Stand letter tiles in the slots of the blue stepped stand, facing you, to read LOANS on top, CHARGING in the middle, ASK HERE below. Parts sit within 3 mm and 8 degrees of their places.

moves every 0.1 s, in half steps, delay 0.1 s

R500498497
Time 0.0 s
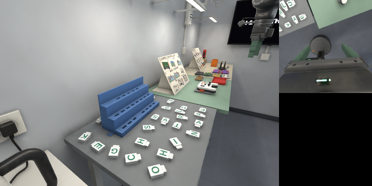C522 R642521423500600500574500568110e669429341

B501503500
R501500499 B503509500
R499500499 B507518500
B510527500
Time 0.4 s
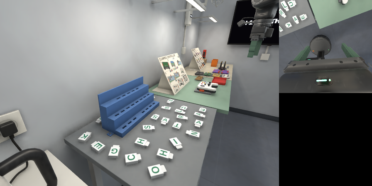C522 R639521422500600500574500568110e665429340

B513536500
B515543500
B518549500
B520554500
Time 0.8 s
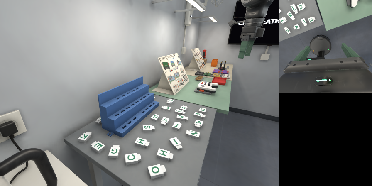C522 R621521414500600500574500568110e647429332

B521558500
B522561500
B522563500
B522563500
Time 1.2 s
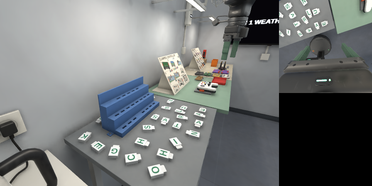C522 R590521401500600500574500568110e621429321

B522561500
B522559500
B520555500
B518550500
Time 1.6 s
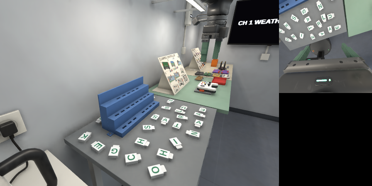C522 R565521391500600500574500568110e595429310

B516543500
B513536500
B510528500
B507520500
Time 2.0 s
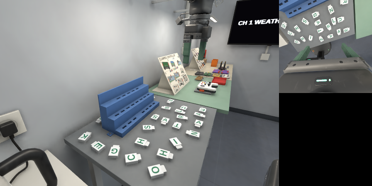C522 R550521384500600500574500568110e579429303

B504511500
hold
hold
hold
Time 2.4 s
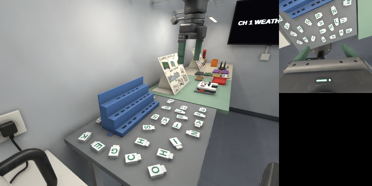C522 R549521384500600500574500568110e576429302

hold
hold
R500502497
R501510499e500512500
R501524499e500528500
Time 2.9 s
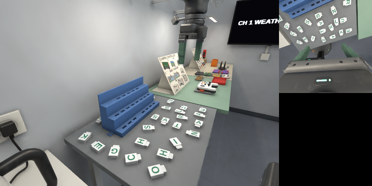C522 R549522384500600500574500568110e576430302

R500538497e500538500
R499548499e499540501
R500550500e498542504
R501542499e500542500
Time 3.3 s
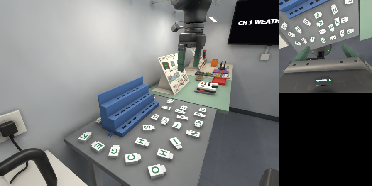C522 R549531384500600500574500568110e576439303

R500540497e501542499
R500538497e500542500
R501540499e500540500
R501538499e500540500
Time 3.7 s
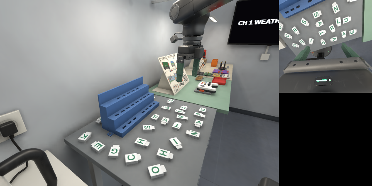C522 R549541384500600500574500568110e576448303

R500538497e500540500
R500538497e500540500
R501538499e500540500
R500530500e501540499
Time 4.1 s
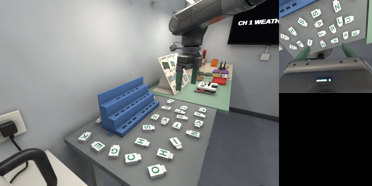C522 R549549384500600500574500568110e576457303

R499516499e502530496
R500504497
hold
hold
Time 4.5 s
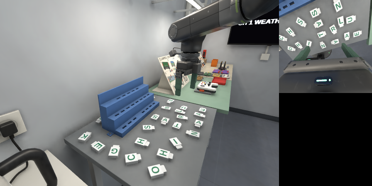C522 R549552384500600500574500568110e576461302

hold
hold
R492482497500494500460
R479462495500488500460
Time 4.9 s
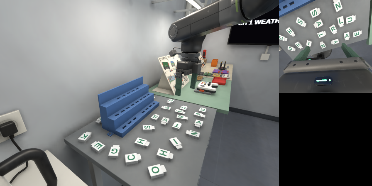C522 R548551384500600500572500569110e576460302

R465432491500478500460
R452408489500470500500
R447398489500468500460
R448402487500470500464
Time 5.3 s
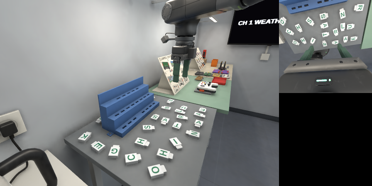C522 R539532382500600500557500582064e576460298

R461426489500476500500
R475452493500484500500
R487478498499492501500
hold
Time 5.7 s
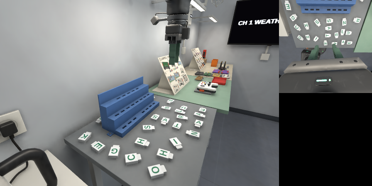C522 R532521381500600500545500589046e574460298

R501498499
hold
hold
R501500499
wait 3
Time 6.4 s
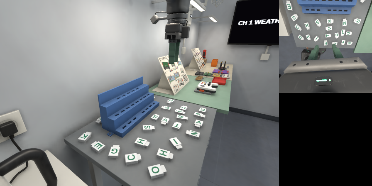C522 R532521381500600500545500589046e574460298

R487502504502486496500
R465506512502470493500
R436514528501450489500
R413520543501430486500
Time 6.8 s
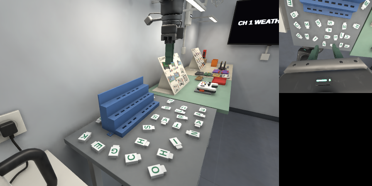C522 R525522384505600501524498597046e568462304

R395524554502418485500
R388524558504414483500
R383524559504414483500
R383524559505416485500
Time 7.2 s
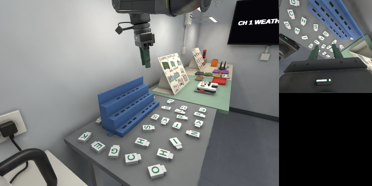C522 R500528397515598509460498592046e547474318

R386524559506420486500
R395520554506428486500
R421516541508446491500
R452510527506466495500
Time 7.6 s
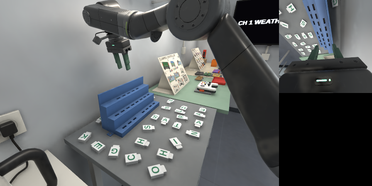C522 R477533408517596522419502558046e528491328

R481500512504484499500
R496498504
hold
hold
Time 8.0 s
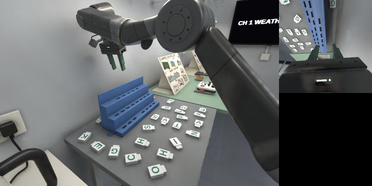C522 R474533410516596525415501552046e525493328

hold
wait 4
R497490494504500499497
R488486484509500495500
R471492467518498490500
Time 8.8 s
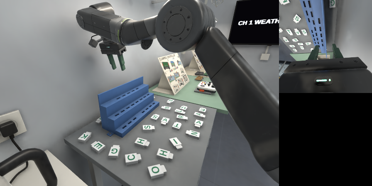C522 R473532409517595527415501553046e525493327

R453504454528496486500
R442522444536492481500
R436538444541490480500
R436556455541486480500
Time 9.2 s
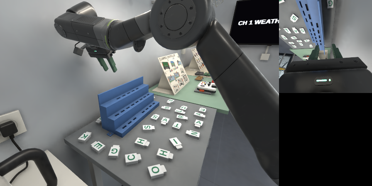C522 R462535399527583548413500549043e519491315

R441568470539482481500
R454576485532484485500
R469580495525488489500
R486578502515492492500
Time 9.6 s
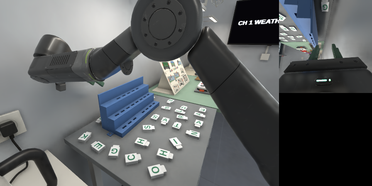C522 R450551393530563571408500539043e510497309

R497574500507496496500
R501570499
R501570499500498500500
R503570497
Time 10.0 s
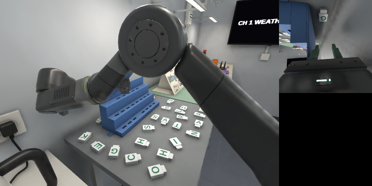C522 R448568393530558576407501536043e507503310

R503570497
R501566499
R501562499500500503500
R503546497
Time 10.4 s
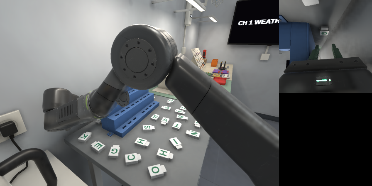C522 R448583393529558576407501536043e503508312

R503528497
R503512497
hold
hold
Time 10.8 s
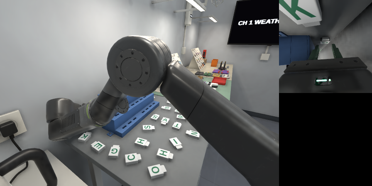C522 R448589393529559576407500536043e502510312

R501510501500504500500
R503520503500506500500
R503522503
R503514500
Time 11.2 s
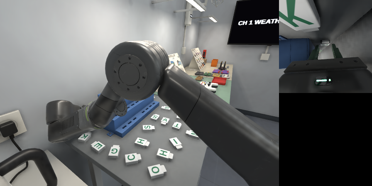C522 R448592393531559575407500538043e500513313

hold
R501502499500500500460
R503500500500500500460
R503498500500500500460
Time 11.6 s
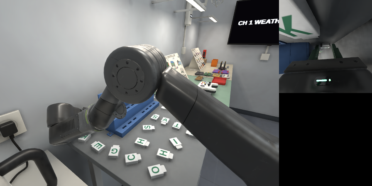C522 R448594393531559575408500538043e500514313

hold
R501498499499500501466
hold
R503496500
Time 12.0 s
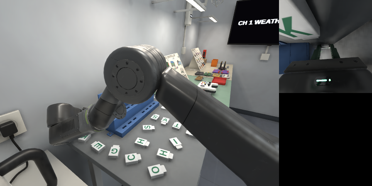C522 R448594393531559575408500538033e500514313

R504486502
R506472500501500499500
R506452500
R506436500
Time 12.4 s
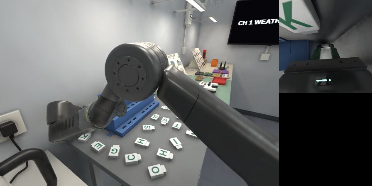C522 R449590393531558575408501538033e502511312

R506424500
R507422502
R507420502
R507420502
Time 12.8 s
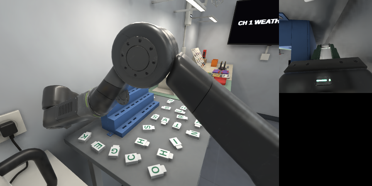C522 R449571393531559575407501538033e506503311

R505420503501502501500
R505420503500504506500
R510420505501510516500
R522422504502518523500
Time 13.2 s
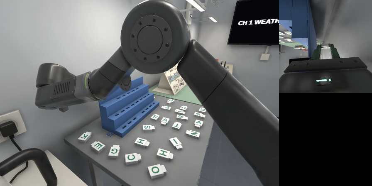C522 R450556394531560574408497540033e511497310

R553442496499528523500
R583468485495534521500
R603496474492536515500
R612516466491536508500
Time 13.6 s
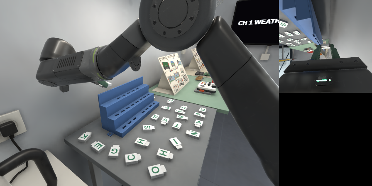C522 R463546392535566566421484559033e521486308

R615532464490538504500
R614540462490540501500
R611546462490542498500
R608550462490542495500
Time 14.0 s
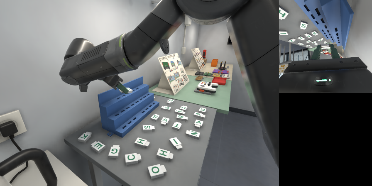C522 R488553384550572549442486580033e530479308

R605556462491542492500
R601560463493544490500
R594568461494544487500
R587576462494544484500
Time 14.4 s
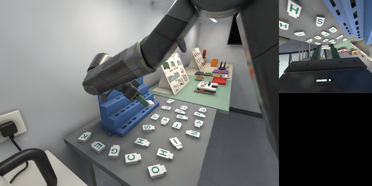C522 R511566376567570525471494595033e532479312

R573582467494542481500
R555586475494538481500
R533580483496528487500
R516566491499518493500
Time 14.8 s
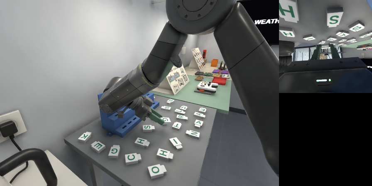C522 R525585370579561500500500600033e525489322

R504544496500508497500
R500526500
R500510500500500500500
hold
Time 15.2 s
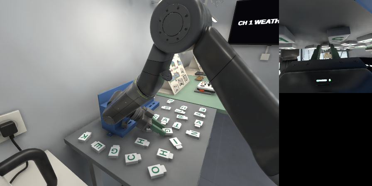C522 R526594369581559496506500600033e522494324

hold
R501500499500500500514
R501500499500500500511
hold
hold
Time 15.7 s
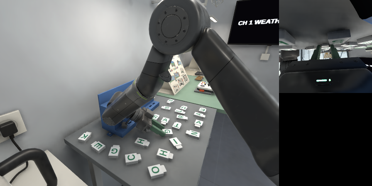C522 R526594369581559495506500600046e522494324

R503496500
R503490500501500501500
R503480503501502504500
R510462518502508517500
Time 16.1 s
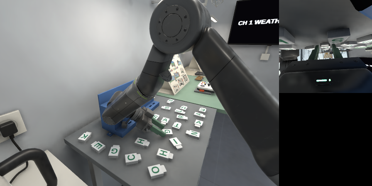C522 R526592369580560495506500600044e523492324

R519448536505516533500
R532446563510524544500
R541454587514530552503
R548466605517532555500
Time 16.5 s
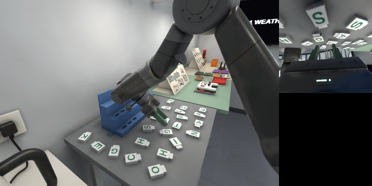C522 R531582380560579489521497598044e541481326

R552480609518532551500
R553498611517530543500
R552514609518528538500
R545538592514522531500
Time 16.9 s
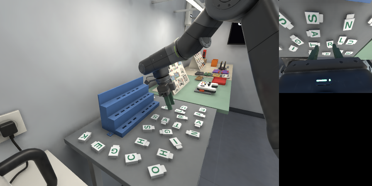C522 R542580405525596490545498589047e556479336

R533552567510516523500
R518548538506510513500
R506534513503504506500
R500516500
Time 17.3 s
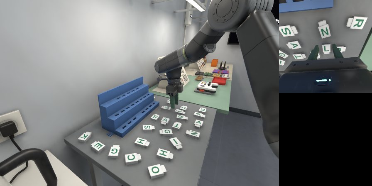C522 R548590418509599494555500584047e560484344

hold
R500500497500500500500
hold
hold
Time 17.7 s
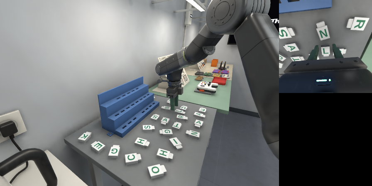C522 R548591418509599494555500584047e560484344

hold
R499498496
hold
R497498497
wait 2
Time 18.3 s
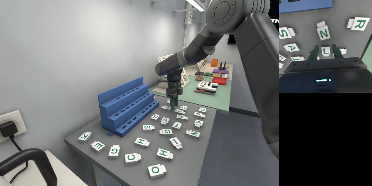C522 R548591418509599494555500584047e560484344

hold
R502510496
R502522496
R501522499
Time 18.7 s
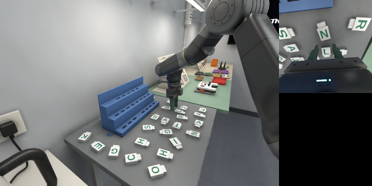C522 R548594418509599494555500584047e559485345

R501514499
R500508497
R500502497500500500460
R500500497500500500460
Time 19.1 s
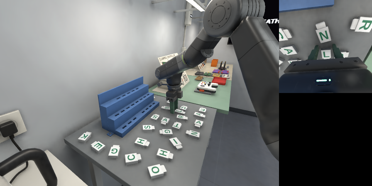C522 R548596418509599494555500584047e559486346

R501498499500500500460
hold
R499498499500500500460
R499498499500500500490
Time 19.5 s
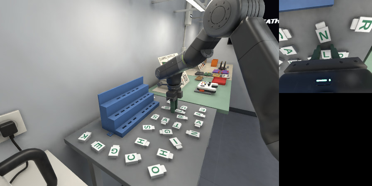C522 R548596418509599494555500584033e559486346

R500496497501500501490
R496486496501500504490
R489472494501498513500
R470456487502492533500
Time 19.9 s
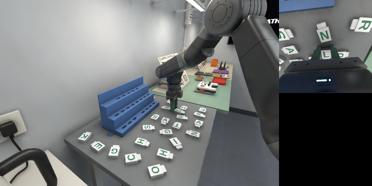C522 R547593417504600494554502584033e560484344

R449442479506488554500
R428434471510486569500
R411432464516484577500
R403430461522488582500
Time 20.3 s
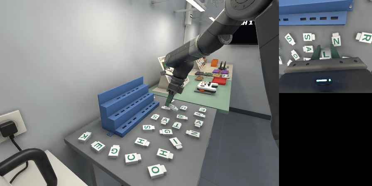C522 R532580411457590500539519590033e569475335

R399426459528494582500
R393422459534500577500
R392422460539508570500
R395424460538518560500
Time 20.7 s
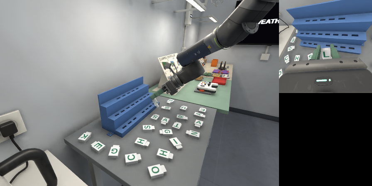C522 R508564403416551518529514595033e574469325

R399428462534524550500
R397436466532528539500
R397446472528532528500
R407464484519526518500
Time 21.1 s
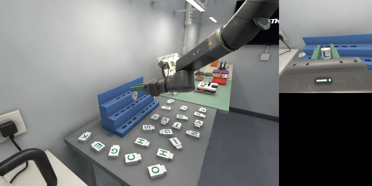C522 R485550396413517546547503588033e569467319

R422486497511520509500
R446500506505512503500
R468504507
R488504505501500501500
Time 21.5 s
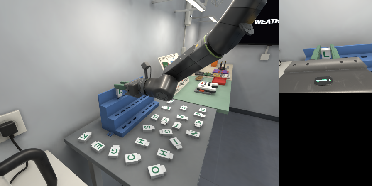C522 R472549397417511555555500584033e563469322

hold
hold
hold
R500504497
R500508497
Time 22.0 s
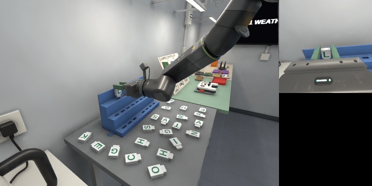C522 R472549397417510555555500584033e562470323

R500510497
R501510499
R501514499
R503518497
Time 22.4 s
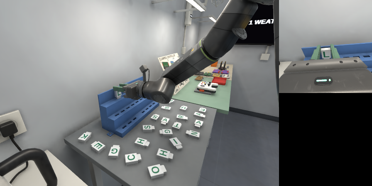C522 R472552397417510555555500584033e561471325

R503512497
hold
R500500497
hold
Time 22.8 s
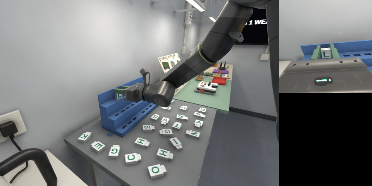C522 R472554397417510555555500584033e560472326

R500500497500500500514
R500500497500500500513
hold
hold
R503496497
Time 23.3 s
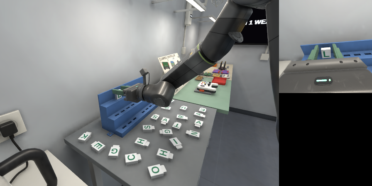C522 R472554397417510555555500584046e560472326

R509494495499500501500
R518494490494498503500
R531494483484492509500
R545496481471488515500
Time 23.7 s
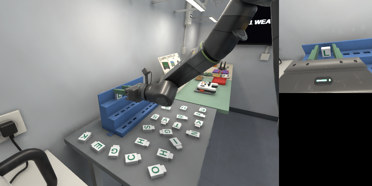C522 R476553395415511552553507585046e563471324

R555506483454482517500
R560518486441478515500
R561526491434480511500
R561530493428480503500
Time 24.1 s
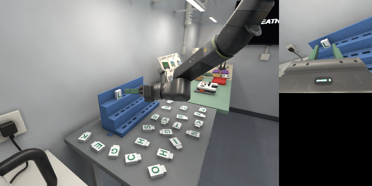C522 R489557392407518533538548579046e570469325

R560534495425482494500
R560538495424486485500
R560540495423492475500
R560542498424496466500
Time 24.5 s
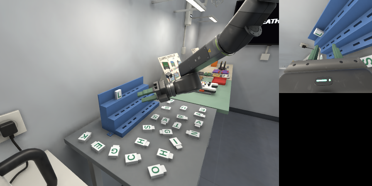C522 R502565391408539506538581544046e573470328

R560542498429502456500
R560544498432508448500
R557544497438514443500
R555544499444520437500
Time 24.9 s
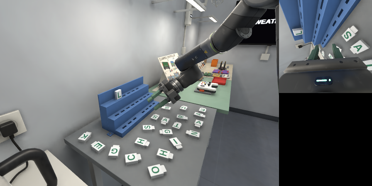C522 R516575391428567482568573498046e571473332

R552542499451526434500
R548542500457528431500
R544544501467528433500
R537542499476526438500
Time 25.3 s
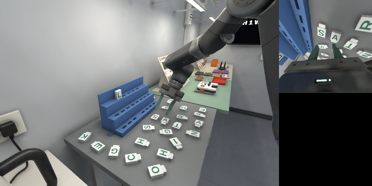C522 R527585392463587468590525463046e564477337

R523532498486518454500
R511522498493510471500
R504512496
R500502497500502497500
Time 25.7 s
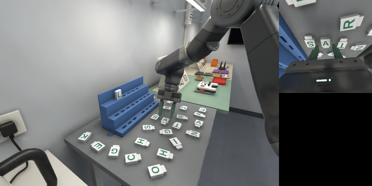C522 R531590392481591464589500454046e560481340

hold
hold
R501510499
R501522499
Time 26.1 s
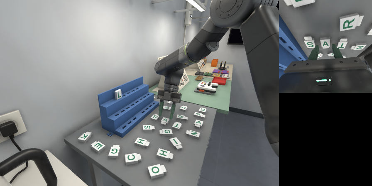C522 R531592392481591464588500453046e560481340

R500522497
R500516497
R500508497
R501502499500500500460
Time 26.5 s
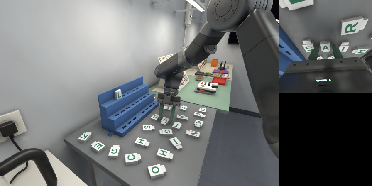C522 R531595392481591464588500453046e559483342

R500500500500500500460
R499500499500500500460
R500498497
hold
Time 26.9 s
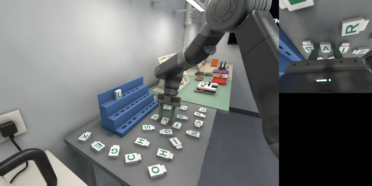C522 R531595392481591464588500453033e559483342

R501498499500500500466
hold
R499492499501498501500
R499482499504498504500
R494466500511492515500
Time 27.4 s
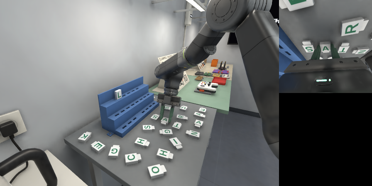C522 R531594392481591464589501454033e559482341

R487454504518484529500
R477448507530474543500
R467444511543468550500
R460442515551466551500
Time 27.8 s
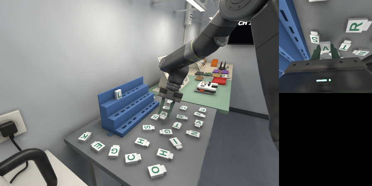C522 R527584393462589477590531471033e566474332

R454442517558466547500
R449444518564466542500
R448446520569468535500
R445446522572472529500
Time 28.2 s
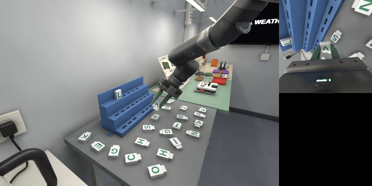C522 R516572398436577502576563517033e571468323

R441446524577474523500
R439448525579476513500
R438452526579480507500
R435458529579486501500
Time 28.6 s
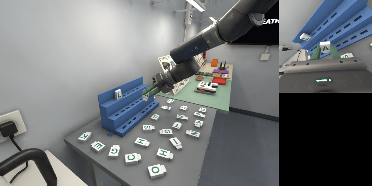C522 R503560404423558528559548565033e571466318

R433466530575490494500
R436482530560494489500
R443496529542496490500
R461504522523498493500
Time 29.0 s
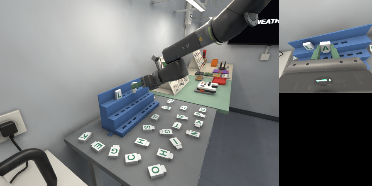C522 R489555411423542548555507583033e565468320

R477506513
R490504504
hold
hold
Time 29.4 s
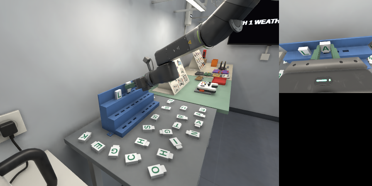C522 R484556414424541550555500583033e563469322

hold
R499500499
R499502499
R500506500
R501510499
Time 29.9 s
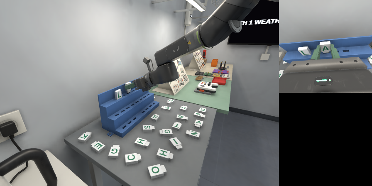C522 R484557414424541550555500583033e563470323

R501516499
R500518497
R500512497
hold
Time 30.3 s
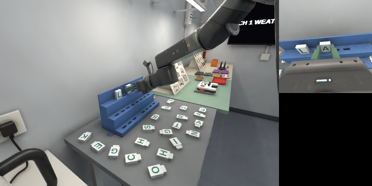C522 R484561414424541550555500583033e562471325

R501498499
hold
R500498497501500501514
R500498497501500501513
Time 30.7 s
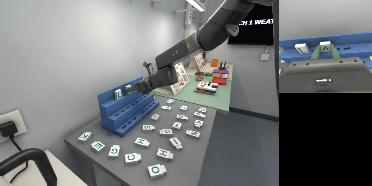C522 R484561414424541550555500583033e563471325

hold
hold
hold
R507496493500498497500
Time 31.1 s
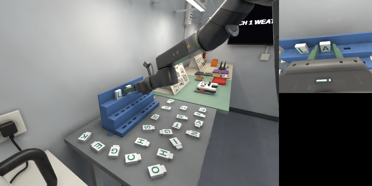C522 R484561414424540550555500583046e563471325

R515492484499496496500
R530494462496486490500
R543504440494474481500
R547520418488464465500
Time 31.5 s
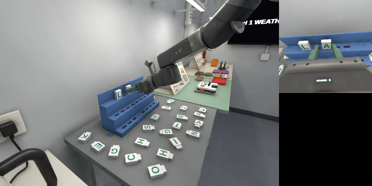C522 R489560408422546543548499588046e566468320

R549538405482458449500
R546554405479458438500
R544566415480462432500
R541572429484468425500
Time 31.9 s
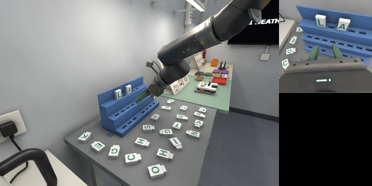C522 R500571386443582509515499599046e565466314

R536574444490474423500
R528570462495480429500
R522566477500486441500
R513550488502490460500
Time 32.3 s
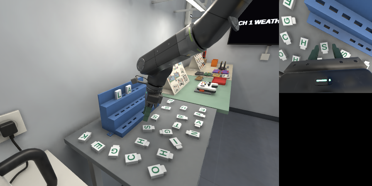C522 R506585378486599499500501600046e551471316

R507530493501494480500
R506512497
R503502500501500499500
hold
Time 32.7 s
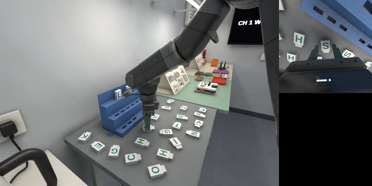C522 R508591377500600500496500600046e547473318

hold
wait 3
R503500500
hold
hold
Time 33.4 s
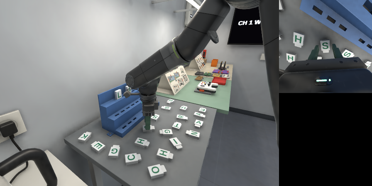C522 R508591377500600500496500600046e547473318

hold
R500510497
R500520497
R501522499
R501516499
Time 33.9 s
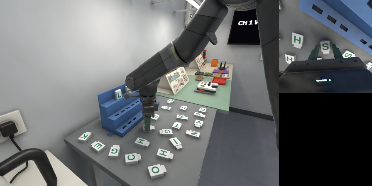C522 R508595377500600500496500600046e546475319

R501508499
R501502499500500500460
R501500499500500500460
R501498499500500500460
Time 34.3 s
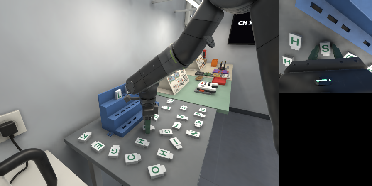C522 R508596377500600500496500600046e545475320

hold
R500498500500500500467
hold
R501496499
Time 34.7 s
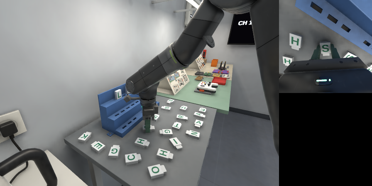C522 R508596377500600500496500600033e545475320

R501486499498502507500
R503470500495504515500
R502446509490508533500
R500426518487512555500
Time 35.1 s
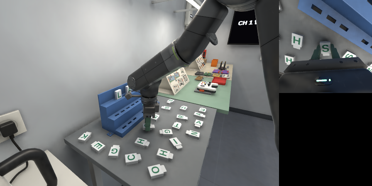C522 R508592377491600497499503600033e552472318

R498414537490516570500
R494410556497520581500
R489412574505522584500
R490416587514526584500
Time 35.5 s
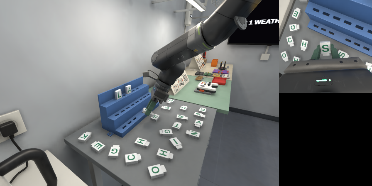C522 R506571389434575500510509599033e568468320

R489420599522530582500
R488426610528536577500
R481442617532542568500
R474460615531546558500
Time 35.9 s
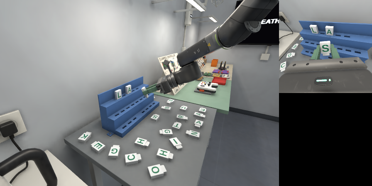C522 R503555413409526532533501594033e574472332

R469486597522542542500
R466508573514532528500
R469514544508518515500
R476512519
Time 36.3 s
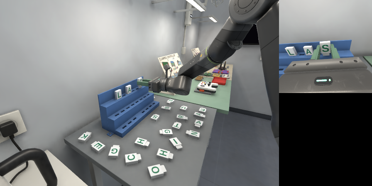C522 R496555430416501554554500584033e570481344

R489504502501502501500
R496502498
hold
hold
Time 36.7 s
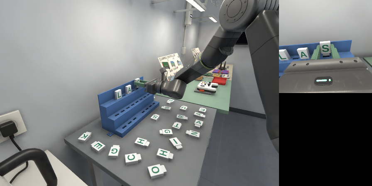C522 R494556431416500555555500584033e569483346

R500498497
hold
hold
R500496497
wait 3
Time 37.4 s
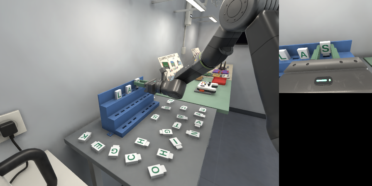C522 R494556431416500555555500584033e569482345

R500502497
R499504496
R500506497
R500510497
R500516497
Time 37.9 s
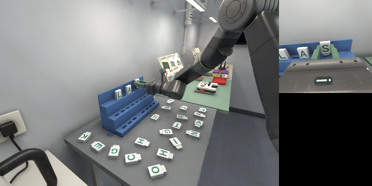C522 R494558431416500555555500584033e569483347

R500518497
R500512497
hold
hold
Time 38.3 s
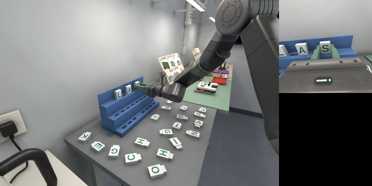C522 R494560431416500555555500584033e568485348

R500500497500500500515
R500500497500500500513
hold
hold
hold
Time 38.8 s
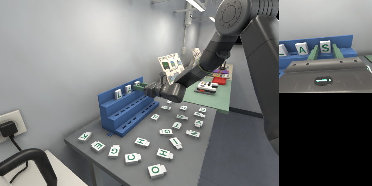C522 R494561431416500555555500584048e568485348

hold
R504496496
R509492492
R517488480497498497500
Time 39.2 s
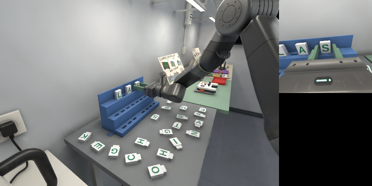C522 R495561431416500555555500584046e569484348

R528486462493492495500
R531492432488484489500
R525502399478474482500
R517512375470468473500
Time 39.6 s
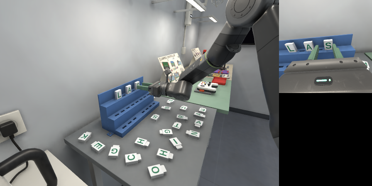C522 R501559416411512544545505589046e573476338

R508522362468464464500
R501532354468462459500
R501536354470464452500
R501538354475466445500
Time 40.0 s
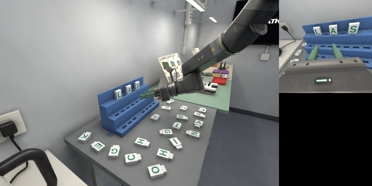C522 R502566385412546513523517596046e573466319

R502540356480466442500
R503540360488466438500
R505542361495466437500
R505544364505464437500
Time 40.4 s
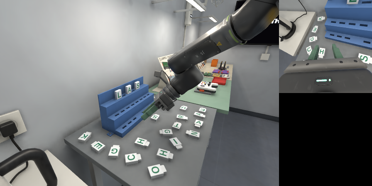C522 R503575354442580488507520598046e570462303

R506544369515462436500
R505546380522462440500
R506550396527462446500
R504548421525468459500
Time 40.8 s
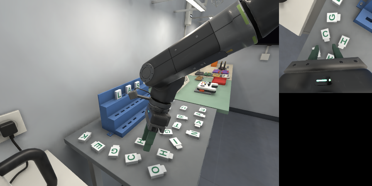C522 R504586327487599492485506599046e562461291

R503536452518478476500
R504522478509488486500
R503510492
hold
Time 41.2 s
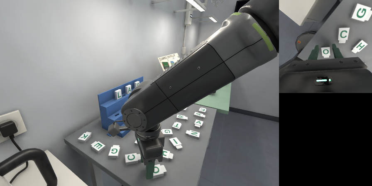C522 R505591320501600500474500597046e556463288

hold
hold
hold
R501500501
R503500503
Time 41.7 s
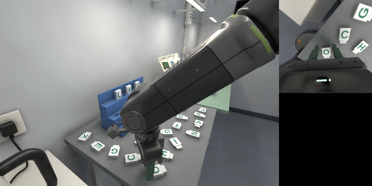C522 R505591320500600500475500597046e556463289

hold
hold
hold
R501510499
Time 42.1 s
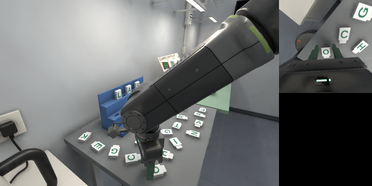C522 R505592321500600500475500597046e556463289

R503522500
R503522500
R501518499
R501510499
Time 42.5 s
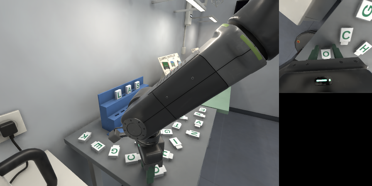C522 R505596321500600500475500597046e552464290

R503502500500500500460
R503500500500500500460
R500500500500500500460
hold
R501498499500500500462
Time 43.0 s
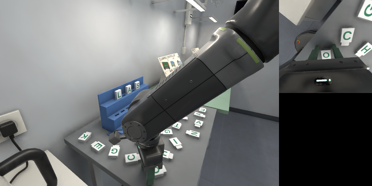C522 R505596321500600500475500597033e552464290

hold
R501496501500500503500
R500486506497504505500
R498470513492508512500
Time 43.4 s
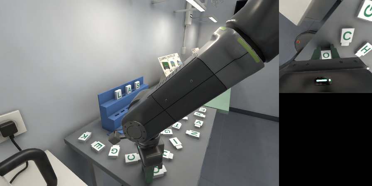C522 R505595321498600499476501597033e553464290

R491448532482516527500
R484430554473528545500
R479422581473534562500
R473420599478536574500
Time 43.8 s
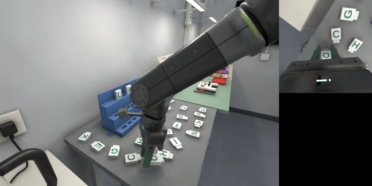C522 R502583330472595487490511599033e567461294

R468420614487536579500
R468418623499538579500
R470418629511540576500
R471420633522542572500
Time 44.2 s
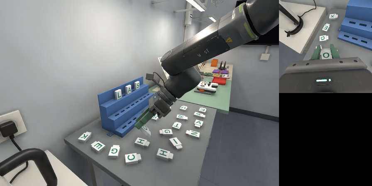C522 R495566356421561497509517598033e573461303

R471426636528544564500
R471434636532546554500
R467448629533546543500
R460466617529542533500
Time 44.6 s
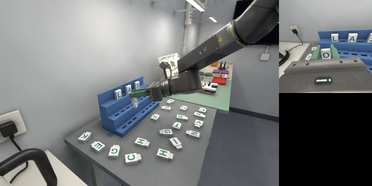C522 R488549390409514540541504591033e571466318

R454490587519530521500
R454510557509518510500
R462514529504508504500
R474512510501502501500
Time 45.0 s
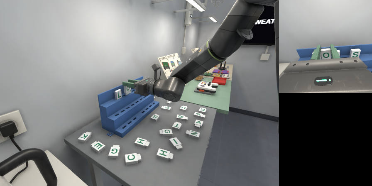C522 R480548406416500555555500584033e564473330

hold
R495502494
hold
hold
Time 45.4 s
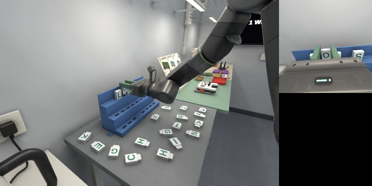C522 R478549406417500555555500583033e563474331

hold
hold
R499500496
hold
hold
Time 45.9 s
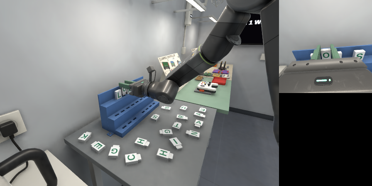C522 R477550406416500555555500584033e562474331

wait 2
R501500499
R501504499
R501508499
R500510497
R500510497
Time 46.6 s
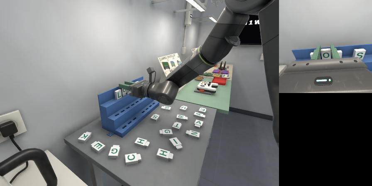C522 R478551406416500555555500584033e562475332

hold
hold
hold
R501498499500500500514
R501498499500500500506
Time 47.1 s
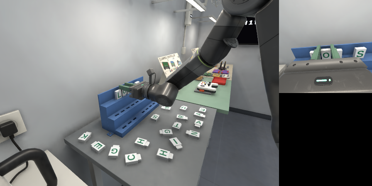C522 R477552406416500555555500584033e562475332

hold
hold
hold
hold
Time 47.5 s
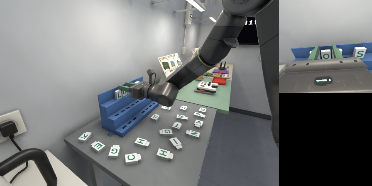C522 R478552406416500555555500584039e562475332

hold
R502494496
R515490489499496499500
R534488478495492494500
R560496462488484489507
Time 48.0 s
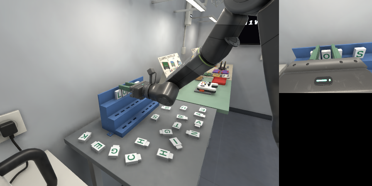C522 R480551405415502553553500585039e565473329

R585510445480478480500
R604526439473476470500
R611542435468478461500
R615552434466482453500
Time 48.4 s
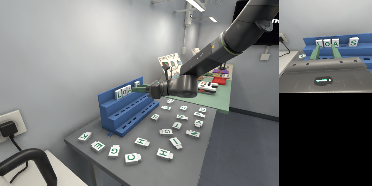C522 R500555393410524537540507592046e576465317

R620556436466488447500
R621560437468492440500
R621564437468496435500
R624566440471502429500
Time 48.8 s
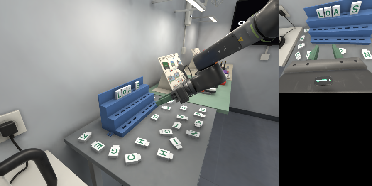C522 R526568379427565518536515592046e581460303

R626568440474504424500
R619568444480504424500
R609570451484502425500
R586560464489500437500
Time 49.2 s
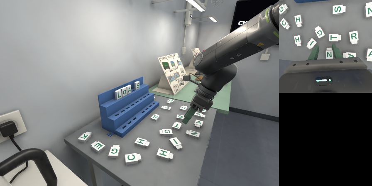C522 R556585365479598503546507588046e579460300

R552544477494500457500
R526528487496498477500
R510512493
R503502497500500497500
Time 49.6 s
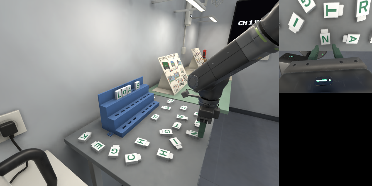C522 R563591362499600500546501589046e575461305

hold
hold
R500512500
R500524500
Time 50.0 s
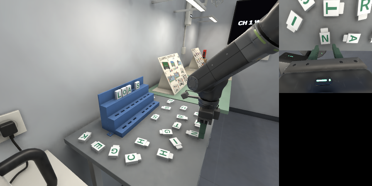C522 R563592362500600500547500588046e575461305

R500524500
R499516499
R499508499
R500504500500500500460
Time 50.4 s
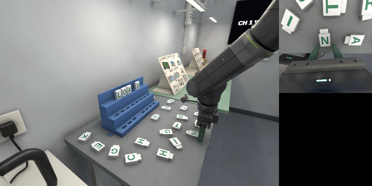C522 R563596362500600500547500588046e573463309

R500500500500500500460
R500498500500500500460
R501498499500500500462
R500498497
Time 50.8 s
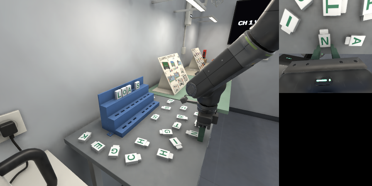C522 R563596362500600500547500588033e573463309

R497488500501506501500
R493476504501514507500
R481464512502530517500
R469454522501548528500
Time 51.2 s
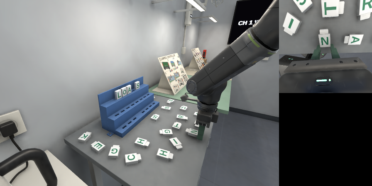C522 R562593363496600501554502584033e576461305

R456452532499560538500
R446456538495568542500
R441458542489570545500
R441458545486568547500
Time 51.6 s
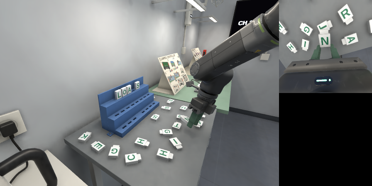C522 R550582372466594508586528544033e579460303

R439456546482566551500
R438456548477564553500
R438458548472562552500
R438458548469560552500
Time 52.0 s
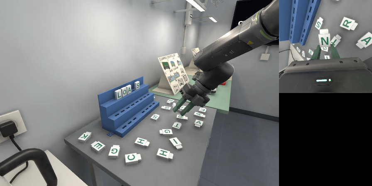C522 R538573382441579516580560499033e581461306

R436456549466556555500
R436458549464552556500
R436458552461550559500
R438458553459546559500
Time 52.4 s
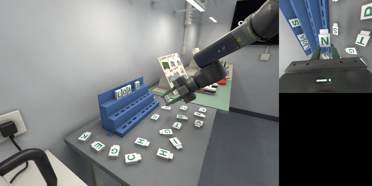C522 R524564393422556527540578453033e580463313

R439458552456542558500
R438460550453540561500
R436462552453536564500
R438462553453532564500
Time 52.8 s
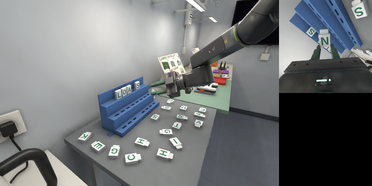C522 R510555405413529539486561422033e577467323

R438468553451528562500
R438474550454526560500
R441486545461520549500
R448498538471512537500
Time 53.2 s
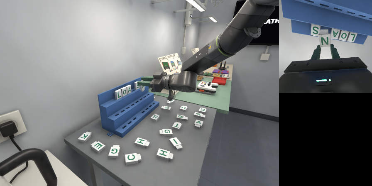C522 R496548417415506552450516415033e571473333

R463506525486506520500
R478510512495502507500
R489504502
hold
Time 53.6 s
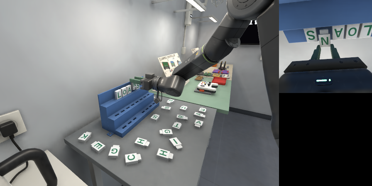C522 R488549423416500555445500416033e567477338

R500500497
hold
hold
R501502499
R501504499
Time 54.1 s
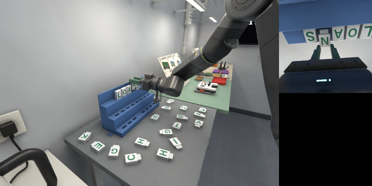C522 R488550423416500555445500416033e567477338

R500508500
R500510497
R500510497
R500508497
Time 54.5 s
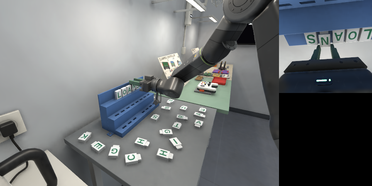C522 R488552423416500555445500416033e567478339

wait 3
R500498497500500500514
R500498497500500500506
hold
hold
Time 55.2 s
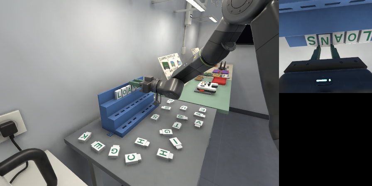C522 R488553423416500555445500416033e567479340

hold
hold
R503496497
R504494496
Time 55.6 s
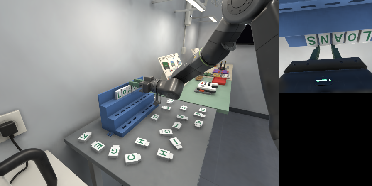C522 R488553423416500555445500416039e567479340

R509488486499498499500
R514480471497492497500
R513484440491482490507
R509498406483468481500
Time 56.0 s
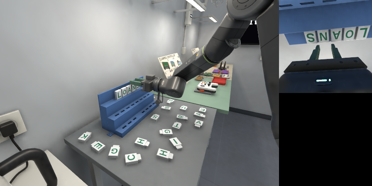C522 R491550416413505549451499413039e570474333

R502516377476458470500
R498536362471454459500
R495552357470456446500
R495560357474458438500
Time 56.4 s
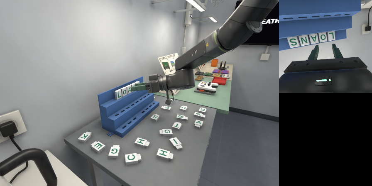C522 R491555391408533519477491403046e571466318

R496564361480460432500
R499568364486462427500
R500572368496466423500
R503572374507468421500
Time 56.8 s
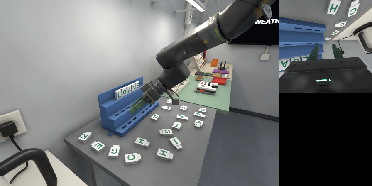C522 R491572357442580486501484401046e564464306

R505572388517470423500
R504574405526472431500
R504564429527476446500
R502546458520484466500
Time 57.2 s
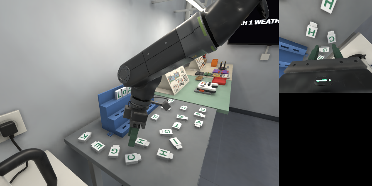C522 R491586338488599493514495401046e550466297

R504526480511492482500
hold
R503500500
hold
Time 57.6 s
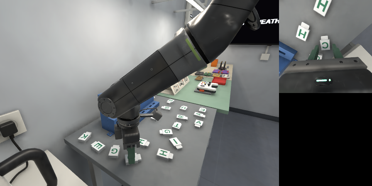C522 R492591334500600500519500402046e545468296

hold
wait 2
R504500502
hold
hold
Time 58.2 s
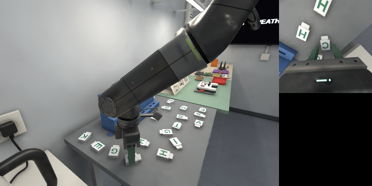C522 R492591334500600500519500402046e545468296

hold
R501510499
R503520500
R503520500
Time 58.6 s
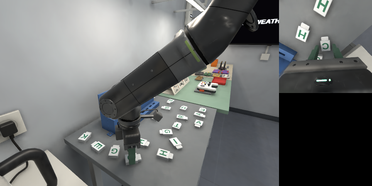C522 R492594334500600500519500402046e544469297

R503516500
R501510499
R500502500500500500460
R500498500500500500460
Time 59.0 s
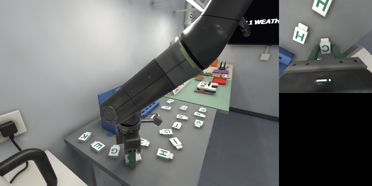C522 R492596334500600500519500402046e542469297

R503498500500500500460
hold
R501498499501500501460
R501498499501500501490
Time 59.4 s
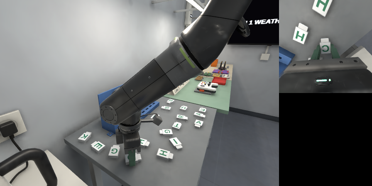C522 R492596334500600500519500402033e542469297

R501496499500500500490
R500488500496500504490
R498476504490502509500
R495464510476508524500
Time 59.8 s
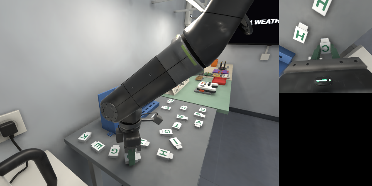C522 R491594335496600496519497402033e545468298

R491454514462512542500
R483450526457514560500
R478452536458518573500
R475452547467524580500
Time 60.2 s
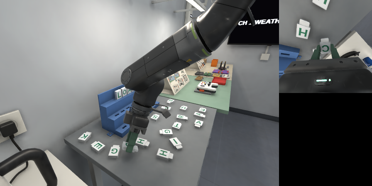C522 R488584340455584471514474404033e555466307

R476452554480530582500
R477452561491538580500
R478454568501546577500
R480456574513554569500
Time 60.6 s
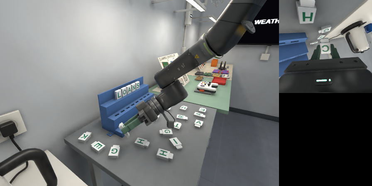C522 R482573353409540485504473404033e562469320

R483462577524562559500
R484470578530566543500
R483480580534568526500
R478494565532558512500
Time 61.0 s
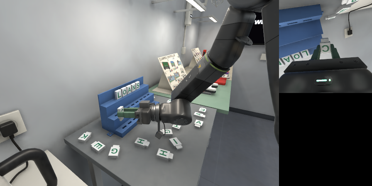C522 R478567371407506536464490407033e558475330

R473506551524542503500
R476510533513524499500
R484510515504510499500
R491506502
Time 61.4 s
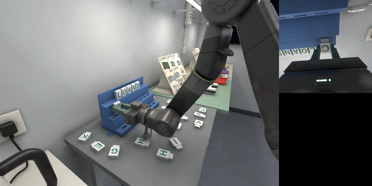C522 R473568380417500555445500417033e550480333

hold
hold
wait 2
R501500499
R503504500
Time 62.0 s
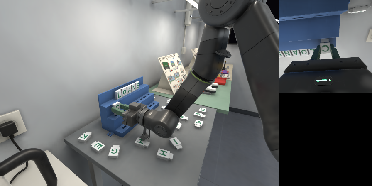C522 R472569380416500555445500416033e550481334

R500506500
R500510500
R501516499
R503518497
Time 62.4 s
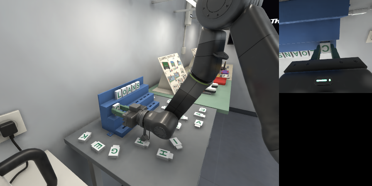C522 R472571380416500555445500416033e548483336

R501512499
hold
hold
R501500499500500500515
R501500499500500500513
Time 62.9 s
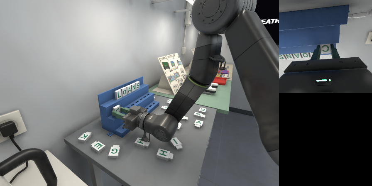C522 R472573380416500555445500416033e547484337

hold
hold
R503496497
R510492493501498499500
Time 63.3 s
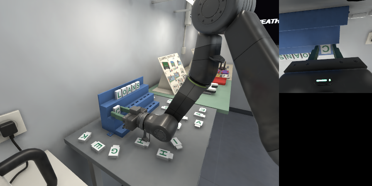C522 R473573380416500555445500416046e548484337

R522488488504496499500
R549478483507488496500
R577468482512478492500
R604470484519468488500
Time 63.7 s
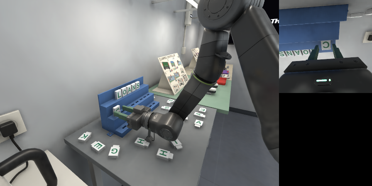C522 R483569377412500547453507412046e558479335

R622478492525460480500
R630490501527458470500
R634502506529458463500
R634512509529454455500
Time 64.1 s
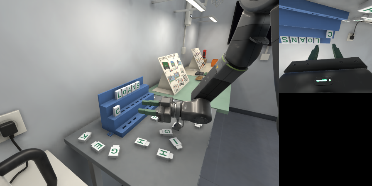C522 R507566376403510523481528406046e579471331

R635520513529452445500
R638530516525452435500
R641536519519452429500
R638544522514454426500
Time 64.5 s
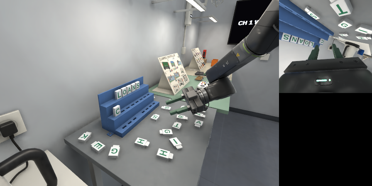C522 R538572379413549493531543415046e586468325

R632552524508454423500
R613558525500456425500
R589562522495460435500
R556552514495470453500
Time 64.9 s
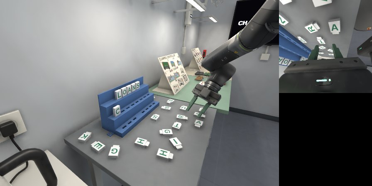C522 R565583384457586473574517435046e582472333

R528536507497482470500
R511518501498492486500
R501506499499496496500
hold
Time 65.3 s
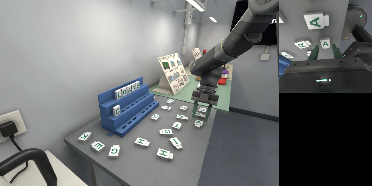C522 R571590386477591466583500444046e579475337

R500498497
hold
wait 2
R499498496
hold
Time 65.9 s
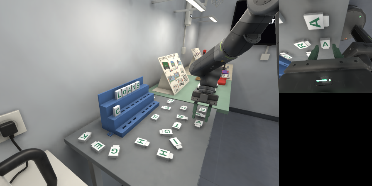C522 R571590386477591466583500444046e579474337

hold
hold
R499510499
R499520496
R499522496
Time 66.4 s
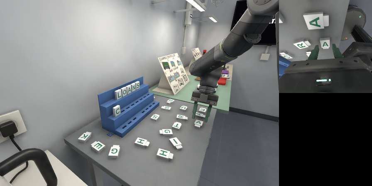C522 R570592386477591466583500444046e579475338

R500516497
R500508497
R499502499501500499460
R499500499501500499460
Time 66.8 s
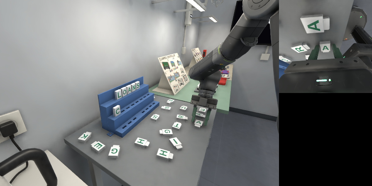C522 R570595386477591466583500445046e579476339

R500498497500500500460
hold
R501498499500500500490
R500498500500500500490
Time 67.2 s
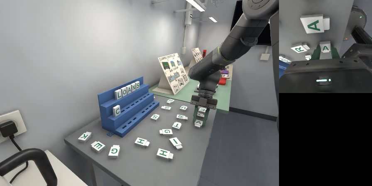C522 R570595386478591466583500445033e579476339

R499498499501500501490
R495488497504498504500
R490476498508494509500
R470464500519486524500
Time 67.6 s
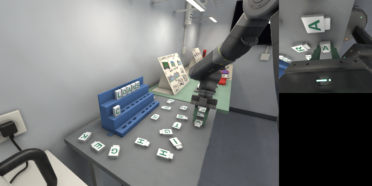C522 R570594386476591467584503446033e579475337

R450456502532478539500
R432454502544470546500
R416458503554464551500
R406462503560462549500
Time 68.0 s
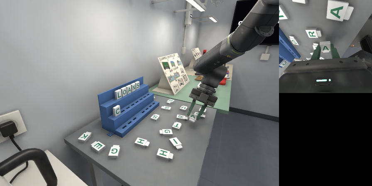C522 R555584387450586488585546474033e581468326

R404462503564464542500
R401462503570468536500
R396464504573470531500
R394466504577472523500
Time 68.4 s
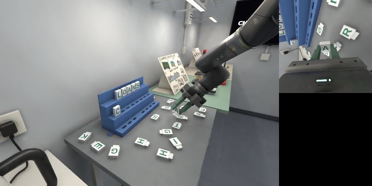C522 R536577388430571510571568520033e580465318

R391466504578476516500
R389466505579480507500
R389470508577482499500
R390476510571486490500
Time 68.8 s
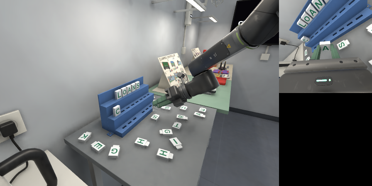C522 R511569390421551534558546567033e575464315

R395484511565490485500
R407494516550492484500
R424504520536494486500
R450508516520498493500
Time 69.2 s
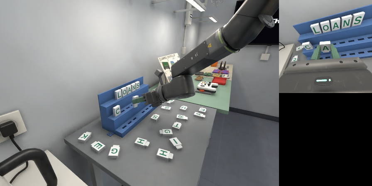C522 R490567393423542548555506583033e566467319

R472508511
R490504504
R497500500
hold
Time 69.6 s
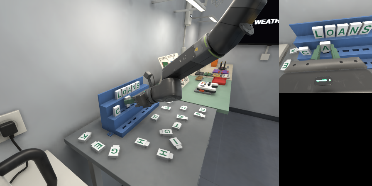C522 R484568396424541550555501583033e563469321

R500498497501500499500
hold
hold
R500502500
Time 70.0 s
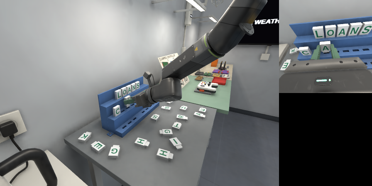C522 R484568395424541550555500583033e563469321

R500506500
R501508499
R501510499
R501514499
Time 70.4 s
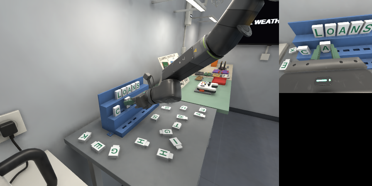C522 R484571396424541550555500583033e563470323

R501518499
R501512499
hold
hold
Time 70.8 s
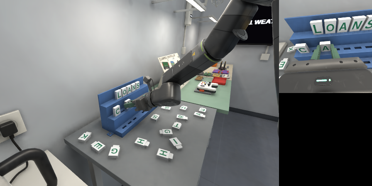C522 R484573396424541550555500583033e562471325

R501498499500500500514
R501498499500500500513
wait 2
R500498497
hold
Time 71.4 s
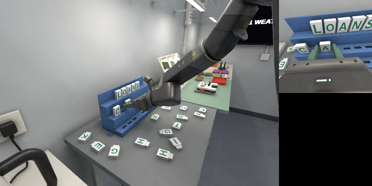C522 R484573396424541550555500583046e562471325

hold
R507496493500498500500
R519492485500496500500
R543492470500488494500
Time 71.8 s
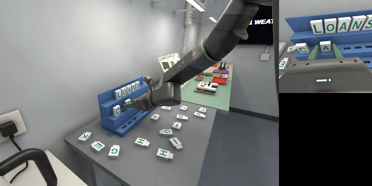C522 R485573395423541549554500584046e563470323

R566496457498480486500
R585504445494472476500
R595516439492466467500
R603532435488466457500
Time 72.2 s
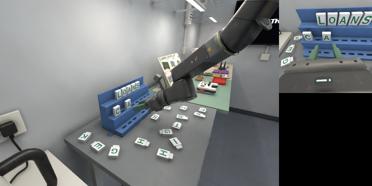C522 R503574383423555531535495594046e571465314

R607544436484466447500
R599554443485468441500
R585560454485472441500
R558552469488480454500
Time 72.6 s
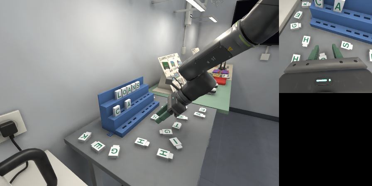C522 R523583372443582510512497599046e573463309

R532536485493488471500
R515520492497494484500
hold
hold
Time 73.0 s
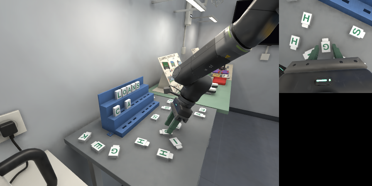C522 R529590369459591501504500600046e570464311

hold
hold
hold
R500500500
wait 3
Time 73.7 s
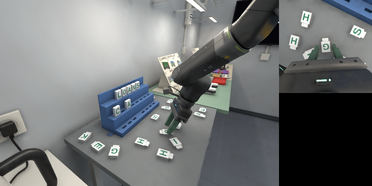C522 R529590369459591501504500600046e570464311

R500510500
R500520500
R500522500
R501516499
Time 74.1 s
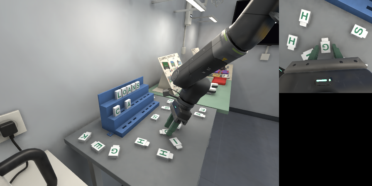C522 R529594369459591501504500600046e568465314

R501508499
R499502499500500500460
R499500499500500500460
R500500497500500500460
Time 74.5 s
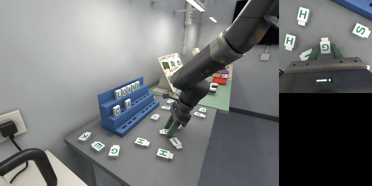C522 R529595369459591501504500600046e568466315

R501500499
R501500499500500500490
R501500499500500500490
R499498499500502500490
R499488499499506501500
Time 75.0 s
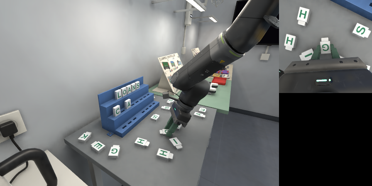C522 R529595369459591501504500600033e568466315

R499478501496514504500
R494468508491534511500
R488460516483554518500
R483460523476566524500
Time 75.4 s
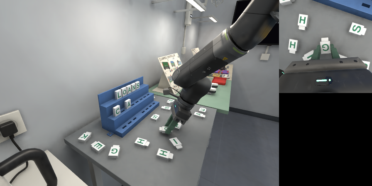C522 R527589371453588506529509595033e571464311

R480464529470574527500
R477470531466576528500
R476472533464576532500
R477472534461574535500
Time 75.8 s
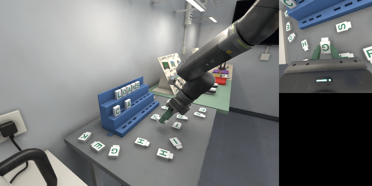C522 R523582377442581514567536565033e573463311

R477472534458570535500
R477474534456568534500
R475474535454568536500
R475476535454566539500
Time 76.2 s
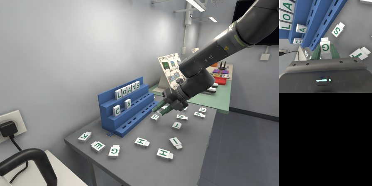C522 R518577385433570524573568506033e574464313

R475476535452562540500
R475476535451560541500
R474478534450560543500
R474480537448558544500
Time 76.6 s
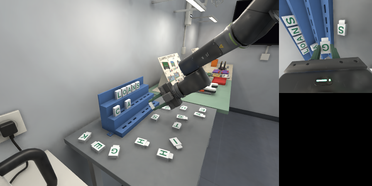C522 R511571395426558535532576443033e573465316

R474480537447554545500
R473480535445552547500
R473482535445550547500
R473488535445548547500
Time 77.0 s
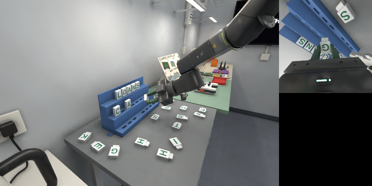C522 R505567403424548543479546413033e572467321

R471492534448546547500
R467500529455536540500
R466504528467524529500
R473508521482514516500
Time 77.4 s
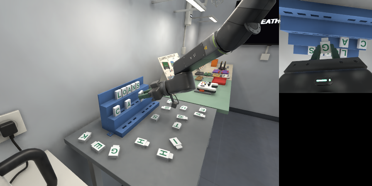C522 R499567410423542549449507414033e568471327

R481508512494506505500
hold
hold
R501498499
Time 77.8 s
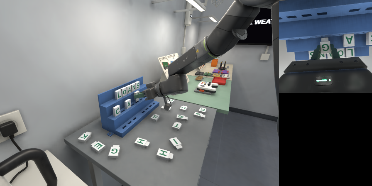C522 R495569412424541550445500416033e567472329

hold
hold
R500502497
R499504499
R500508500
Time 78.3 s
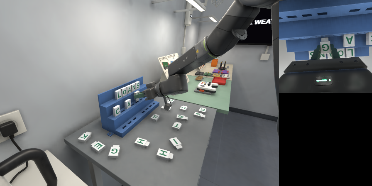C522 R495569413424541550445500416033e566472329

R501510499
R502514496
R500518497
R500512500
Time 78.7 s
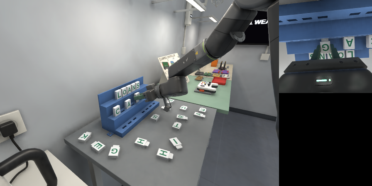C522 R495572413424541550445500416033e566474332

hold
hold
R501500499500500500515
R501500499500500500513
hold
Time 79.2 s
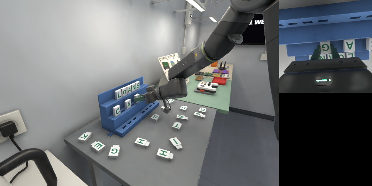C522 R495573413423540550445500416039e566474332

hold
hold
hold
R503496495
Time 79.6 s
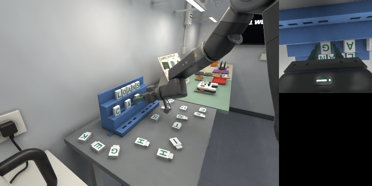C522 R495573413424541550445500416046e566474332

R510494491
R529492490497496497500
R554492492496492493500
R578498503495488486500
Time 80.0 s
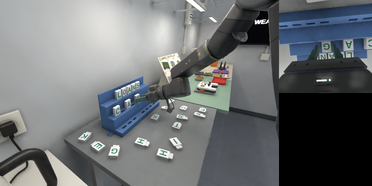C522 R502572411423543547448500415046e569472330

R594510518490486477500
R602524530486486469500
R604536538482488462500
R598548541480490459500
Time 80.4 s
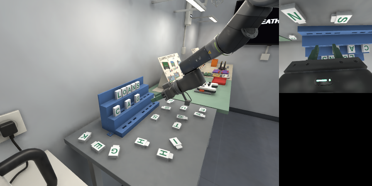C522 R524577417430563534457501410046e574472332

R586558536480492456500
R565554528482494462500
R537540515487496474500
R518526505494498484500
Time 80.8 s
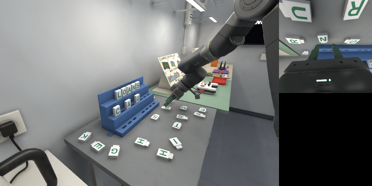C522 R538588424448583520463499407046e573478341

hold
hold
hold
hold
R499510499
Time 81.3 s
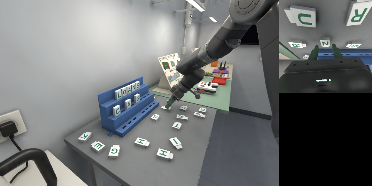C522 R539590424451585520463500407046e573479341

R499520499
R499522499
R499516496
R500508497
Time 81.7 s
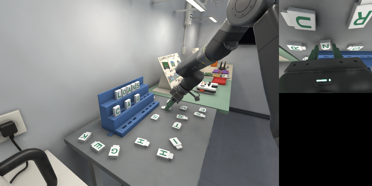C522 R539594424451585520463500407046e572480344

R500500497500500500460
R500498497500500500460
R500498497500500500460
hold
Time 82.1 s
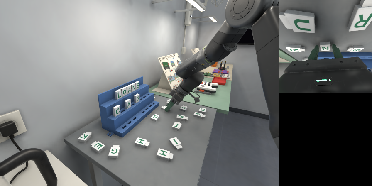C522 R539595424451585520463500407046e572481344

R500498500500500500460
R499498499500500500490
R500496497501500499490
R500488497504496499490
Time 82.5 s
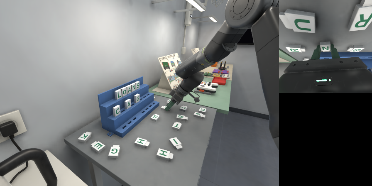C522 R539595424451585519463500407033e572481344

R499478499508490500500
R496468498520474498500
R490462498534458496500
R485462498546446494500
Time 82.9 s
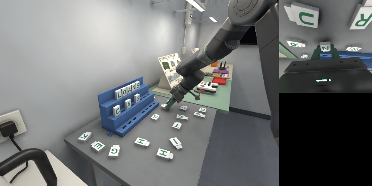C522 R538590424449583522477511403033e573478340

R482464498551440491500
R479468497553438490500
R476468497556440487500
R475470496557440486500
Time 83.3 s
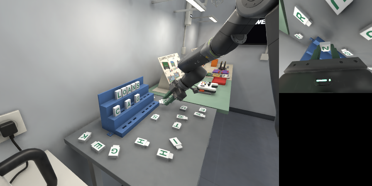C522 R534582424443577529522548415033e574475336

R475470496556440485500
R473470497558442483500
R472470498559444482500
R473472497561446481500
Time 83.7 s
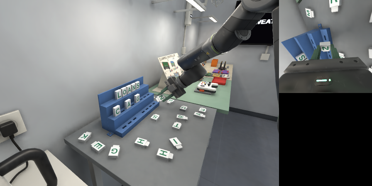C522 R527575424437569535562572469033e573473333

R473474497562448479500
R472474498564448478500
R470474500564450475500
R469476501564452475500
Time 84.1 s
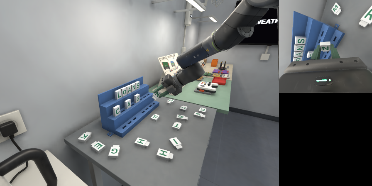C522 R521571424433563541574564523033e573471330

R466480501562452474500
R467484505564454472500
R467490508561458472500
R467498511549466477500
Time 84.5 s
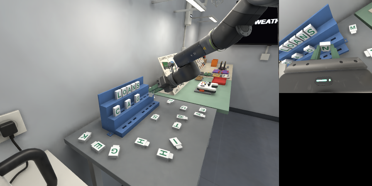C522 R513567426430555546564519575033e571472330

R465504512536476484500
R472508514519486491500
R482506510507496496500
R491504502
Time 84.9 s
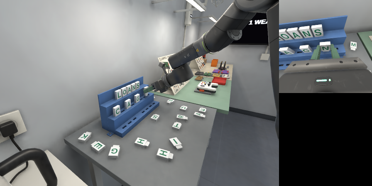C522 R507569429429553546555500583033e568474334

R496498498501500501500
hold
hold
R501500499
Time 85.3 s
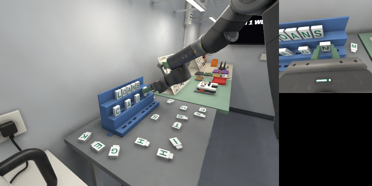C522 R506569429429553547555500583033e568475334

R501504499
R500506497
R500510497
R500514497
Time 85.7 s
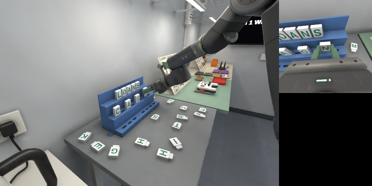C522 R506570429429553547555500583033e567475335

R500518497
R500512497
hold
hold
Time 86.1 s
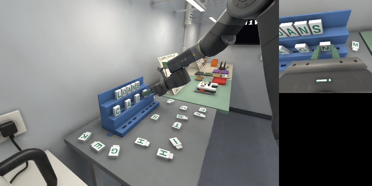C522 R506573429429553547555500583033e567476336

R500500497500500500514
R500500497500500500513
hold
hold
hold
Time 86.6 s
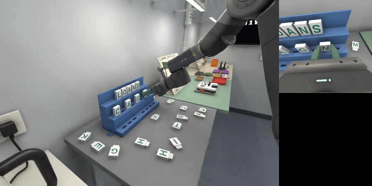C522 R506573429429553547555500583046e567476337

hold
R503494497
R507492493
R517490480499498499500
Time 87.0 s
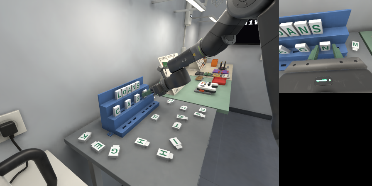C522 R507573429429553547555500584046e568476336

R523486463493496498500
R520486439483492493500
R508494407472486487500
R491506382464482478500
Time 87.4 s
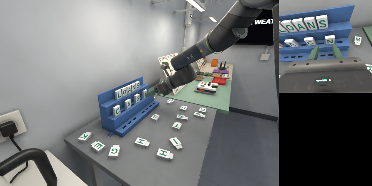C522 R511571415429561535550508586046e570471328

R475518370461480471500
R463526366461480462500
R460530369463480453500
R459532373472482445500
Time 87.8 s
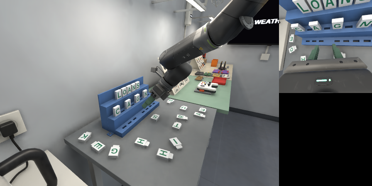C522 R503577383452587501541522589046e563467317

R460538377479484438500
R464542388489486437500
R468548405501490438500
R478546428506492446500
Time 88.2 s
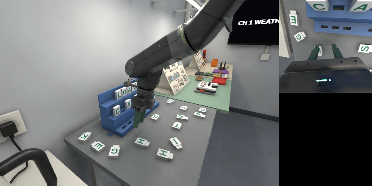C522 R495587360497600494540507592046e548470310

R487536455506496465500
R495520480504498483500
R500506492
hold
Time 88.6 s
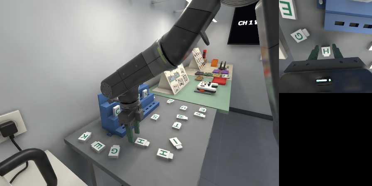C522 R494591356510599496539500592046e539474309

R503500500500500500500
R501500501
hold
R501504499
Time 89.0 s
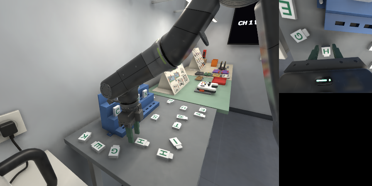C522 R494591356510599496539500592046e539474309

R504516499
R503522500
R503520500
R501512499
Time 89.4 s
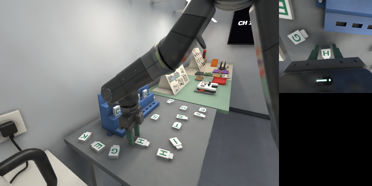C522 R494596357510599496539500592046e537476310

R501506499
R501502499500500500460
R503498500500500500460
R503498500500500500460
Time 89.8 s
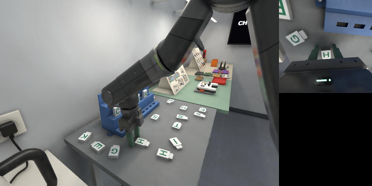C522 R494596357510599496539500592046e537476310

R501498499
R501498499500500500467
hold
R501494499498500504500
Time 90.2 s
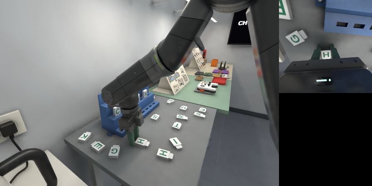C522 R494596357510599496539500592033e537476310

R499484499495500507500
R497472500489498518500
R494460500480496537500
R493450504473496557500
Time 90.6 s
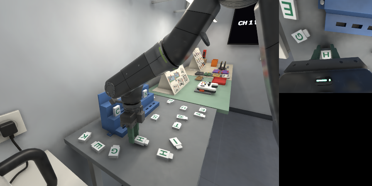C522 R493589356489598484535518592033e543473311

R491448508474496569500
R489446515483498577500
R489444521494504583500
R490442528507512583500
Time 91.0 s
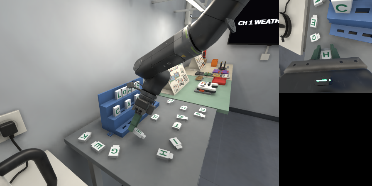C522 R490579359443578475518542589033e558468315

R491440535517520579500
R492438542527528572500
R493440546535536563500
R493446552541544552500
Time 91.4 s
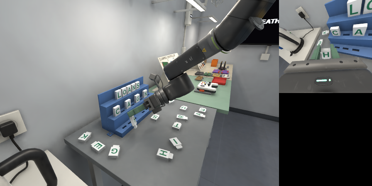C522 R488566369408539502516532593033e568467318

R491452556546550539500
R487466557543550524500
R480482553538546509500
R473500545528536502500
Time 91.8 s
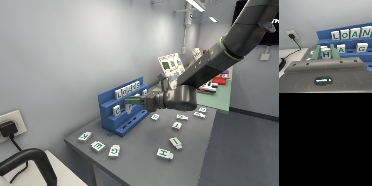C522 R484559382413512547548505587033e567468321

R468512537517522498500
R469516525509512498500
R478514514
R487508506
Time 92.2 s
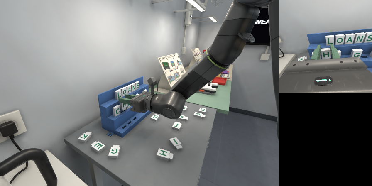C522 R478562388417510555555500583033e560473327

hold
hold
hold
hold
hold
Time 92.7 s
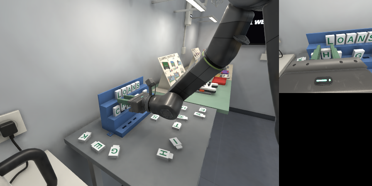C522 R478562388417511555555500584033e560473327

R501500499
R501504499
R501508499
R501512499
R501512499
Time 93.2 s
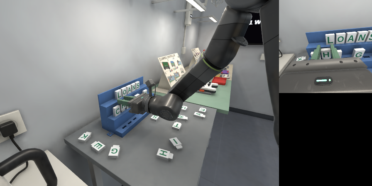C522 R478564388417511555555500584033e559474329

hold
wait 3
R500498497500500500515
R500498497500500500506
hold
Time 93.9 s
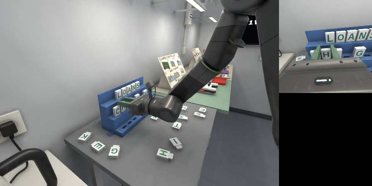C522 R478565388417511555555500584033e558475329

hold
hold
hold
hold
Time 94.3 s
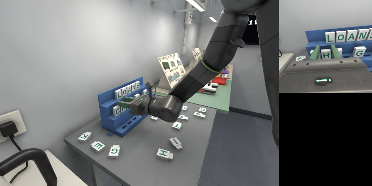C522 R478565388417511555555500584039e558475329

R503496497
R507492499499500501500
R520486504491496508500
R533482513484492515507
R552484534469488522500
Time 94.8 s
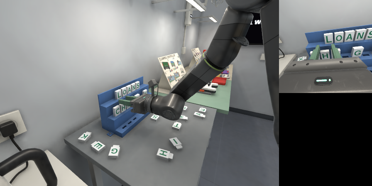C522 R482562389415509551552509585039e562473329

R565492552455482524500
R572502562446476521500
R573512563440474514500
R574518565438476502500
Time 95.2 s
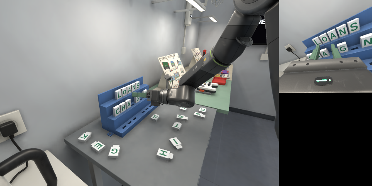C522 R497563403406512532534549580039e572476337

R573522566435478491500
R573526566433484479500
R574530568434490468500
R574530568434500457500
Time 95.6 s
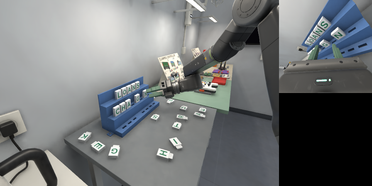C522 R514569418407535508534579551046e577482346

R574532568436510450500
R572532565441520443500
R572534565445530439500
R569534562452540438500
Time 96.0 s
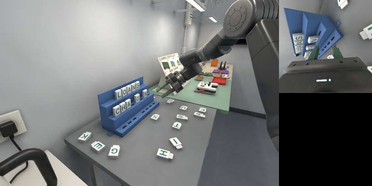C522 R531576434430571494571570507046e576489354

R566532559460546437500
R561532556468552437500
R559534554475556439500
R553536547482556444500
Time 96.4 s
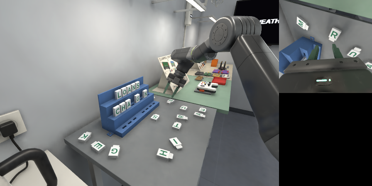C522 R547584447467594492588527460046e570500363

R543536539490552450500
R527530524495538464500
R512524511497522479500
R503512503499510490500
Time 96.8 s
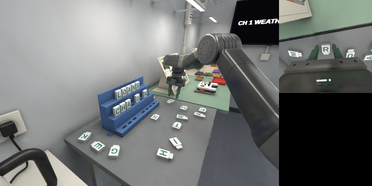C522 R554591454493599492575500434046e566509368

R499502499
hold
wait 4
R499498496
hold
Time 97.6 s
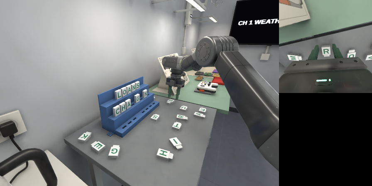C522 R554591454493599492575500433046e565509369

hold
hold
R500508497
R499520496
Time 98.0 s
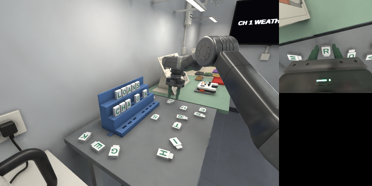C522 R554592454493599492575500434046e565510369

R500522497
R500514497
R500506497
R500502497501500499460
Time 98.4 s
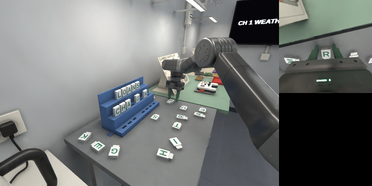C522 R554596453493599492575500434046e565511369

R499498499501500499460
R499496499500500500460
hold
R500498497501500501490
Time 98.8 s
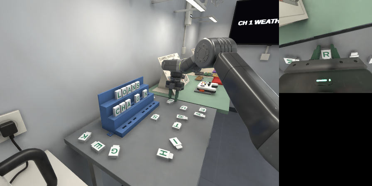C522 R554596453493599492575500434033e565511369

R500498497501500501490
R500496497500500500490
R499488496500496503500
R492476491502490509500
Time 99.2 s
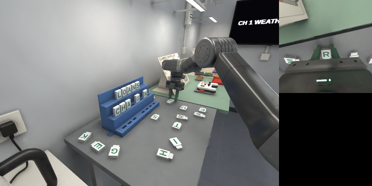C522 R554595453492599492576501435033e565510369

R483462481504474523500
R472454469509458537500
R461454457514448549500
R452456446521444556500
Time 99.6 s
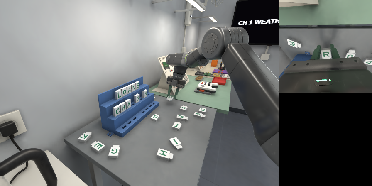C522 R548587447469595493588526460033e570500363

R448458442531444558500
R447456440536448559500
R444456440544454558500
R441456437554462557500
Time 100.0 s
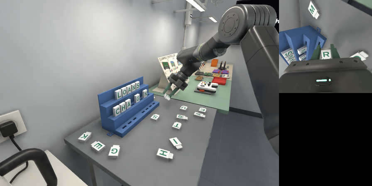C522 R536578435433574498574567507033e577488354

R441456434561472553500
R440456433565480549500
R438456434567488542500
R440458436570496534500
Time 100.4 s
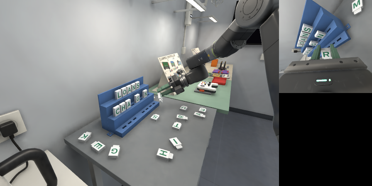C522 R522568421410542514543573553033e580479343

R440460436571506525500
R438464437570512515500
R437468438568516504500
R434474444564518494500
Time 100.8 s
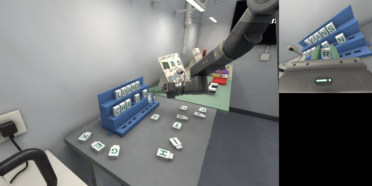C522 R509560408409518537541541581033e577473333

R432484457557518486500
R432496472551516482500
R440506492535510485500
R450514510519506491500
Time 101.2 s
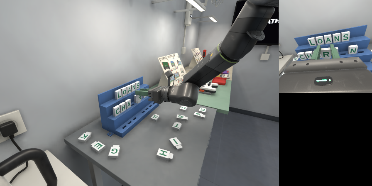C522 R494559402416511553554504584033e570472330

R467514514
R480508510
R491504502501500499500
R499500499
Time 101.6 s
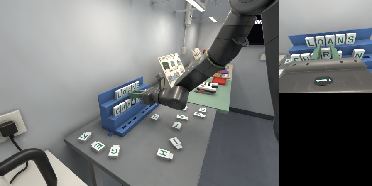C522 R489562404417511555555500584033e566475333

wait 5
R501498499
hold
hold
hold
R501500499
R503502497
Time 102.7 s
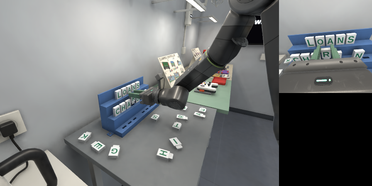C522 R489562405417511554555500584033e566475334

R502506496
R500508497
R500510497
R501510499
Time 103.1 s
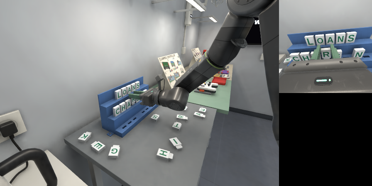C522 R489564405417511554555500584033e565476335

hold
hold
hold
R500498497500500500515
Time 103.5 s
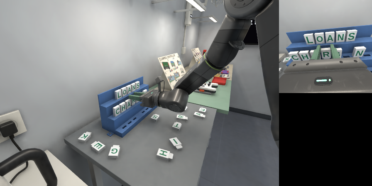C522 R489565405417511554555500584033e565476336

R500498497500500500506
hold
hold
hold
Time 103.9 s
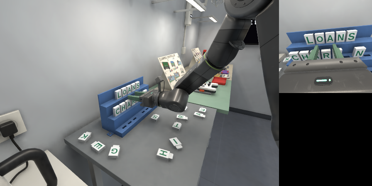C522 R489565405417511554555500584046e565476336

hold
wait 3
R503494497
R508488491497498503500
R515484481490492504500
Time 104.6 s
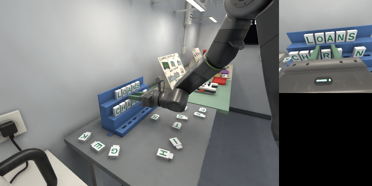C522 R490564404416511554554501584039e566475335

R526488469476486503507
R536492457462478502500
R541504444449474497500
R544516439442476490500
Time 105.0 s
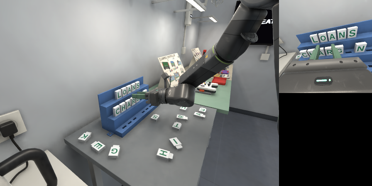C522 R496562397410520539543521588044e572470327

R549524438440482478500
R549530438439486468500
R550534439440492460500
R553536439443498452500
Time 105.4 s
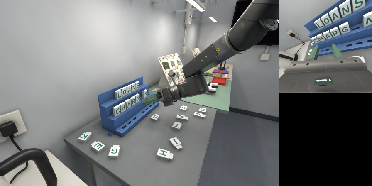C522 R508569381415552509542555572046e574466318

R554540441448506442500
R556542442455512435500
R557544444463516431500
R557544446471520426500
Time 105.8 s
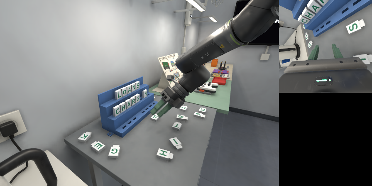C522 R519577370442581492568553551046e572463310

R553546455483522424500
R549548462494522427500
R537544472502516442500
R521532484503510462500
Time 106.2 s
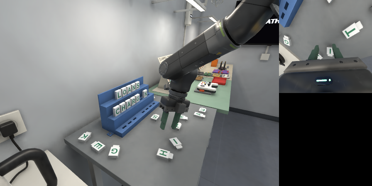C522 R530587361490599488594513533046e563465309

R510518493503506479500
R504508496
hold
hold
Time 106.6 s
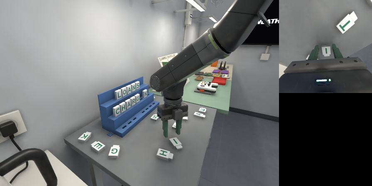C522 R532591360503599490596500529046e560466310

hold
R501512499
R504522499
R503522500
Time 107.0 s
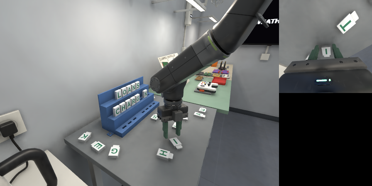C522 R532594360503599490596500529046e559466311

R501516499
R500510497
R500504497500500500460
R501500499500500500460
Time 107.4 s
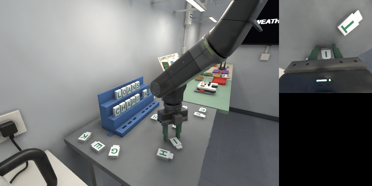C522 R532596360503599490596500529046e558467312

R501498499500500500460
hold
hold
R500500500500500500490
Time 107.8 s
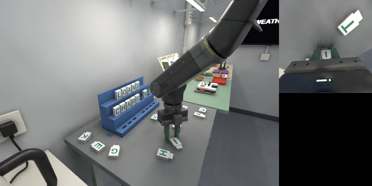C522 R532596360503599490596500529033e558467312

R500498500501500501490
R499488501500498506490
R497474505498496513500
R489456518498494531500
R480442534502488550500
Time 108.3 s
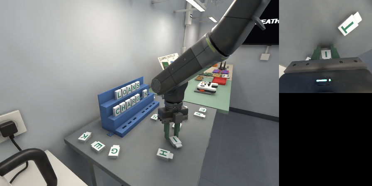C522 R531592361496599489595508532033e563465311

R473440551508484563500
R468442563517482570500
R468442572530480570500
R469444576540482566500
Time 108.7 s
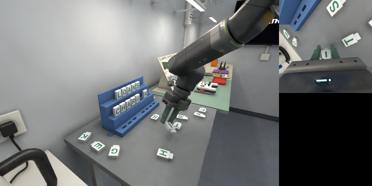C522 R524578376445584497572549549033e573464312

R469446579549488561500
R469448579557492554500
R470450581563498546500
R469454582566502538500
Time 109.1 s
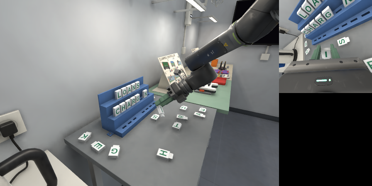C522 R517566394416551521547547575033e578466320

R467460580566508529500
R466466579567514523500
R461478573562518515500
R458492564551518506500
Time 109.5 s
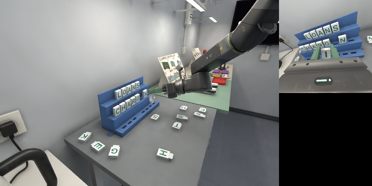C522 R511559410413522543547518586033e577471331

R455508549534512502500
R457516533517508501500
R468516518507504499500
R480510507
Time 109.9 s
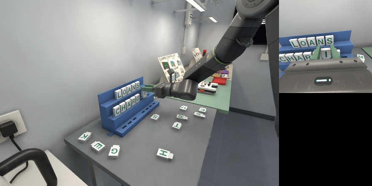C522 R502561421417511555555500584033e572477339

R490504501
hold
hold
hold
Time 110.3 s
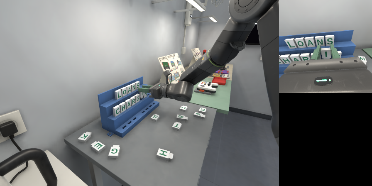C522 R500562421417511555555500584033e571478340

hold
R500502497
R499506499
R499508499
R500508497
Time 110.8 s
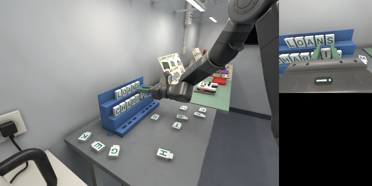C522 R500563422417511555555500584033e571479341

R502508496
R500508497
hold
hold
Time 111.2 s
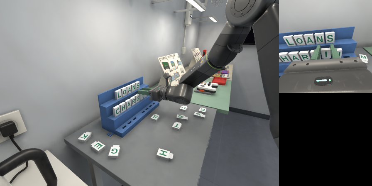C522 R500565421417511555555500584033e571480343

hold
R500498497500500500515
R500498497500500500506
hold
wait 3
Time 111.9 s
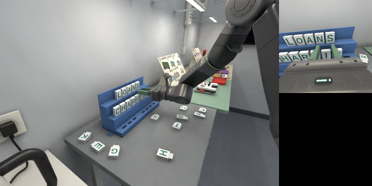C522 R500565421417511555555500584039e571480342

hold
R502494496
R502488485503494497500
R499484463505486490500
R488488433508472479507
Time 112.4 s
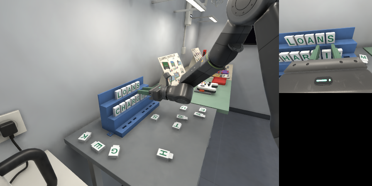C522 R500563418415513550550497586039e572477340

R473498401512454468500
R463510380515442457500
R459520373518436451500
R460528375518434449500
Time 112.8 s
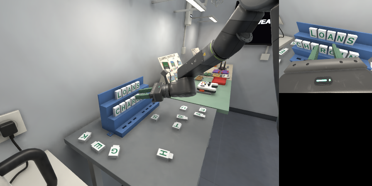C522 R493565393408536516508477597046e569471328

R464532379520434447500
R465534383523436447500
R468534389526436448500
R470536392528436448500
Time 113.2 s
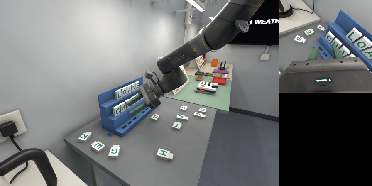C522 R486572371426566487458469585046e560468317

R473536398531438451500
R475536407534440451500
R477538411535440452500
R479540420538442455500
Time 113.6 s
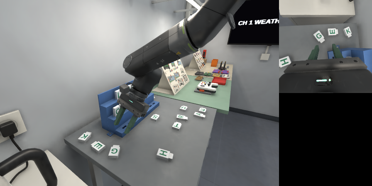C522 R480580349465592480415478547046e548469306

R482544432536448459500
R487540450530458468500
R493532471520474480500
R498520486510486491500
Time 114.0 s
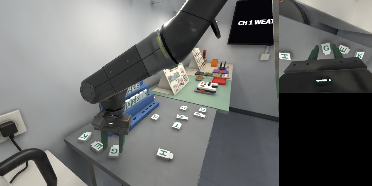C522 R475590336497600497401497510046e537473298

hold
hold
hold
hold
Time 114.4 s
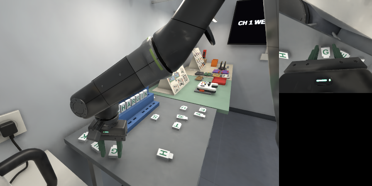C522 R475591335500600500400500506046e535473297

hold
R503500500
R504500502
hold
hold
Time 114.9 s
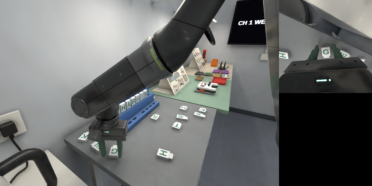C522 R475592335500600500400500506046e535473297

hold
R501508499
R503518497
R503520497
R501516499
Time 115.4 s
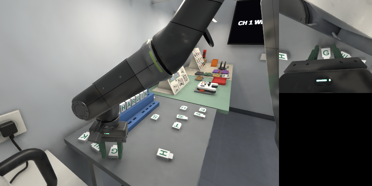C522 R476594335500600500400500506046e534474298

R501508501
R503502500500500500460
R501500499500500500460
R501498499500500500460
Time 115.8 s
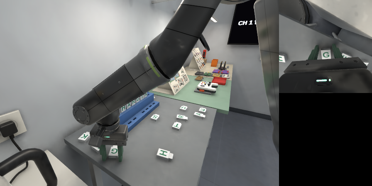C522 R476596335500600500400500506046e533475298

R503498500500500500460
R503498500
hold
R503496500
R505486503497504503500
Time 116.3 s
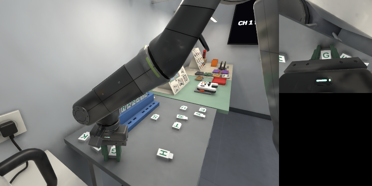C522 R476596335500600500400500506033e533475298

R509472510494510505500
R521456529485524516500
R534446547475540526500
R546442566467552532500
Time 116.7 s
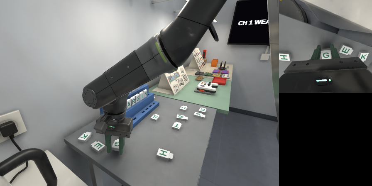C522 R480588341487599489404490525033e543470302

R552444579465558536500
R555448588467560541500
R553450592469562544500
R553450595471562545500
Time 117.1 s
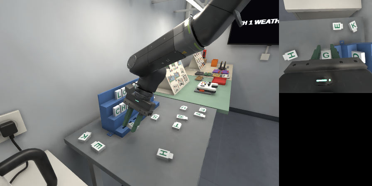C522 R493575363445582481437475574033e559467311

R554450599475560547500
R554452605479560548500
R555452609480560550500
R556454611483558550500
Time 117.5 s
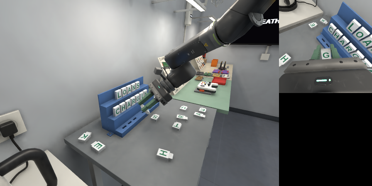C522 R503565384418557498481475595033e571467320

R556456614486556550500
R553458616490554549500
R552462618493552549500
R543472620495548548500
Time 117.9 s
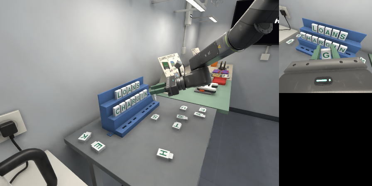C522 R515556410408525532529485595033e580471330

R529484616496542544500
R505502598498532534500
R482516575499520525500
R463526549499510514500
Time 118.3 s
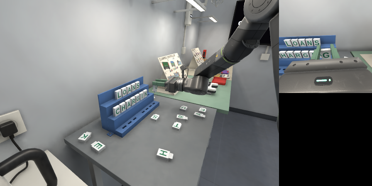C522 R518556433415502553553499585033e581480345

R457530527
R464522514
R477514507
R490506501
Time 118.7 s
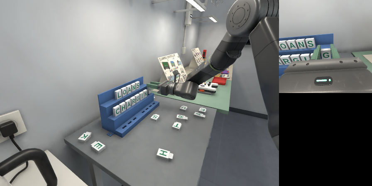C522 R511562439416500555555500584033e577486352

R497500497500500500500
hold
hold
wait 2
R497498497
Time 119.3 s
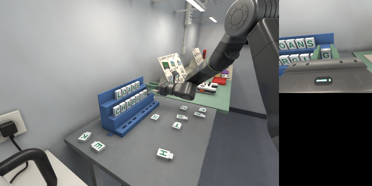C522 R511562438416500555555500584033e577486352

R496498496
hold
hold
hold
R500500497500500497500
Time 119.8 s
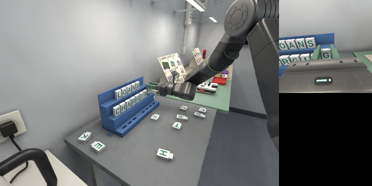C522 R510562438416500555555500584033e577486352

R500502497499500496500
R500506497497500497500
R499510499
R499510499
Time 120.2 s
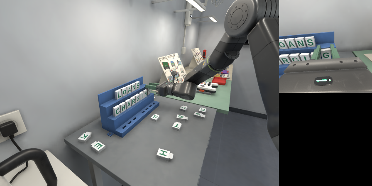C522 R510563438416502555555500584033e576486352

R500512497
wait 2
R502498496
hold
R502498496500500497514
R502498496500500497506
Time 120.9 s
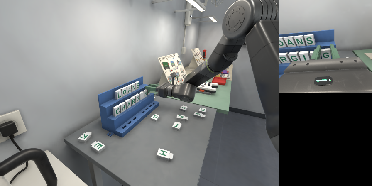C522 R510565438416502555555500584033e576487353

hold
R502498496500500500500
hold
hold
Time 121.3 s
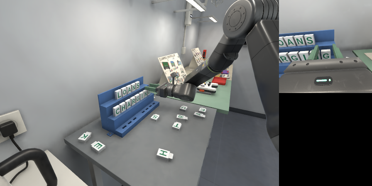C522 R510565438416503555555500584039e576487353

hold
R502494496
R506490495499498499500
R519486485496490496500
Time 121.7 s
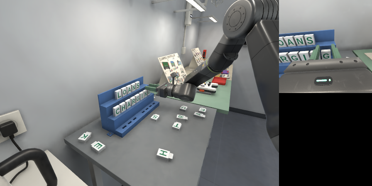C522 R511564438416503554554500584039e577486352

R537486472491480490507
R562496458477470475500
R581510446467462460500
R594528443459464445500
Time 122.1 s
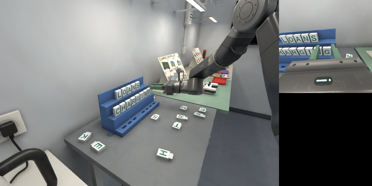C522 R521563431409521537539504592039e583480345

R601540445454472434500
R599544449453484427500
R596544451453492421500
R593542454458500417500
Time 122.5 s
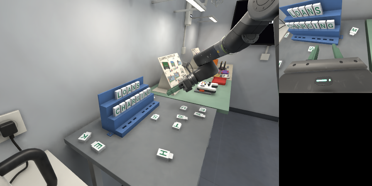C522 R546573418434575502530523593046e582476339

R592540458465506416500
R589540461471510413500
R584540465475510412500
R574540469482508417500
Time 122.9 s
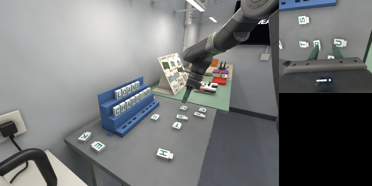C522 R564581411484598485548521585046e574477340

R561540475489506424500
R541532482493504444500
R522524488496500466500
hold
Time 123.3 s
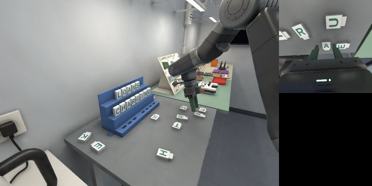C522 R575589407529593477557502582046e566483345

R502502496499500496500
hold
R499500499
hold
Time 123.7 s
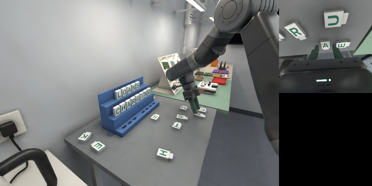C522 R576590407533591476557500582046e566483346

hold
R500510497
R502522496
R502524496
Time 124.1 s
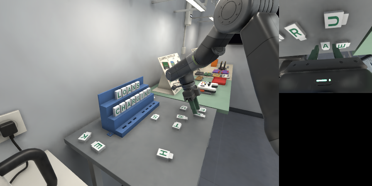C522 R576592407533591476557500582046e565484347

R500516497
R499508499
R500502497500500500460
R500498497500500500460
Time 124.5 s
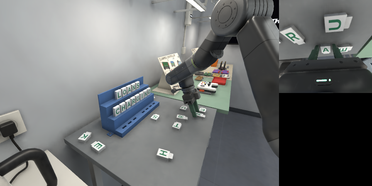C522 R576595406533591476557500582046e565486348

R500498497500500500460
hold
R500498497503500500462
hold
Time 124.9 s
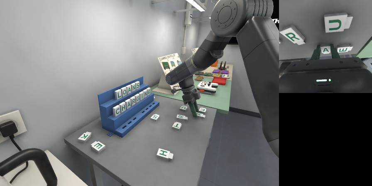C522 R576595406533591477557500582033e565485348

hold
R496486496500500506500
R491472492501498516500
R476458482504496534500
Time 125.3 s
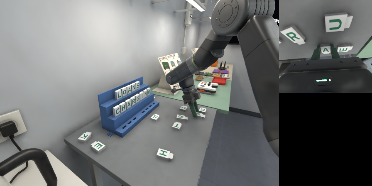C522 R575593406530593477557502582033e566483345

R456450469507496556500
R434448460512492573500
R413454451517490582500
R397458448522492585500
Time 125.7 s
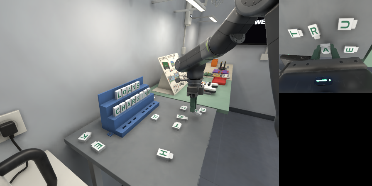C522 R561582398480597486545522587033e576471330

R387462446528494585500
R380464444532500581500
R377464444534508574500
R376468445535514563500
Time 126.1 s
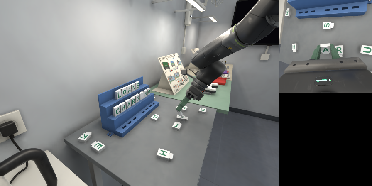C522 R535575386428570507531523592033e581465317

R377474447535520552500
R380484450531522537500
R384492454526524525500
R385504461522524513500
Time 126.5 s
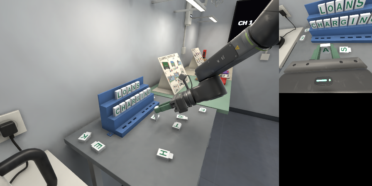C522 R511571376415544531539512591033e576464313

R387518470517522501500
R399528483510516493500
R416534500506512492500
R444528507503508495500
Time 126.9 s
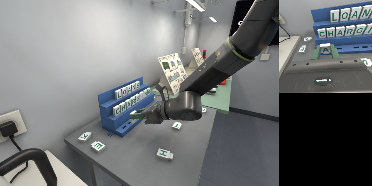C522 R488575372422540548553502585033e563468318

R470518508
R488508505
hold
hold
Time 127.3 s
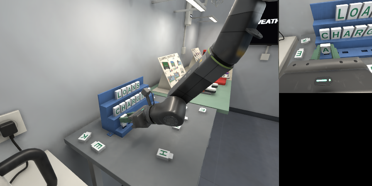C522 R481579373423540550555500584033e559470320

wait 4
R503498500
hold
hold
hold
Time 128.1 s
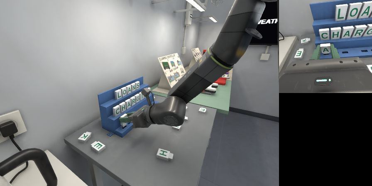C522 R482579374423541550555500584033e559470320

R500502497
R500506497
R501508499
R501510499
R501514499
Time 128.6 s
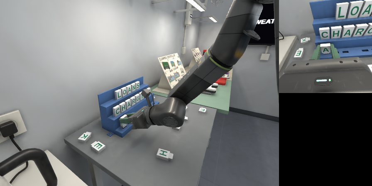C522 R482581373423541550555500584033e558471322

R501518499
R501512499
hold
hold
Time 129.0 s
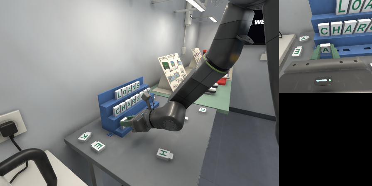C522 R482583374423540550555500584033e557473325

R501500499500500500514
R501500499500500500513
hold
hold
hold
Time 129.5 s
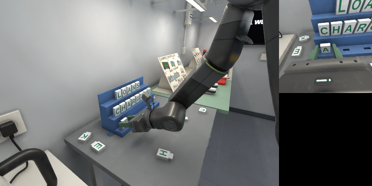C522 R482583374423540550555500584046e557473325

hold
R503494497
R504490496
R509482492499500501500
R515472487496498504500
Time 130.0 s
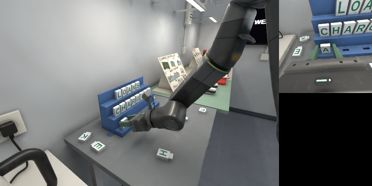C522 R483581373423540550555501584046e558471323

R511460482487496512500
R501452477475492523500
R487452474464486529500
R470456473456480526500
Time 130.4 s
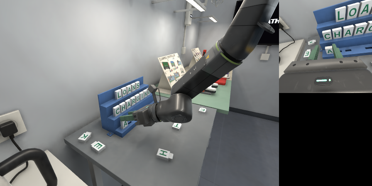C522 R482571367413535534545529585046e564467316

R458464474451476520500
R450472475447474510500
R446480476448472499500
R445486477448474487500
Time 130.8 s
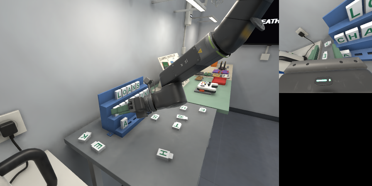C522 R472565363407537506528559576046e561467315

R446494479449478476500
R447498480452484465500
R448504484458492457500
R451508487463500450500
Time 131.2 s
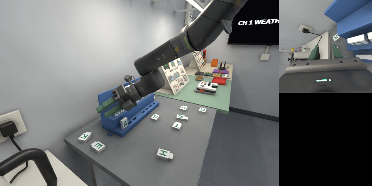C522 R460565359420556478537575555046e552471316

R452516489471508443500
R454520493476518438500
R458524498485530435500
R460532501496540436500
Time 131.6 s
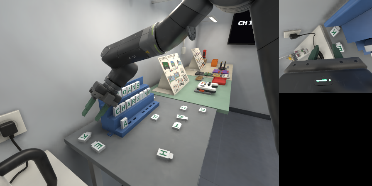C522 R449570358449582473574557534046e538477315

R466536504506548438500
R471542507515556441500
R480546510521560449500
R488548511528560456500
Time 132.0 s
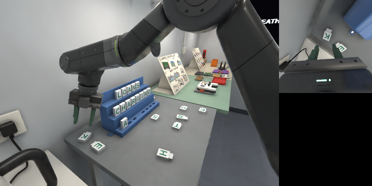C522 R442580359488599499599512495046e522487311

R494548511527550467500
R495548510521536478500
R498540507513520488500
R500528503
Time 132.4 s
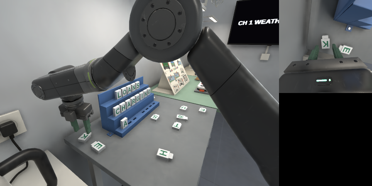C522 R440589361504599513596500473046e511496309

R503516500
hold
hold
hold
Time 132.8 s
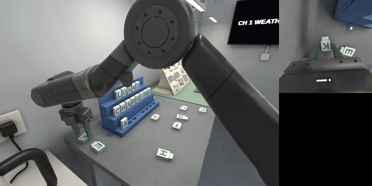C522 R440591361504599513596500473046e510497309

R501498501500502500500
hold
R503508500
R504518499
R504522499
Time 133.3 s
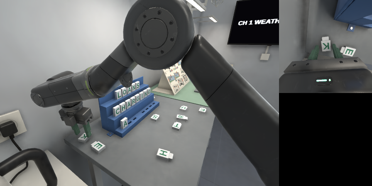C522 R440593361504599513596499472046e510498309

R503516500
R503508500
R503502500501500501460
R503500500501500501460
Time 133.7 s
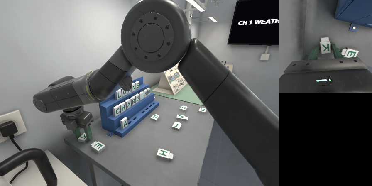C522 R440596361504599513596500472046e509499309

R503498500500500500460
R503498500500500500466
hold
R503490497
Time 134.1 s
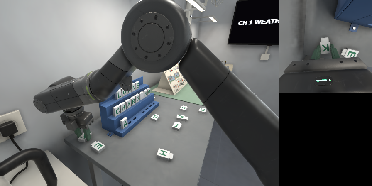C522 R440596362504599514596500472033e509499309

R503480497499500501500
R506464495496500504500
R510448493490500509500
R518428490476502521500
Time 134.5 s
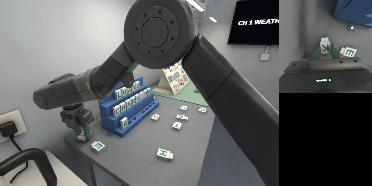C522 R441591361502599511596502472033e513494309

R526412487460506536500
R539402487449510548500
R554402489444512558500
R570410497446520562500
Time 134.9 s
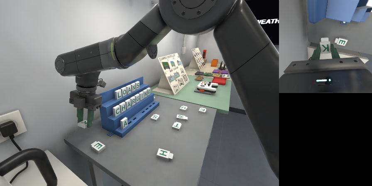C522 R448572358472594482591520464033e534479313

R583422506448528562500
R591442515451538560500
R596460524454546557500
R596476532459552553500
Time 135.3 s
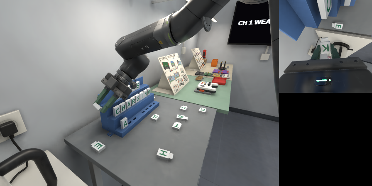C522 R466557360428560465563538433033e557469317

R594490539462558547500
R588508544464566541500
R585524550465570536500
R576542555469572531500
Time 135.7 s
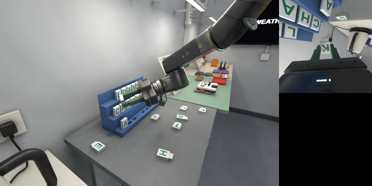C522 R486557369403523495511528405033e570468322

R563560562470572524500
R536574561474566516500
R512580559478558509500
R489570548484540503500
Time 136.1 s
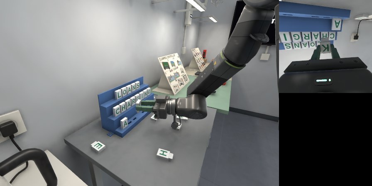C522 R498571383410512542458505409033e568476337

R473548535492520500500
R471526521497508500500
R480512510
R490502504
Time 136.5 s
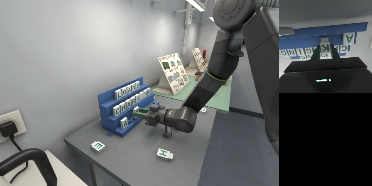C522 R493581390417514554445500416033e561482343

hold
hold
hold
R500500497
R500504497
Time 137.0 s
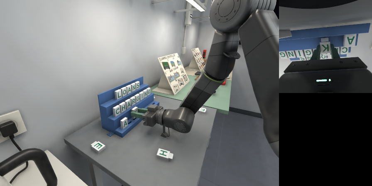C522 R492581391417514554445500416033e561483343

R501506499
R501508499
R501514499
R500520497
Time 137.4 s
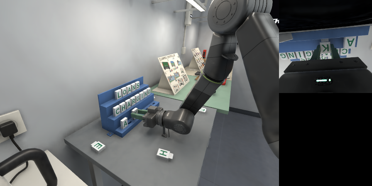C522 R492584391417514554445500416033e560485345

R500514497
hold
hold
R501498499500500500514
R501498499500500500513
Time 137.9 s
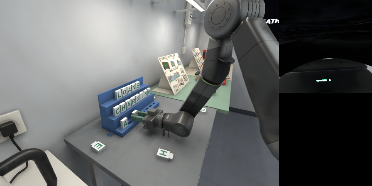C522 R492586391417514554445500416033e560486347

hold
hold
R503498495
R509494492
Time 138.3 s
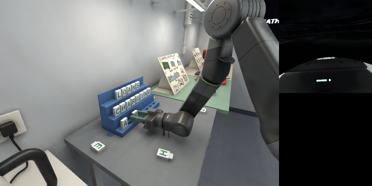C522 R492585391417514554445500416046e560486347

R516488485504496499500
R525484477509490495500
R529482466518476490500
R528480456529458485500
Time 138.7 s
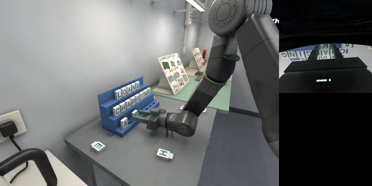C522 R496583387414514550451506413046e565483345

R524482449541444480500
R522488440547436477500
R518494439548434476500
R516496440547432474500
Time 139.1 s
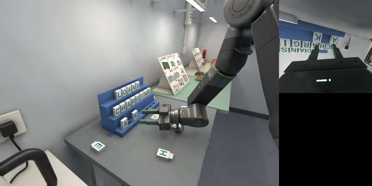C522 R502580375403518515493539408046e571478341

R517498441545430473500
R517502444545430473500
R516504446543428473500
R517506447541428471500
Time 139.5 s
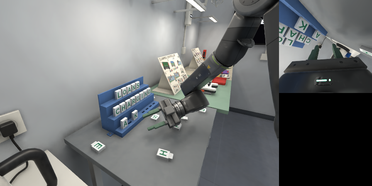C522 R506580363412539474546563437046e568474333

R518506449540428472500
R520506450538428471500
R521508454536426471500
R522508456534424469500
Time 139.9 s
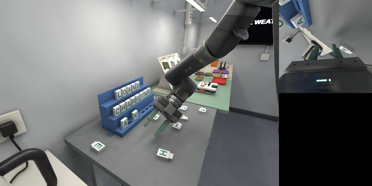C522 R511582351451570448582557499046e562470323

R523508460530424468500
R523508463529426466500
R522510467527426465500
R522512467523424463500
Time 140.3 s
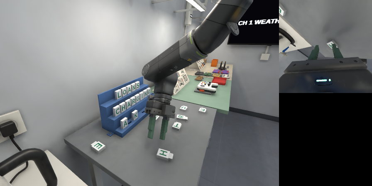C522 R515584344494586450579534550046e553470314

R520516474520428463500
R518518481519434464500
R515518489513448470500
R509516495508466479500
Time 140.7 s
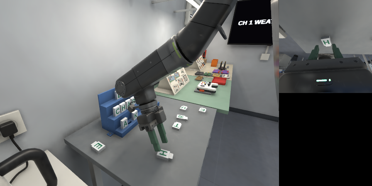C522 R519588339540588473547506588046e541472307

R506512497503482489500
R504504499502494496500
R503500500
hold
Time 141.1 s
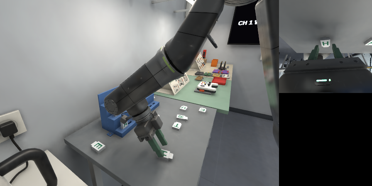C522 R520590339550585480537500593046e538474307

hold
R501510499
R504522499
R503522500
R501516499
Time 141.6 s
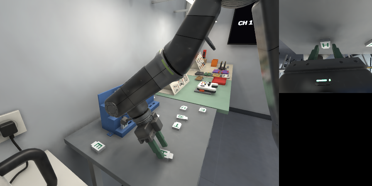C522 R520593339550585480537500593046e536475308

R501508499
R501502499501500501460
R503500500501500501460
R503500500500500500460
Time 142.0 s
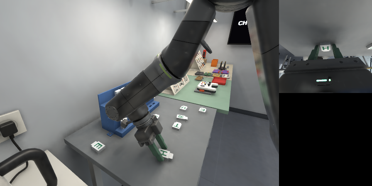C522 R520595339549585481537500593046e536476308

hold
R501498499500500500467
hold
R501498499
R501488501497502505500
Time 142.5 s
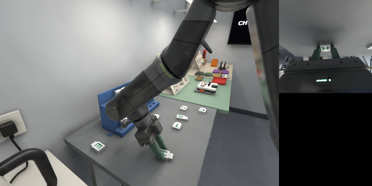C522 R520595339549585480537500593033e536476308

R498478507495504515500
R493470519490510536500
R488464535484514557500
R486466556487518576500
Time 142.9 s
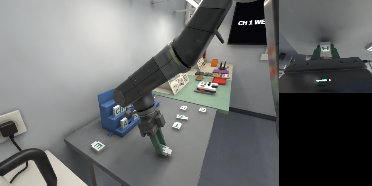C522 R519589343524593471541518589033e547470309

R482472573495522585500
R481476587508522587500
R480476598522522585500
R480474612538526579500
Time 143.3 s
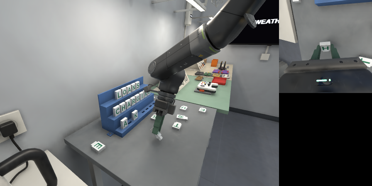C522 R514583362458588477535539585033e565466314

R482474624550530571500
R484480629558532553500
R484486629562536536500
R478496616556532520500
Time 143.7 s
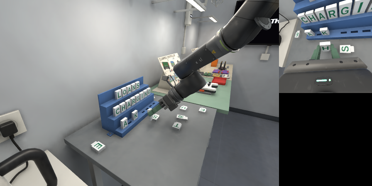C522 R510579394425560529546514588033e571468322

R472506598542526505500
R470510565526518499500
R474510528511508501500
R484506506
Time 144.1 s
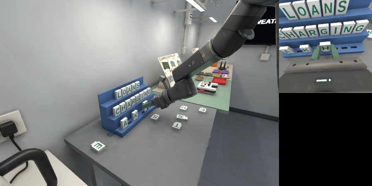C522 R504581407429553547555500583033e568472329

hold
R497500497
hold
hold
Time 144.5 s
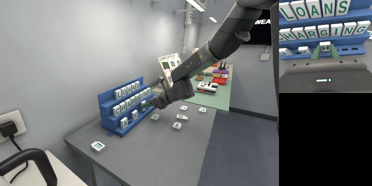C522 R504581407429553546555500584033e567472330

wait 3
R500498497
hold
hold
R500500497
R500504497
R500508497
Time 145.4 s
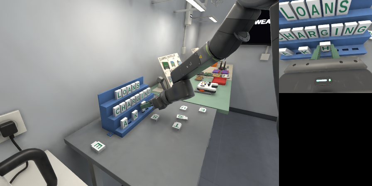C522 R504582407429553546555500584033e567473330

R501510499
R501514499
R500518497
R500512497
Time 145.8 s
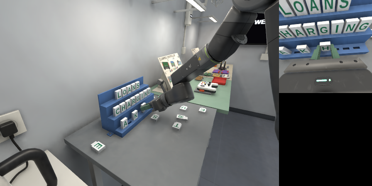C522 R504586407429553546555500584033e566474333

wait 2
R500498497500500500515
R500498497501500499513
hold
R501498499500500500500
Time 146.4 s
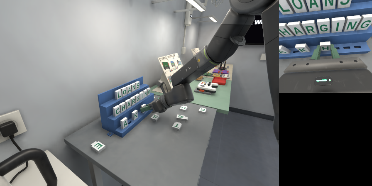C522 R504586407429553547555500584033e566475333

hold
hold
hold
R500498497
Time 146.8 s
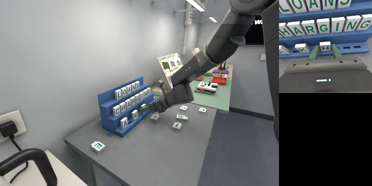C522 R504586407429553546555500584046e566475333

R503496495
R512494489501496499500
R526490484508486491500
R542486481518472481500
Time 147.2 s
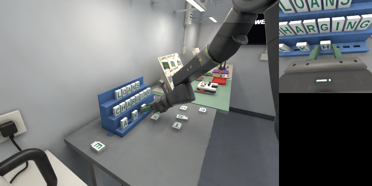C522 R507585405429554544551496586046e568473331

R555484478524456470522
R566488478531444459500
R573494483532436452500
R576500486530434446500
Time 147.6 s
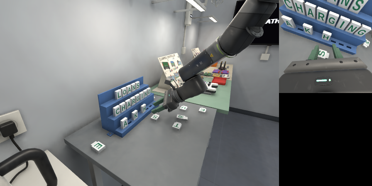C522 R521582401431566528507467594046e573469326

R577502490527434443500
R578506492522432443500
R580510493516434440500
R578514494512434438500
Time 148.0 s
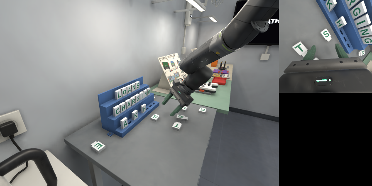C522 R538584399455589511446463575068e573468324

R571518495508436440500
R564528496502442442500
R548528497498454450500
R528524499498470467500
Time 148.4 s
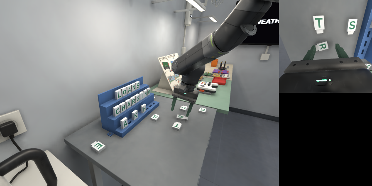C522 R552589398492600501410493542068e568471327

R513516496498484483500
R504506499
hold
hold
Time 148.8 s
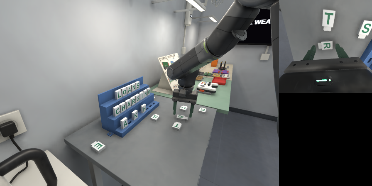C522 R554591398500600500407500536068e567472329

R500512497
R500522497
R501522499
R501516499
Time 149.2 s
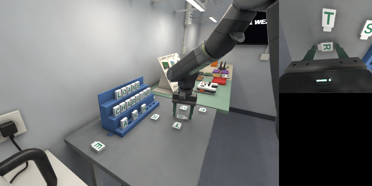C522 R554595398500600500407500536068e566474331

R500508497
R500502497
hold
R501498499500500500460
R501498499500500500460
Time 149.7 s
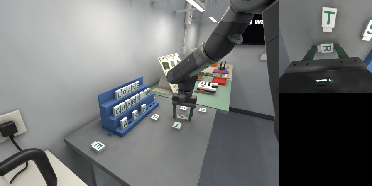C522 R554596398500600500407500536068e565474332

R500498497500500500460
R500498497500500500460
R500498497500500500490
R500498497500500500490
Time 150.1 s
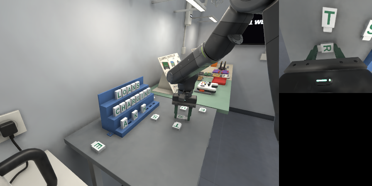C522 R554596398500600500407500536053e565474332

R501498499500502500490
R504490499501504501500
R510484499503508500500
R524488497501518499500
R534498499500526500500
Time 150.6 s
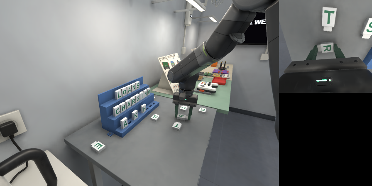C522 R556594398500600501409500541053e567473331

R533506500500522500500
R523510498500516500500
R511508498500510500500
hold
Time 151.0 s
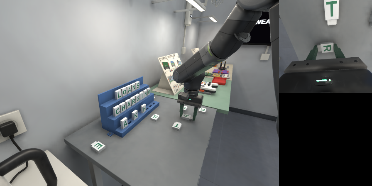C522 R562596399500600500416500554053e569473332

hold
hold
R500498497500500500515
hold
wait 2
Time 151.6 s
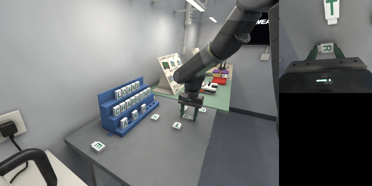C522 R562596399500600500417500555057e569473332

hold
hold
R499496499
R500490497
R500482497497510497500
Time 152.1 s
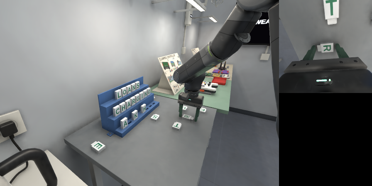C522 R562595399500600500417500555068e569473332

R501476499495526494500
R501476499494544487478
R500478497491562481500
R497484497491572475500
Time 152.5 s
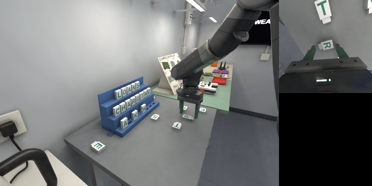C522 R562590398510599492445512583049e568473332

R497486500496574471500
R497486500499574469500
R497486500502572466500
R499490501505570463500
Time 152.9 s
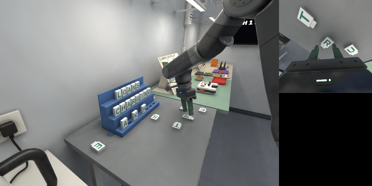C522 R561588399525595482495519598046e563477336

R496490501509570459500
R497496500511564461500
R499506499512554465500
R500514500509540474500
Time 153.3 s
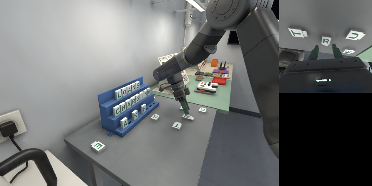C522 R561587399541587473545506589046e556483342

R500514500505522485500
R500512497502508493500
hold
R501500499500500500500
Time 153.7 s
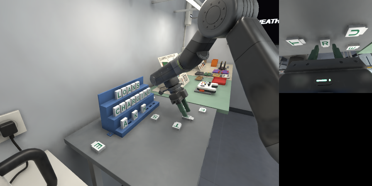C522 R560590399544585471555500584046e554486344

R501498499
hold
R500504497
R500516497
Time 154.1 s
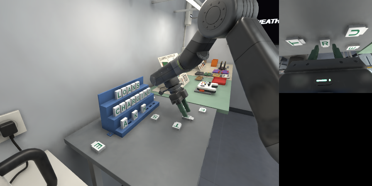C522 R561590399544585471555500584046e554487345

R500522497
R501518499
R501510499
R500504497
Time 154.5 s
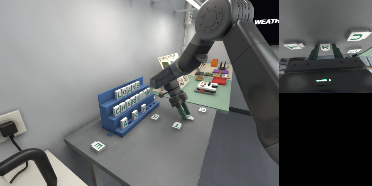C522 R561595399544585471555500584046e554488346

R500502497501502499460
R500500497501502499460
R500498497500500500460
R500498497500500500462
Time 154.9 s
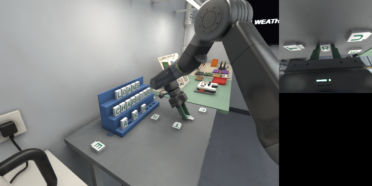C522 R561595399545585471555500583033e554488346

hold
hold
R500494500501500504500
R497484500501500510500
R490474501503500524500
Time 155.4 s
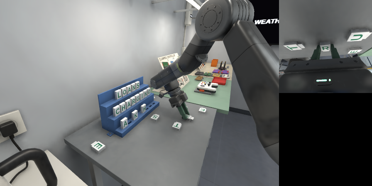C522 R560594399542586471555501583033e555487345

R476468506505498544500
R461466511511498563500
R448470517516496575500
R439472522523496579500
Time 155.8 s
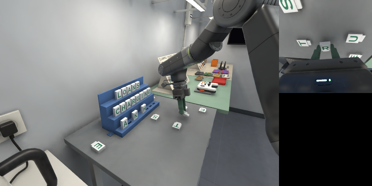C522 R552587402501598478549518585033e565478339

R431474527530498581500
R425474533538502579500
R420474537544508573500
R420474542549516566500
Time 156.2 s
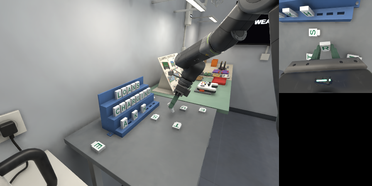C522 R536582410446584505538519591033e574473334

R421480547551524554500
R427488547546528539500
R437498543535526525500
R450508534522518513500
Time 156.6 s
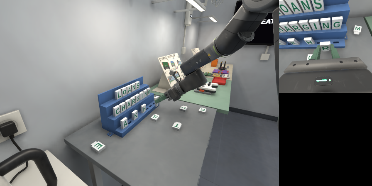C522 R520579420429557541551502586033e573474335

R465510521511510506500
R481506509
R494502503
R499500499
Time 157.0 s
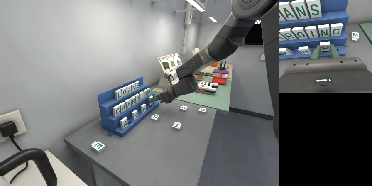C522 R515581424429553547555500584033e571477338

hold
hold
R500500497
R500504497
R500506497
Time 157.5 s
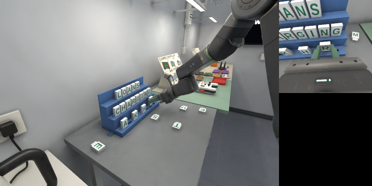C522 R515582423429553547555500584033e571477339

R500508497
R500514497
R500520497
hold
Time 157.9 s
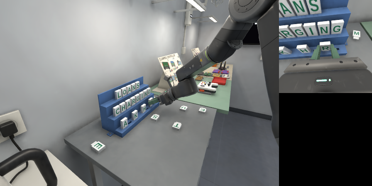C522 R515586423429553547555500584033e571478341

R500502497
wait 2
R500498497500500500515
R500498497500500500513
hold
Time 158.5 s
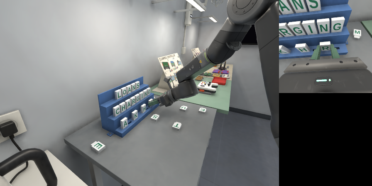C522 R515586423429553547555500584034e571479341

hold
R503496497
R507494493
R515490487500496497500
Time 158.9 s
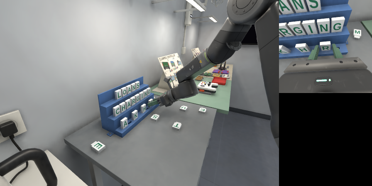C522 R515585423429553547555500584046e571478341

R522486477503490492500
R524486467508478482500
R518486457513462470500
R507492451514450458500
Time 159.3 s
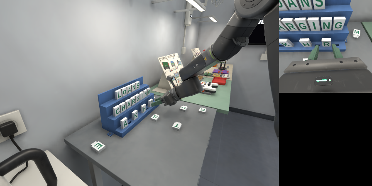C522 R520583418429558540543491590046e573474335

R496498447514444453500
R490502447516440448500
R489504451516440446500
R488508454514440444500
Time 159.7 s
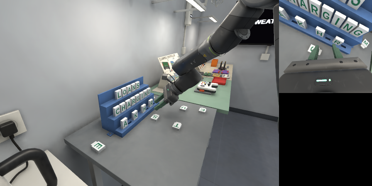C522 R519583405445582517488472595046e567471328

R487510455514442444500
R487510461516444443500
R488512463516446440500
R490516468516448443500
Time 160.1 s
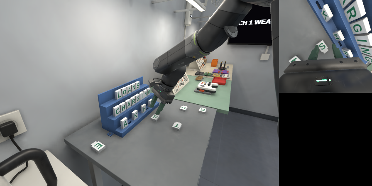C522 R516586397480598510438480576046e557472323

R494520476514452447500
R497520484512464457500
R499518490509478471500
R500512494505488485500
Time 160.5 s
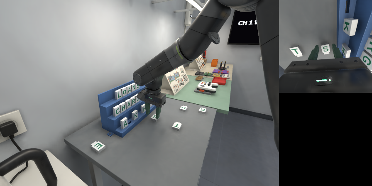C522 R515590393507598516416497555046e547475322

R501504499
R501500499
hold
hold
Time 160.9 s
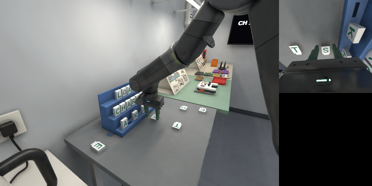C522 R515591393511598518414500552046e547475322

hold
hold
R503500500
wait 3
R501510499
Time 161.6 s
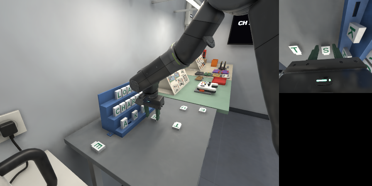C522 R515591393511598518414500552046e547475322

R503520500
R503522500
R501516499
hold
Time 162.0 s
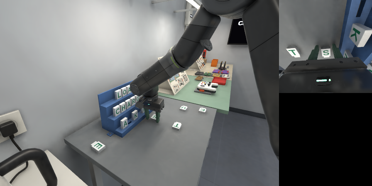C522 R515595393511598518415500552046e545477324

R501502499500500500460
R501500499500500500460
R500500500500500500460
hold
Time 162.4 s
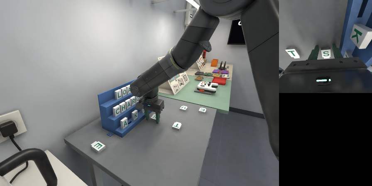C522 R515596393511598518415500552035e545477324

R501498499500500500465
hold
hold
R500492497
R500484497498502504500
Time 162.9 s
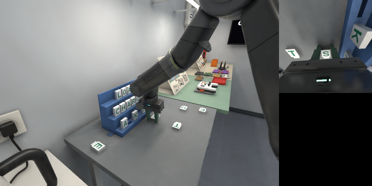C522 R515595393511598518415500552033e545477324

R495474494492508518500
R491468490484516533500
R485466484476526548500
R478464479471532564500
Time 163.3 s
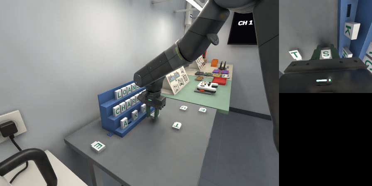C522 R513589391489599507423487563033e553473322

R470464476469532571500
R467464476471534572500
R466464474472538571500
R466464474475540571500
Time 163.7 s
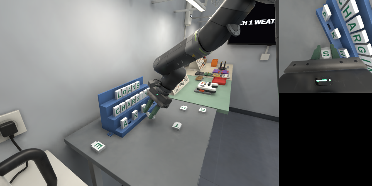C522 R506582386440580497456470585033e564470323

R466466474476544570500
R467468476474548567500
R467470478475554562500
R468472483477558555500
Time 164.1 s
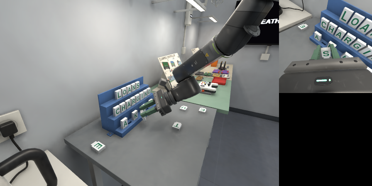C522 R498575381411542515505477597033e570470326

R470480487479558546500
R468488491481556536500
R466500501486546523500
R468510510491532514500
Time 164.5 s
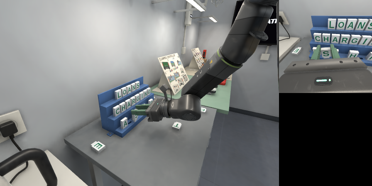C522 R491572380415522547548497588033e565472328

R475512511495516507500
R483510508499506501500
R491504502
hold
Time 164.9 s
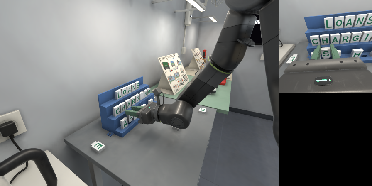C522 R487574382418521554555500584033e561474330

hold
R501502499
R501506499
R501508499
R501508499
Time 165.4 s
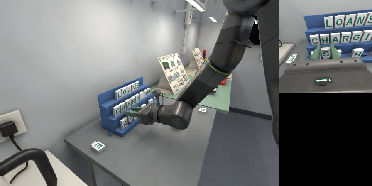C522 R487576382418521554555500584033e560475331

R500508497
R500508497
hold
R501500499
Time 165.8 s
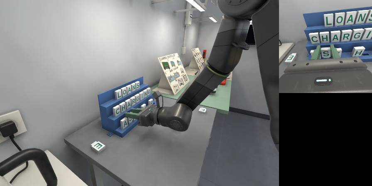C522 R487578382418521553555500584033e559476333

hold
hold
R501498499501500501514
R501498499501500501506
hold
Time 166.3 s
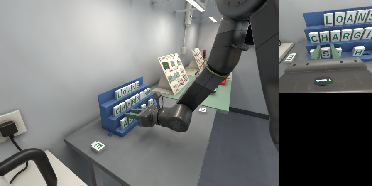C522 R487578382418521554555500584033e559477333

hold
hold
hold
hold
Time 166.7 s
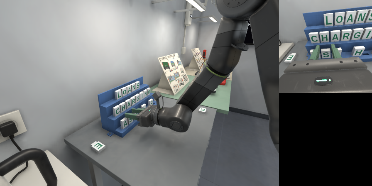C522 R487578382418520554555500584039e559477333

R504494496
R508486491497498503500
R509478484493494504500
R504472472485484508507
R495470456472470511500
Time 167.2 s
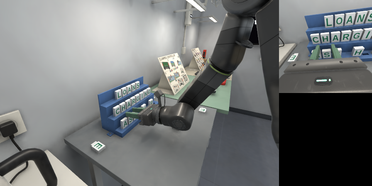C522 R488573379414521547549507587039e563473329

R482480444461458508500
R468492437453450499500
R460504434451448485500
R460512434455448468500
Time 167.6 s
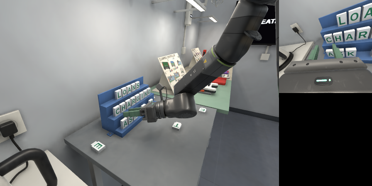C522 R483571367405528512522534592046e563470324

R461520438460454452500
R463526444468464440500
R466528447478476431500
R469530453489486424500
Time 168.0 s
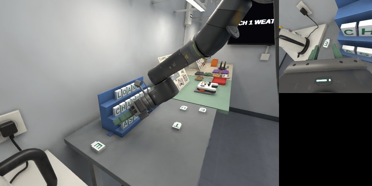C522 R474576355425559472511554584046e553471318

R471534459501498421500
R471536464514510420500
R475538472525518426500
R480542480535522437500
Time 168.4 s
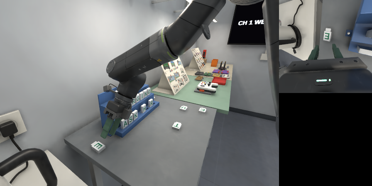C522 R468583346471592475541535584046e538474308

R488538487535520452500
R493528493526514472500
R500518497515508487500
hold
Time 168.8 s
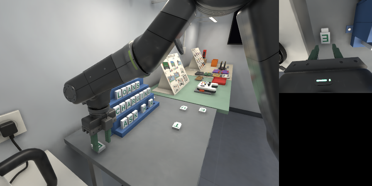C522 R464591344499600499557502582046e528479302

hold
hold
hold
hold
R503510500
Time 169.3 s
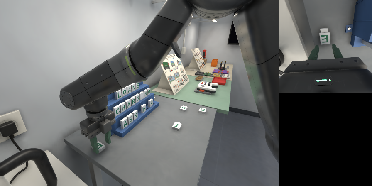C522 R465591344500600500558500582046e528479302

R503522500
R501522501
R501516499
R501508499
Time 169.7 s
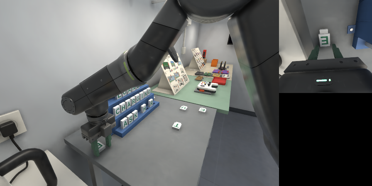C522 R465596344500600500558500582046e526481303

R501502499500500500460
R503498500500500500460
R503498500500500500460
hold
R503498500500500500462
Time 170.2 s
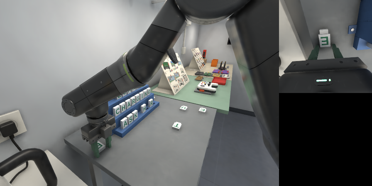C522 R465597344500600500558500582033e526481303

hold
hold
R500492500
R500484500
R504468499497508505500
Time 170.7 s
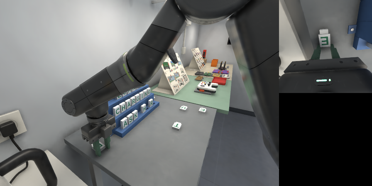C522 R465595344500600500558500582033e526481303

R510452499488516511500
R522438507476532519500
R535432515466548528500
R547436525459560532500
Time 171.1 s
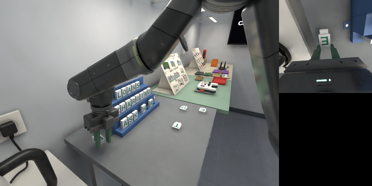C522 R469583346484598485574522563033e538473305

R553444535453566531500
R554452545450566531500
R557460551452566530500
R558466556453566531500
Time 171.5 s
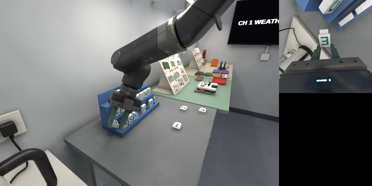C522 R479573354454583470584552515033e555468312

R558472558453566531500
R556474563453566531500
R556478565453566534500
R556482568453566537500
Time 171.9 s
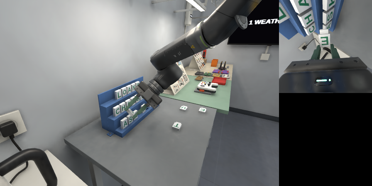C522 R493566370418554479556564447033e567468320

R557486573453566537500
R557488578454564539500
R558492582455564540500
R555500588457564542500
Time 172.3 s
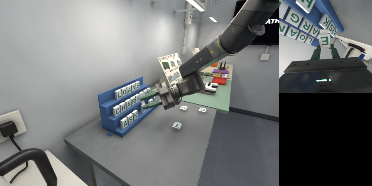C522 R504564385404528506509549413033e576471330

R550510592458562543500
R535522593461556543500
R515532589465548539500
R489536569476534527500
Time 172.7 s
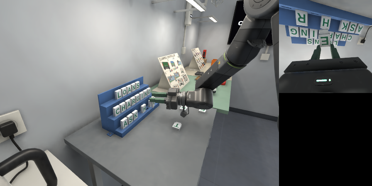C522 R514568406410505543458514410033e579480345

R470532548486520518500
R470522527
R477512510499502501500
R487502501
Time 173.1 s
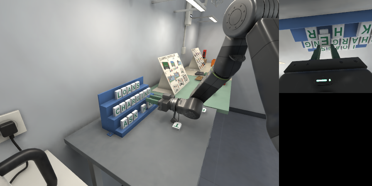C522 R509574416416500555445500416033e574487352

R496498498
hold
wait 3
R497498497
hold
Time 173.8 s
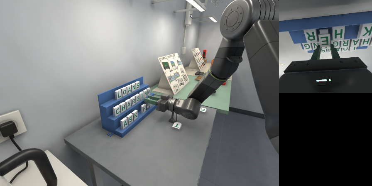C522 R508574416416500555445500416033e574487352

R499498496
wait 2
R500500500
R500502500
R499506499
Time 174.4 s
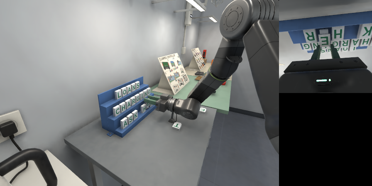C522 R508575416416500555445500416033e574488353

R500508497
R500510497
R500508497
R500504497
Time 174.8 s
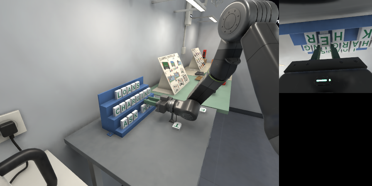C522 R508577416416500555445500416033e573489354

hold
hold
R500498497500500500514
R499498499500500500506
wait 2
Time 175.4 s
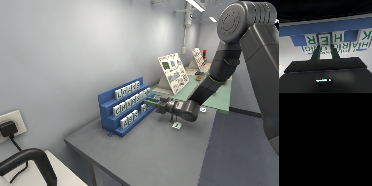C522 R508577416416500555445500416033e573489354

hold
hold
hold
R502496496
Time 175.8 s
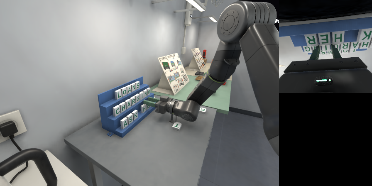C522 R508577416416500555445500416039e573489354

R506490495501498499500
R522484491508492491500
R540480488512484481507
R567482485522470464500
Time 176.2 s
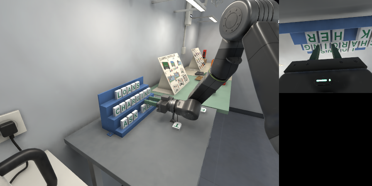C522 R513574415413504549451508413039e577485351

R587490484528460448500
R601502487530458438500
R605512489528458432500
R607518493525460426500
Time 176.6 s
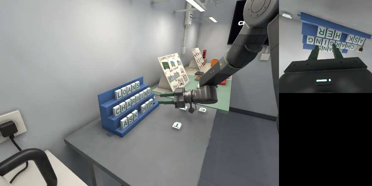C522 R531574412409531528485538409046e587477341

R608522495523460423500
R608524495518462422500
R609526496514462420500
R611528498510462421500
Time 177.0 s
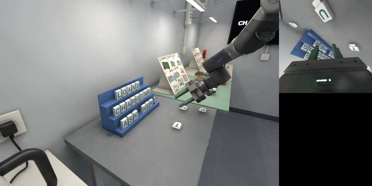C522 R555580411434574512537546419046e586473334

R609530499506462422500
R601534498503464425500
R584536497499466433500
R555532499498474453500
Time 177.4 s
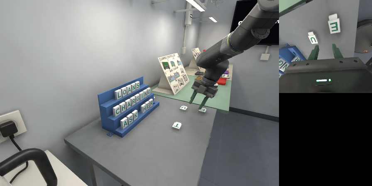C522 R579587411482598502576516437046e582474336

R530526497497484473500
R513514496498494486500
hold
hold
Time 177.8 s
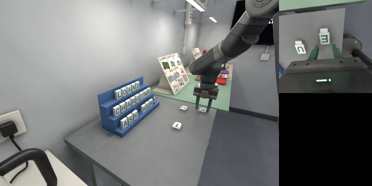C522 R585591411500600500583500445046e580476339

hold
R499510496
R499522496
R499522499
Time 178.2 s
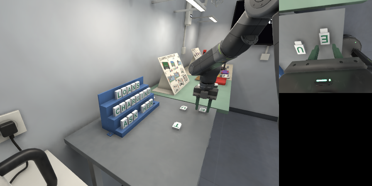C522 R585593411500600500583500445046e579476340

R499516499
R500508497
R500502497500500500460
R500500497500500500460
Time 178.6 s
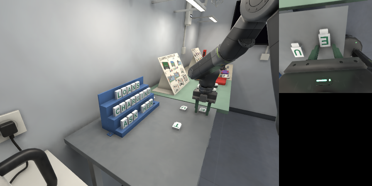C522 R585596411500600500583500445046e579477341

R500498497500500500460
hold
R500498497501500501460
hold
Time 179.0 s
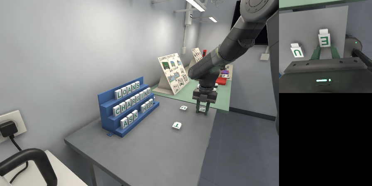C522 R585596411500600500583500445033e579477341

R499496499
R494486500501502504500
R487474501502508511500
R470462503503520527500
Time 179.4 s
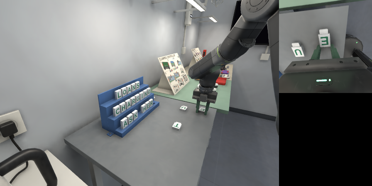C522 R584595412497600500582503443033e580476340

R449454509505532544500
R428456513502540560500
R414460515499542571500
R408462520495542575500
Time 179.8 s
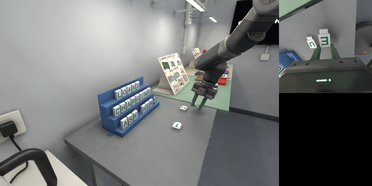C522 R571586414462592507559530425033e585474337

R407464522493542576500
R407466522489542577500
R410466522486542577500
R409468525482542575500
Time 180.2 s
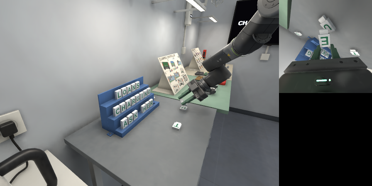C522 R550579419422560521509544411033e589477341

R414470526479540575500
R416476529478540574500
R419482532478540568500
R427494533481534554500
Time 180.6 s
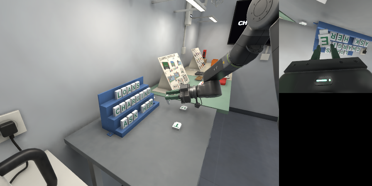C522 R529573427411513544458516411033e586485351

R439504531485526540500
R458508522490514522500
R475508511497506508500
R490504504
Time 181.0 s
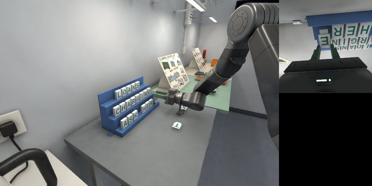C522 R520574432416500554446500416033e581491357

hold
hold
R497502497
R497504497
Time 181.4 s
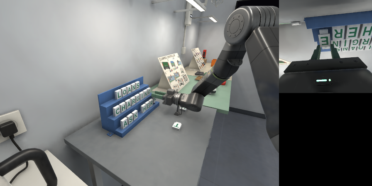C522 R519575433417500555445500417033e581491357

R499506499
R500508497
R500508497
R500508497
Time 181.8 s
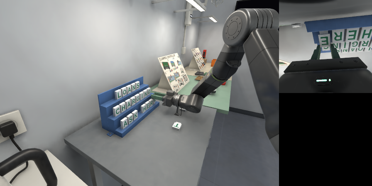C522 R519577433417500555445500417033e580493359

hold
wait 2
R499498499500500500515
R499498499500500500506
R500498497
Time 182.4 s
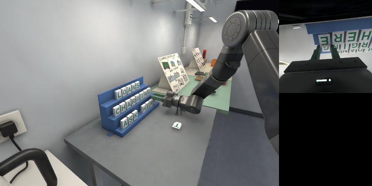C522 R519577433417500555445500417033e580493359

hold
hold
R502494496
R507488493499498499500
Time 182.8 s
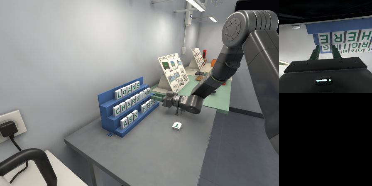C522 R519577433417500555445500417039e581493359

R518480487499498496500
R534470475495498491540
R553466460488498484540
R568466453486498478540
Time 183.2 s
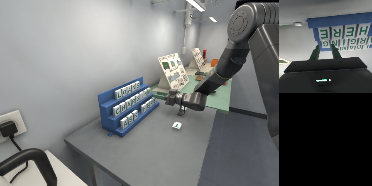C522 R525573429416506554446500416039e585484350

R577472448484500474540
R568482453486502475540
R549490467490502482531
R526496482493502490500
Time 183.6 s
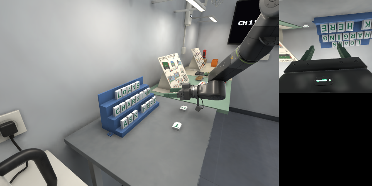C522 R540567419419526552446500416089e590473335

R509498492
hold
hold
hold
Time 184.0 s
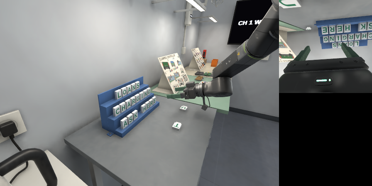C522 R542567418420530552445500416109e590472333

hold
hold
hold
hold
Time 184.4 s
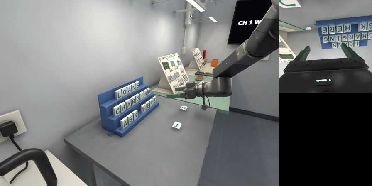C522 R542567418420530552445500416109e590472333

hold
hold
hold
hold
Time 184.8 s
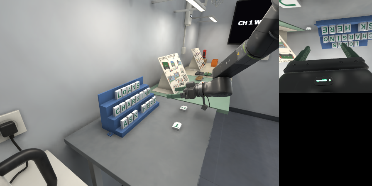C522 R542567418420530552445500416109e590472333

done
